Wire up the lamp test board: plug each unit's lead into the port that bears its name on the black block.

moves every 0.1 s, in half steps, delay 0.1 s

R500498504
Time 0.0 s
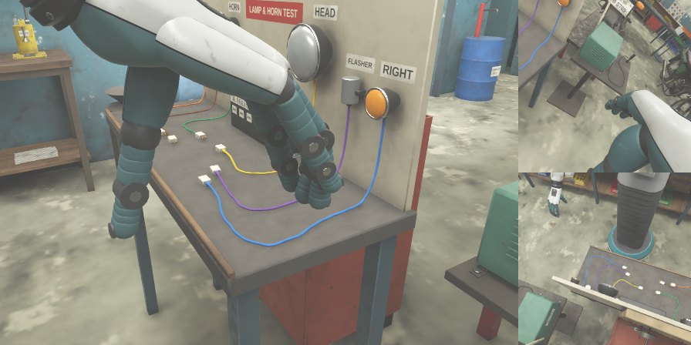C525 R491528311500600500591500542096t515488623i521606624m504606625r487607622l472604602e409478246

Rm500498500
Ri498500500m500481499r500489501l500498501
Ri496500500m500456485r500458494l502476507
Ri495500500m502444462r502436467l506446496
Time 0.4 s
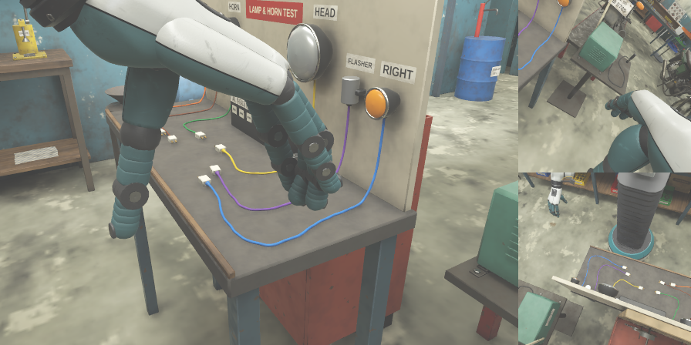C525 R491528311500600500591500542092t515488623i519606624m504585623r487591622l472598605e409479246

Rm502458456r503448447l507439468
Ri498500500m502482468r502476456l504462454
Rl502488463
Rm500499494l500500483
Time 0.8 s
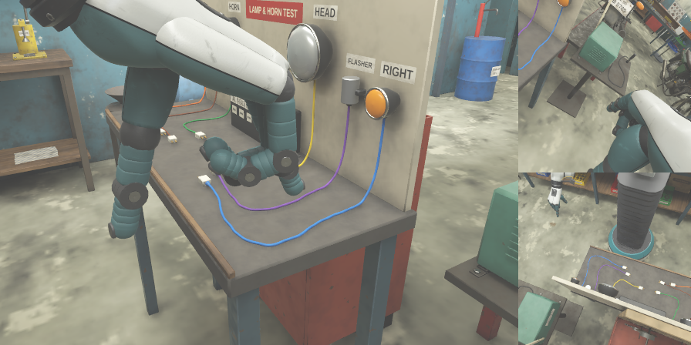C525 R491528311500600500591500542071t515488623i516605624m506544579r490539571l478539565e409479246

Rm500500496r500501495l501500494
Rr500501496 B501502501
Rm500500498 B502508502
B504516504
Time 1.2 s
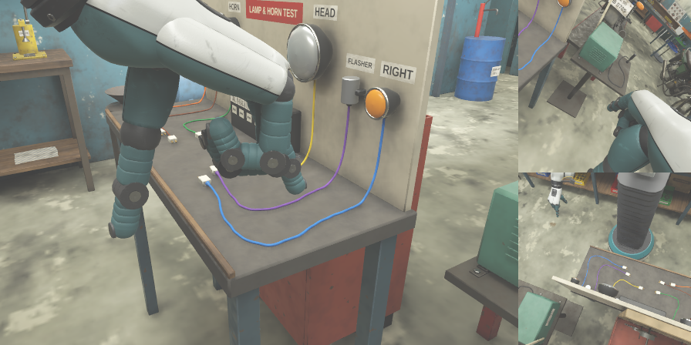C525 R491528312500600501591500542072t515488623i516605624m506544575r490540567l479539560e409479247

B506525507
B508533509
B510541511
R502498508 B511548513
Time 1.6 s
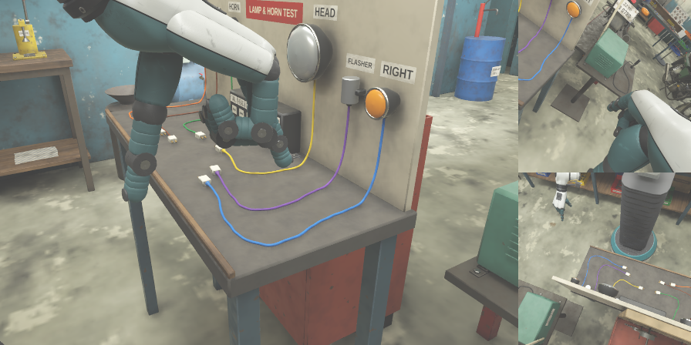C525 R489528328500600500590500545072t515488623i516605624m506544574r490540567l479539559e409479261

B513554515
B514560517
B515564518
B516568519
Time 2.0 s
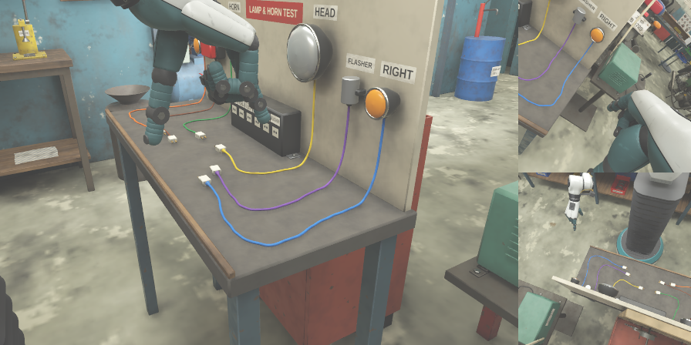C525 R486528358500600500587500549072t515488623i516605624m506544574r490540567l479539559e408479288

B517570519
B517574520
B517573520
B517574521
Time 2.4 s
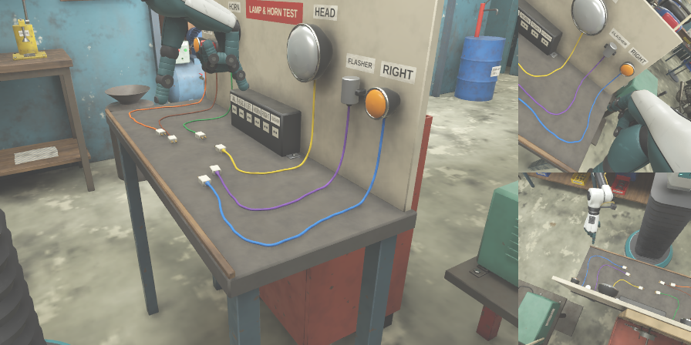C525 R479528396500600500584500553072t515488623i516605624m506544574r490540567l479539559e406479321

B517573520
B516570519
B516567518
B514562518
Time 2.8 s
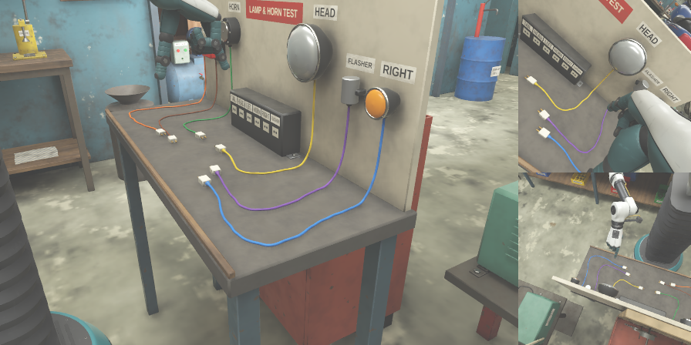C525 R470528432500600500581500558072t515488623i516605624m506544574r490540567l479539559e401479353

B513557516
B512552515
B511545512
B509539511
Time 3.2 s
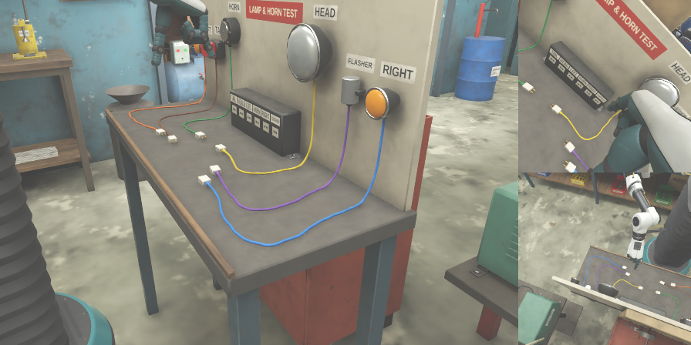C525 R462528459500600500579500561072t515488623i516605624m506544574r490540567l479539559e397479377

B507531508
B506522506
B504513504
hold
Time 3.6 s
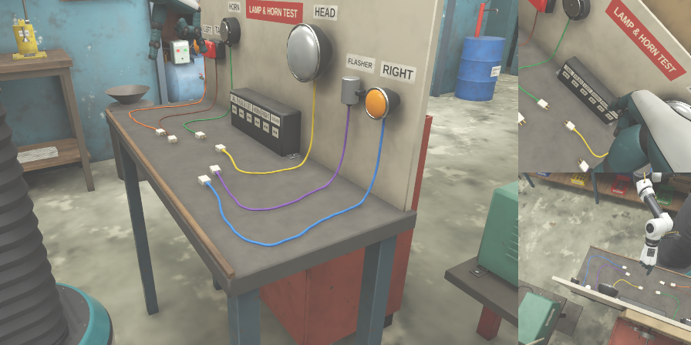C525 R458528471500600500578500563072t515488623i516605624m506544574r490540567l479539559e394479388

hold
hold
hold
hold
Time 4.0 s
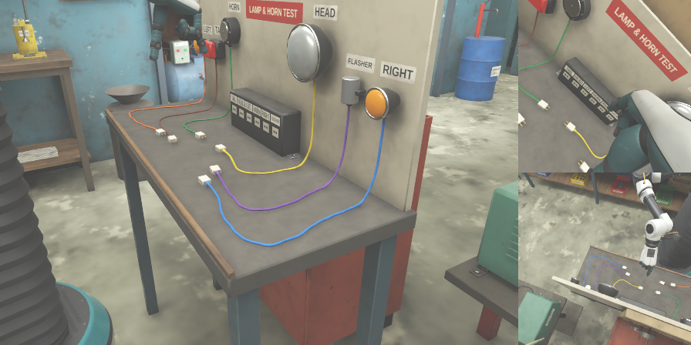C525 R459528470500600500578500563072t515488623i516605624m506544574r490540567l479539559e394479388

hold
hold
hold
hold
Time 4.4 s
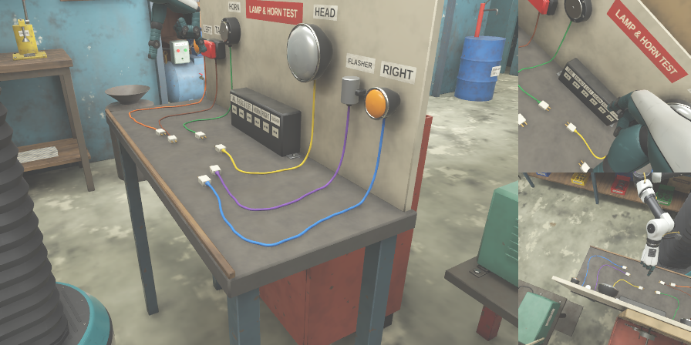C525 R458528471500600500578500563072t515488623i516605624m506544574r490540567l479539559e394479388

hold
R499500503t500501500i500499500
R506512503506502503500t500512501i500489501
R515528503513502507500i500488501
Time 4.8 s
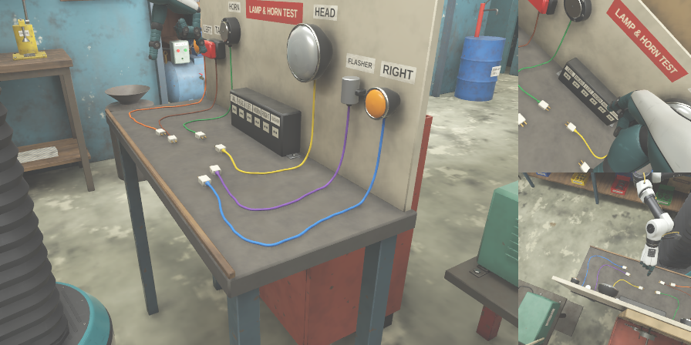C525 R459529471499600502578500563067t515491624i516602625m506544574r490540567l479539559e394481388

R529556503520504512500t500515501i500485501
R540580504526506516500t500513500i500486500
R548598509531508520500t500513500i500486500
R553608510529508521500t500513500i500488500
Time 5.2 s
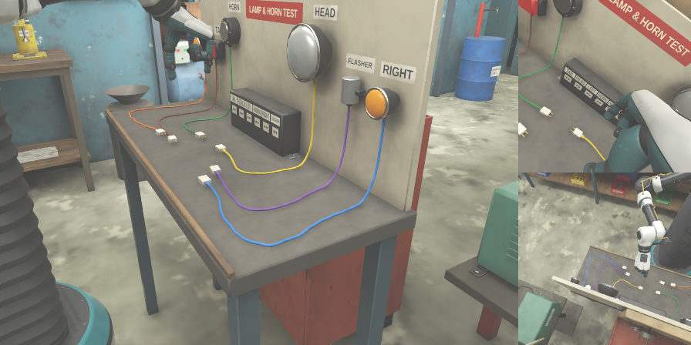C525 R466543472489598519580498560039t515509624i516583625m506544574r490540567l479539559e390504397

R551608516526508520500t500512500i500488500
R547604516523510517500t500510500i500495500
R542596516519510515500t500507500i499496500
R539590513517510511500t500502500i499497500
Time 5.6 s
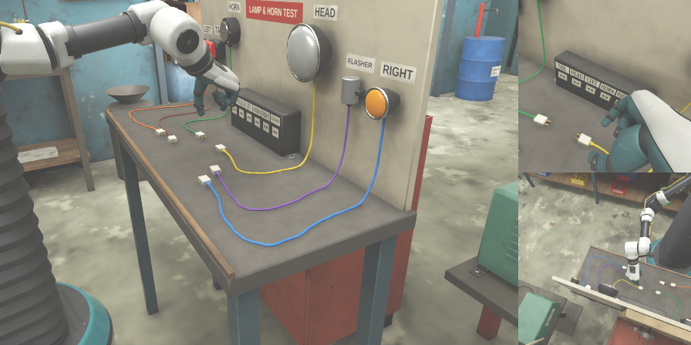C525 R475565476477591536584499554022t515521624i516573625m506543574r490540567l479539559e391519416

R529572512514508509500t500498500i499500500
R518550509508506507500t501515496i502483496m500500499r500500498l500500499
R509524504504504503500t500503500i500497500m501500500r500500499l500501500
Rt501518496i502483496m500500498r500500498l500500499
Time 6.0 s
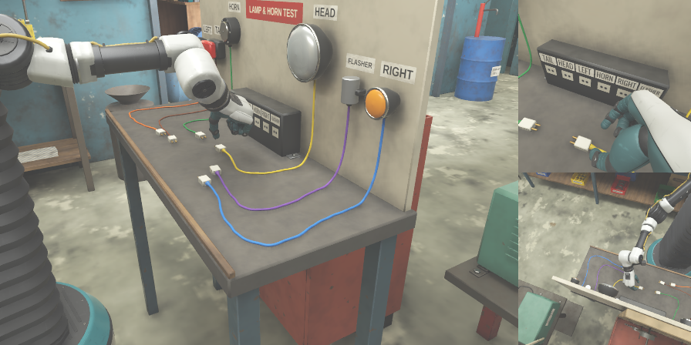C525 R480576478474586543586500551008t516530623i516563624m506543573r490540566l479539559e395520427

Rt499494502i499507502m500500501r500500501l500500501
Ri499507501
R497496499r500500501
hold
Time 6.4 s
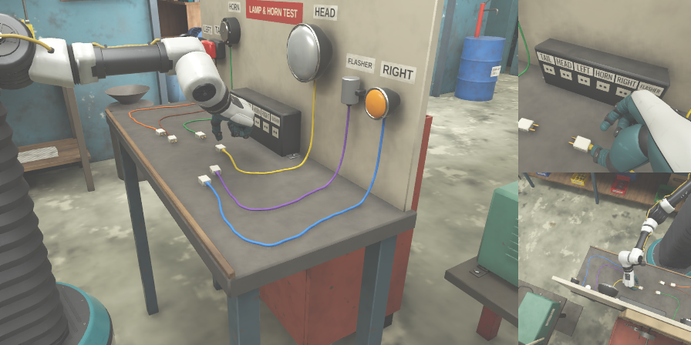C525 R480576478475586543586500551016t515525625i515569625m506543574r490540566l478539560e395520427

hold
R496494500
hold
hold
R497494499
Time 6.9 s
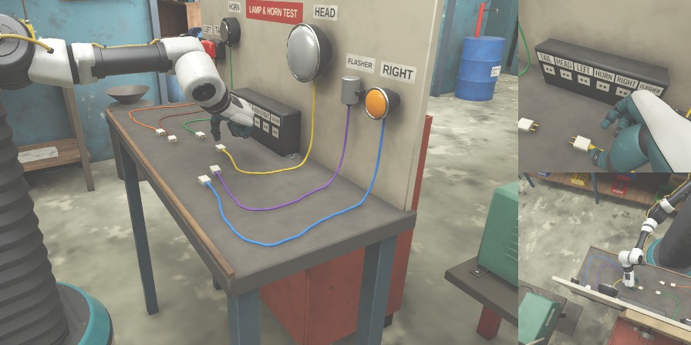C525 R480576478475587543586500551018t514524625i515570625m506543574r490540566l478539560e395520426

hold
hold
R488510515
R481522528
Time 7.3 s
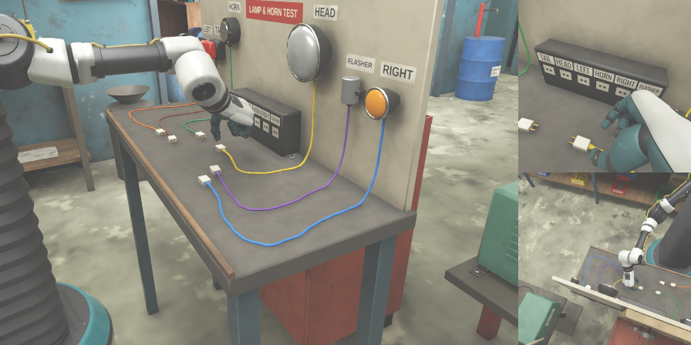C525 R480576478475587543586500551018t514524625i515570625m506543574r490540566l478539560e394521427

R478534535
R481536528500502500500
R486536516
R494532506
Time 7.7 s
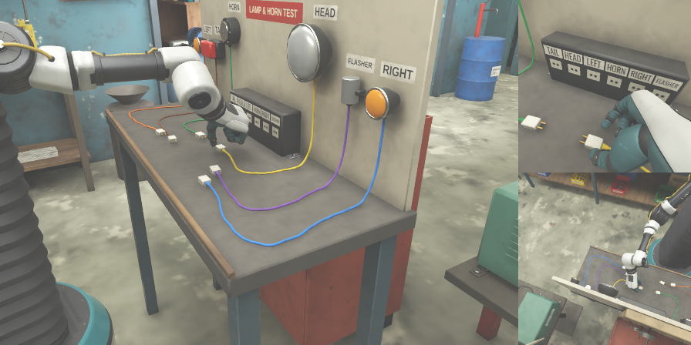C525 R476583484475586544587500550018t514524625i515570625m506543574r490540566l478539560e392524431

R498516501
hold
hold
hold
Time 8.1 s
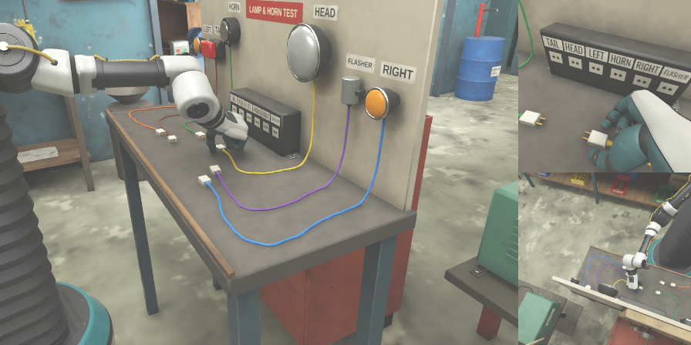C525 R477586484475586544587500550018t516524625i515570625m506543574r490540566l478539560e393524433

R496500502t498507499i500496500
R496498502t499507500
R496496502i500496500
Rt499505500i500495500
Rt499505500
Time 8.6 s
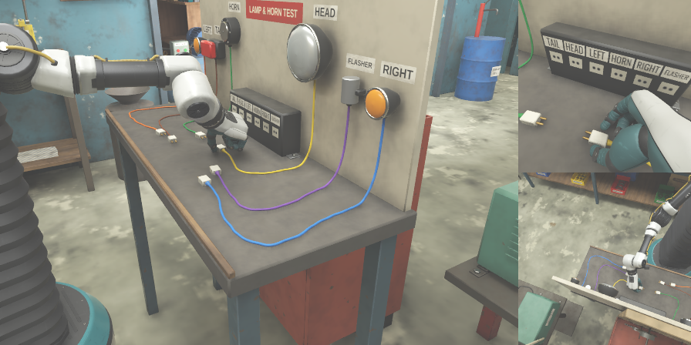C525 R476586484475586543587500550011t516529625i515567625m506543574r490540566l478539560e392524432

Rt499505499i500495500
Rt499506499i501495500
R498494501t499502499i500499499
R498480501500506500500t500513496i502487496m500500498r500500498l501500499
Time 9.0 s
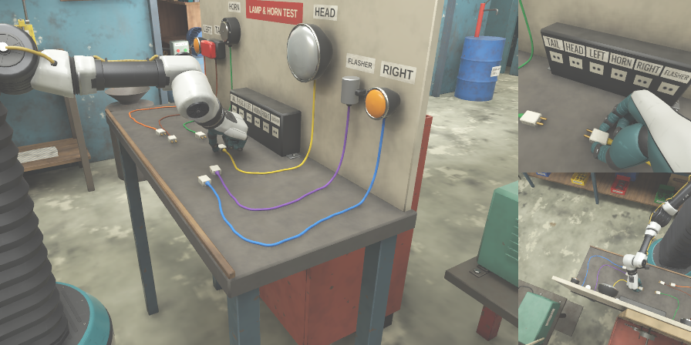C525 R476586484475586544587500550006t516532625i516563626m506543574r490540566l478539560e392524432

R496462502498516501500t502525490i504476490m500500497r500500497l501500497
R491452509498530501500t502520493i503480493
R485450519500544500500t502515495i502486495m500500497r500500497l501500497
R482456530502552499500t502516495i502485495m500500497r500500497l501500497
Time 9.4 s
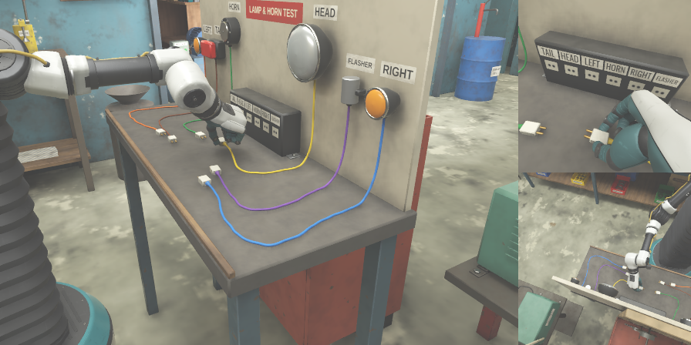C525 R476580485481587546593501537004t515534624i516562625m506543572r490540564l479539557e385528427

R482462534502554499500t503520493i503482493m500500497
R484470538500556500500t503523491i504478491m500500497r500500497l500500498
R486474537500556500500t504526489i505475489m500500497l500500498
R486478537500556500500t504529487i505473487m500500497r500501497l500500498
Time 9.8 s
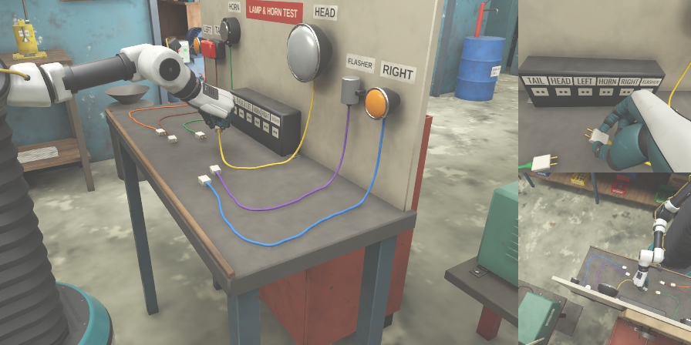C525 R474573491499587550600500501004t515534624i516562625m506544568r490540560l479539554e375536434

R486482537500556500500t505532485i506470485m500500497r500501497l500501498
R484486538500558500500m500500497
R484490538498556501500r500501498
R486494537498556501500m500501498l500501499
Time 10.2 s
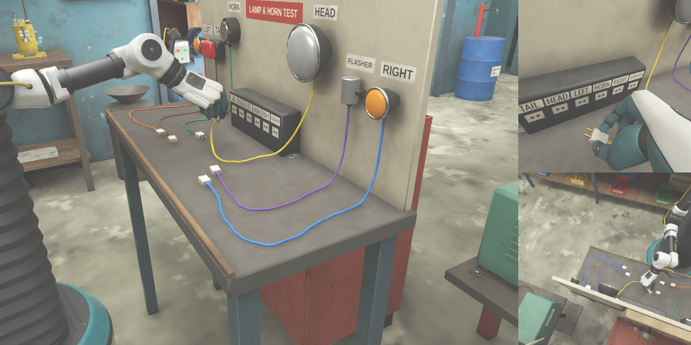C525 R472570498519586547593500462003t516534624i516562625m507544564r490541557l479540552e368540451

R488496538497556499500
R490500537499556498500t504528488i505473488r499501499l500501499
R495502537499554498500t503523491i504477491
R503506532500548500500t503522492i504479492r500501499
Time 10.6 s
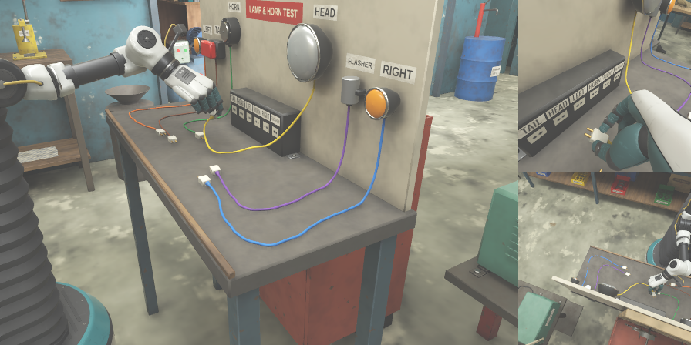C525 R470570505535587536572500430004t516534624i515562625m507545563r490542556l478541551e366538469

R513508529500542500500t502514495i502486495m500501499r500502499l500501500
R520508521500534500500
R519508515500524500500r500501500
R511504508500514500500
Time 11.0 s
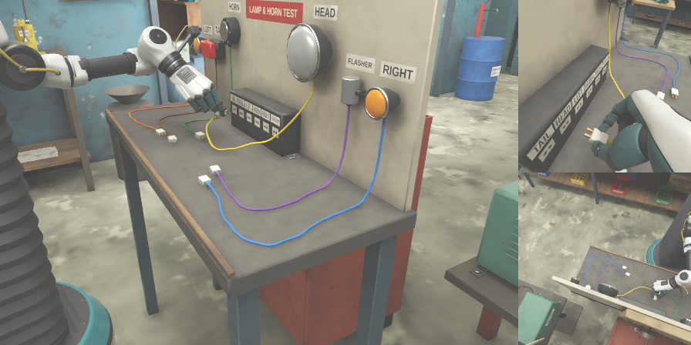C525 R474572510543587525550500414005t516534624i516562625m507546562r490544555l478542551e372532479

hold
hold
hold
hold
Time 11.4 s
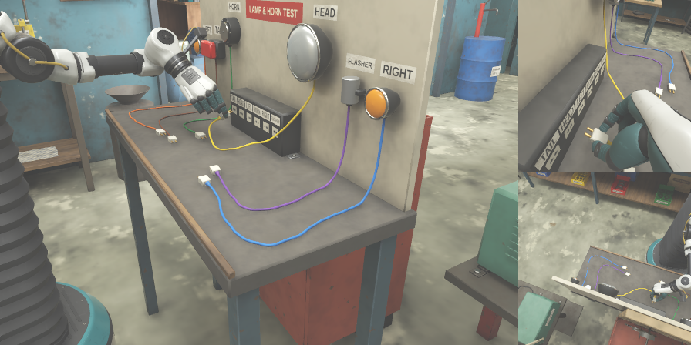C525 R475573511544587523547500412005t516534624i516562625m507546562r490544556l478542551e373531480

hold
hold
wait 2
R507504505495504503500
R515512510491508505500
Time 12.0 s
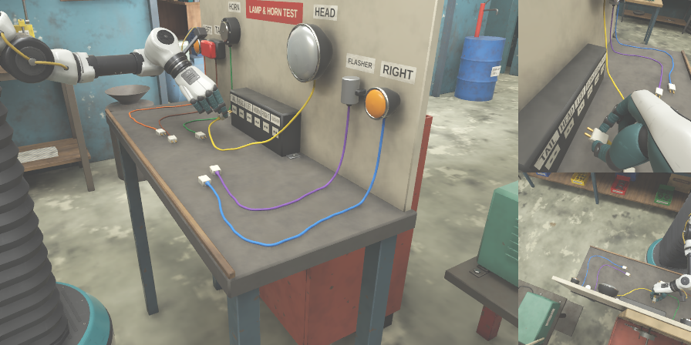C525 R475573511544587522546500411005t516534624i516562625m507546562r490544556l478542551e374530481

R522512516490508507500
R522510516490508507500
R521502514
R516496509
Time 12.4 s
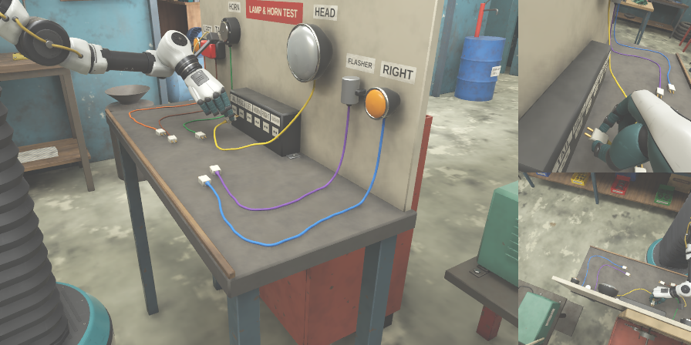C525 R480576514541590514541496409005t516534624i516562625m507546562r490544556l478542551e383521488

R509492504
R504492503
R502490504t504515495i503484494m500499501
R503486505t504519494i503481493
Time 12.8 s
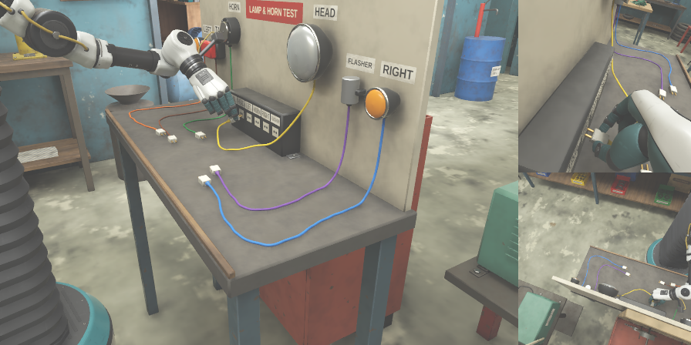C525 R482576514541590514541496409005t515534624i515562625m507545562r490544556l478542551e385519489

R503484505t505522492i504477491
R502486508t506525490i505475489
Rt507528488i506472487
Rt507531486i506469485
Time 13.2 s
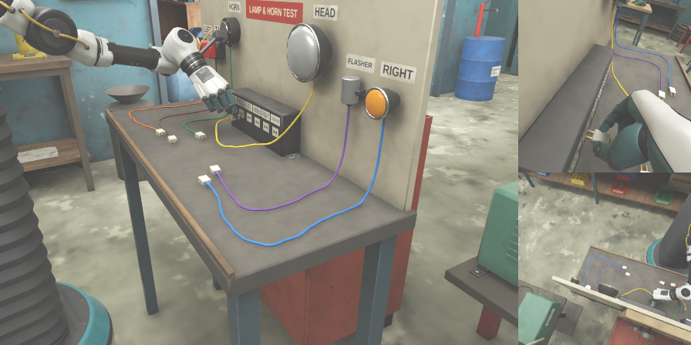C525 R482575514540590514541496409004t515534624i515562625m507545563r490544556l478542551e385518489

hold
Rt507530486
hold
R497494504
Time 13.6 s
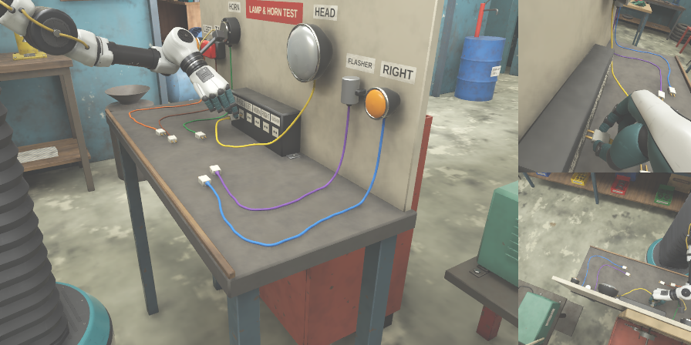C525 R482575514540590514541496409003t515535624i516562625m507545563r490544556l478542551e385518489

R491498500
R486502496
R481506490t505527488i505472487
R484504491t502519493i503479492m500501499
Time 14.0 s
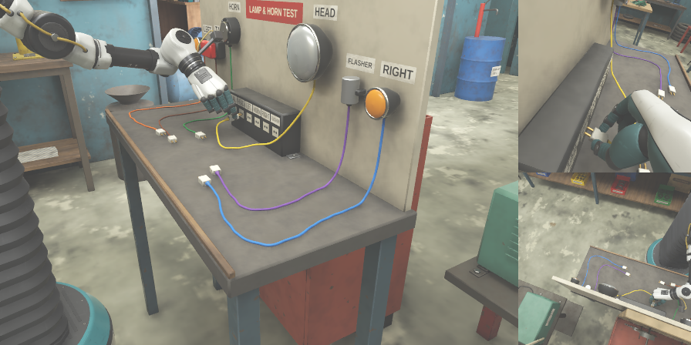C525 R480575514541590515542496409003t519535624i516562625m507545563r490544556l478542551e382521488

R488502495t501512496i502486495
Rt500512496
Rt500513496
Rm500500501
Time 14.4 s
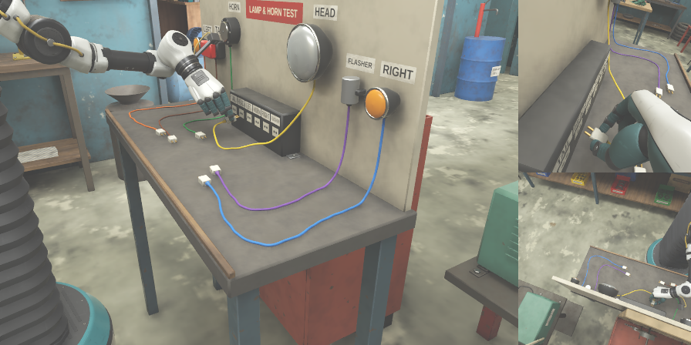C525 R479576513541590515542496409005t519533624i515562625m507546562r490544556l478542551e381523487

hold
R497494499501496497500
R496490500502492495500
R496490500503486489500
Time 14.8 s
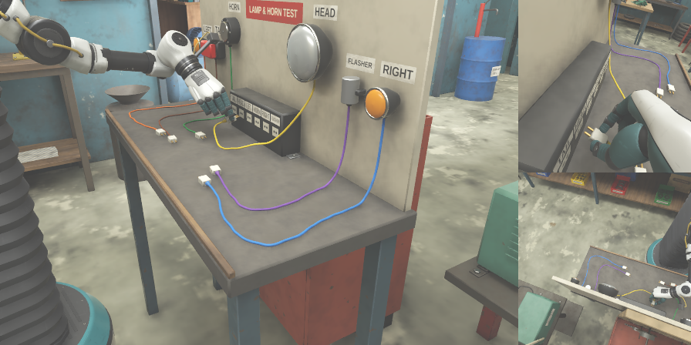C525 R479576513542589516544496410005t519533624i515562625m507546562r490544556l478542551e380524486

R497488504503484489500
R499490503504486491500t499514496
R503490505503490492500
R508494507502494495500
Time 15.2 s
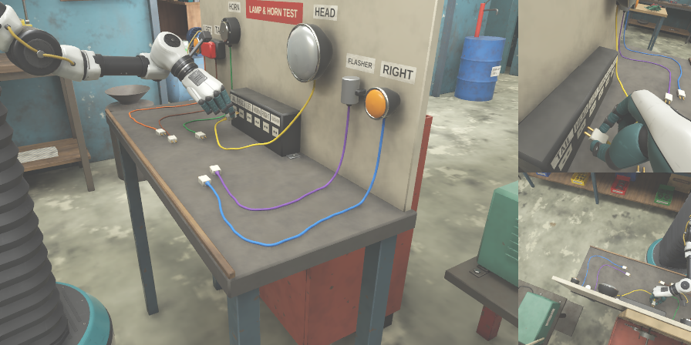C525 R479574514546586522552495415005t518533624i515562625m507546562r490544556l478542551e377528482

R511496508
R512494510
R507496510
Rt502518493i503483494
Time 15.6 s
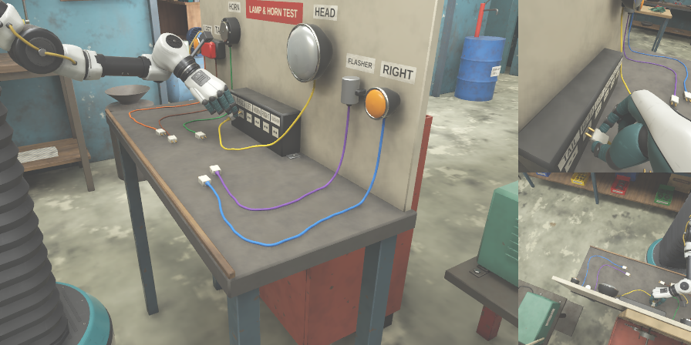C525 R482574515546586523553494415005t516533625i515562625m507546562r490544556l478542551e379526484

Rt503522492i503480493
Rt502515495i502486496
R498496501t503517494i503483494
Rt503521492i504479492
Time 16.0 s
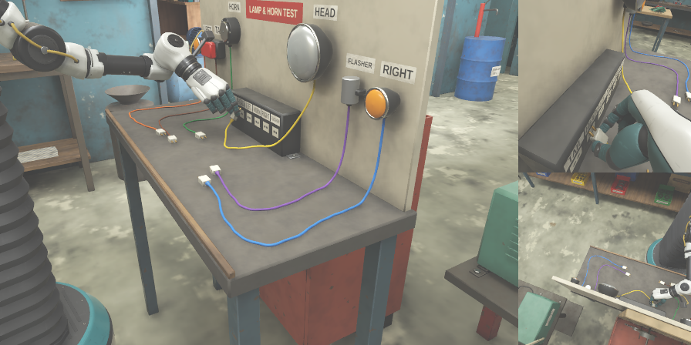C525 R482574516546586523553494415005t516534624i515562625m507546562r490544556l478542551e379526484

Rt502515495i502485495
R495496498t501514495
R487496493
R481496490
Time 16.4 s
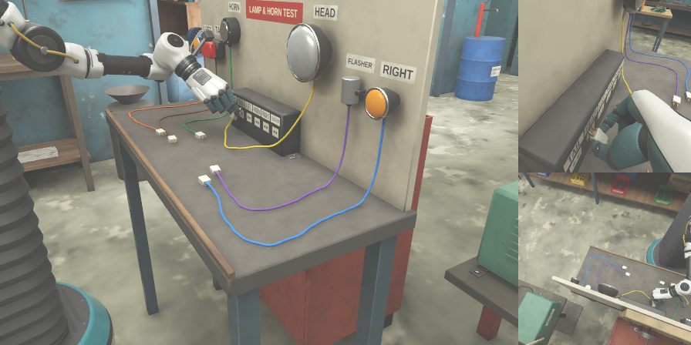C525 R481574516546586523553494415005t516533624i515562625m507546563r490544556l478542551e378527483

R478498489i502486495
R484496491
hold
Ri503485495
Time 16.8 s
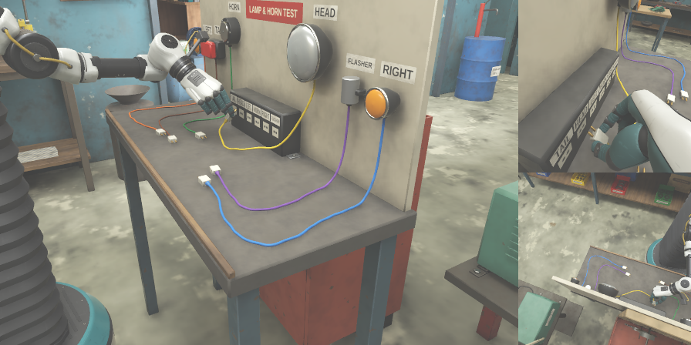C525 R479574514546586523553494415005t516533624i515562625m507546563r490544556l478542551e375529481

Rt502518494i503482494
Rt503522492i504479492
Rt503524491i504476490
Rt503526489i504474488
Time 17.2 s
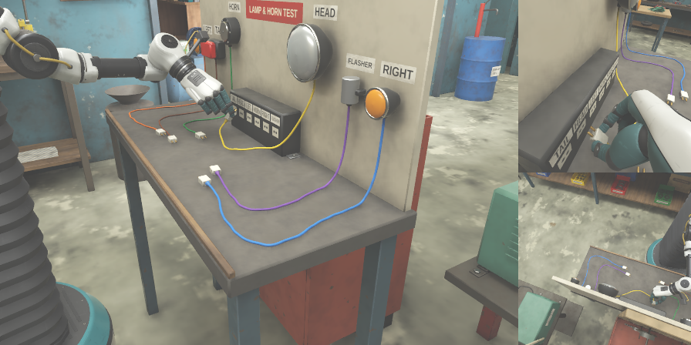C525 R479574514546586523553494415005t517534624i517562625m507546563r490544556l478542551e375529481

Rt503529487i504471486
Rt504531486i504469485
hold
hold
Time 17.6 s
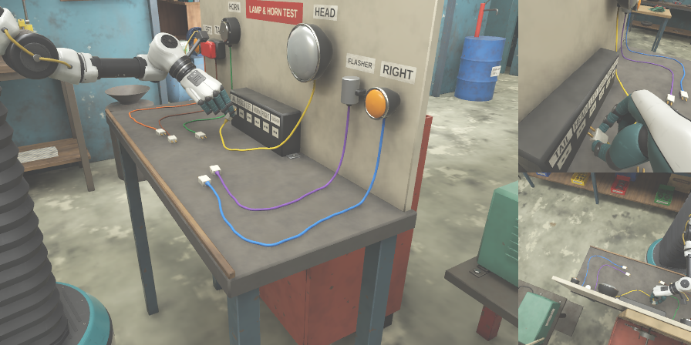C525 R479574514546586523553494415004t517534624i516561625m507546563r490544556l478542551e375529481

Ri506470485
hold
hold
hold
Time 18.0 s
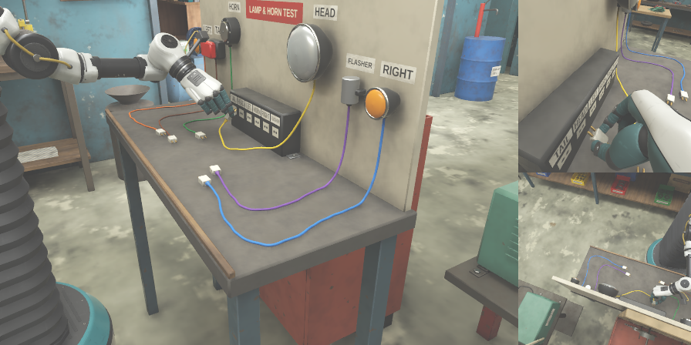C525 R479574514546586523553494415005t517534624i516561625m507546563r490544556l478542551e375529481

hold
hold
hold
hold
hold
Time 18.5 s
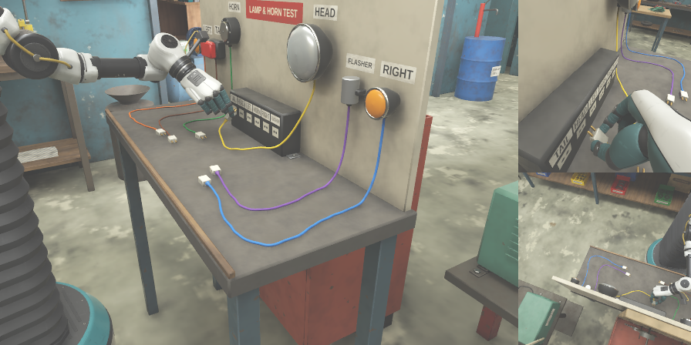C525 R479574514546586523553494415005t518534624i516561625m507546563r490544556l478542551e375529481

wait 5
Rt502532485
hold
hold
hold
R490504485501494502500
R485512467504488503500
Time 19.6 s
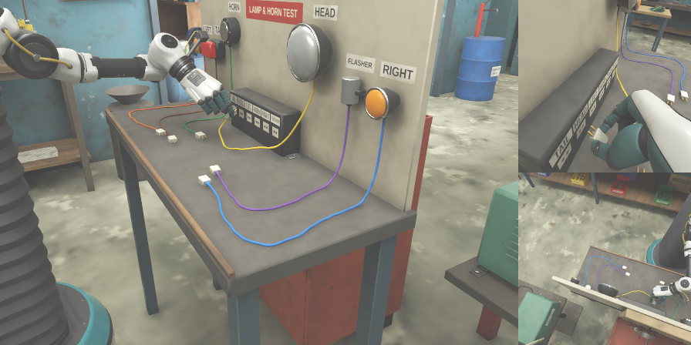C525 R479574514546586523553495415004t517534624i516561625m507546563r490544556l478542551e375530480

R478520450505484504500
R479520448506482506500
R486524460503484505500
R497524481502490504500
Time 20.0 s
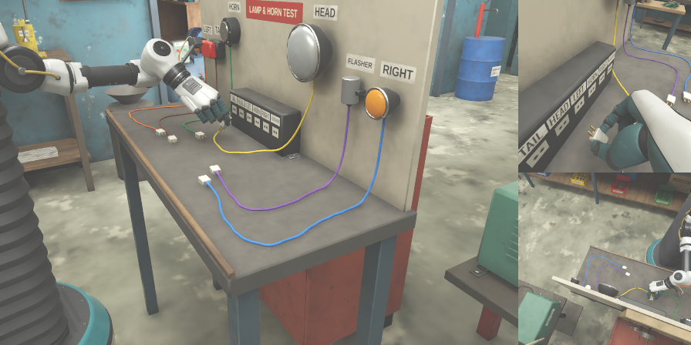C525 R475579505540586531562499422004t517534624i516561625m507546563r490544556l478542551e370537469

R505524502
R510520511
R511518512
R510518511t500524490i504477490
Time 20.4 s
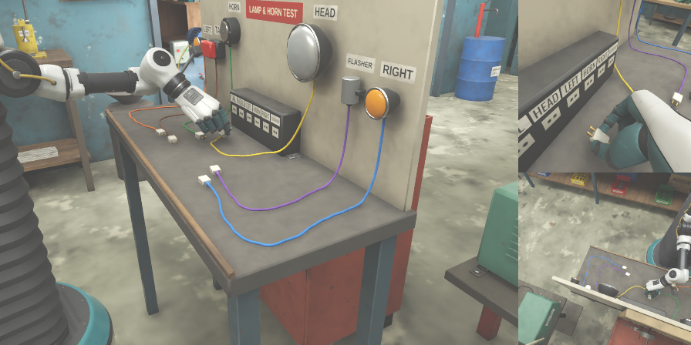C525 R476584504538587532564500423004t517534624i516561625m507546563r490544556l478542551e372536470

R506510506t500508498i501492498
R501504502t500499500i500501500
Rt501497500i500503500
Rt501495500i500505500
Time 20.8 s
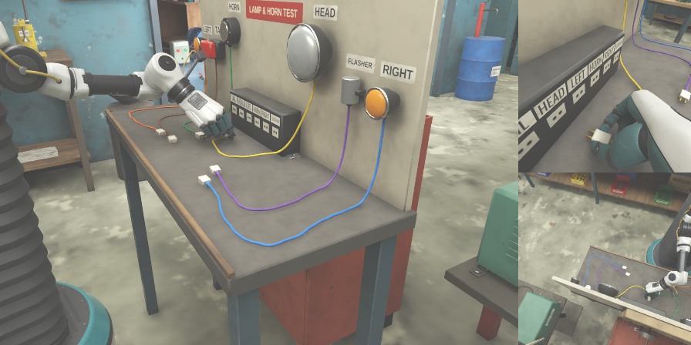C525 R478586506538587532564500423007t517532625i515563625m507546563r490544556l478542551e373535471

Rt499491500i500508500m500498504r500498504l501498503
Rt498493500i500508500m500498507r500499503l501497504
Rt498496500i500507501m500498507r500498506l500498504
Rt498499500m500500506r500499503l501498503
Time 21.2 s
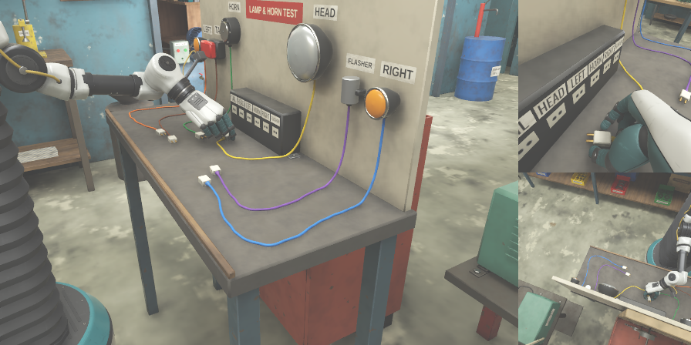C525 R478586506538587532564500423018t517524624i515571625m507544568r490542559l478540554e373535471

Ri499498500m499500505r500498507l501499505
Rt499508499i500493499r500499504
Rt500511498i501489498m500500497r500500499l500501499
Rm500500497r500500497l501500497
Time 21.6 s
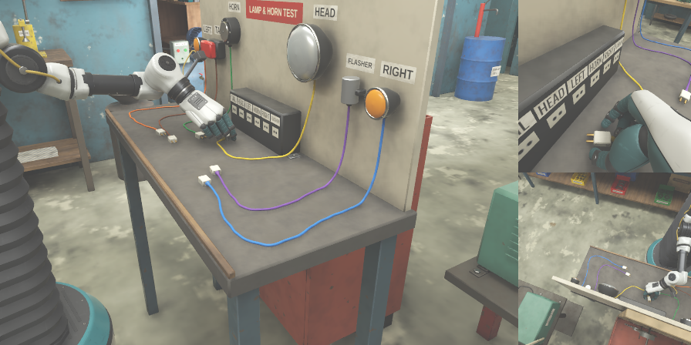C525 R478586506538587532564500423014t516527624i515569625m506543573r490540565l479539559e373535471

Rt499494501i499503501m500500502r500500502l500500501
Rt499491501m500500502r500500502l500500502
Rt499490501i499506501m500500502r500500502l500500502
R496498500500498500500t500492500m500501502r500500501l500500501
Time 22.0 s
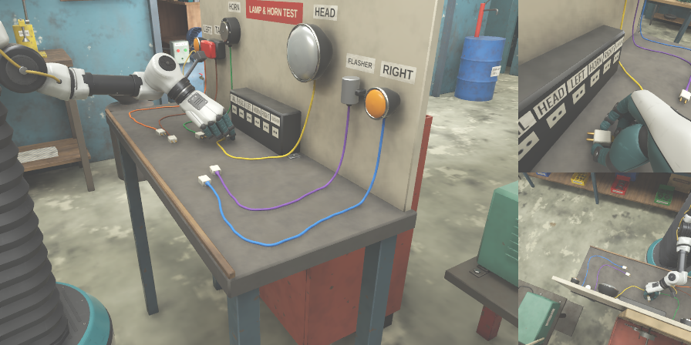C525 R478586505538587532564500423015t515526624i515569626m506543573r490540565l479539558e373535471

R497498499500494500500t500494501l500500501
R498496496500488500500
R499496494500486500500
R497494495499484498500t499500500
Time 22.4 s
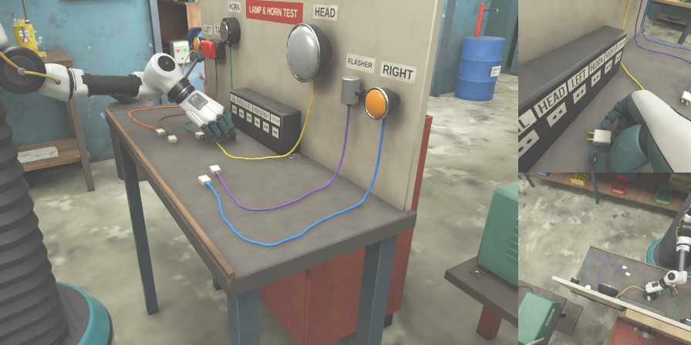C525 R478586505536587534568500427023t516519625i515571626m506544574r490540566l479539559e372536469

R497494495499484498500i500499500
R497496495500484500500t499503499
R498498496500486500500t500504500
R498498496502488499500t500504500
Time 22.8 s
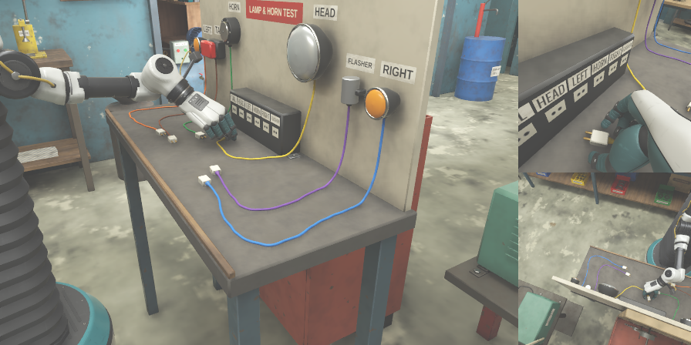C525 R477586504532587538576500435022t515520625i515571626m506544574r490540566l479539559e371537465

R498498496502488499500t500503500
R497500495500488500500
hold
Rt499501499
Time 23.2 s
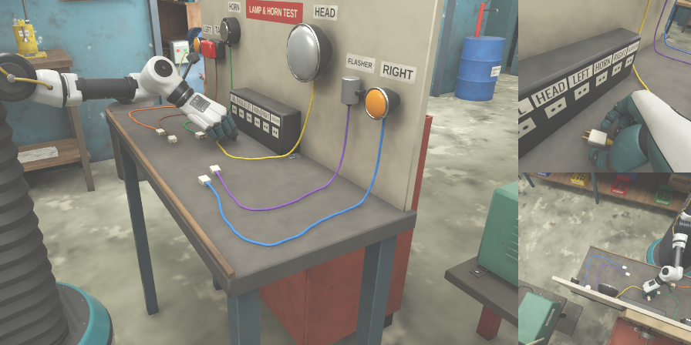C525 R477586504529586541581500441018t516523625i515570626m506544574r490540566l479539559e371538463

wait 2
Rt499500500
R498498501t499503501i499495500
R498496501
Rt500504500i500494500
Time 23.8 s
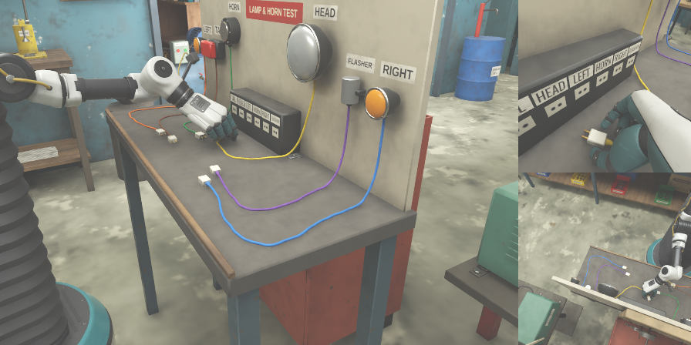C525 R477586503529587541581500441015t515525625i515567626m506544574r490540566l479539559e371538463

R498498501t500506500i501493500
Rt500506500i501494500
Ri500493500
Rt499506500i500495500
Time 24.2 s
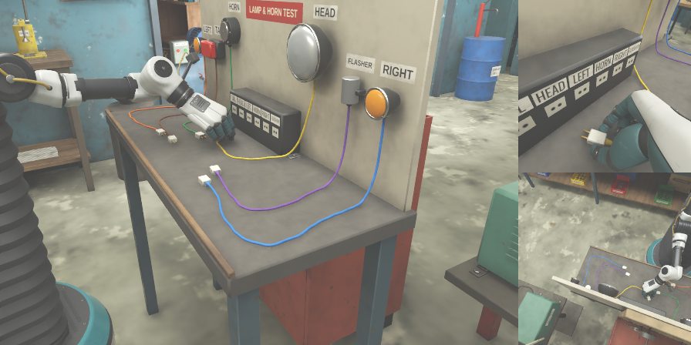C525 R477586503529587541581500441008t516530625i515561626m506544575r490540566l479539559e371538463

Rt500514495i502486495m500500498r500500499l500500499
R498490501500504500500t502528488i505473487m500500497r500500497l501500498
R496474502500512500500t503533485i506469483m500500497l501500497
R496458509499524498500t503531487i506471486m500500497r500500497
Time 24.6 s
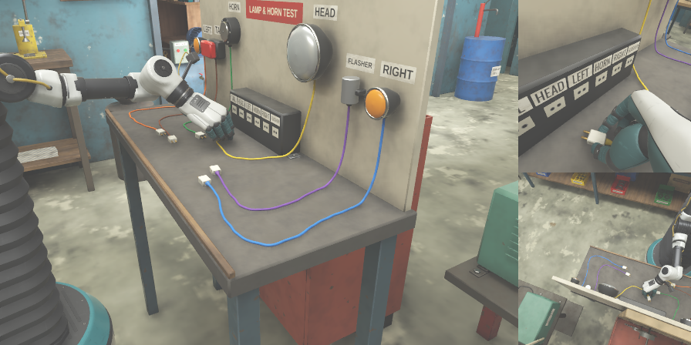C525 R477584503530587540579500439005t515532624i517559626m506544572r490540564l479539557e371538463

R491454518499534498500t502522492i503478491m500500497r500500497l501501497
R487456527500540500500t502519494i503482493m500500497
R485462531500544500500t502517494i503483493m500500497r500500497l500500498
R486466530500540500500t502521492i503479491m500500497r500500497l500500498
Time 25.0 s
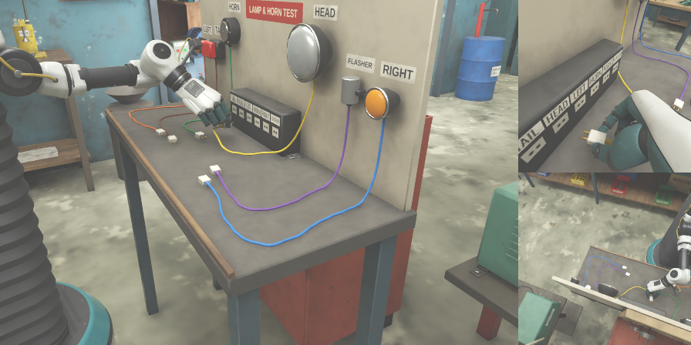C525 R476576507540587530560500420005t515532624i517560626m506544569r491540560l479540554e371535473

R489476522500530500500t503524491i504476489m500500497l500500498
R493482513500520500500t502517495i503483494m500500497r499501497l500501498
Rm500500497
R496494502m500500497l500501499
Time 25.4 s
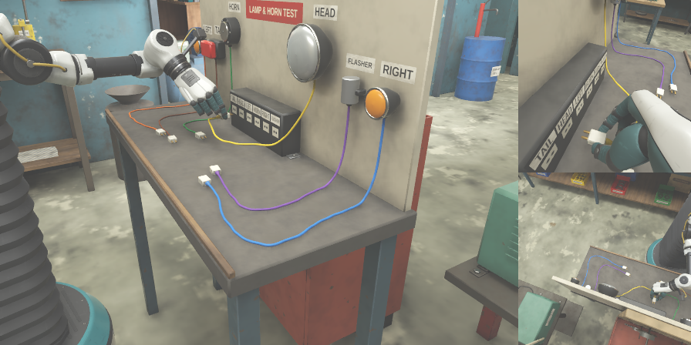C525 R475573510544587524547500412006t515531624i516560626m506544565r490541557l479540552e373532479

Rm500501498r500501499l500501499
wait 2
Rt502517494r500502499
R502498504498504501500
R510498511498510501500
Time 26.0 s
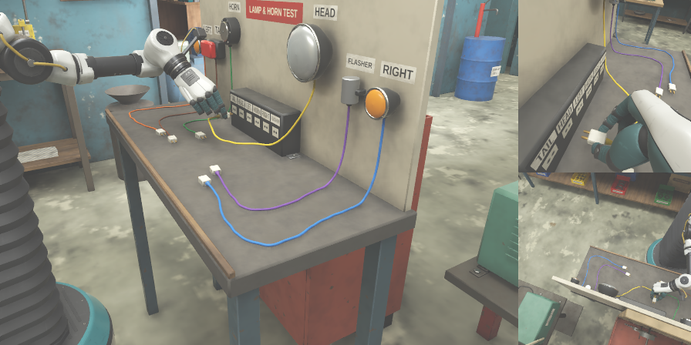C525 R475574510544587523547500412006t515532624i516560626m506545563r490543556l478541551e373531480

R517498516498512501500
R522500516496512502500
R521498514496510502500
R517496511
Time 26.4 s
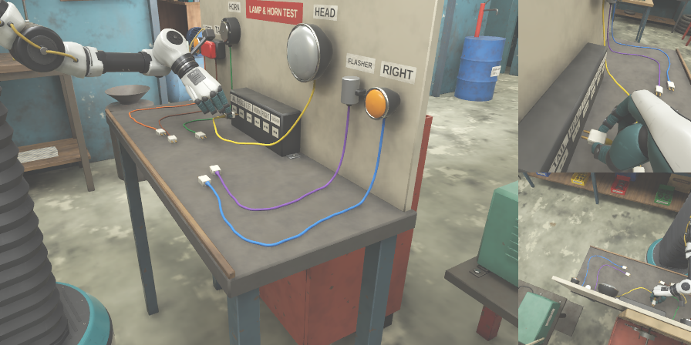C525 R479574513545588518539499408006t515532624i516560626m506545563r490543556l478541551e380524486

R511496508
R508496507
R506494508t503519494i504481492
Rt504522492i505477490
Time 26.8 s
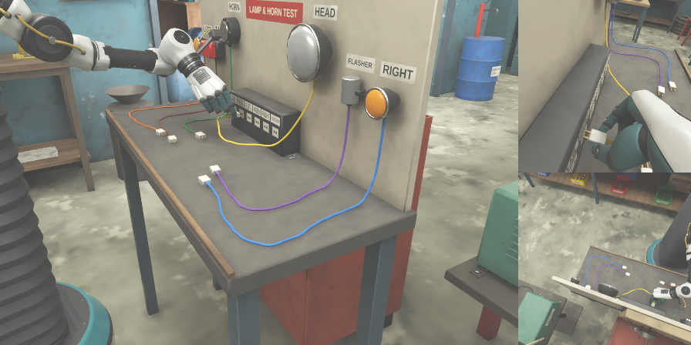C525 R481574514544588517539499408006t515532624i516560626m506545563r490543556l478541551e383521488

Rt504525490i505473487
Rt504529488i506471486
Rt505532486i507468483
R500496504t505534484i507465481
R503496505i507466482
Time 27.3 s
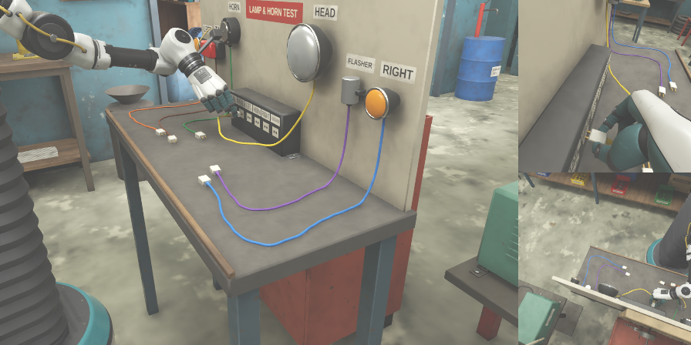C525 R482574514544588517539499408005t515532624i516560625m506545563r490543556l478541551e383521488

R505496509t505533485i507467482
R507494512t506532486i507467483
R507494514
hold
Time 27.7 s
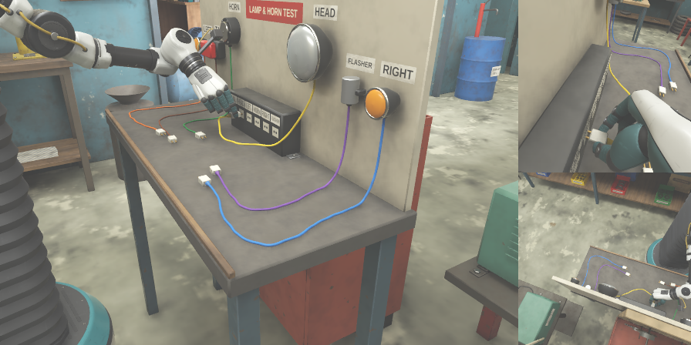C525 R482574515544588517538498408005t515533624i515560625m506545563r490543556l478541551e384519489

hold
hold
R508494516502504499500t506530486i507467483l500501500
R509494520502508499500
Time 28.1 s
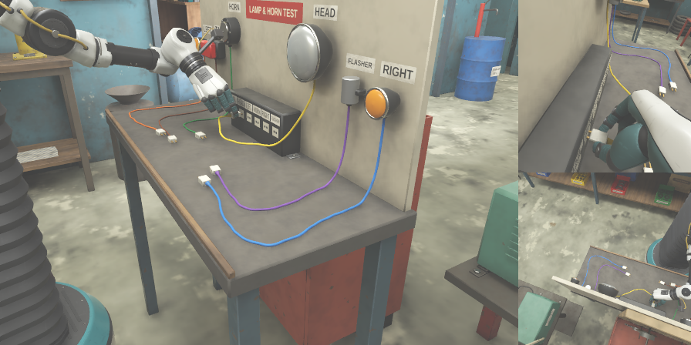C525 R482574515544588516537498407004t514533624i515560626m506545563r490543556l478542551e385518490

R510492524
R509496520502502499500
R509494520t508527488
R509494520t507520493i505473489
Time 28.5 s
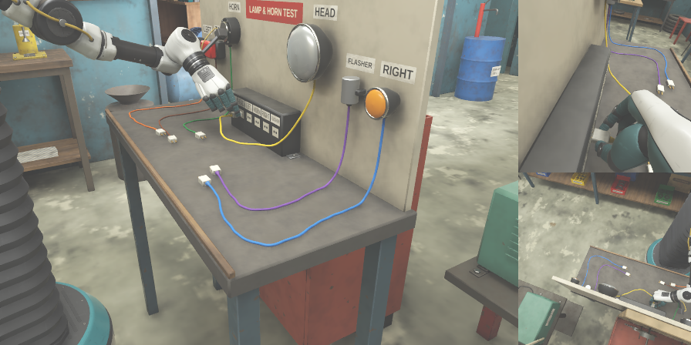C525 R483574516545588514533498406003t512536622i515563626m506545563r490543556l478542551e388513493

R508494519t503507498i502490497
R503494514t501498500i500501500
R501496506502496499500t501495500i500501499
R495498496502494499500t500493500i500501499
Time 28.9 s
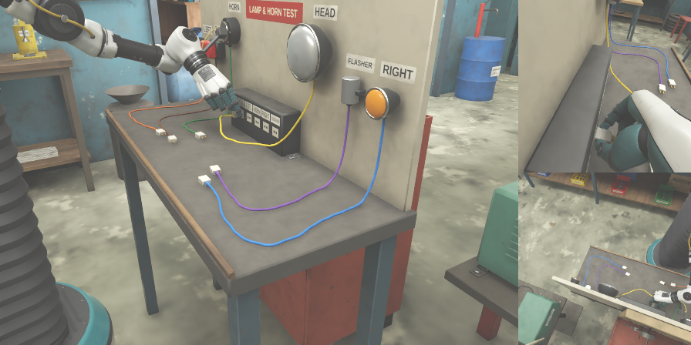C525 R484574518545588515534499406006t513535622i514568627m506545563r490543556l478542551e388513493

R493496490502494499500t501491502i501501499m500498503r500498504l501498503
R491496487500494500500i501500499m500499504l500499503
R493494490500496500500t502496502m500498507r500498507l500499504
R494498492500496500500i500499500m500499507r500500504l500499502
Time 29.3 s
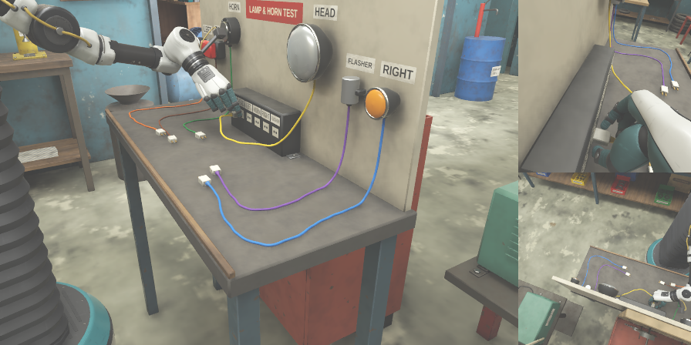C525 R483574516544588517538499407014t514527624i515569625m506544567r490541560l478541554e385518489

Rt501499500m500500503r500500503l501497504
Rm500500502r500500502l501498503
Rm500500502r500500502l501499503
R497496499m500500502r500500502
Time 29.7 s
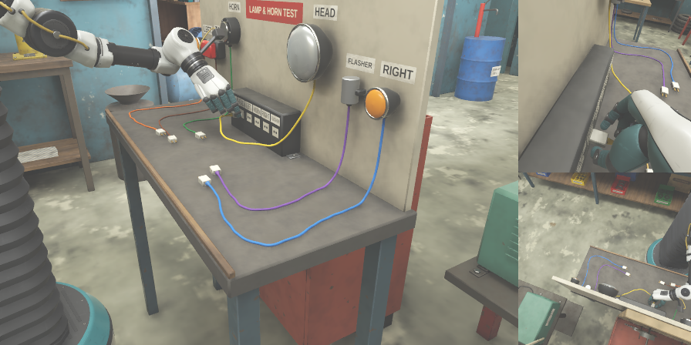C525 R483574515544588518539499408015t514526624i515568625m507543573r490541565l479538559e385519489

Rm500500502r500500502
Rt501505500i500495500m500501502r500499502l500501501
R494496501
Ri500495500
Rt500504500i500494500
hold
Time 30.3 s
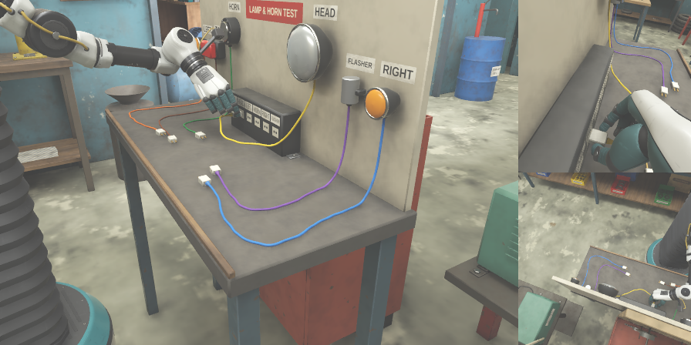C525 R483574515544588518539499408008t515530624i515563626m507544574r490540566l479539559e384519488

Rt500503500i500499499
Rt501510497i502487496m500500499r500500498l500500499
Rt502523492i504476490m500500497r500500497l500500497
R498496501t504532486i507467484
R501494506m500500497r500500497
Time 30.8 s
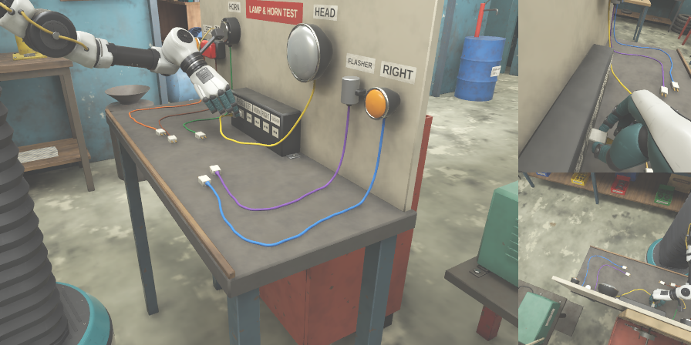C525 R483574515544588518539499408004t515533624i515561625m507544572r490540564l479539557e384519488

R502494508t504532486i507467484m500500497r500500497l501501498
R504494512t504531486m500500497r500500497l501501498
R507494512m500500497r500500497l501501498
R507494512m500500497r500500497l500500498
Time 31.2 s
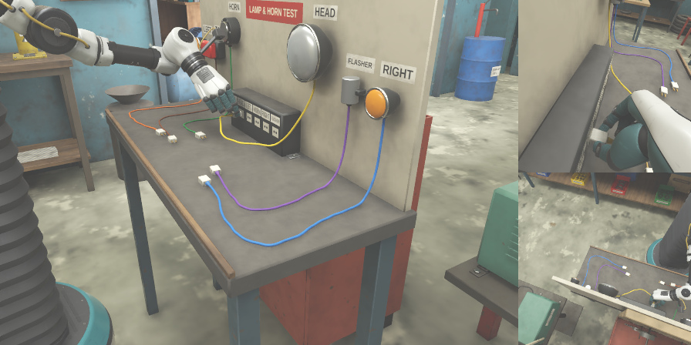C525 R483574516544588517538499408003t514534624i515562626m507544569r490540561l479540555e386517490

R509494513
R510494515t506529487i507466483m500500497r500501497l500500498
Rt503515495i503481494m500500499r500500499l500500499
R503494510t501499500i500499500m500500501r500500501l500500501
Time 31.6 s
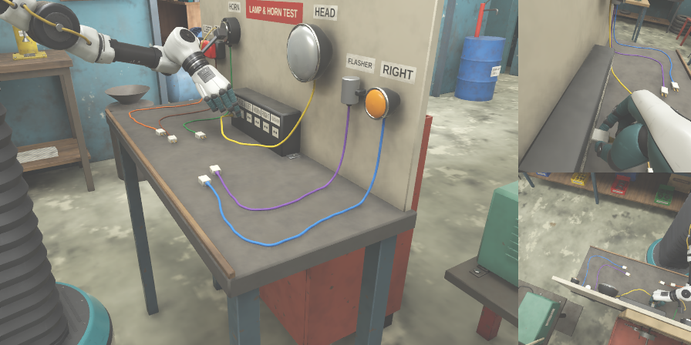C525 R484574516544588517538499407003t512535623i515563626m507544566r491540558l479540552e387515491

R501496506t502497501i500501500
R496496500t502495500i500502499
R493496495t502492501i500504499m500500502r500500502l500500502
R493496495i500503499l501499503
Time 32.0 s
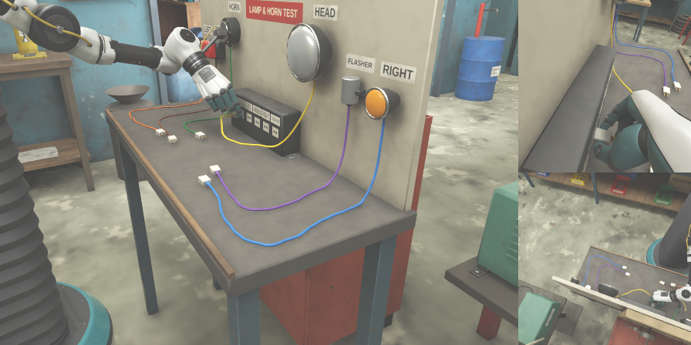C525 R484574517544588518539499408010t513531624i515567626m507544568r491540560l479540554e385518490

R494496494i500502499m499501503r500500502l501498503
R494496494t501498500i500500499m499500502r500500502l501499503
Ri500499500m500500502l500500502
Rm500500502r499500502
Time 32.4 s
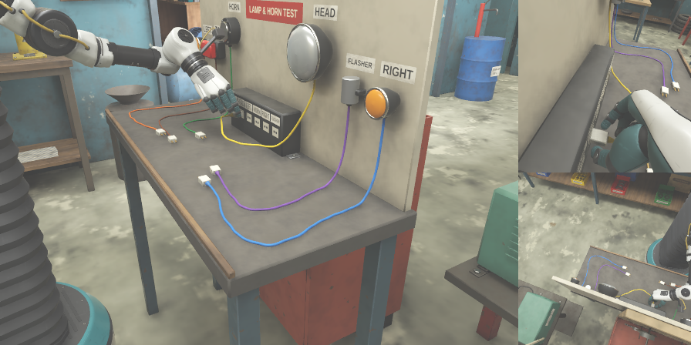C525 R483574515544588518539499408015t515526624i515569625m506544570r491540563l479539558e385519489

R497496499m500500502r499500502l500500502
R497496499m500500502r500500502
Rm500500502r500500502
R495494498
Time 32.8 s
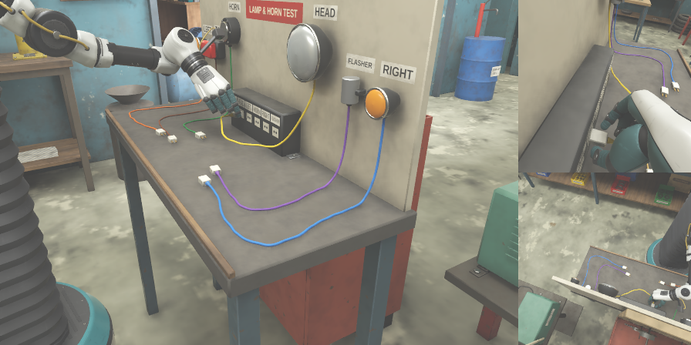C525 R483574515544588518539499408015t515526624i515568625m506544573r490540565l479539560e385519489

R488482495m500500501
R482470487500496500500t500497500i500502500m500499501
R482468466500486500500
R486474444500474500500
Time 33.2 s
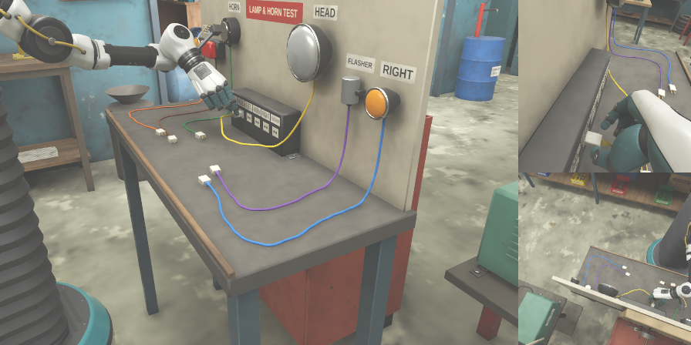C525 R481570513543588520542499409017t515524624i515570625m507543574r490540565l479539560e380525485

R492480425502462499500
R495486414501454497500
R498490406501448497500
R498494406501446497500
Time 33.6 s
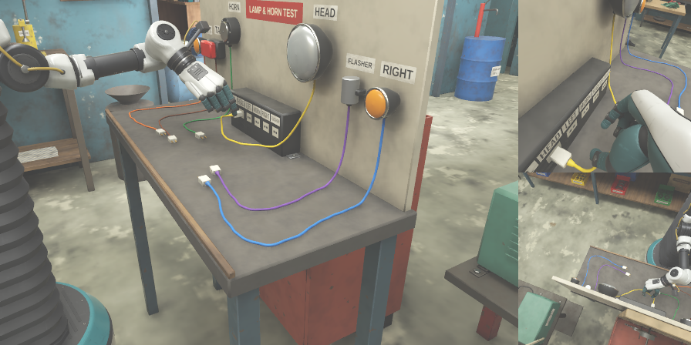C525 R480568496536587532567500425018t515523624i515570625m507543574r490540565l479539560e374536463

R499496408502444499500
R496500412500444500500
R499502417500446500500
R497508418500446500500
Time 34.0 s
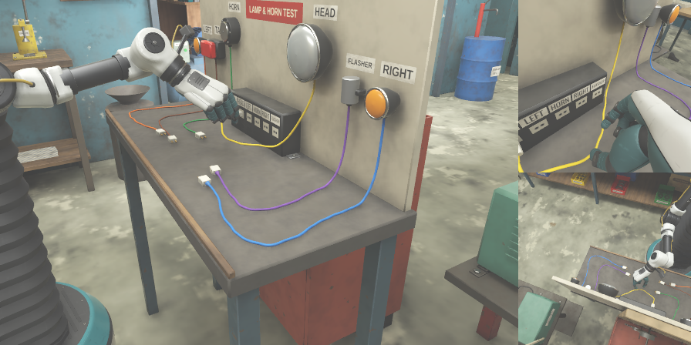C525 R479568479522587544590499456018t515523624i515570625m507543574r490540565l479539560e374536433

R499512421503446501500
R499514421503446501500
R501514425503448501500
R500514432500452500500
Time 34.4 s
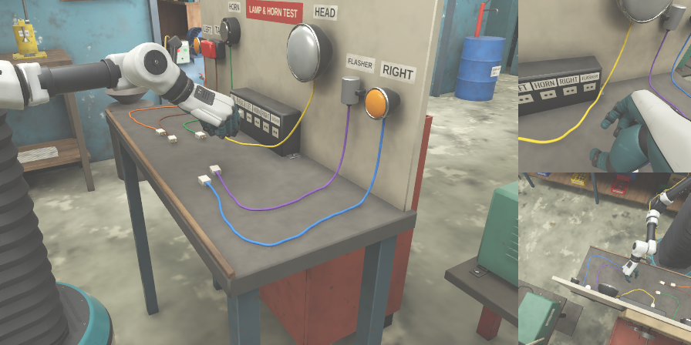C525 R479572463504587549600500492018t515523624i515570625m507543574r490540565l479539560e378524408

R499512437500456500500
R499512442501458502500
R500512444501458502500
R500508453500462500500
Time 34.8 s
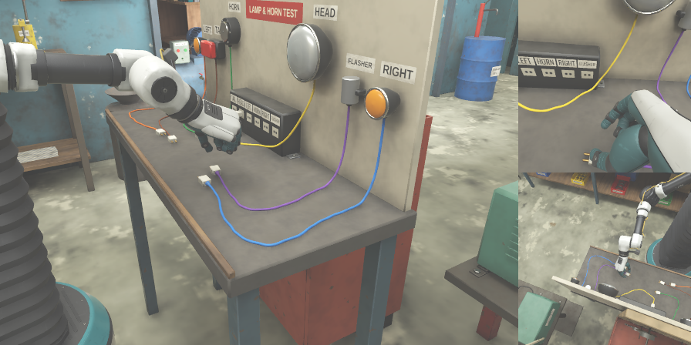C525 R478575451489587548598500522018t515523624i515570625m507543574r490540565l479539560e385512400

R497504465502472499500
R497500481502482499500
R496498493
hold
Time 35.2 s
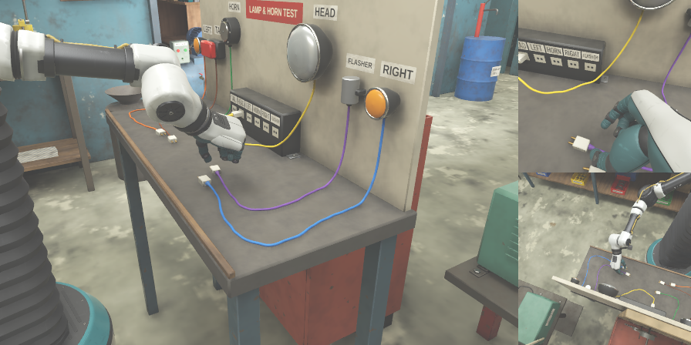C525 R478576445483586547594499535018t515523624i515570625m507543574r490540565l479539560e389509400

hold
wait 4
R497496504
hold
hold
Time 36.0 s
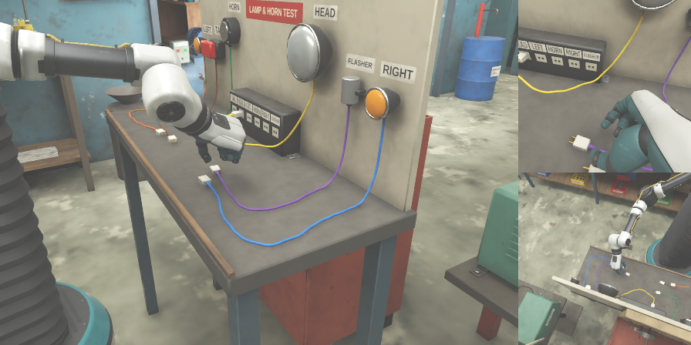C525 R478576446483586547594500535018t515523624i515570625m507543574r490540565l479539560e389509400

hold
R492508515
R486520530
R483530536500502500500
R485534528
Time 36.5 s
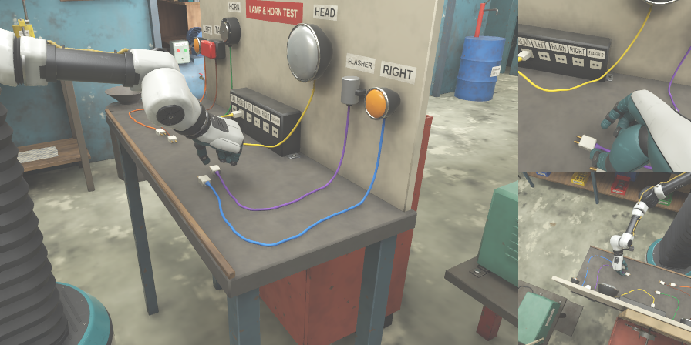C525 R476580450483586547594500535018t515523624i515570625m507543574r490540565l479539560e387513403

R491534516
R497528506
R497516504
hold
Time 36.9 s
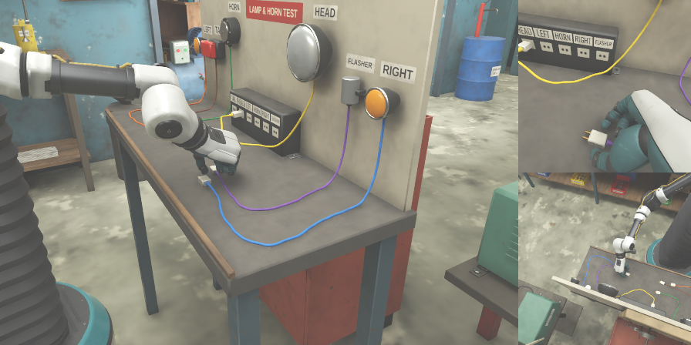C525 R476586452483586547594500534018t515523624i515570625m507543574r490540565l479539560e387517407

hold
Rt500504500i500495500
R498496501
Rt500504501i500495500
Rt500504500i500494500
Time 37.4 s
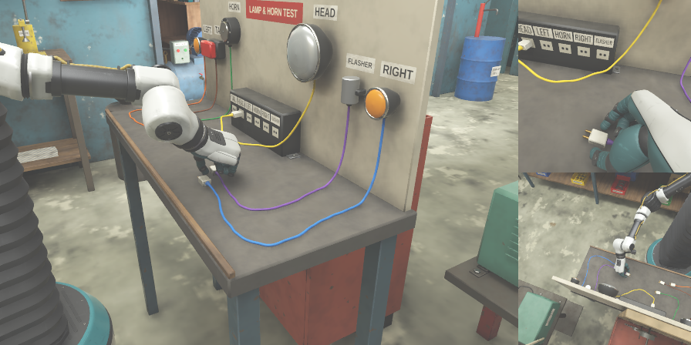C525 R475586452483586547594500534014t515526624i515566626m507543574r490540565l479539560e387517407

Rt499504500i500495500
Rt500505500i501494500
Rt500504500i501494500
R498494501500502500500t500501500i500498500
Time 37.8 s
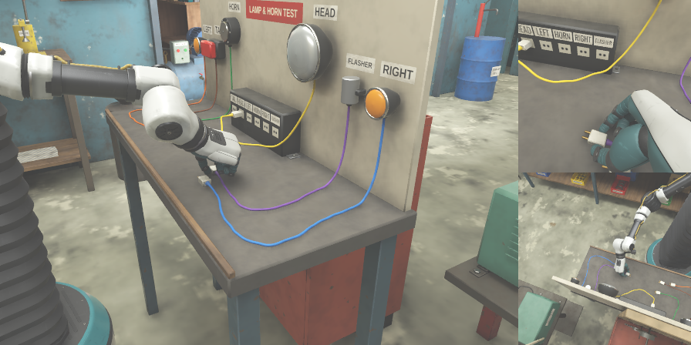C525 R476586452483586547594500534008t515529625i516561626m507543574r490540565l479539560e387517407

R498480501498508501500t501514495i502486494m500500499r500501499l500500499
R498462501498514501500t503527489i505474487m500500497r500500497l500500497
R502452508500526500500t502524491i504478490l501500497
R506452515500538500500t501517495i503485495m500500497r500500497
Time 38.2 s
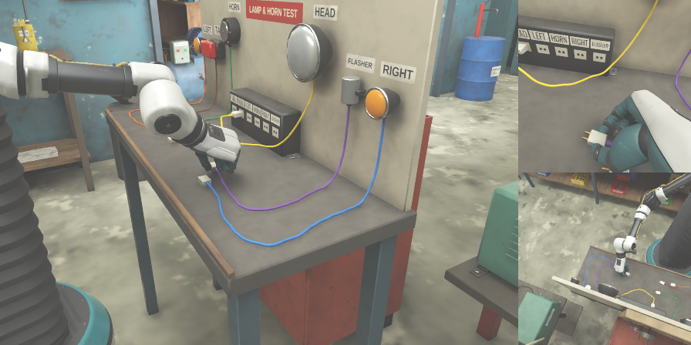C525 R476582452486587548596500528005t516531624i516559625m507543572r490540564l479539558e384515402

R510458524500546500500i503484494m500500497r500500497l501501497
R512462527500550500500t502521493i503480492m500500497
R515468528500552500500t503525490i504475488m500500497r500500497
R518472529500554500500t504529488i506472486m500500497r500501497l500500498
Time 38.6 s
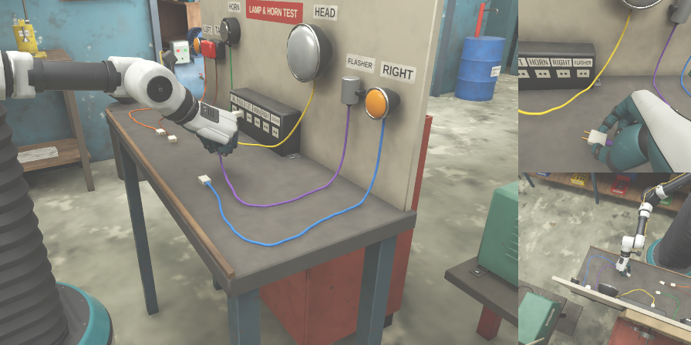C525 R479574456501587550600501497005t515531624i516559625m507544569r490540560l479540555e379520403

R521476532502556499500t504532486i506469484m500500497l500500498
R521480532501558497500t505535483i507467481m500500497r500501498l500500498
R520486530499558498500m500500497l500501498
R520490530500558500500r499501499
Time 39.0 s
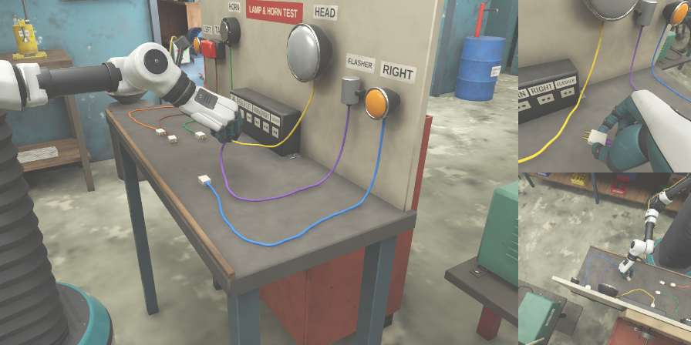C525 R484570461520586546592500460004t515532624i516559625m507544565r490541558l479540553e377530418

R521496532500556500500t505534484i507466481m500501498r499501499
R522498533498556501500
R524504533498552501500r500501499l500501499
R528506531499548498500
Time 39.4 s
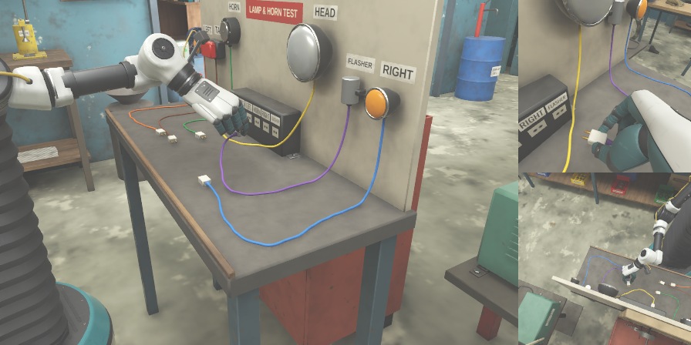C525 R489570467536587535569501428005t515532624i516559625m507545563r490542557l478541551e380534440

R529512525499540498500t504531486i506469484r500501499
R526510520500530500500t504528488i506472486r500501499
R518508513500518500500t503520493i504479492m500501499
R506502506500508500500t502515495i503484494
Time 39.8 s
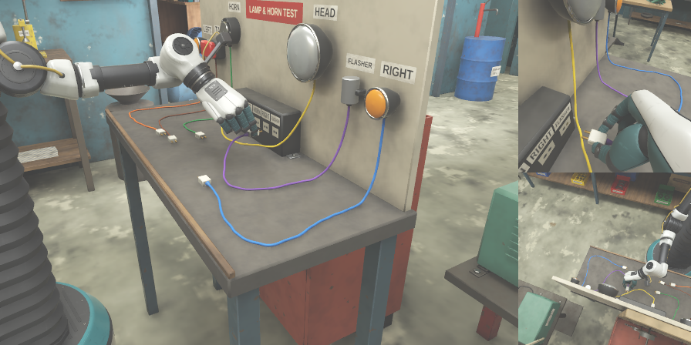C525 R495572472543586525549501413005t516532624i516559625m507545563r490543556l478542551e386531454

hold
hold
hold
R497496499
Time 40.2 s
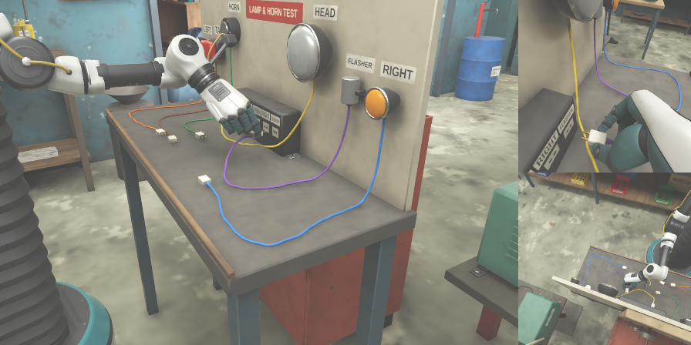C525 R496573472544587524547501412006t515531624i517560626m507546562r490543555l478542550e386531455

hold
R499494498
R498494496
Rt504516495m500499501
hold
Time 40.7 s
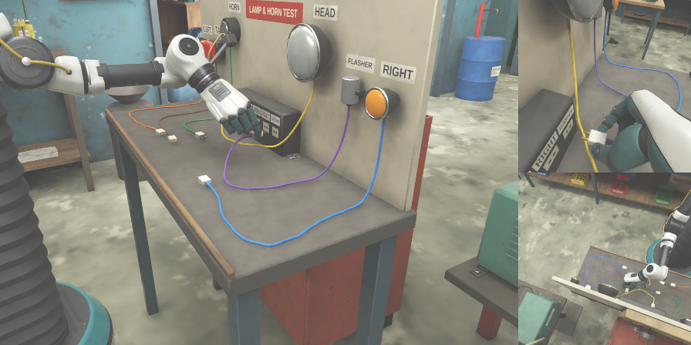C525 R496573471544587524548501412006t515531624i517559625m507546562r490543555l478542550e386530454

hold
hold
hold
R506500508497506499500
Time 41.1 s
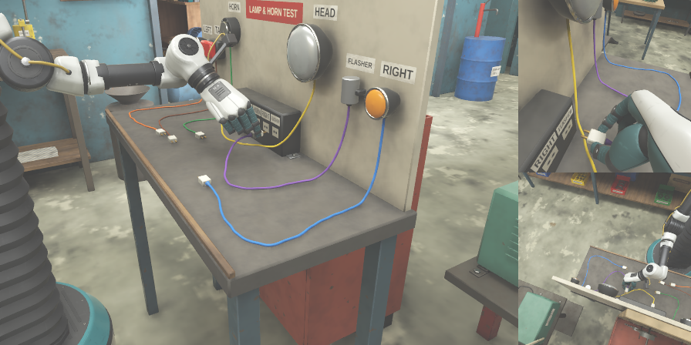C525 R496573471544587524548501412006t517531624i517559625m507545563r490543555l478542550e386530454

R515504515495510498500
R519502519495510498500
R518500517495506498500
R515498512
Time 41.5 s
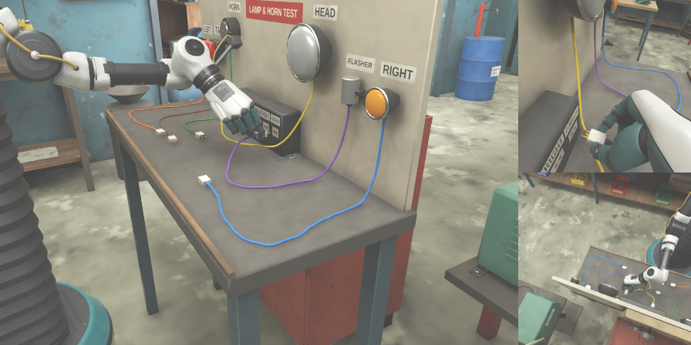C525 R499574474546587519543498410006t517531624i517559625m507545563r490543555l478542550e391526462

R514496509
R508496507
R507494510
Rt502517495i502482493
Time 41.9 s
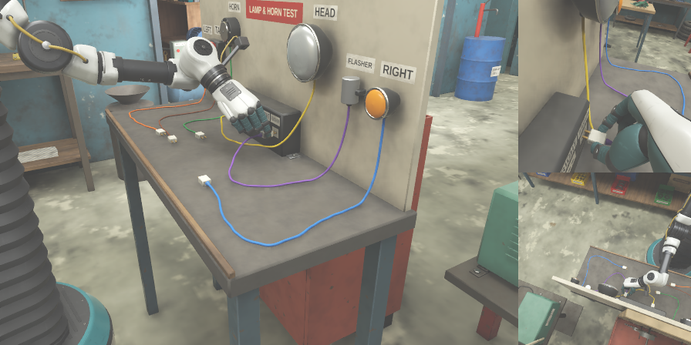C525 R502574475546587518542497409006t517531624i517560625m507545563r490543555l478542550e393523465

Rt502521493i503478491
Rt503525491i504475489
Rt504528488i505472486
Rt504531486i505468483
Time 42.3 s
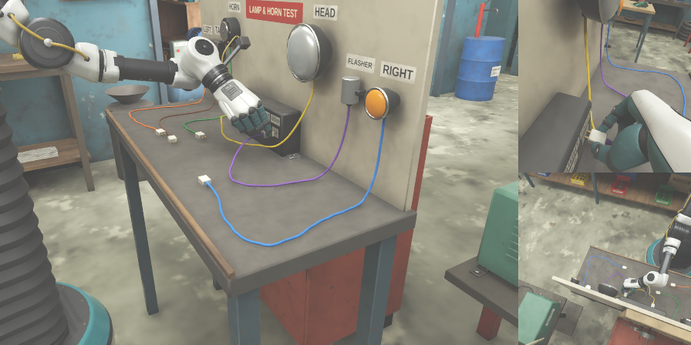C525 R502574476546587518542496409005t516532624i516560625m507545563r490543555l478542550e394523465

R501494506t505533485i507466482
R504494507t505532485i507467482
R506494511t504531486i506468483
R507496512
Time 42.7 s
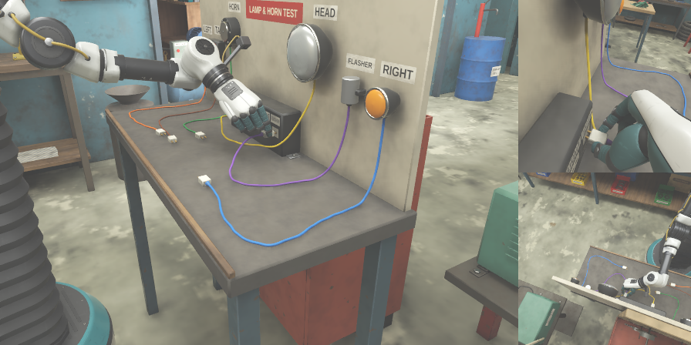C525 R503574476546587518542496409005t516532624i516560625m507545563r490543555l478542550e394522466

R507496512
hold
Rt505529487
hold
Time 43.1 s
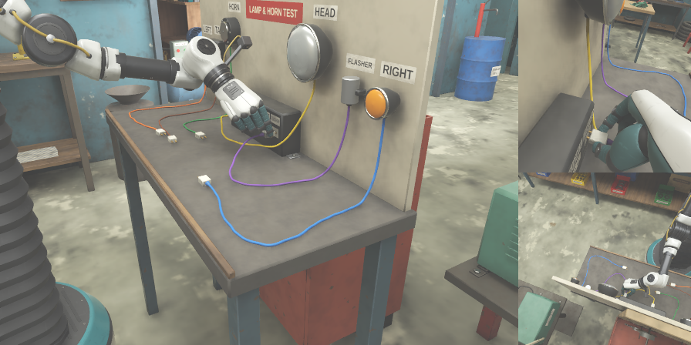C525 R503574476546587517541496409004t515533623i516560625m507545563r490543555l478542550e395521467

hold
R507494512
R508492516
R509492518
R510494519
R511494521
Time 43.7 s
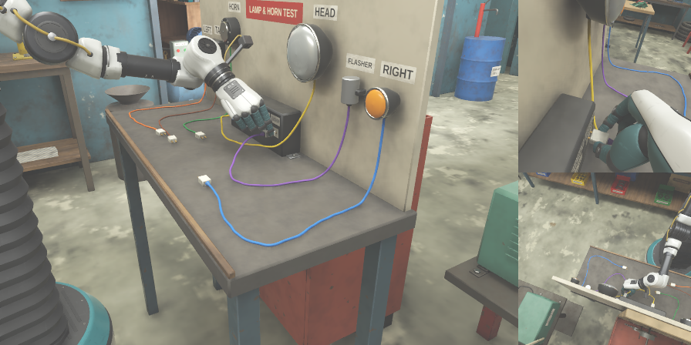C525 R504574477546587517541496409004t514533623i516561625m507545563r490543555l478542550e396520468

R511492521
R509492522t507527488i507467484
R510492524t506521492i505474489
R507494521t503507498i502490497
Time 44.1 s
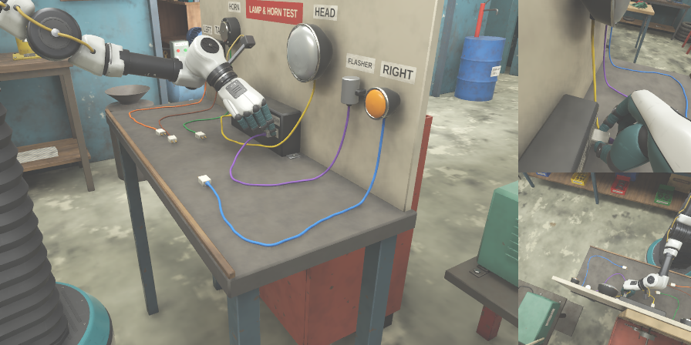C525 R505574477545588517541496409003t513535623i515562626m507545563r490543555l478542550e397518469

R503494514t501498501i500500499
R499494507502498499500t501495501i500501500
R495496498t500493500i500501499
R492498493t501492501i501502499m500499505r500498504l500499504
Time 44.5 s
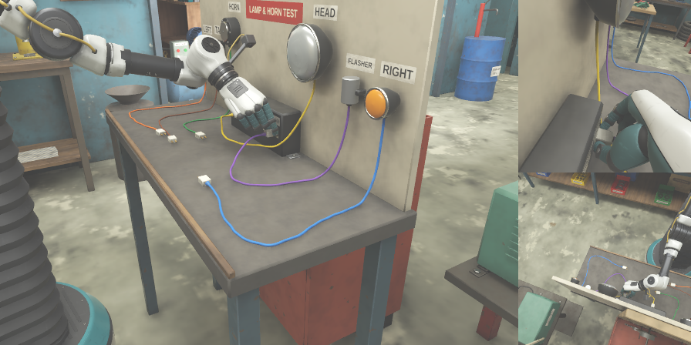C525 R505574479546587518542496409010t513531623i514568626m507545563r490543555l478542550e397519469

R490498489i501501499m500499504r500499503l500499503
R490498489m500500506r500498507l501498506
R492496493m499500506r500499504l500499502
R494498497i500499500m499500506l500500502
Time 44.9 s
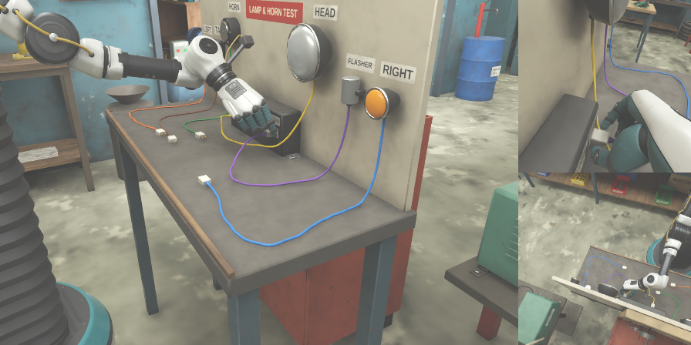C525 R504574477546587518542497409015t514526624i515569625m507544570r490541562l478540556e395521467

Rm500499504r500500502l500500502
R497496499m500500502r500500502
Rr500500502
Rm500501501r500500502l501500502
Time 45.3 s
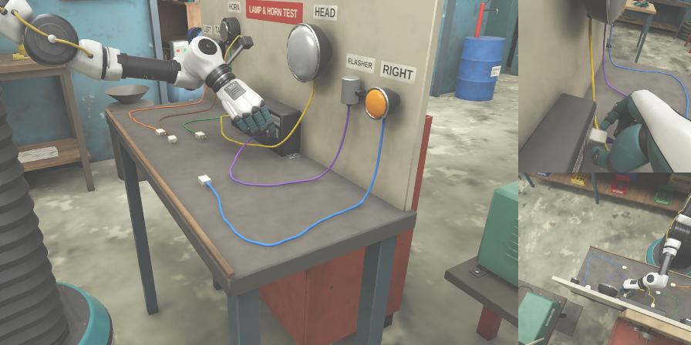C525 R504574476546587518542497409015t514526624i516568625m506543574r490540564l478540558e395521466

Rr500500502
R495494498m500500501
R488480495l500499501
R479466486500496500500t501497500i500502500
R471464470502480499500
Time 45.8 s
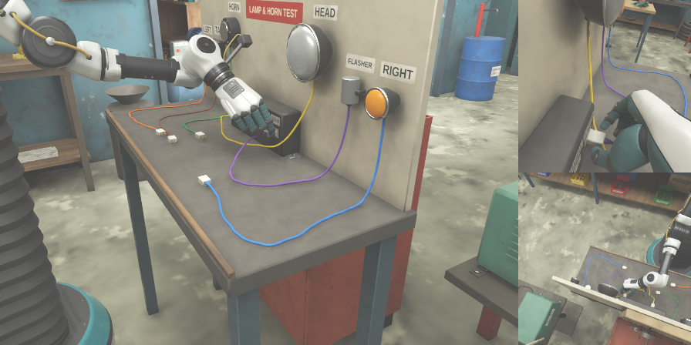C525 R502571475546587518543497410015t515525624i516568625m506543575r490540566l479539560e393524464

R464474453502464499500i499502500
R463482443500452500500
R465484442500446500500
R466490444501442502500
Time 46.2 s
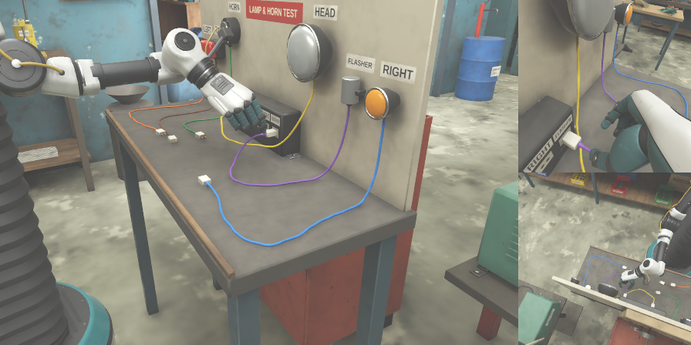C525 R495568465538587531567497426019t515523624i515570625m506543575r490540566l478539560e384532441

R467494445503440501500
R467498447503440501500
R468502449502442499500
R471506450501442502500
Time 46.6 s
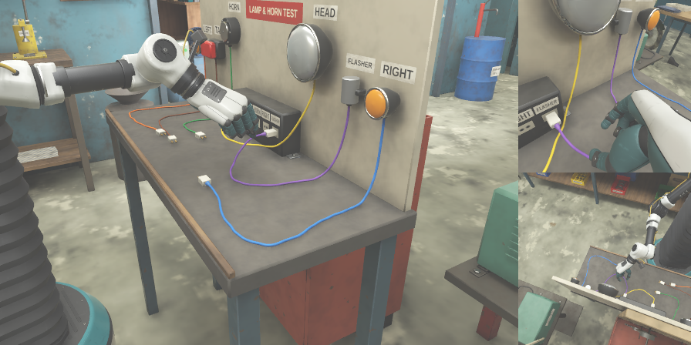C525 R488568455522587544591498459019t515523624i515570625m506543575r490540566l478539560e380526413

R472508451501442502500
R477510456501448502500
R478510462501454502500
R480510466501458502500
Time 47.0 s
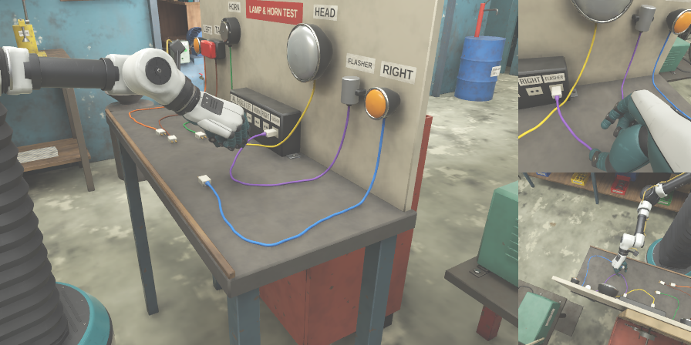C525 R483571446503587549600499494019t515523624i515570625m506543575r490540566l478539560e381512397

R480510467501458502500
R480512467500458500500
R480510470500456500500
R479510468500454500500
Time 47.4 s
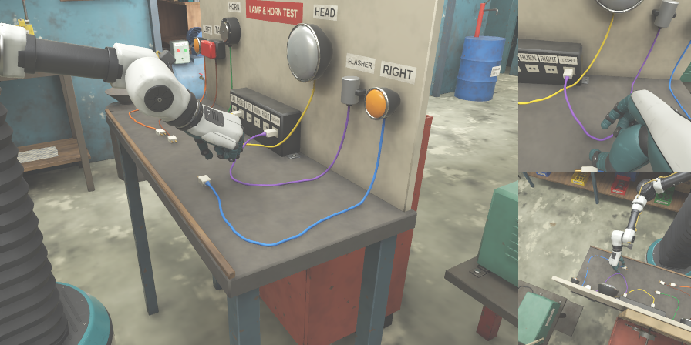C525 R479574439489587548597500523019t515523624i515570625m506543575r490540566l478539560e386504394

R478508471501454502500
R481506476501460502500
R484504486500472500500
R490500494500484500500
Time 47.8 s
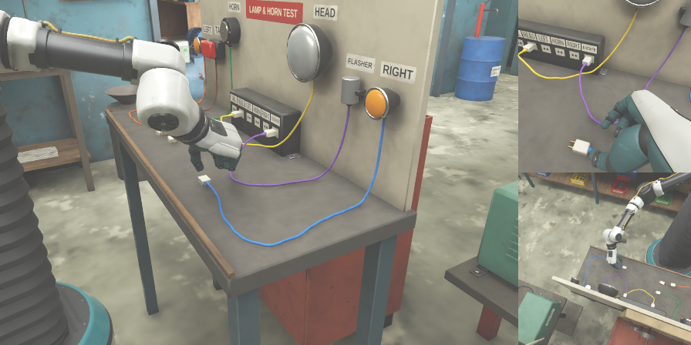C525 R475576434476587544588500548019t515523624i515570625m506543575r490540566l478539560e391504399

hold
hold
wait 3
R497496504
hold
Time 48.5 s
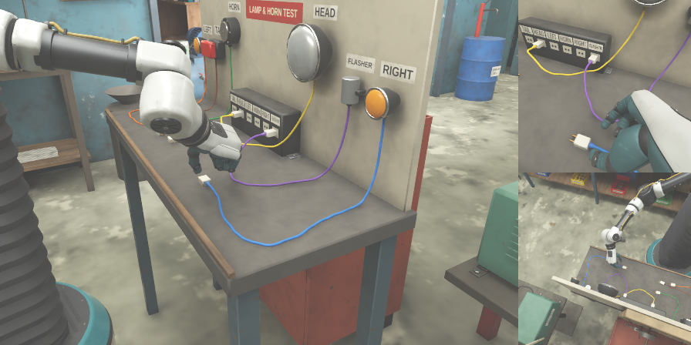C525 R475576433475586543587500550019t515523624i515570625m506543575r490540566l478539560e392505400

hold
hold
R489508517500502500500
R481520528
R478530532500502500500
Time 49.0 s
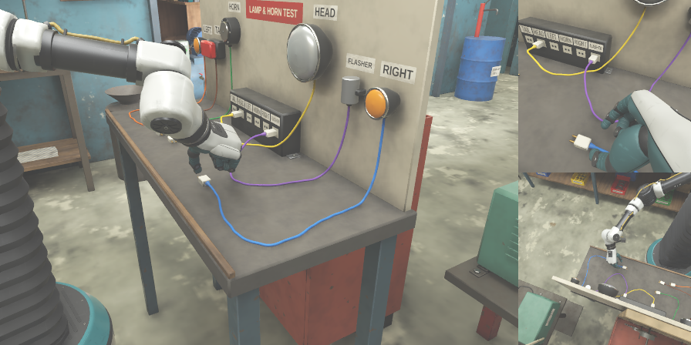C525 R474578435475586544587500550019t515523624i515570625m506543575r490540566l478539560e391506400

R484532526
R489534517500502500500
R494528510
R497516504
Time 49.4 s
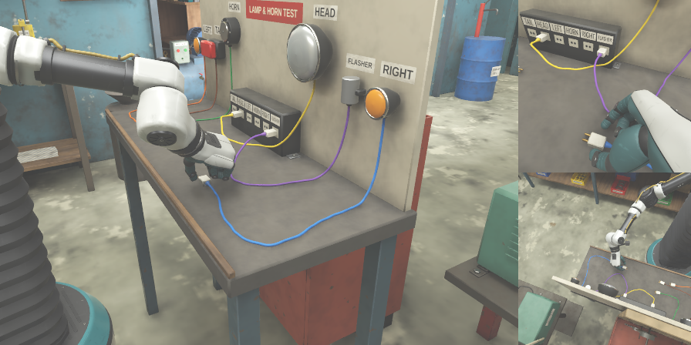C525 R471585439475586544587500548019t515523624i515570625m506543575r490540566l478539560e390511403

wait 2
Rt499501500
hold
R498496501t499505500i500495500
hold
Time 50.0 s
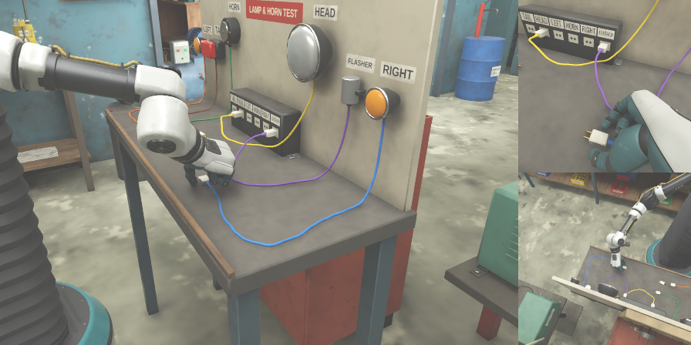C525 R471586440476586544587500548019t516523624i515570625m506543575r490540566l478539560e390511404

Ri500495500
R498496501t499504500i500495500
Rt499504500i500495500
Ri501494500
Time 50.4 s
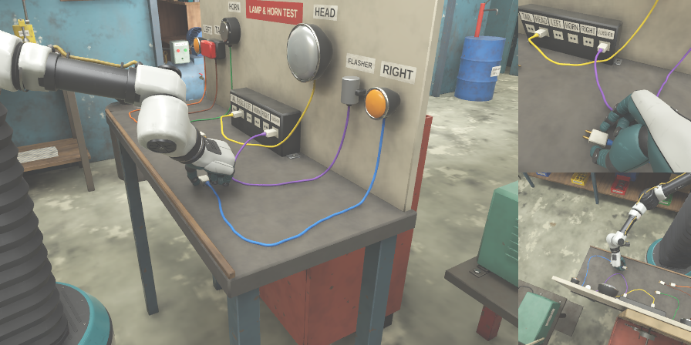C525 R471586440475586544588500548011t515528624i515564626m506543574r490540566l478539560e390511404

Rt500504500i501494500
Rt499500500i500498500
R498488501499504498500t501514496i502486495m500500498r500500499l501501499
R498470501499510498500t503527489i505474487m500500497r500500497l501500497
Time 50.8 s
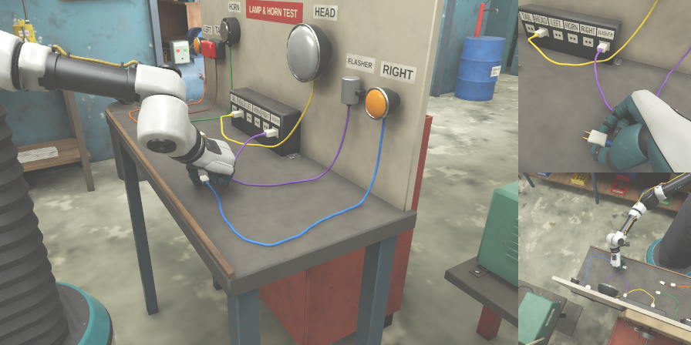C525 R471586439476586544588500548008t515529625i516561626m506543574r490540566l478539560e389511403

R498458505498520501500t503529488i505473487m500500497
R501454520498532501500t502520493i503482492m500500497r500500497l501500497
R502458530500538500500t501516495i502485494m500500497r500500497l501500497
R505464540502540499500i503485494m500500497
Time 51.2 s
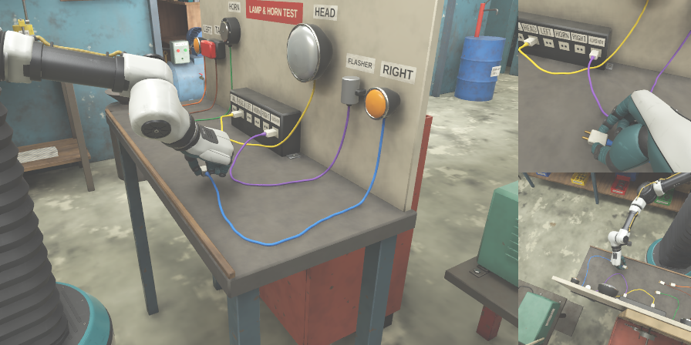C525 R472579441483587546594501533005t515531624i516559625m506544571r490540562l479539556e384506393

R506472542502540499500t502520493i504481492m500500497r500500497l500500498
R508478545503540501500t503524491i505476490m500500497r500500497l500500498
R510478545500540500500t503528489i504473487m500500497l500500498
R513478545500542500500t504529488i505471486m500500497r500501498l500501498
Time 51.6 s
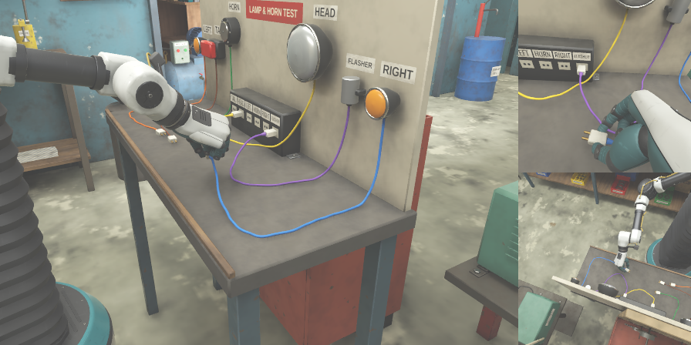C525 R474574449496586550600500507005t515532624i516559625m507544567r490540559l479539554e379512394

R513480550500546500500t503521492i504479491m500500497r500501498
R513482554500550500500t502519494i503481493m500500497l500501499
R515484558499554498500t503521492i504479491m500501498r499501498l500501499
R516486560499556498500t502517494i503482493
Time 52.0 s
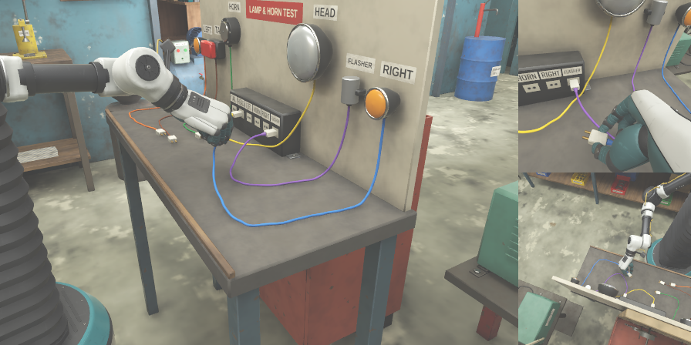C525 R478570459512587549597501476005t515532624i516560625m507544563r491541557l479540552e375525408

R517492561499556498500t503521493i504478491m500501499r499501499l500501499
R516496560500556500500t504524491i503475489r500502499
R517498559500556500500t504528489i502472486l500501500
R519500558498554501500t508530487i499469483r500501500
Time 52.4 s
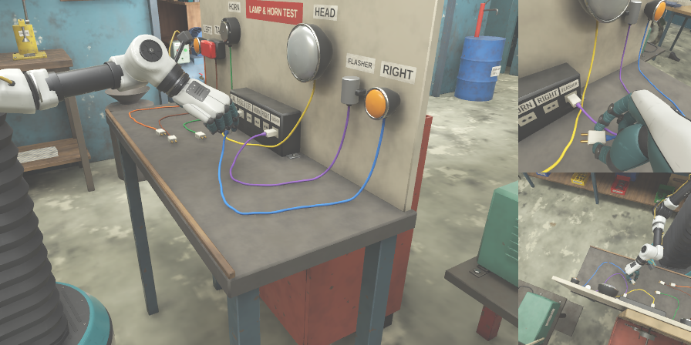C525 R482569471530586541580501440005t513532624i519559626m507545562r490543556l478541551e375536434

R523504551498550501500t508529488i505471486
R524508542497544499500t506526489i505475488
R525510530499536498500t503518494i503483493r500501499l500500499
R522510520499528498500t501515495i503485494
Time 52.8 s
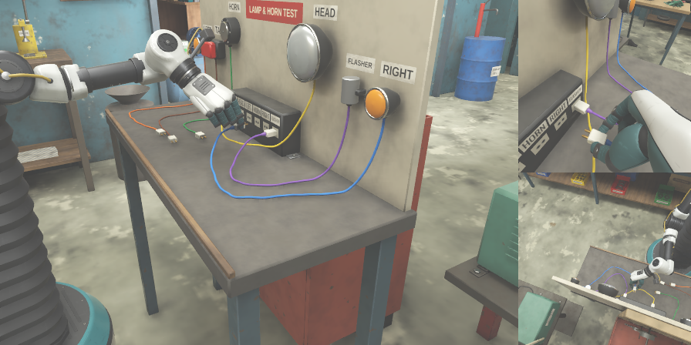C525 R487571480541587528557500418005t518532624i516559625m507545562r490543556l478542551e380534456

R515506510500518500500t500515495
Rl501500500
hold
hold
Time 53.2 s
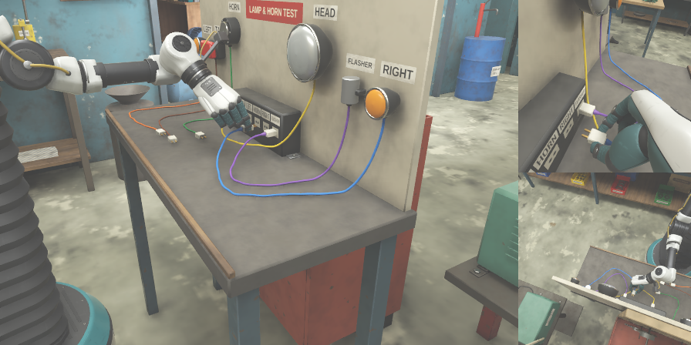C525 R490573482544587524547500412006t517531624i517560625m507545562r490544555l478542550e383532461

hold
hold
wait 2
R499498498
hold
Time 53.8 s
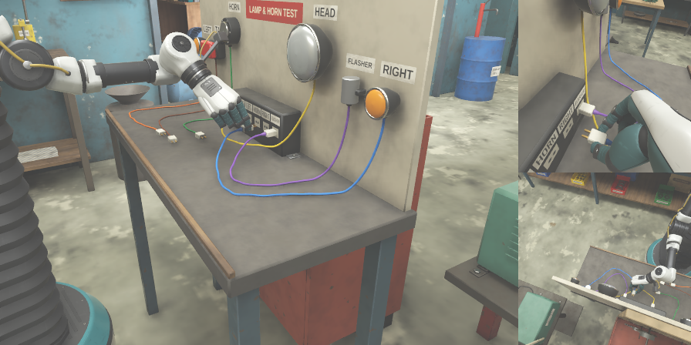C525 R490573482544587524548500412006t517531624i517560625m507545562r490544555l478542550e383532461

hold
hold
R506498508498502501500
R516500514496504502500
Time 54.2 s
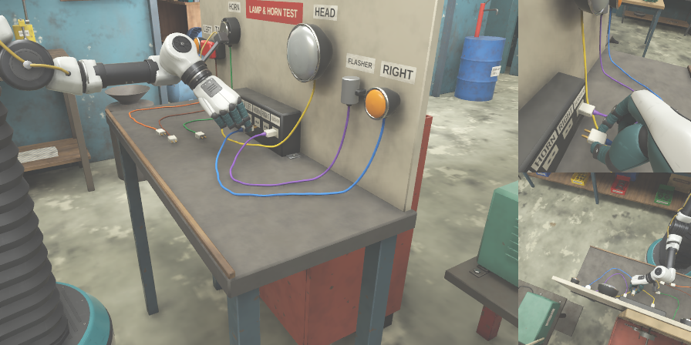C525 R491573481544587523547500412006t517531624i517560625m507545562r490544555l478542550e383532461

R523500517496504500500
R519500515496504500500
R515498512
R512496510
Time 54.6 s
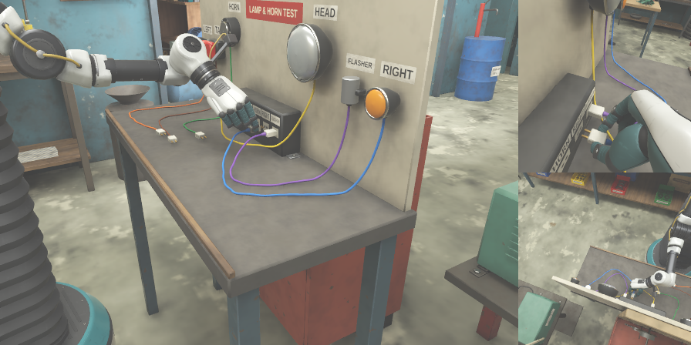C525 R495574484544588520545498411006t517531624i517560625m507545562r490544555l478542550e388527467

R511496508
R506496508
R504494507t501517495i502482493r500499501l500500501
R501494506t502520493i503478491
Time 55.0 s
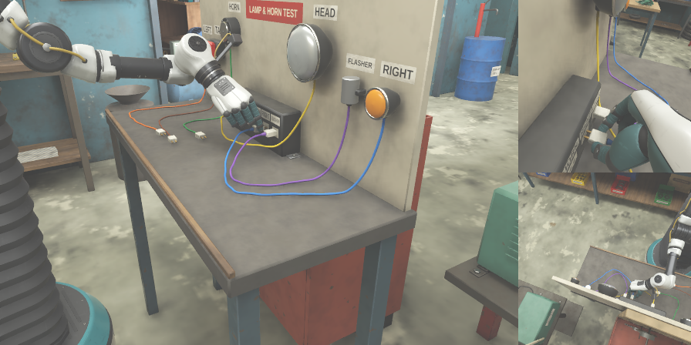C525 R497574485544588520545498411006t516532624i516560625m507545562r490544555l478542550e390525469

Rt503524491i504475489
Rt504527489i506472487
Rt504531487i506468484
Rt504533485i507466482
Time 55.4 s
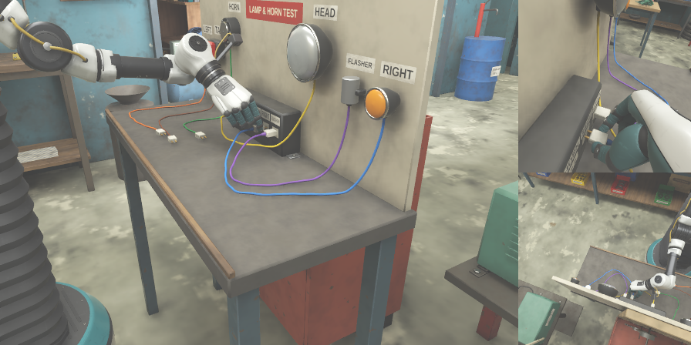C525 R497574485544588520545498411005t516532624i516560625m507545562r490543556l478542551e390525469

R501496506t504532485i507467482
R505496509i507468483
R507494512t504531486
R505494513
R504494512t504529487i507468484
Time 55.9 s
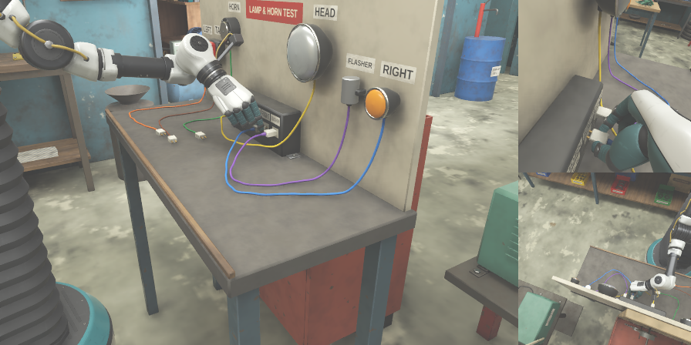C525 R498574486543588519545498411004t516533624i516560625m507545562r490543556l478542551e391523470

hold
hold
hold
R505496513
R507496514502496499500
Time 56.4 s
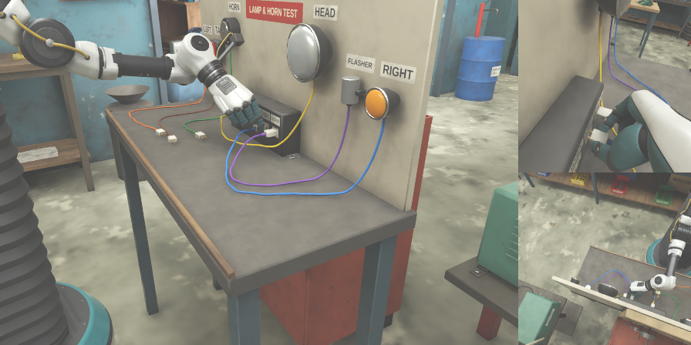C525 R498574486543588519544498410005t516533624i516560625m507545562r490543556l478542551e392523471

R509496518
R509496518
R508496519
R509496520
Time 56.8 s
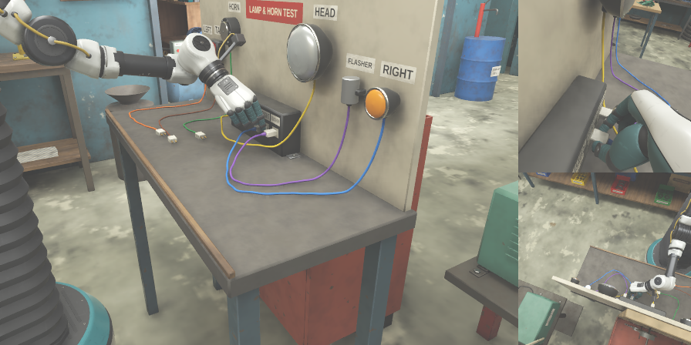C525 R499574487543588519545498411004t516533623i515561625m507545562r490543556l478542551e393521472

R509496522
R510496524502498499500t503521492i505475489
R508496519t502507498i502490497
R503496514t502498501i500499500
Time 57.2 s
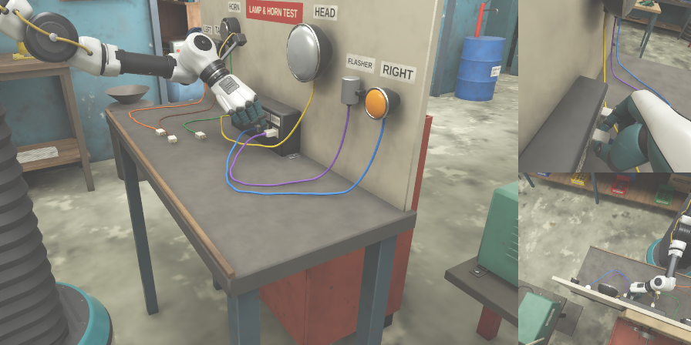C525 R500574487543588519545497411004t513535623i515563626m507545562r490543556l478542551e394520473

R498496505t503495501i500501500
R495498498t501493500i500502499
R492496493t500492501i500502499m500499505r500498503l501498502
R491496491i501501499m500499504r500498506l500499503
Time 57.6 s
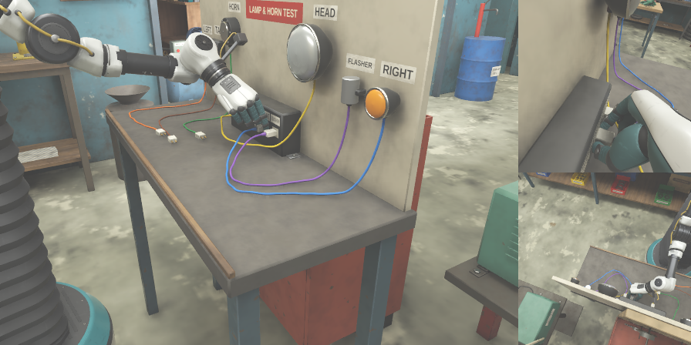C525 R500574488543588520546498411011t515530623i515567626m507545562r490543556l478542551e393522472

R490494489m500498508r500500505l501498506
R491496491500502500500m500498505r500499503l500499503
Rm500500503r500500502l501498503
Ri499500500m500500502r500500502l501499503
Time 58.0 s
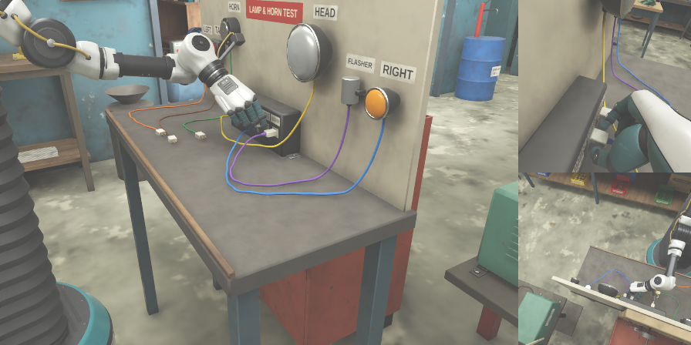C525 R499574486543588520545498411015t515525624i516568625m507542570r490541562l478540556e392523470

Rm500500502r500500502
Rm500500502r500500502
Rm500500502r500500502
Rr500500502
Rm499501502r500499501
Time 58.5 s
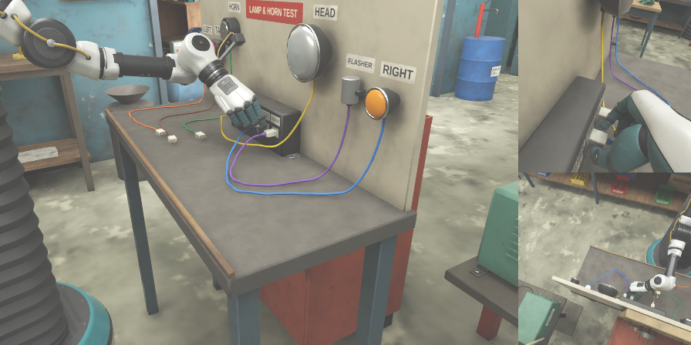C525 R499574486543588520545498411015t515525624i515569625m506543573r490541566l479539559e392523470

R496496500l500500501
hold
hold
Ri500499500
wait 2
R488480495
R478464489499496503500t500498500i500502500
R471460479493484513500
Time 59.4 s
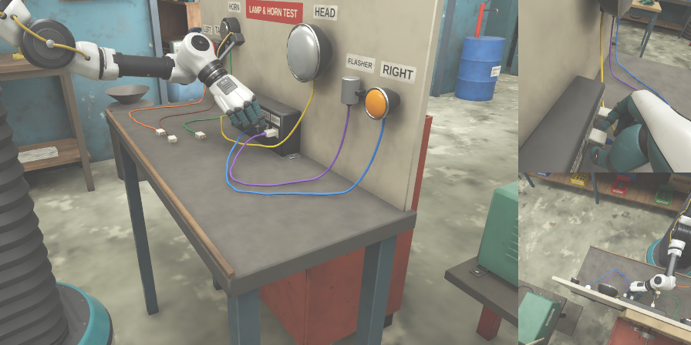C525 R497572486543588520545498411015t515525624i515568625m506543574r490540566l479539560e390526468

R468468474487472523500
R470478473479464529500
R472486476477460530500
R473490478475460529500
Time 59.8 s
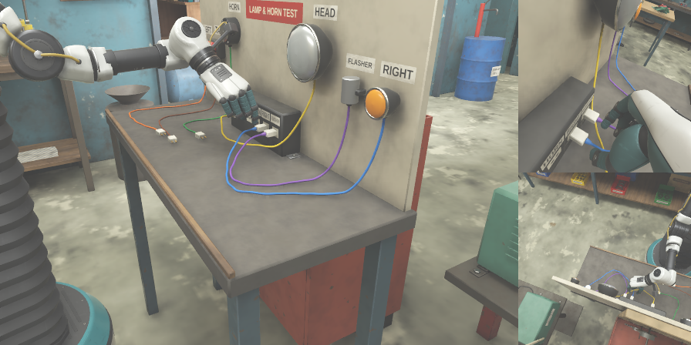C525 R491567481525595517562498421018t515524624i515570625m506543574r490540566l479539560e388528461

R471490479472460528500
R471492479471460527500
R472494481467458524500
R473498483467458522500
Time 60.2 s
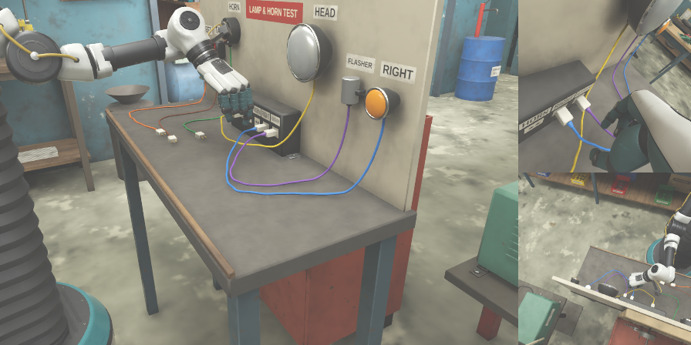C525 R485566476503600503581499442018t515523624i515570625m506543574r490540566l479539560e388529458

R474500484466460518500
R474500484465460516500
R472500485465460514500
R472502485463460511500
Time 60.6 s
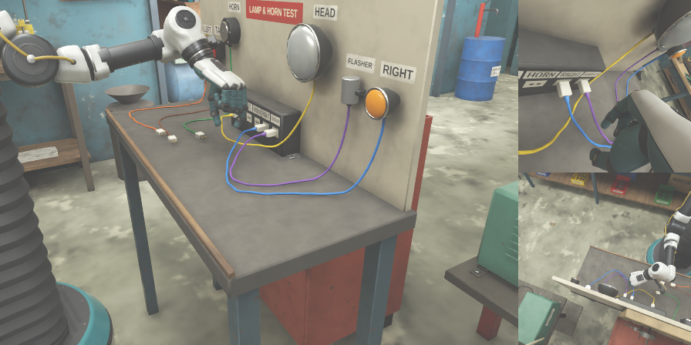C525 R480567472493597479595499467018t515523624i515570625m506543574r490540566l479539560e386530458

R471502484462460509500
R471504484463460506500
R472504485465462503500
R477504490473470501500
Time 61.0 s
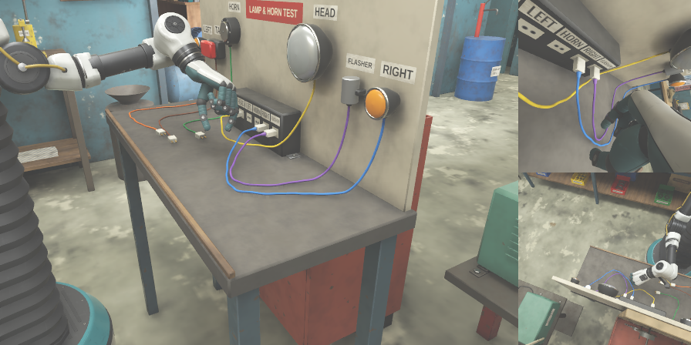C525 R475568467498588453600500495018t515523624i515570625m506543574r490540566l479539560e379535456

R483500493482480500500
R491498496491490500500
R496496497496496500500
R498496501
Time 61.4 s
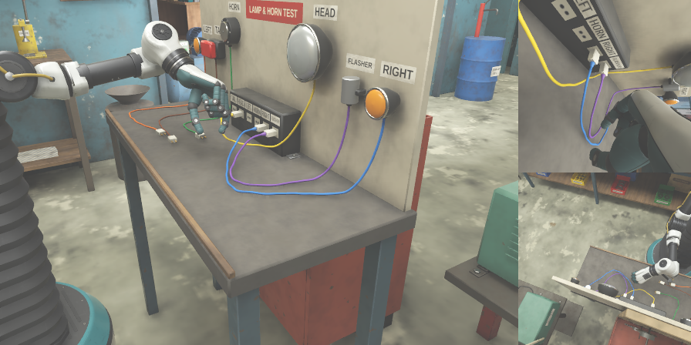C525 R472568466504582443600500508018t515523624i515570625m506543574r490540566l479539560e376536454

hold
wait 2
B500500501
B497498508
B491493520
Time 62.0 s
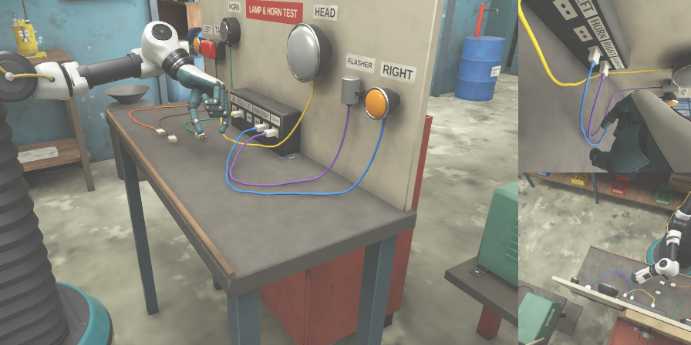C525 R473568466504582443600500508018t515523624i515570625m506543574r490540566l479539560e376536455

B485487536
B479482550
B474478562
B470475570
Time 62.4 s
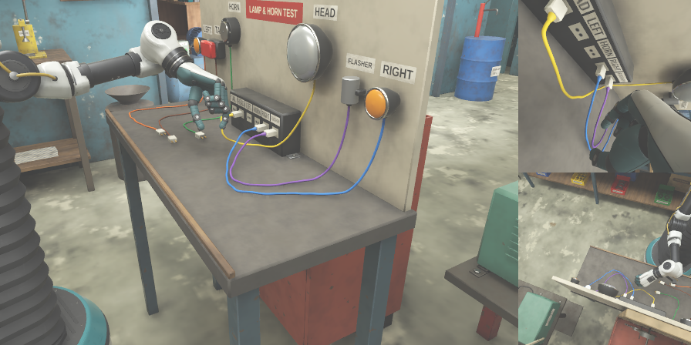C525 R472568476510582444598500519018t515523624i515570625m506543574r490540566l479539560e378536453

B469473575
B468472578
B469472576
B471474572
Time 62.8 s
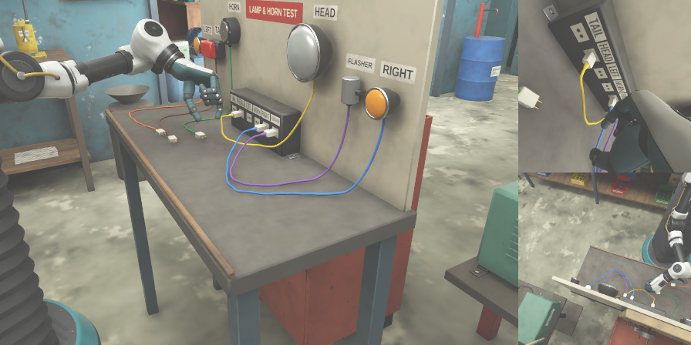C525 R467568493522582447592500539018t515523624i515570625m506543574r490540566l479539560e380536452

B474476566
B478481555
B483485541
R497498504 B489491527
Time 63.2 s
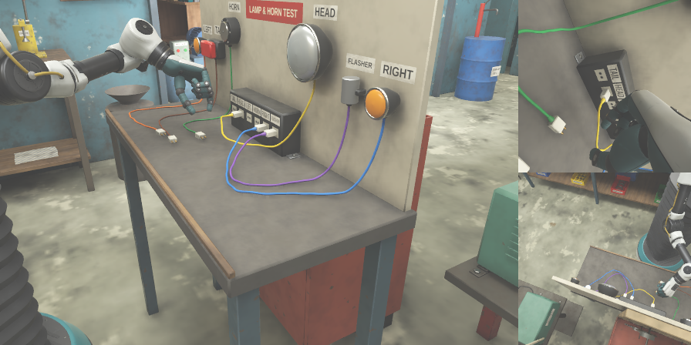C525 R461568507531582452584500555018t515523624i515570625m506543574r490540566l479539560e382536452

hold
hold
hold
R499514503 B500500501
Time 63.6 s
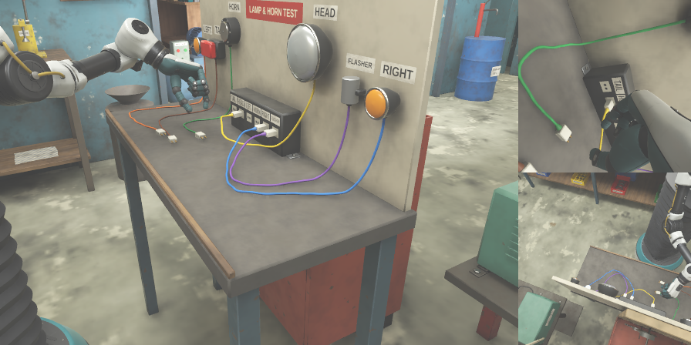C525 R459568510533582453582500557018t515523624i515570625m506543574r490540566l479539560e382536452

R500532500
R499552498
R497560499
R497554499
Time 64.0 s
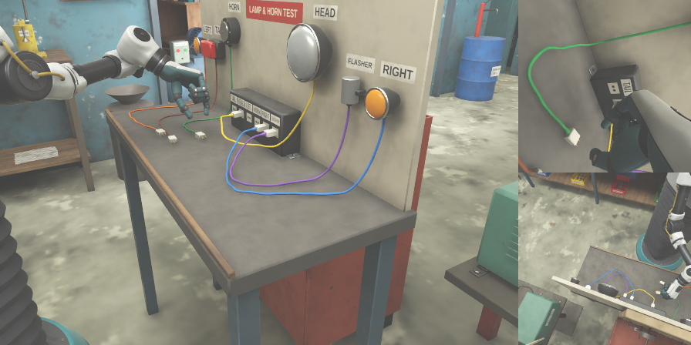C525 R459576511533582453582501558018t515523624i515570625m506543574r490540566l479539560e381537452

R496542502
R498532501
R497524499
R499512498
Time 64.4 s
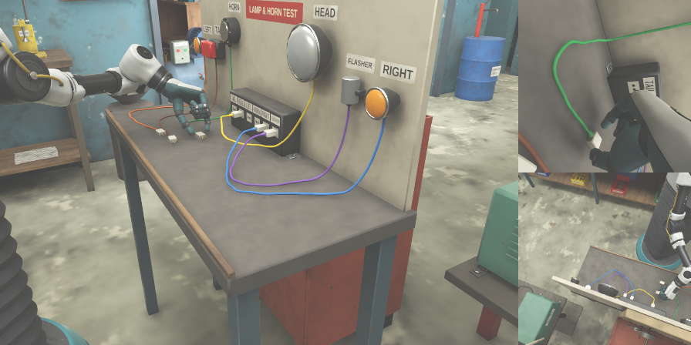C525 R459585511533582453582500558018t515523624i515570625m506543574r490540566l479539560e380537453

hold
R497498499
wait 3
Rt500505500i500495500
R497496499
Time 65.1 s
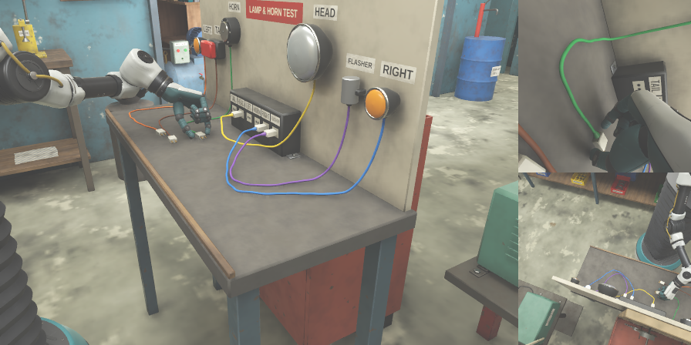C525 R459586511533582453582500558018t515524624i515570625m506543574r490540566l479539560e380537453

Rt500505500
R499498498t500505500i500494500
Rt500504500i500495500
Rt500504500i500494500
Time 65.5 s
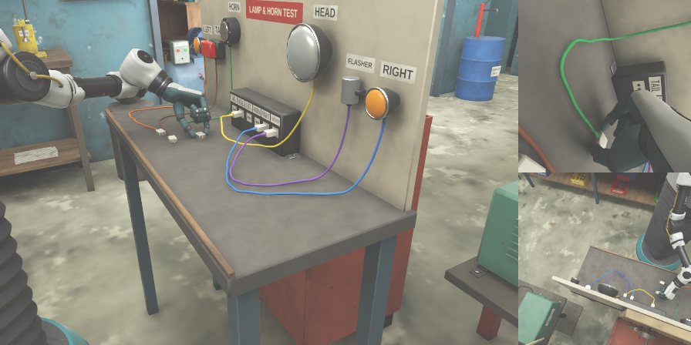C525 R459586511533582453582500558009t515530624i515565626m506543574r490540566l479539560e380537453

R497498499t500504500i501493500
R497494499500498500500t501500500i501492500
R496480497500494500500t501509497i502489496m500500499l500501499
R500462496500486500500t502518494i503482493m500500497r500500497l500500497
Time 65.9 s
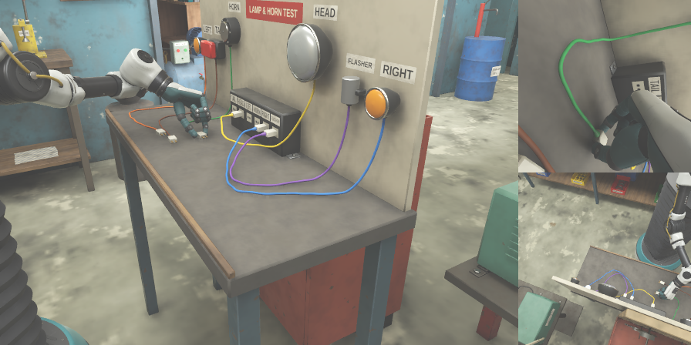C525 R459586511533582453581500558007t515530625i515561627m506543574r490540566l479539560e380537452

R509448486500470500500t501518494i502487494l501500497
R517446473500456500500t501513496i502490497m500500497r500500497l501500497
R523452463500448500500t501514496i502489496m500500497r500500497l501501497
R527460461500444500500i502488496m500500497
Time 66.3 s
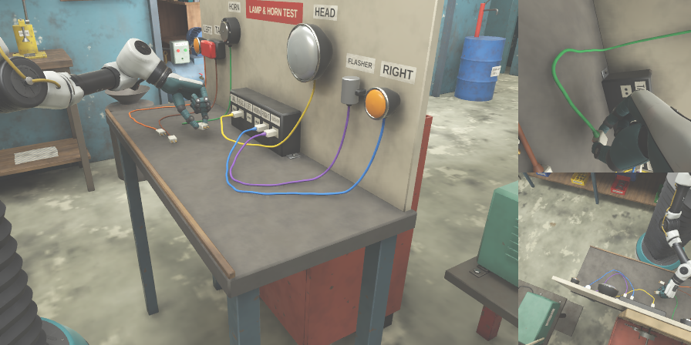C525 R462577508543582462566500575005t515532624i516561626m506544571r490540563l479539556e385539438

R529468460500444500500t501516495i502485494m500500497r500500497l500500498
R529472460500444500500t502518494i503483494m500500497r500500497l500500498
R529476460500444500500t502521492i503480492m500500497l500500498
R530482459500444500500t503523491i504478491m500500497r499501498l500501498
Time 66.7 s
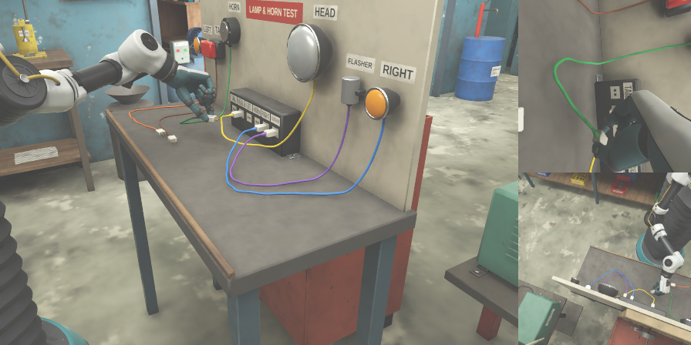C525 R468571501554582481532501595005t515533624i516561625m506544567r491540559l479540553e398531415

R530488459501444502500t503525490i504476490m500500497
R531492461501444502500m500500497r500501499l500501499
R530496466501450502500i502475489m500501498r500501499l500501499
R528500472501456502500
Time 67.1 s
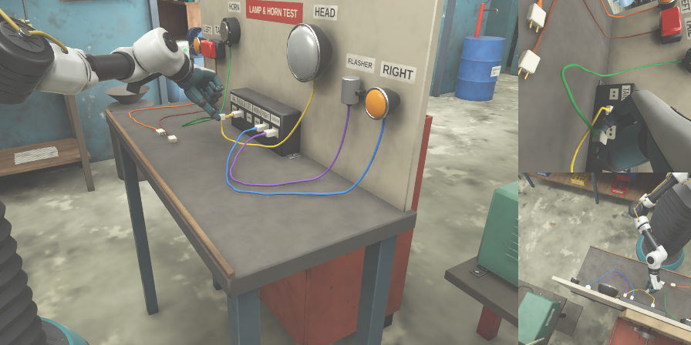C525 R475569494558582503494501600004t515533624i516561625m506544564r490541557l479541552e414512399

R526500477500462500500t503517494i502483493m500501499r500501499l500501499
R527502486500466500500t502511497i499488496r500501499
R524506494500470500500t503510497
R524508503501472502500t502511497r499501499
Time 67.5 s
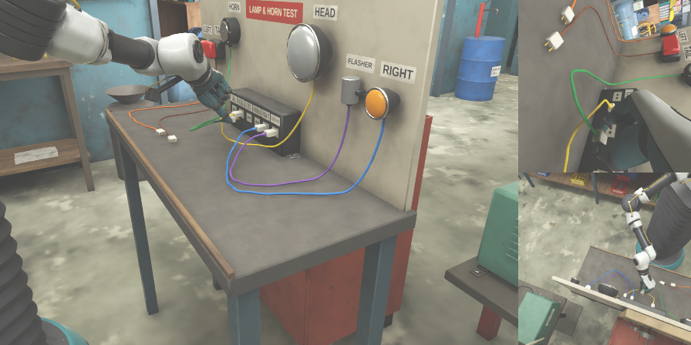C525 R481570490555582518468501595005t515533624i516562626m506545562r490542556l478542551e421502398

R522508507498474501500
R517506511500478500500t501511497i502488496
hold
hold
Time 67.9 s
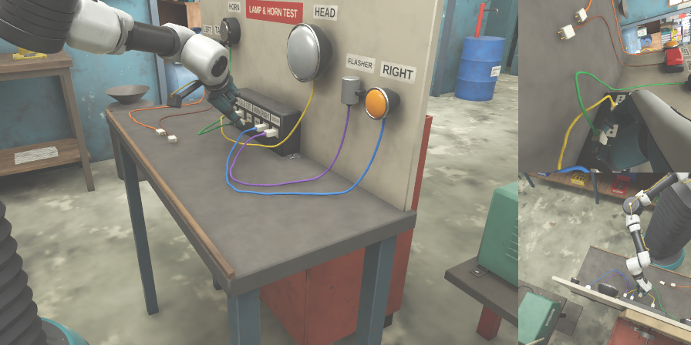C525 R485572492551582527454500589006t516533624i515561625m506545562r490543556l478542551e422503404

hold
hold
hold
R507502505501502497500
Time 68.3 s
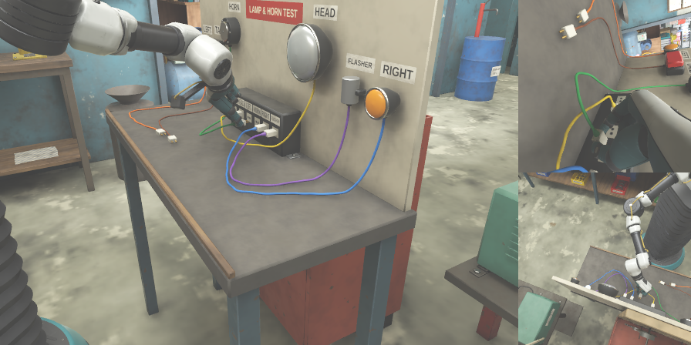C525 R485573492551582527453500588006t516532624i515561625m506545562r490543556l478542551e422503404

R514508509503504494500
R517508511503506494500
R515502510503504496500
R515498510
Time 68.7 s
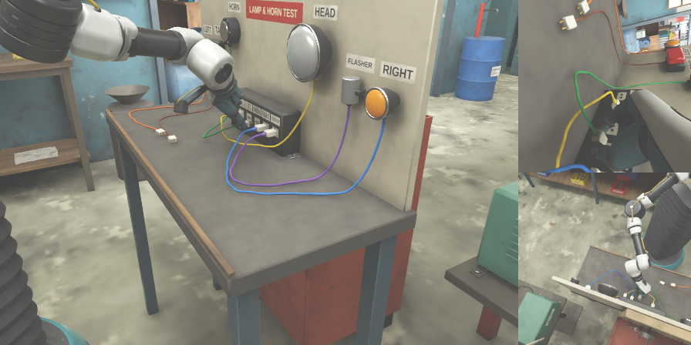C525 R489574493554580527456500590006t516532624i515561625m506545562r490543556l478542551e421507408

R511498508
R510496506
R509496504
hold
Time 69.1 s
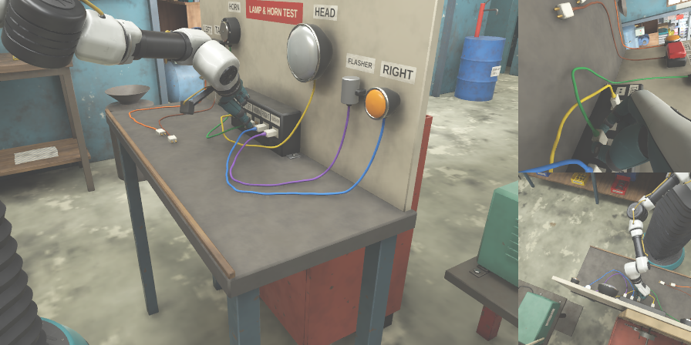C525 R491574495554580527456500590006t516532624i516561625m506545562r490543556l478542551e421509411

Rt500514496i502486496
Rt500517494i503484494
Rt500519493i503481493
Rt500521492i503478491
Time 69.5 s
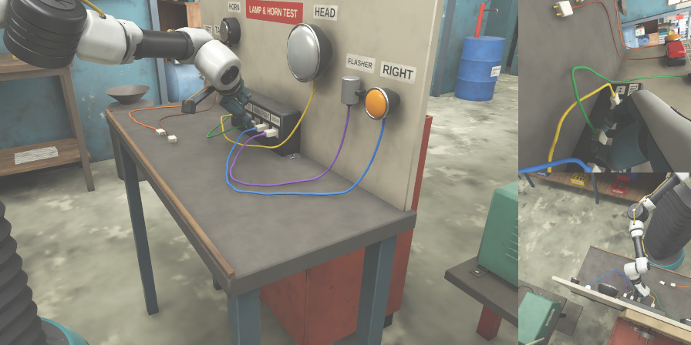C525 R491575495554580527456500590005t517533624i516562625m506545562r490543556l478542551e421509412

R501496502t501528488i504471487m500500501
R506494503t504537481i508462479
R511494503t504538480
R514494504i507461478
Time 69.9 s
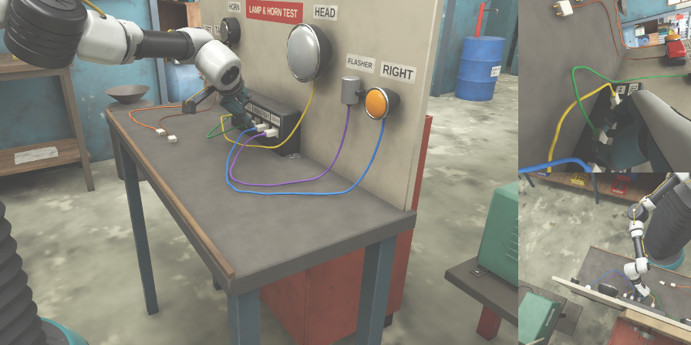C525 R492574495554580527456500590004t517534624i516561625m506545563r490543556l478542551e421509413

R515496503
R519496506
R522496504
R522496504
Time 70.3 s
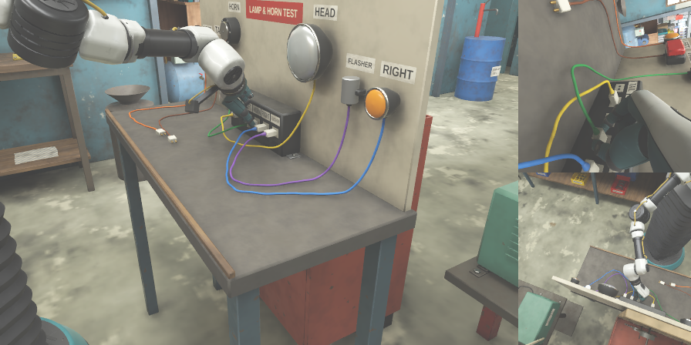C525 R494574495554580527455499589003t517535623i516562625m506545563r490543556l478542551e421509415

R522496504t501525489i504472488
R515498503t500506498i501493498
R508498503t499498500i500501500
R502500504t499496500i500502499
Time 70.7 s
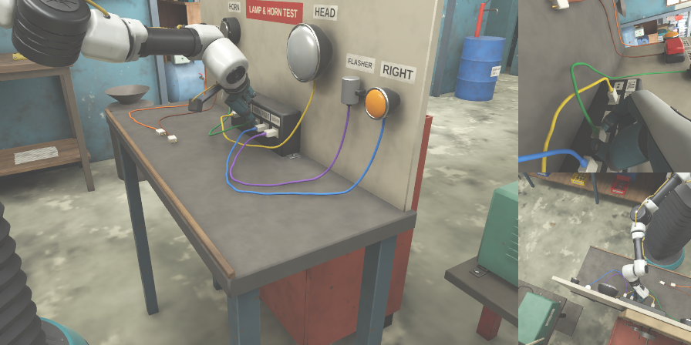C525 R495574495554580527455499589004t519535623i517564626m506545563r490543556l478542551e421509417

R493500504t498492500i499504499m500500501r500500501l500500501
R485496501t498491501i499504499m500499505r500500503l500498504
R484494499t498494501i499503500m500500506r501497505l500499503
R486494499i499500500m500500506r500498506l501498505
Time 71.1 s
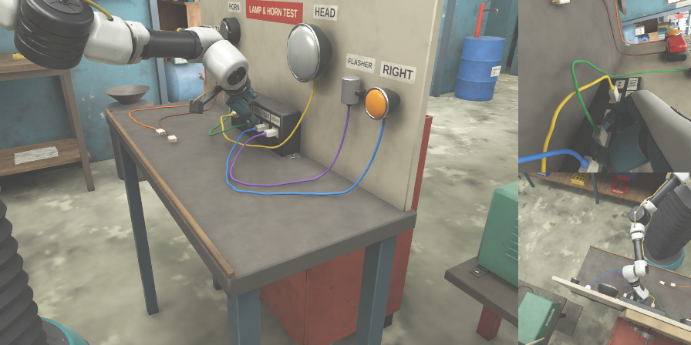C525 R494575496554580527456500590015t517527624i516569625m506544566r490542558l478541553e421510414

R488494499m500499505r500499503l500500503
R493496499t499500500m500499504r500500502l500500503
Rm500499504r500500502l500500502
Rm500500502
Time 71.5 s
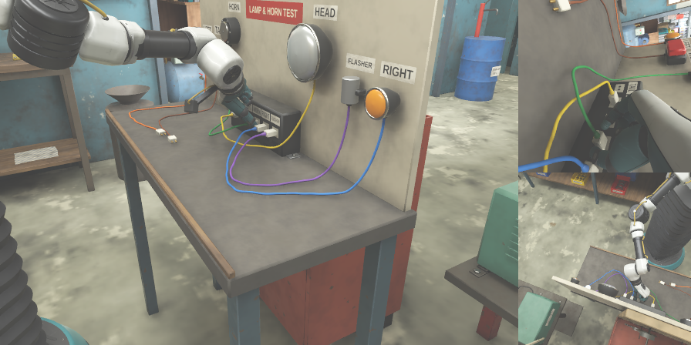C525 R493574496555579527456500590016t515525624i515569625m506543572r490540562l478540557e421509413

Rr500500502l501500501
Rm500500501r500500502l501500501
R489484497r500500502
R482470491500502500500t500498500i500502500
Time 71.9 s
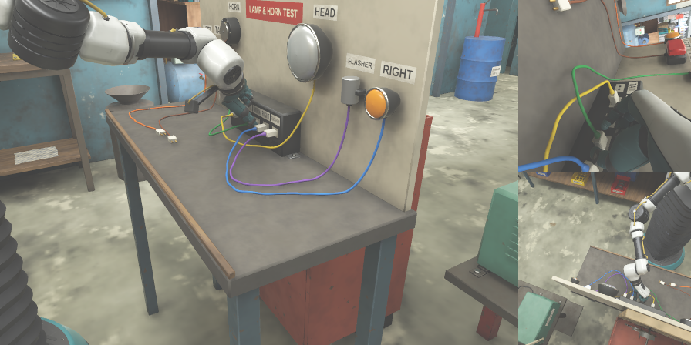C525 R492574496554579527456500590015t515525624i515568625m506543574r490540565l479540559e421509412

R471466493499510498500l500499501
R462474500498522501500
R454482506498530501500
R454486511500532500500
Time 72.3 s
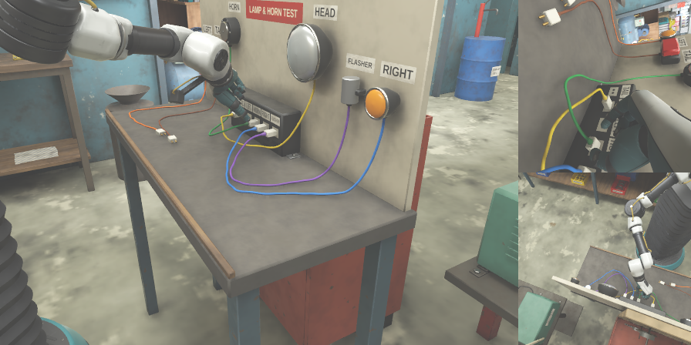C525 R486569495557580519467501594018t515523624i515570625m506543574r490540566l478539560e420507404

R453490514502534499500
R454492515501536502500
R452492516501542502500
R446494517500548500500
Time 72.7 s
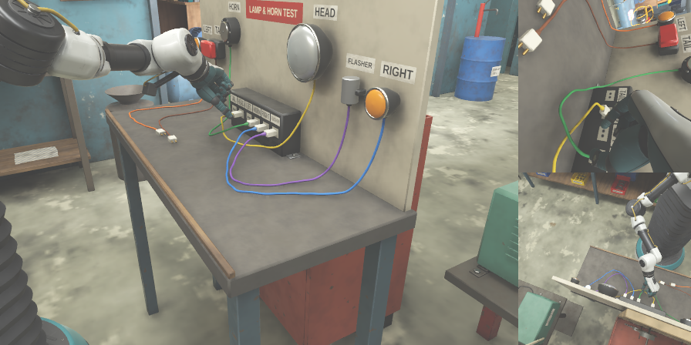C525 R477568497559580505491500600018t515523624i515570625m506543574r490540566l478539560e412516403

R440496518500556500500
R441500520500558500500
R442504519500558500500
R444508518500558500500
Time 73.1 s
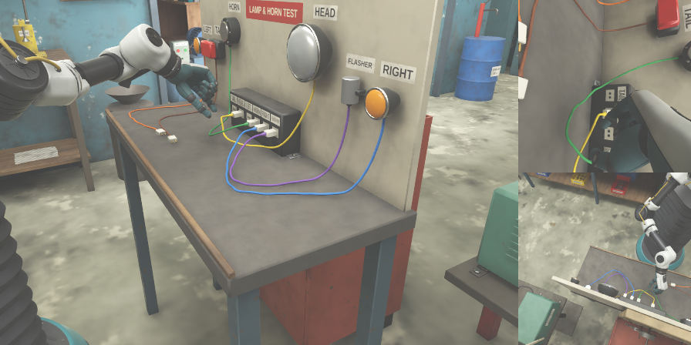C525 R466568500556581483529500596018t515523624i515570625m506543574r490540566l478539560e396532414

R446510517500558500500
R447512519500556500500
R448516516498556501500
R449516515498556501500
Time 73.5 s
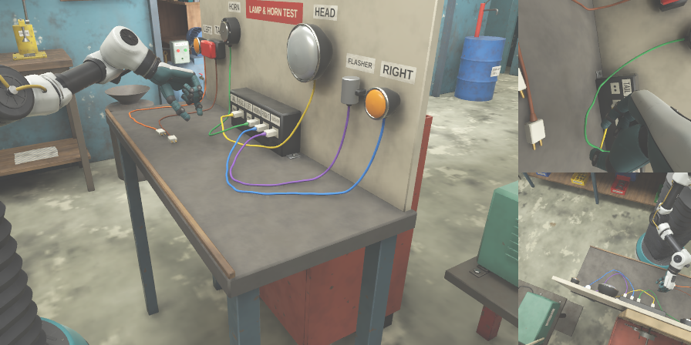C525 R455571502544582463564500577018t515523624i515570625m506543574r490540566l478539560e380541432

R449516515500556500500
R451516515500554500500
R456514512500548500500
R469508510500536500500
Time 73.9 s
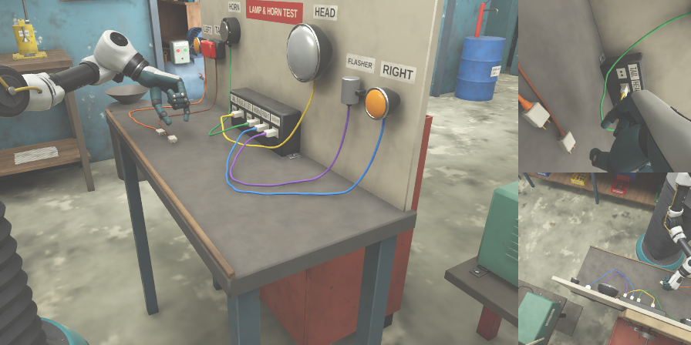C525 R445575504528582450588500548018t515523624i515570625m506543574r490540566l478539560e372541447

R480504506500522500500
R489500501500510500500
hold
hold
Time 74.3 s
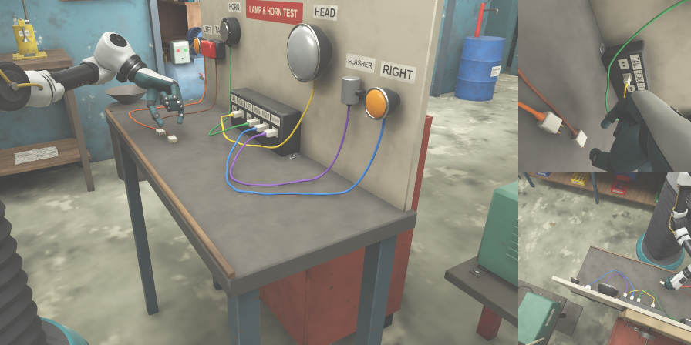C525 R442576505522582447592500539018t515523624i515570625m506543574r490540566l478539560e370540451

hold
hold
hold
R500498500
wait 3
R498510496
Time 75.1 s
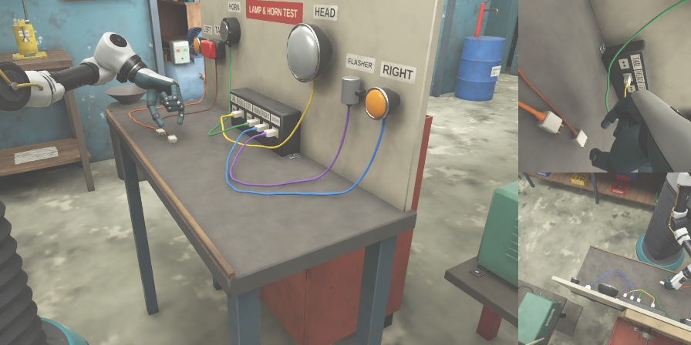C525 R442576505522582447592500539018t515523624i515570625m506543574r490540566l478539560e370540451

R499524494
R498534492
R498532496
R496530497
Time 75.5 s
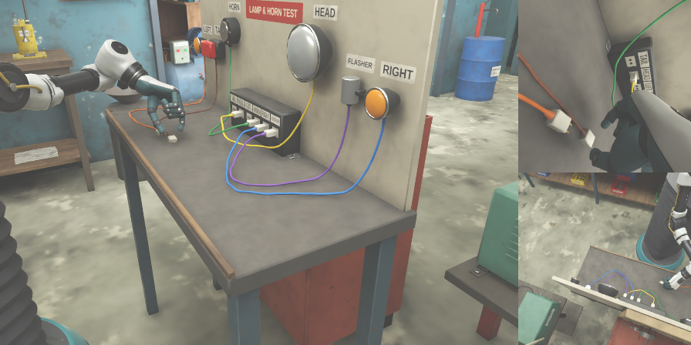C525 R442582504522582447592500539018t515523624i515570625m506543574r490540566l478539560e370540450

R497524499
R497514499
hold
hold
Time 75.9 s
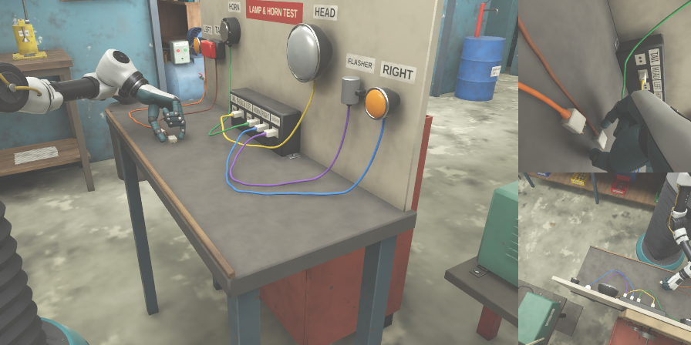C525 R442586504522582447592500539018t515523624i515570625m506543574r490540566l478539560e370540450

R498496501t500505500i500496500
R498494501
Rt500505500i500496500
R499496498t500504500i500496500
R499498498t500504500i500496500
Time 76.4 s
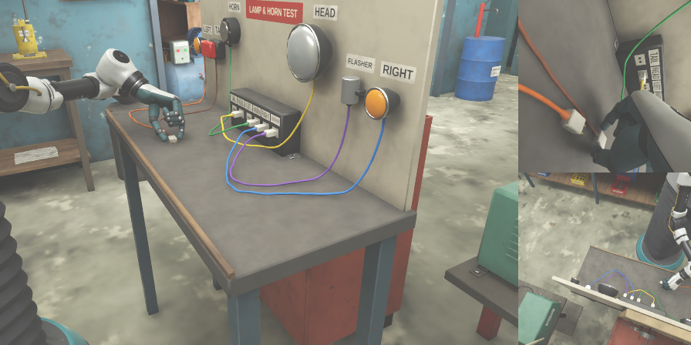C525 R442586504522582447592500539011t515528624i515567625m506543574r490540566l478539560e370540450

Ri500496500
Rt500504500i500496500
R498494501500498500500t500501500i500495500
R497478499500492500500t500505499i500495499m500500499
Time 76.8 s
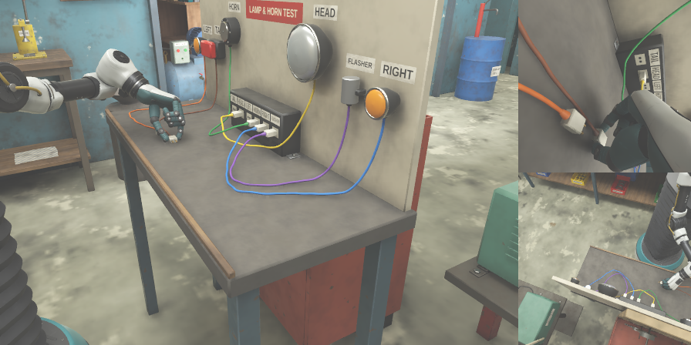C525 R442586504522582447592500539007t515531625i515563626m506543574r490540566l478539560e370540450

R497460499500482500500t501514495i502486495m500500497r500500498l501501498
R505450504499468498500t503524491i504478491r500500497
R514450509500456500500t503525490i504477490m500500497l501500497
R521456514500446500500t503525490i505476490m500500497r500500497l500500497
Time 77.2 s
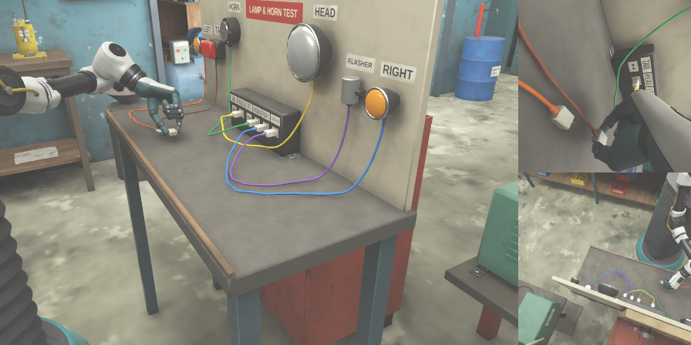C525 R443579505531582451585500553004t515533624i515561625m506543572r490540564l479540558e370542445

R525464514500444500500m500500497r500500497
R526470516500442500500m500500497r500500497l500500498
R526472516500442500500m500500497r500500497l501501498
R526478516502442499500
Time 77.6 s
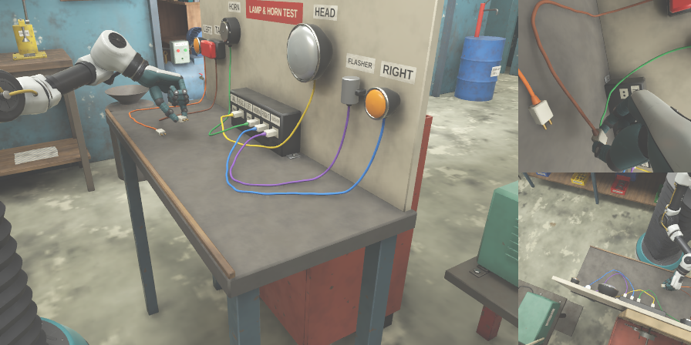C525 R449573509547582466558501581004t515533624i515561625m507544568r490540560l479540555e377542435

R528482515502444499500m500500497r500501497l500501498
R528484515500444500500
R528488515500444500500m500500497l500500498
R528492515501442502500
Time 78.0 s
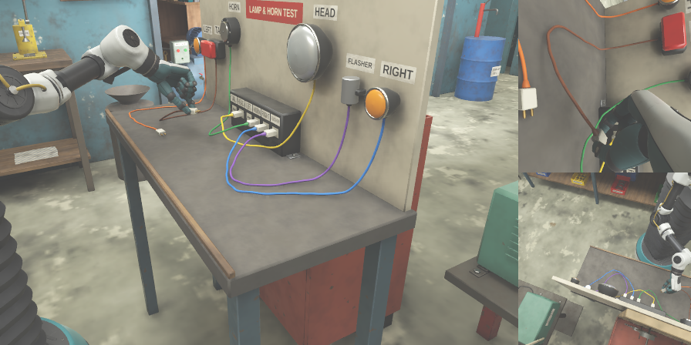C525 R455569512556582487522501597004t515533624i515561625m507544565r490541558l479541553e388538426

R530498514501442502500m500501498r500501499l500501499
R533500514501444502500
R533502514500446500500
R533504516500450500500t502524491r499501499
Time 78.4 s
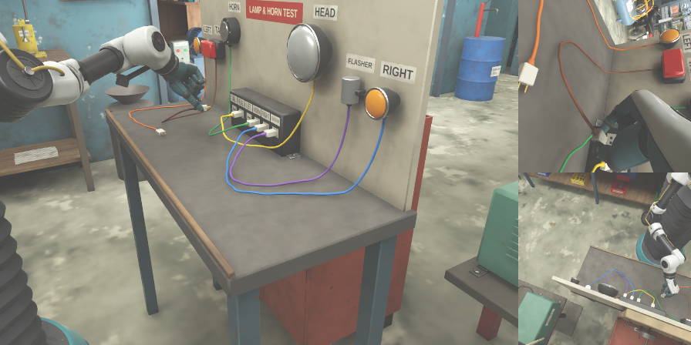C525 R462570516557582509483500599004t515533624i516561625m507545563r490542557l478542551e402530420

R533508514501456502500
R528510515501466502500
R522508511500474500500
R510504506500484500500
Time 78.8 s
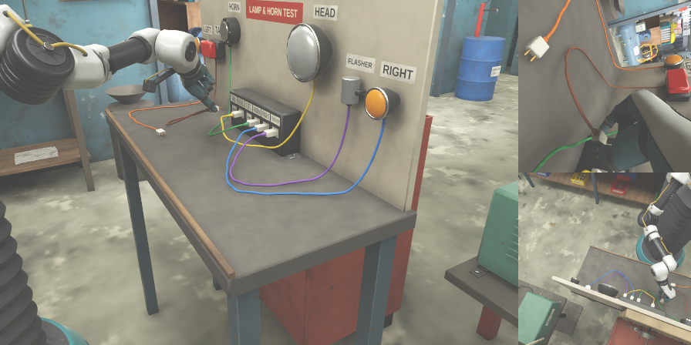C525 R469572520552582524457500590005t515533624i516561625m507545563r490542556l478542551e409524424

hold
hold
R496496500
hold
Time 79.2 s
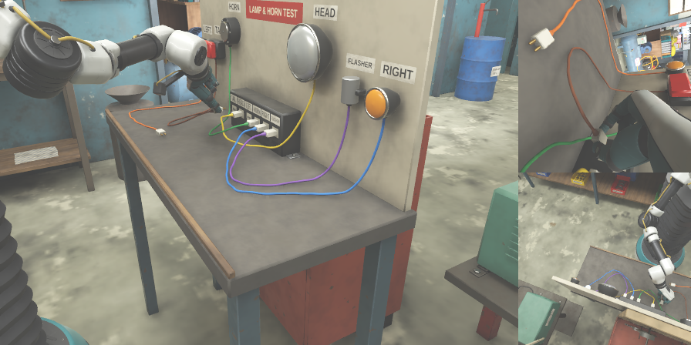C525 R470572520551582527452500588005t515533624i516561625m507545563r490542556l478542551e410524425

R503500505501502502500
R514504509504504507500
R523506513503504510500
R523504513502504508500
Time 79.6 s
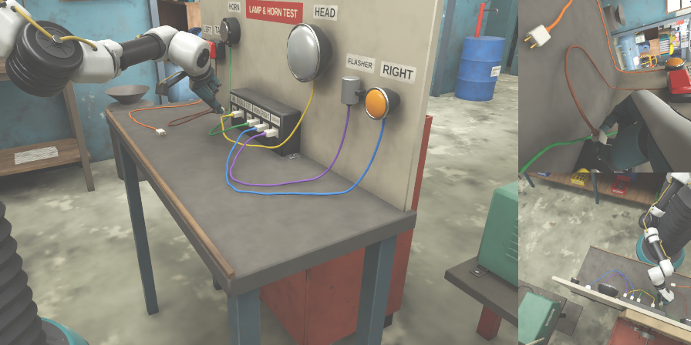C525 R472574522548583527454497589005t515533624i516561625m507545563r490542556l478542551e410523428

R518500513
R515498510501502502500
R513496507
R511496503
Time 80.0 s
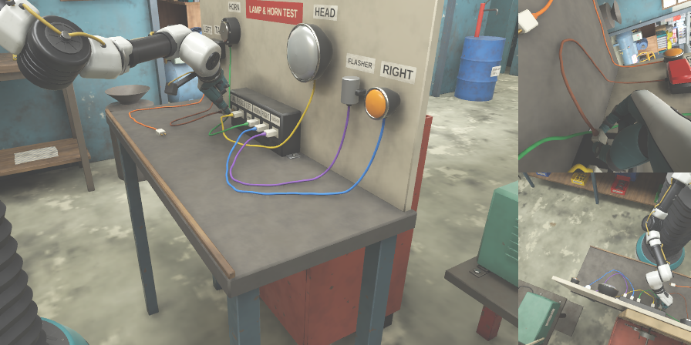C525 R476574524546584527455496589005t515533624i516561625m507545563r490542556l478542551e411522434

R508496503
R505496502
hold
hold
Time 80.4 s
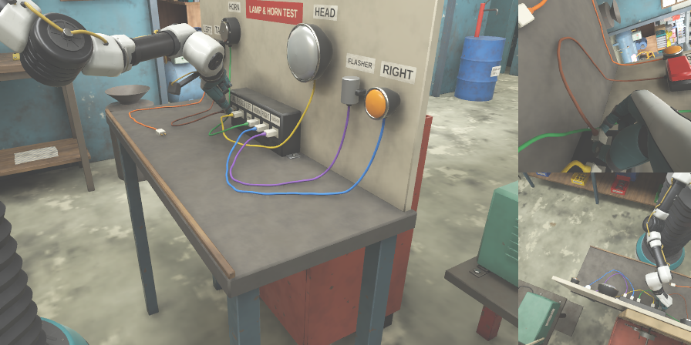C525 R477574524546584527455496589005t515533624i516561625m507545563r490542556l478542551e412521435

R504496500
R510496502t504535483i506467482r500501500
R514496501t505538480i507464479
R517496502t505539480i507462479
R517498502
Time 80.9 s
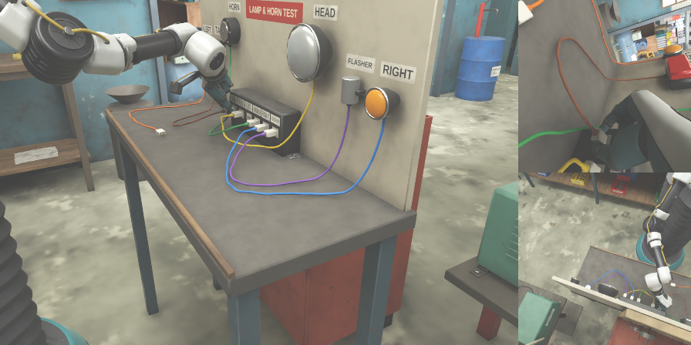C525 R478574525546584527455495589004t515534624i516561625m507545563r490543556l478542551e412520437

R519498501i507462478
R522498502
R524498503t503530487i505469486
R520498503t500510497i501488497
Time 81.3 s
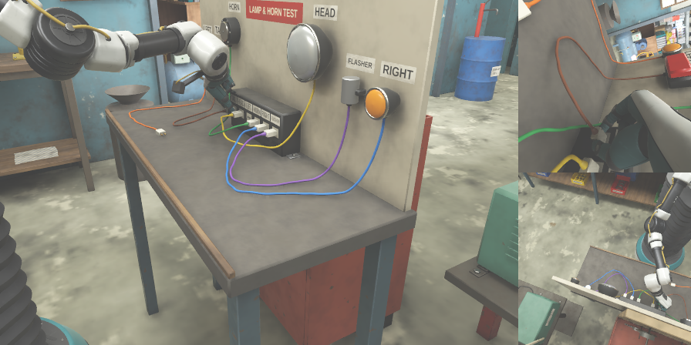C525 R479574525545585528455495589003t517535624i517562625m507545563r490543556l478542551e413519439

R514498501t498498500i500501500
R508500503t498496500i500502499
R501500502t498494500i500503499
R496500502t498492500i499504499m500499505r501498505l501498502
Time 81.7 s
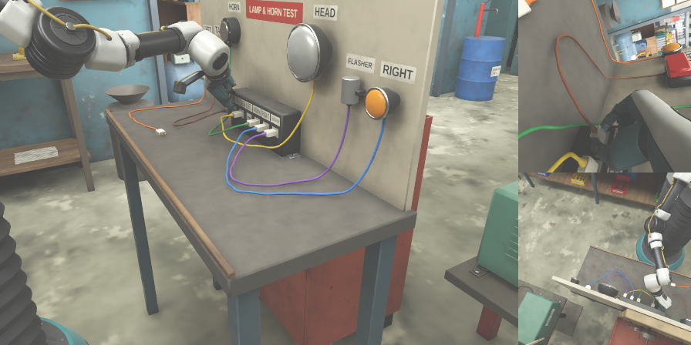C525 R480574525546584528455495589008t517532624i516565626m507545563r489543556l478542551e413520438

R495498503i499505500m500498507l500499503
R490498503i499501500m500498508r500498510l501498506
R490498503t500498501m500500506r500500509
Rm500500502r500500508l500500503
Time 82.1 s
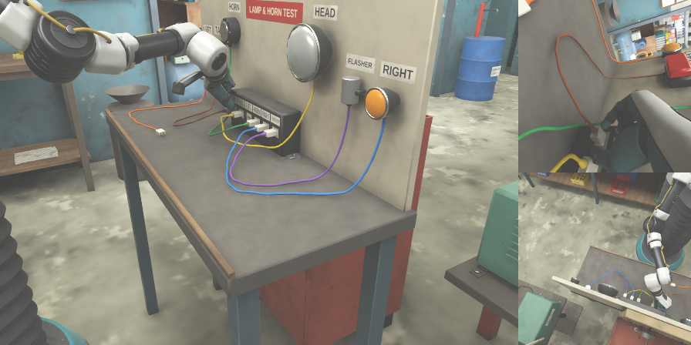C525 R479574525547584528455495589015t515526624i515569625m507542571r490540563l479540556e412521437

Rm500500502r500501506l500500502
Rt500501500m499501502l500500502
Rr500500502
Rr500500502
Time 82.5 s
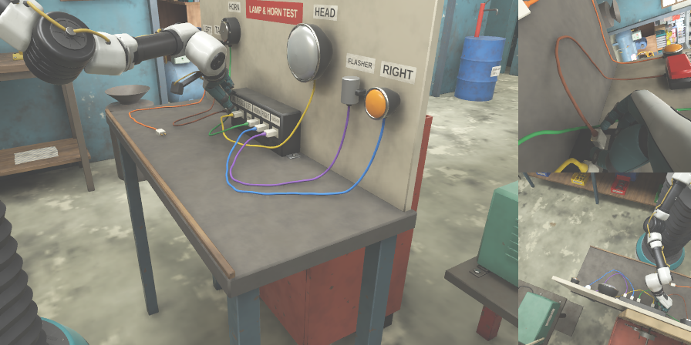C525 R478574525547584527455496589015t515525624i515568625m506543574r490540571l479539559e412521437

R492488497
R482472491r500500501
R467466488499510498500t500498500i500502500r500500496
R449468489499528498500r500500495
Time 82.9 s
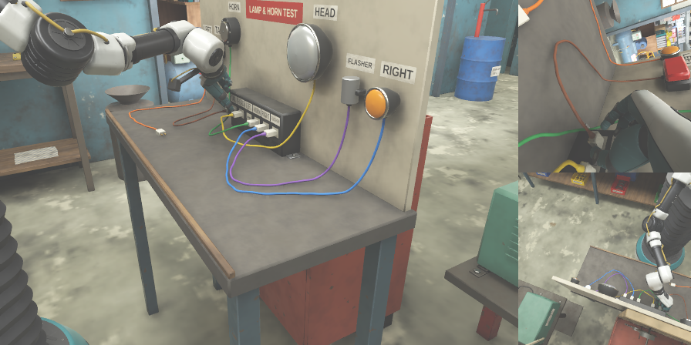C525 R476571524547584526457496590015t515525624i515568625m506544574r490540571l479539559e412522432

R433478493499544498500t500498500r500500495
R427482495499552498500
R429490499499554498500
R434496499499556498500
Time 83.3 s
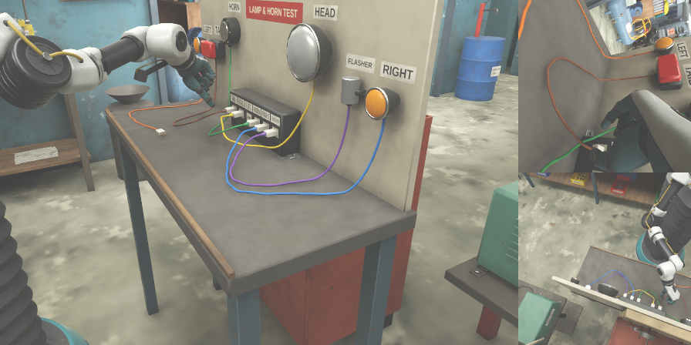C525 R463567522554584509488497599018t515523624i515570625m506544574r490540566l479539559e399532427

R436502498498558496500
R438504499498558496500
R441508500496558497500
R443512499496558497500
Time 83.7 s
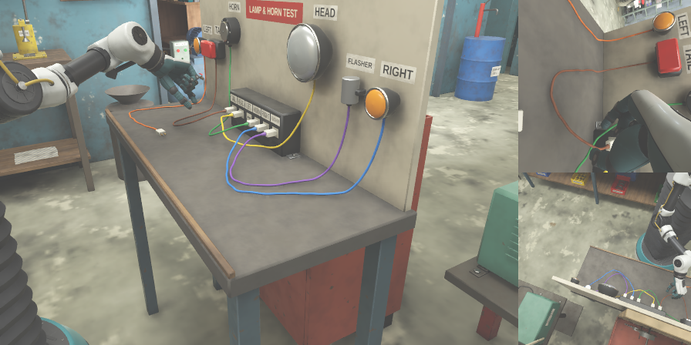C525 R451569521554583487527498596018t515523624i515570625m506544574r490540566l479539559e381540436

R443516499496558497500
R444518498497558499500
R444520498497558499500
R449518498497556499500
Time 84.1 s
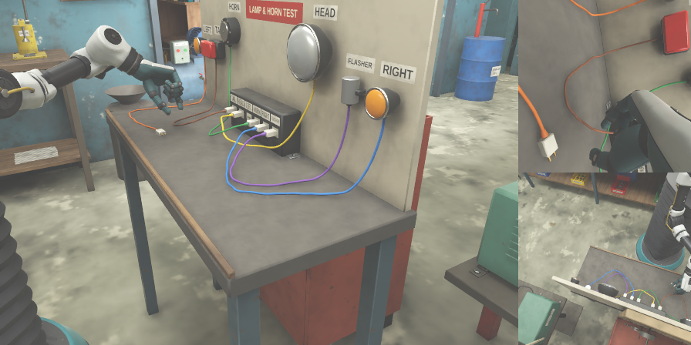C525 R439573520544583465563499578018t515523624i515570625m506544574r490540566l479539559e366542448

R453516497497548499500
R465510498497536499500
R477506499497524499500
hold
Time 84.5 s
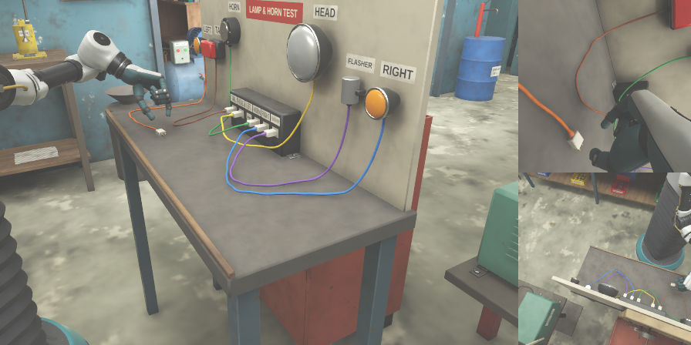C525 R432576519533582454581500558018t515523624i515570625m506544574r490540566l479539559e361540456

R495498498
hold
R497496499500500500500
hold
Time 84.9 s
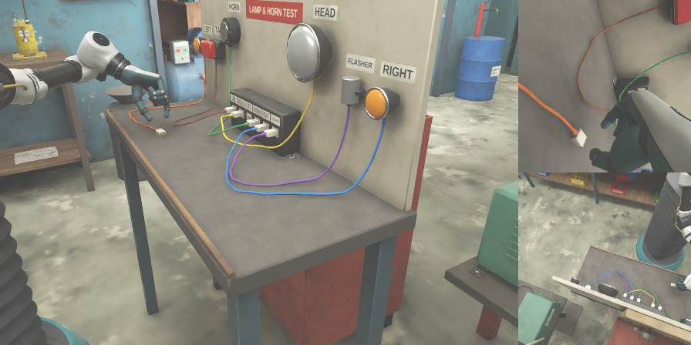C525 R431576519533582453582500557018t515523624i515570625m506544574r490540566l479539559e360540456

R499508498
R499524494
R499534494
R500534496500498500500
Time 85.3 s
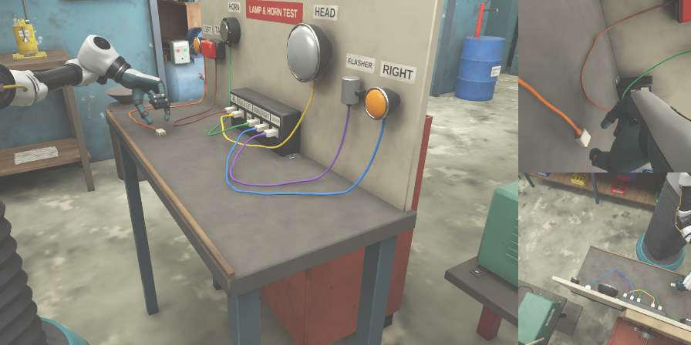C525 R431580518533582453582500557018t515523624i515570625m506544574r490540566l479539559e361540456

R499530498
R497526499
R497516499
hold
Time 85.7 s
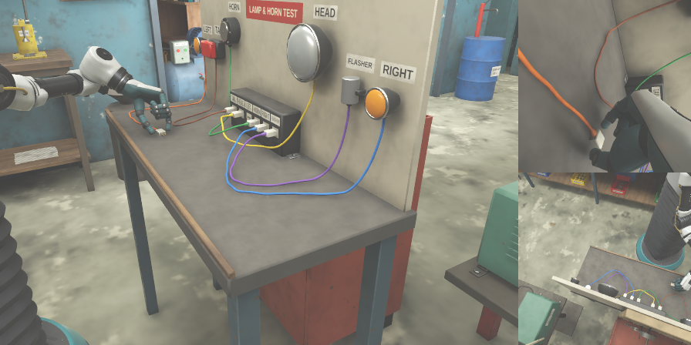C525 R431586518533582453582500558018t515523624i515570625m506544574r490540566l479539559e361540455

hold
hold
R497496499t500506500i500496500
R497494499
R497496499i500496500
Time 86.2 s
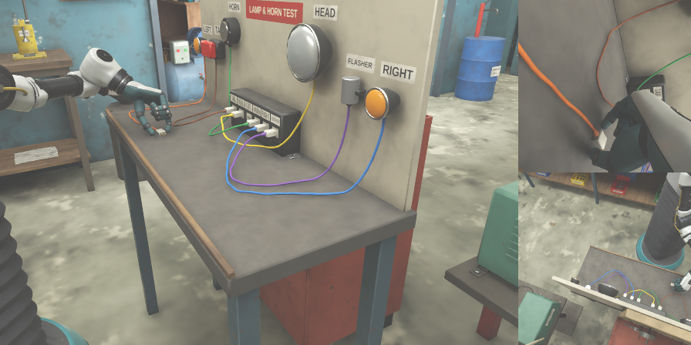C525 R431586518533582453582500558013t515527624i515568625m506544574r490540566l479539559e361540455

Rt500505500i500496500
Rt500504500i500496500
Rt500504500i500496500
Rt500505500i500496500
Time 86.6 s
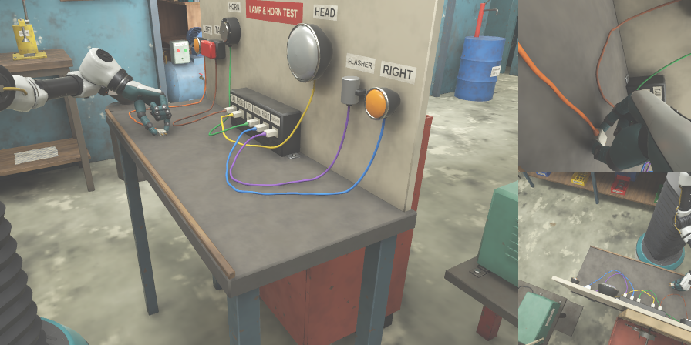C525 R431586518533582453582500558007t515532625i516564626m506544574r490540566l479539559e361540455

R497494499t500505499i500496499
R497478499500494500500t501514495i502486495m500500498r500500497l500500498
R503462496500484500500t503522491i504478491m500500497
R519450488500470500500t503524490i504476490r500500497l501500497
R538448478500456500500t503525490m500500497r500500497
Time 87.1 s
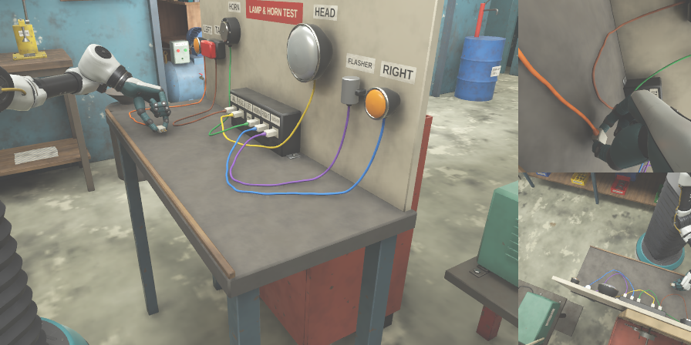C525 R432582518536582455577500563004t515534624i517562625m506544572r490540564l479540558e361541451

R556452468500448500500i503476490m500500497r500500497l501501498
R564460464500444500500m500500497r500500497l500500498
R568468462500444500500m500500497r500500497l500500498
R566472463500444500500
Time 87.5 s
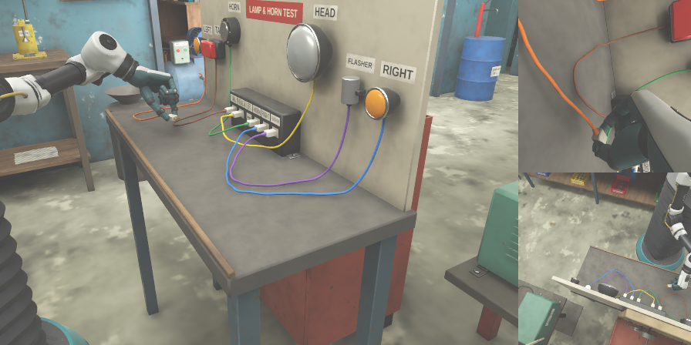C525 R444573512549582471550501586004t515534624i516562625m506544569r490540560l479540555e374543434

R564476464502444499500m500500497r500501497l500501498
R566482463500444500500
R566488463500444500500m500500497l500501498
R567492464501444502500m500500497r499501499l500501498
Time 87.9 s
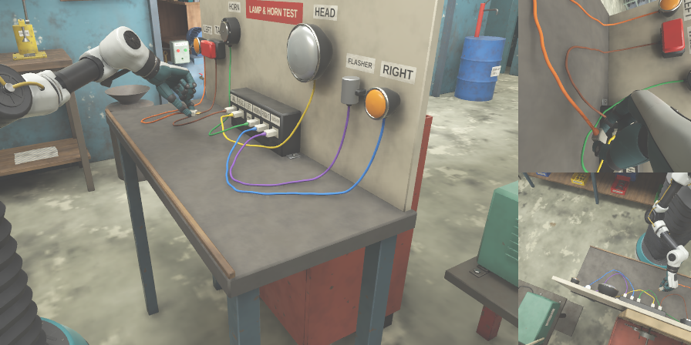C525 R458570505557582492513501599004t515534624i516562625m506544565r491541558l479541553e396532412

R562496467501448502500
R558498472501452502500
R554502478500456500500m500501499r500501499
R551506489500460500500
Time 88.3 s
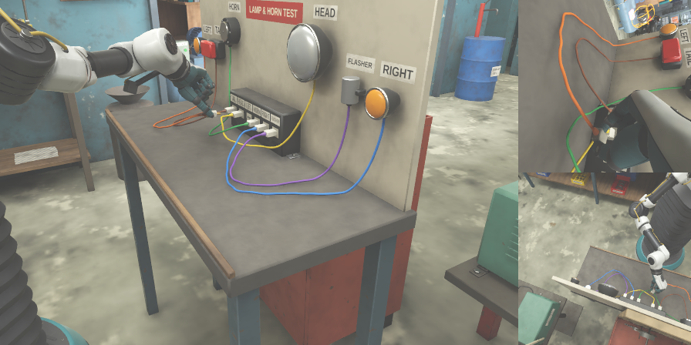C525 R471569500556582512478501598004t515534624i516562625m506544563r490542557l478542551e414514402

R545510499501464502500
R534510509501470502500
R522508511500476500500
R507504510
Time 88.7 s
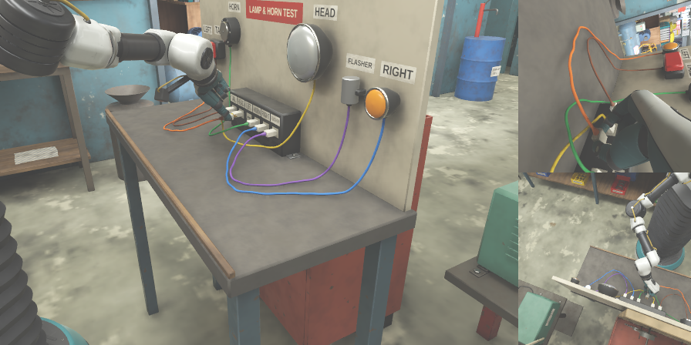C525 R480572500552582525456500590004t515534624i516562625m506545562r490542556l478542551e419510408

hold
hold
hold
hold
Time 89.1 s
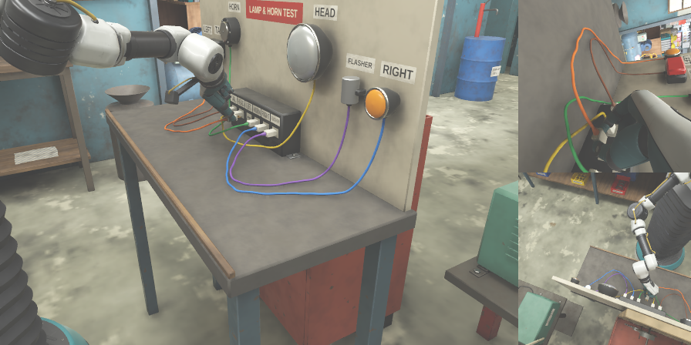C525 R480572501551582527453500588004t515534624i516562625m506545562r490542556l478542551e419511409

hold
R496498502
hold
R496496500
R496496500
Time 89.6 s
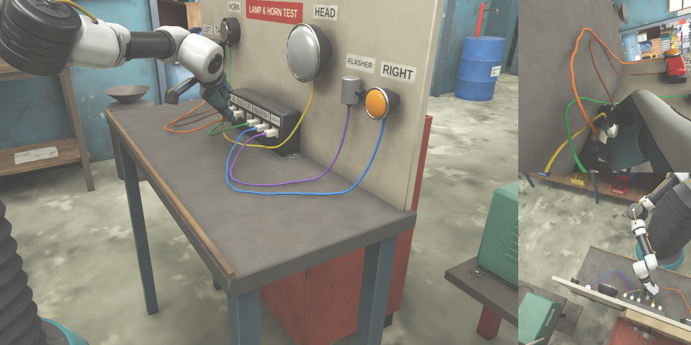C525 R480573501551582527453500588004t515534624i516562625m506545562r490542556l478542551e419511409

hold
hold
hold
R509500504500498504500
R521502509499496507500
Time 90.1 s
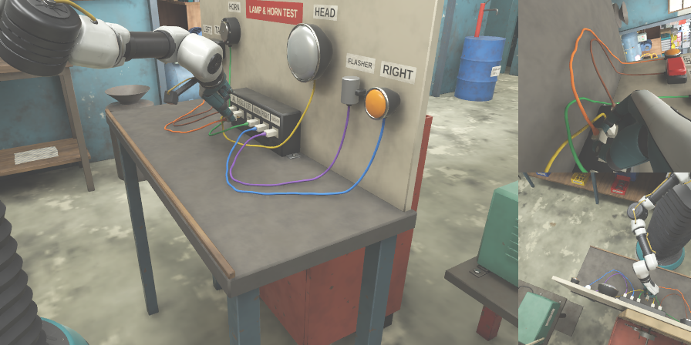C525 R480573501551582527453500588004t515534624i516562625m506545562r490542556l478542551e419511410

R527502513
R523502513500496504500
R516500509
R514496509
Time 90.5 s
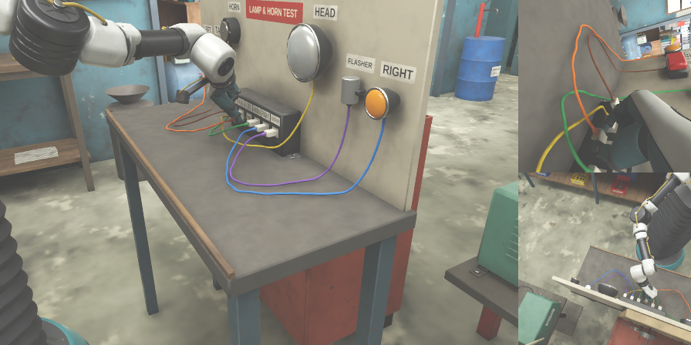C525 R485574504546584528451498587004t515534624i516562625m506545562r490542556l478542551e419512419

R512496505
R509494504
R506496503
hold
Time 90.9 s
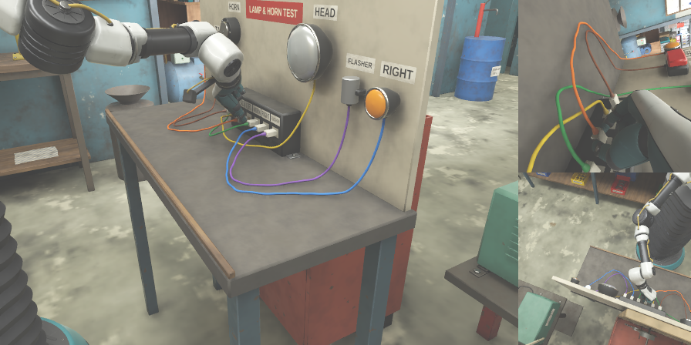C525 R487574504546584528450498587004t516534624i516562625m506545562r490542556l478542551e420513422

hold
hold
R505496502
R511496503t502534484i506466483m500500501r500501500
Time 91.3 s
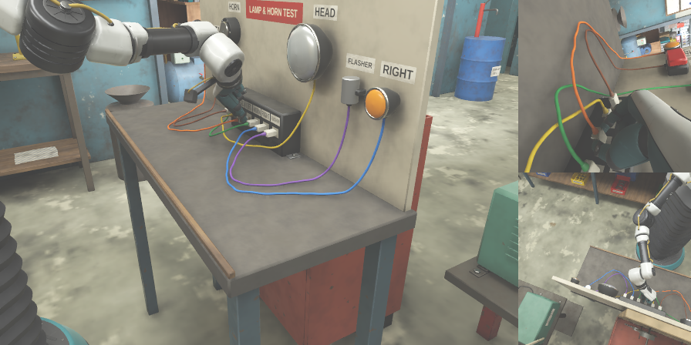C525 R488574504546584528450498587004t516534624i516562625m506545562r490542556l478542551e420513422

R515496503t503537481i507463480
R518496504t503538480i507462479
R521496505
R523498506
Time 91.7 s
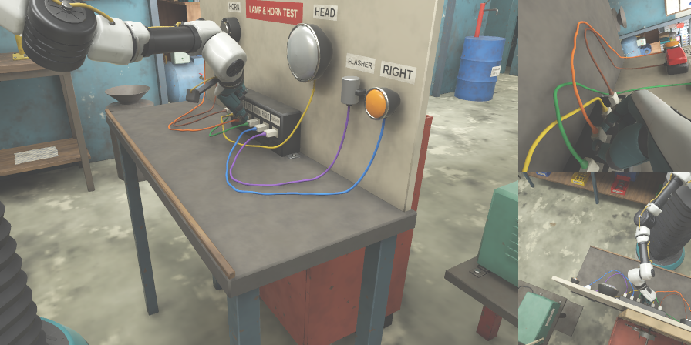C525 R489574505546584528450498587003t516536624i516562625m506545563r490543556l478542551e420512426

R522498504t503536481
R522498502t501528487i505469486
R518498504t499509497i501488497
R513498502t498498501i500499500
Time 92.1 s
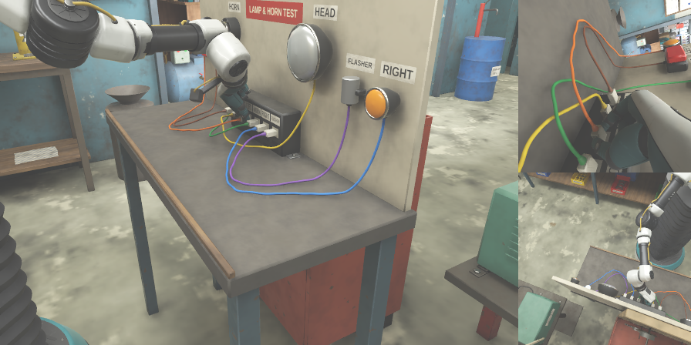C525 R490574505545585529450498586002t519537623i516564625m506545563r490543556l478542551e420512428

R505498502t498495501i500502500
R499498503t498494500i500503499
R495496503t498490500i500504499m500499505r500498505l500499504
R492496502t498493500i499504499m500500506l500499503
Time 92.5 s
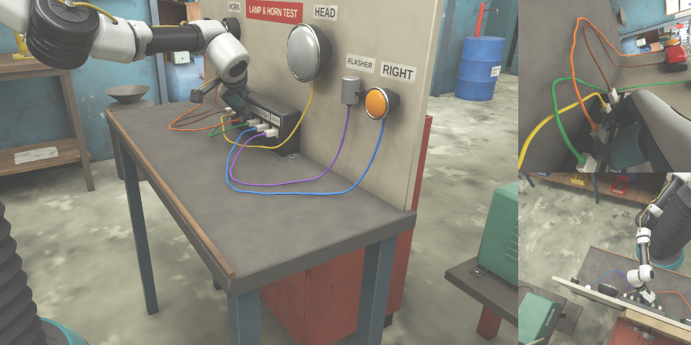C525 R490574505547584529450498586009t517532624i516567625m506545563r490543556l478542551e420512426

R490496503i499501500m500500506r500498510l501498506
R489496501i499498500m500500506r500499508l500500503
Rm500500502r500500508l500500503
Rm500500502r500500503l500500502
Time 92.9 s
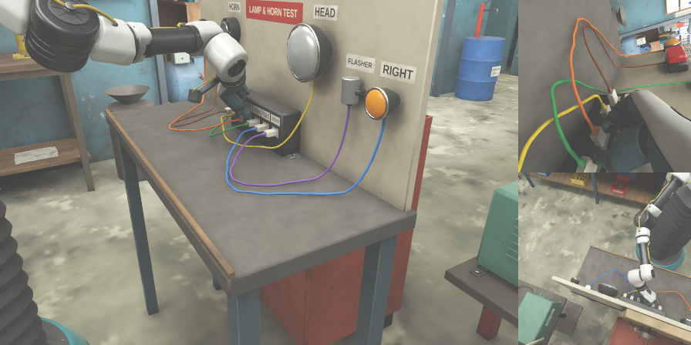C525 R489574506546584528450498587016t515526624i515569625m506544571r490540566l478540557e420513424

R496494497m500500502r500500499
Rm500499503
Rm500500502l500500501
R492488497m500500501
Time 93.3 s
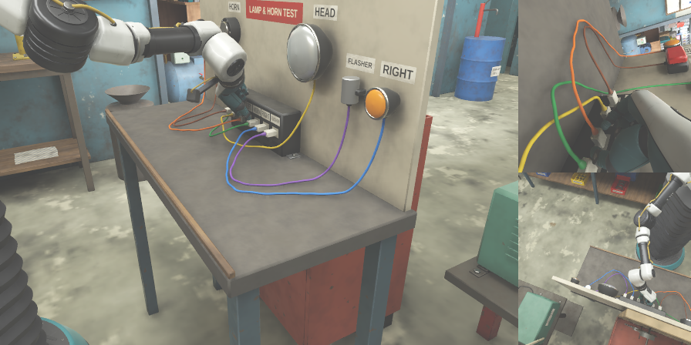C525 R489574505546584528450498587015t515526624i515568625m506544573r490540567l478540558e420513424

R485474492
R468460490t500486500i500513500l501499501
R444452489t500474500i500525500
R424452493t500465499i500534499
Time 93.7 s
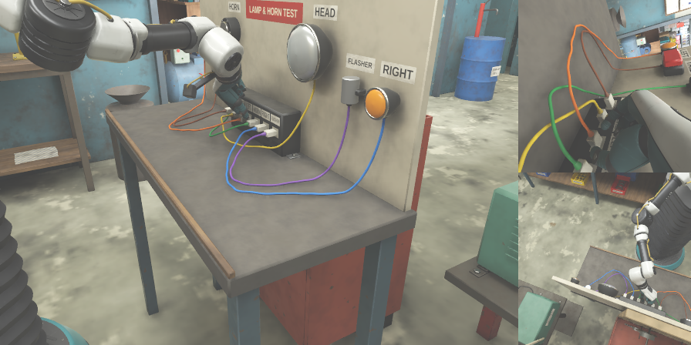C525 R485569504547584528450498587025t515519624i515575625m506544574r490540566l479539559e421509414

R414456496500500500500t500473498i500526498
R413460498t500485498
R413462498t500495499
R422466498
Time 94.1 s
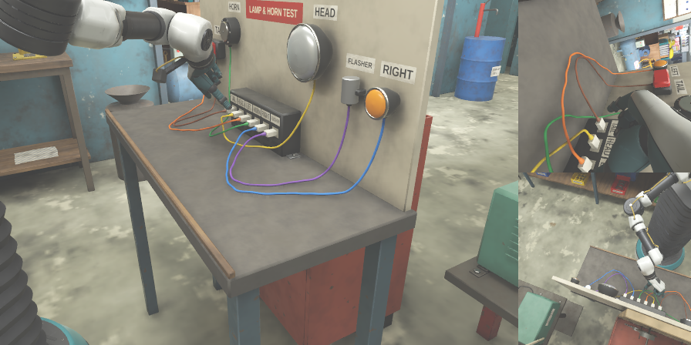C525 R469561503547584528451499587071t515488623i515605624m506544574r490540566l479539560e423499400

R436472500
R457482500
hold
R494496501
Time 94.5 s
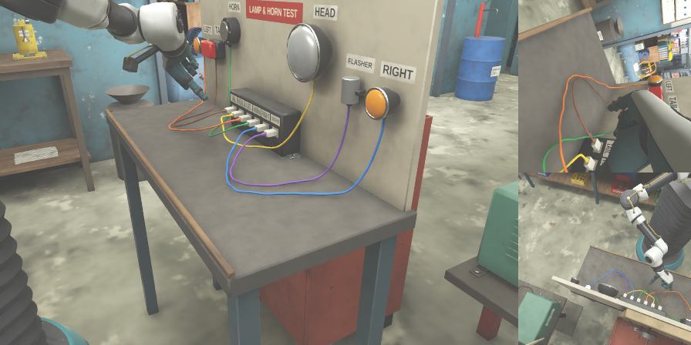C525 R458556503547584528450499587072t515488623i515606624m506544574r490540566l479539560e425491397

hold
hold
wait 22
R510500493t500509502i500492502
R524506485t500518502i500483502
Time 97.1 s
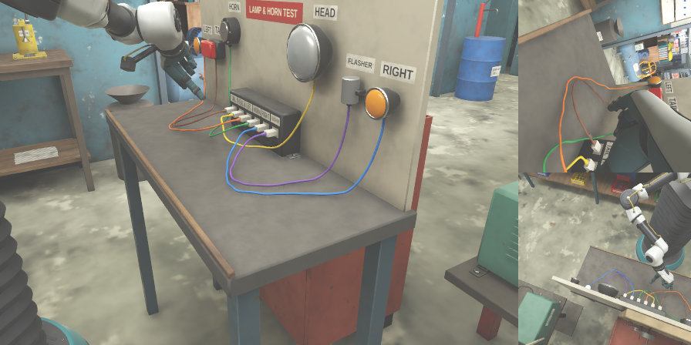C525 R458556503546584528450498587072t515488623i515606624m506544574r490540566l479539560e426490397

R539510479499502498500i500484501
R544512477t500511500i500489500
R545512474t500510500i500489500
R543512475501500497500t500512500i500488500
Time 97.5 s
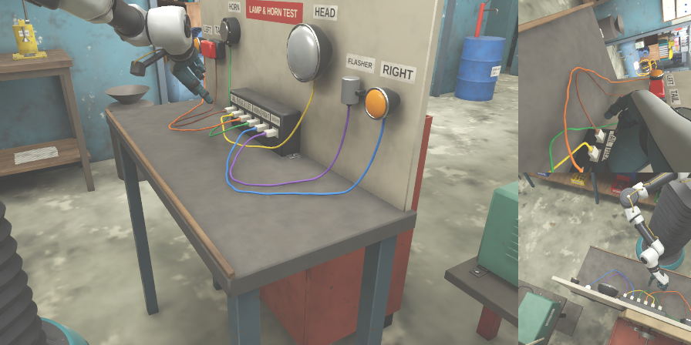C525 R466559498547584528451499587045t515506625i515587625m506544574r490540566l479539560e428486397

R542512476t500512500i500489500
R544512477499502498500t500510500i500488500
R554514474499502498500t500509500i500495500
R563516469t500507500i500494500
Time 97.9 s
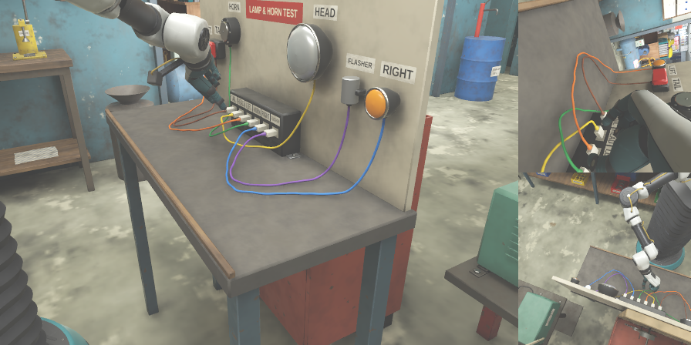C525 R476562493548583527452499588024t515519625i515573626m506544574r490540566l479539560e428487399

R570518465501502497500t501503499i501493499r500500499
R570520465t502516496i503479495m500500498r500500497l500500498
R559518471498500496500t501509498i501492498m500499500r500500499l500500499
R543512479t501519495i502485495m500500498r500501498l500501498
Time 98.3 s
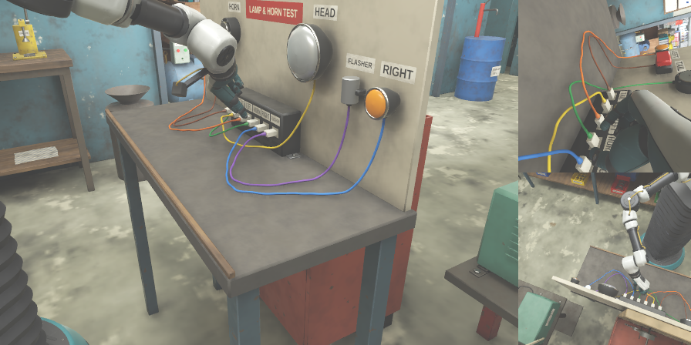C525 R490567486550582527453499588005t516531623i517559623m506544573r490540565l479539559e426494403

R521504489499500498500t499492502i498512503m500500502r500500502l500500501
R506500494
Rm500500502
hold
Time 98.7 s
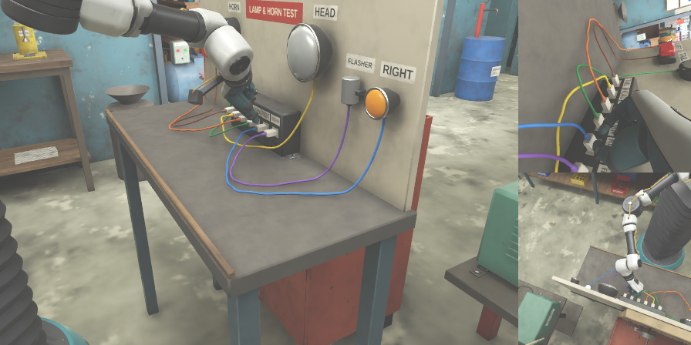C525 R495569484550582527452500588011t515528624i516566625m506544574r490540566l479539559e426496405

hold
hold
R505506504
R511516508
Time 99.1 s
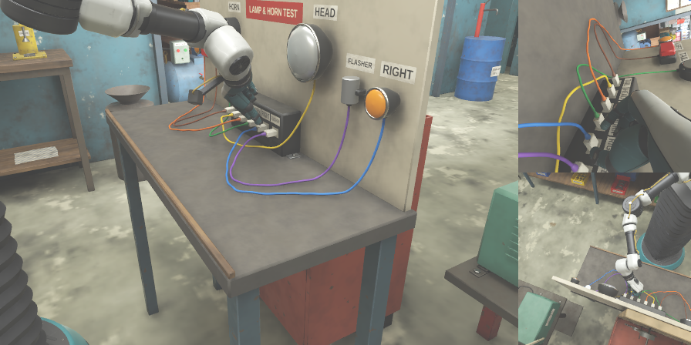C525 R495569484550582527452500588016t515525624i515568625m506544575r490540566l479539559e426497406

R514524513
R513522511
R506514508
hold
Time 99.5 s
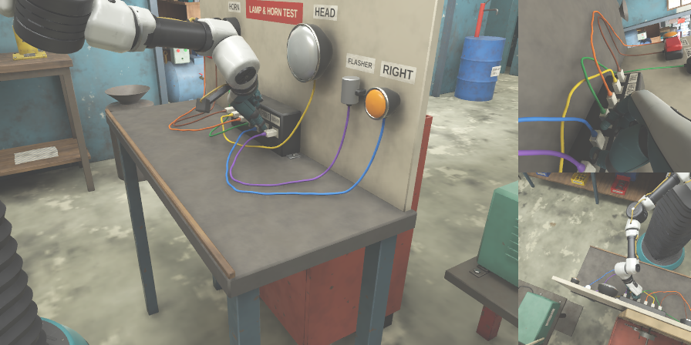C525 R498574486550582527452500588016t515525624i515568625m506544575r490540566l479539559e424504414

hold
Rt500506500i500495500
hold
Ri500495500
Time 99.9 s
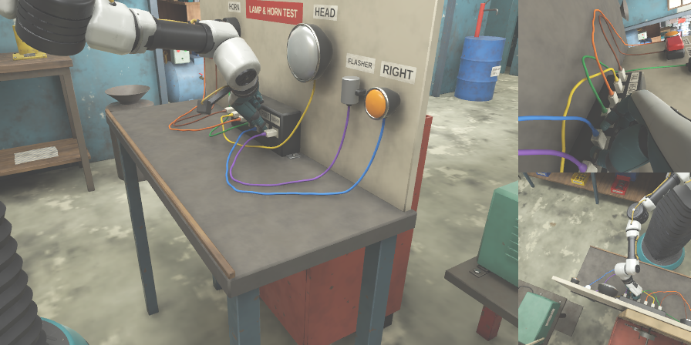C525 R498574486550582527453500588010t515529624i515565626m506544575r490540566l479539559e424504414

Rt499504500i500494500
Rt500499500
hold
Rt501516495i502485495m500500498r500501498l500500499
Rt503531488i506471486m500500497r500500497l501500497
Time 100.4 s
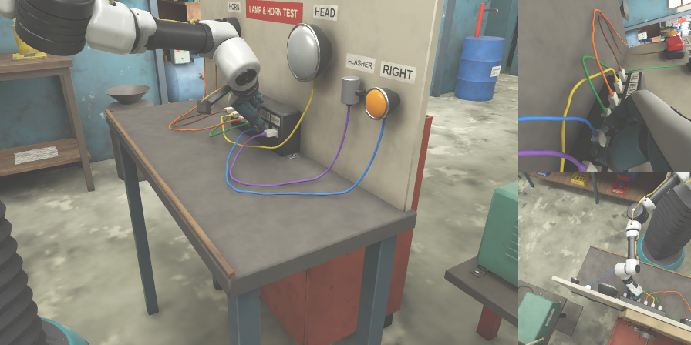C525 R498574486550582527453500588008t515529625i515561626m506544574r490540566l479539559e424504414

Rt505541480i508462477m500500497
Rt505539480m500500497r500500497
Rt505540479i508462477m500500497r500500497l501500497
R496494500t505540480m500500497r500500497
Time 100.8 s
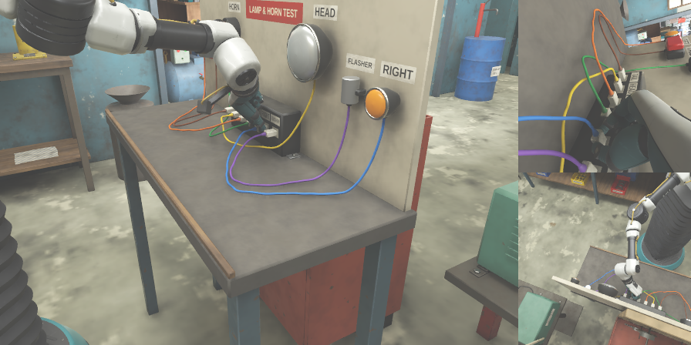C525 R499574486550582527453500588004t516532624i516559625m507544571r490540563l479539557e424504414

Rm500500497r500500497
Rm500500497r500500497l500500498
R497494499
R503494496m500500497r500501498l500501498
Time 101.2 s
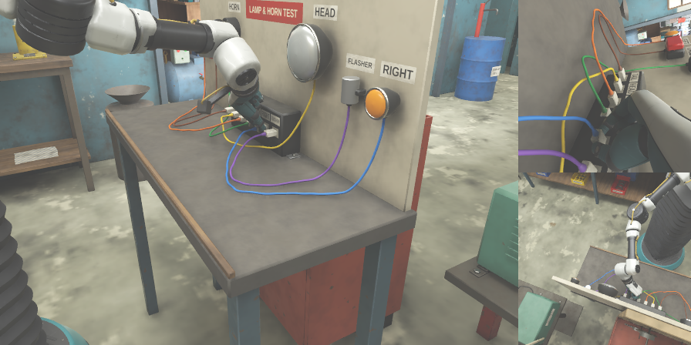C525 R499574486550582527453500588004t516532624i516559625m507544567r491540559l479539553e424504414

R507496496
R510496497
R512496498m500501498r499501499l500501499
R515496499
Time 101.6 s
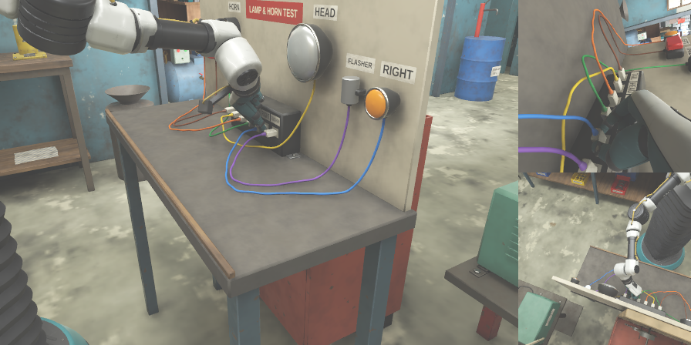C525 R499574486550582527452500588004t516533624i516560626m507544565r491541558l479540552e424505416

R516496501
R519496501t504536481m500500499r500501499l500501499
R519496501t502528487i505468484
R514496501t499509497i501488496l500500501
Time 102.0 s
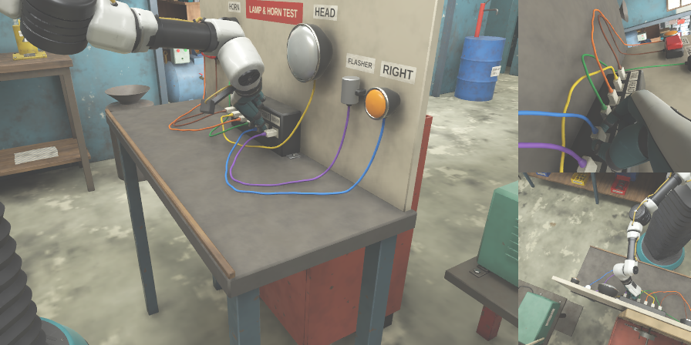C525 R500574486549583527452499588003t518536623i516563626m507545563r490542557l478541551e424505419

R509496500t498498501i500500499m500500501r500499501l500499501
R503496501t498495501i500501500
R494496501t499493500i500502499
R488496502t499491500i500504499m500499505r500499502l501499503
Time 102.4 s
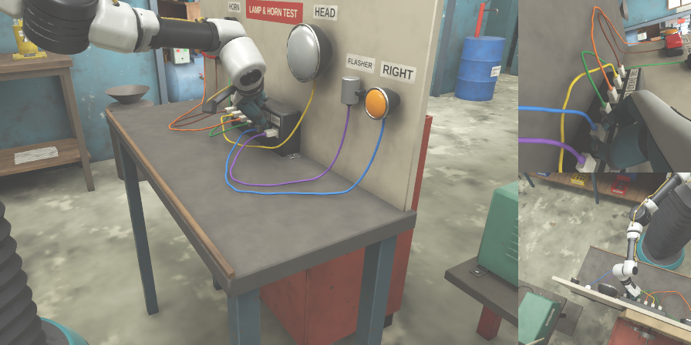C525 R501574486550582527452500588007t517533624i516566626m507545564r490541557l478541552e425505417

R488496502t499494500i499504499m500500506r500501506
R488494502t498496501i499501500m500500506r500500505
R489496501m500500506r500500503l500501504
R492496502t499500500m500500502r500500502l500500503
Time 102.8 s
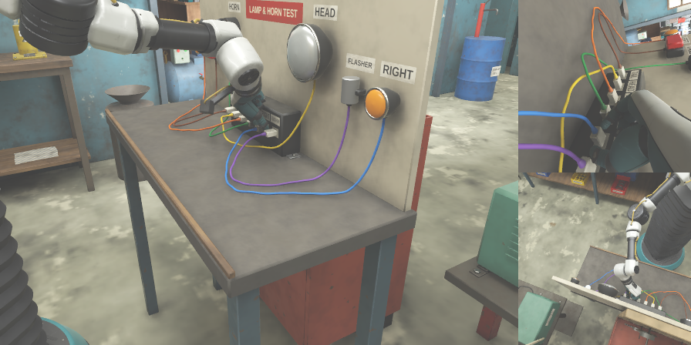C525 R499574486550582527453500588016t516526624i515569625m507544570r490541562l479540555e424505414

Rm499500502r500500502l500500503
Rm499500502r500500502
Rm500500502r500500502l500500501
Rl500500501
Rm500500501
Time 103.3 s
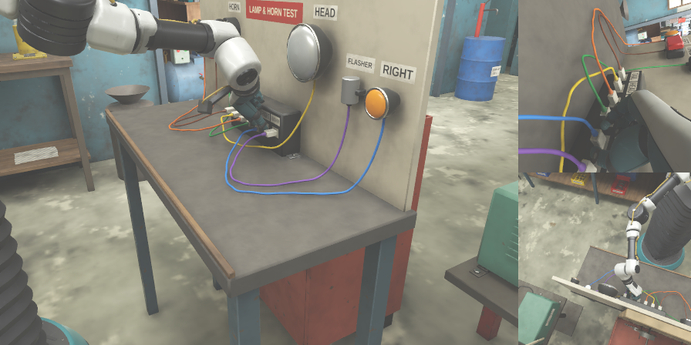C525 R499574486550582527453500588015t515526624i515569625m506544574r490541565l478540559e424505414

hold
R496494497l501499501
hold
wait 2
R488478495
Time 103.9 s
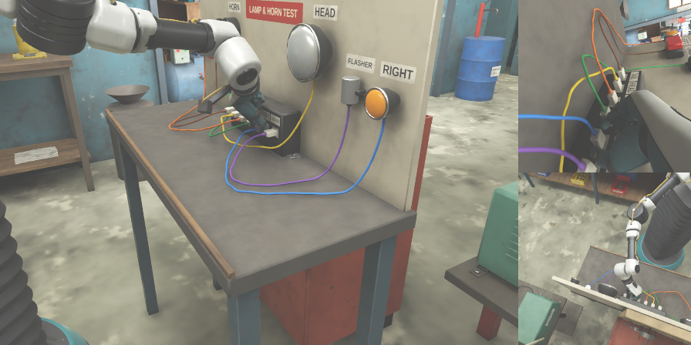C525 R499574486550582527453500588015t515526624i515569625m506544574r490541566l479539560e424504414

R474462493t500493500i500506500
R450456504t500481500i500518500
R428464518t500470500i500529500
R415470531t500468499i500531498
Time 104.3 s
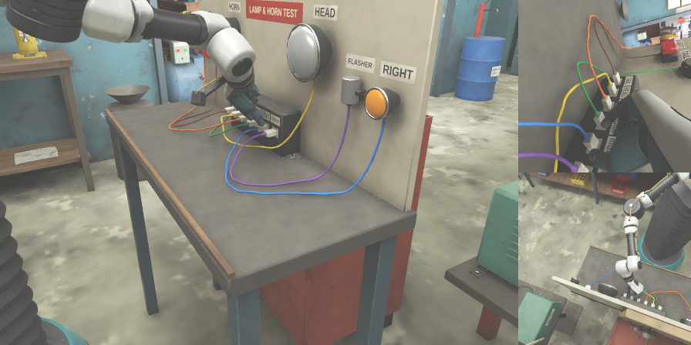C525 R493568486550582527453500588032t515515625i515580626m506544574r490541566l479539560e426495403

R410474536
R410476539
R414478539
R426480532
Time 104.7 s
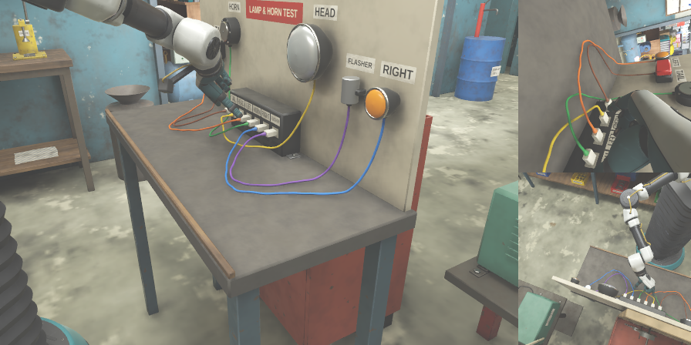C525 R476563493550582527452501588072t515488623i515606624m506544574r490541566l479539560e427488397

R443484525
R468488512
R487494505
hold
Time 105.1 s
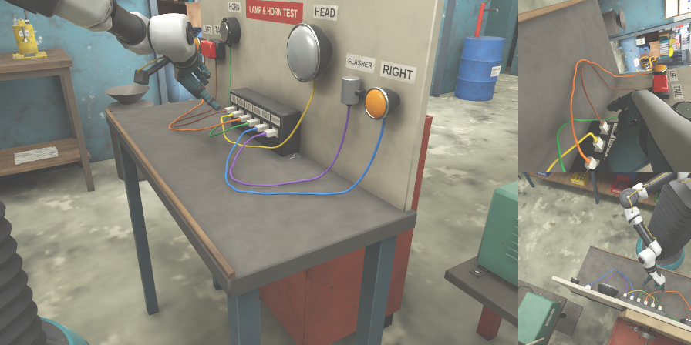C525 R466561497550582527453500588072t515488623i515606624m506544574r490541566l479539560e426490396

hold
hold
hold
hold
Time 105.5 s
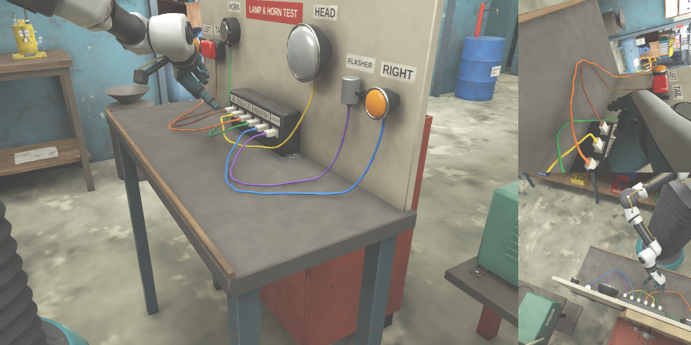C525 R467561497550582527453500588072t515488623i515606624m506544574r490541566l479539560e426490396

hold
hold
hold
hold
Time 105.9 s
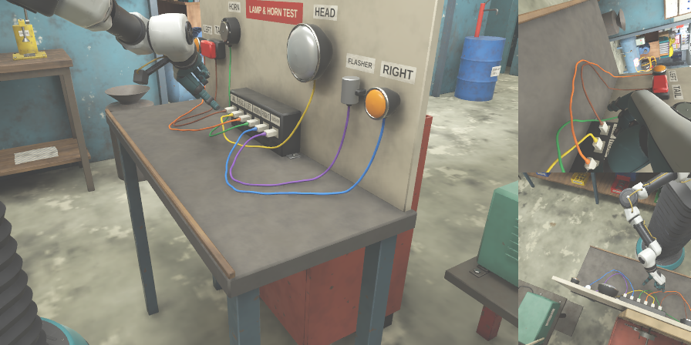C525 R467561497550582527453500588072t515488623i515606624m506544574r490541566l479539560e426490396

hold
hold
hold
hold
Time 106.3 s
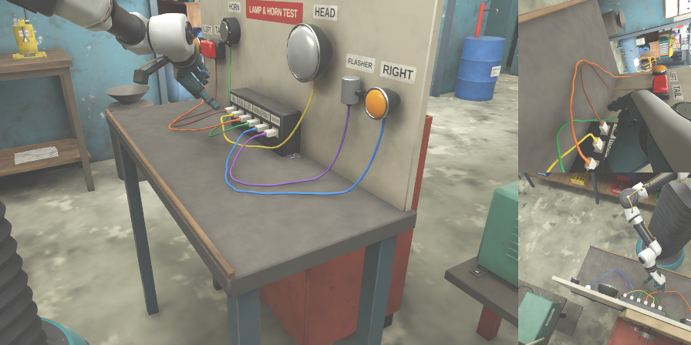C525 R467561497550582527453500588072t515488623i515606624m506544574r490541566l479539560e426490396

done
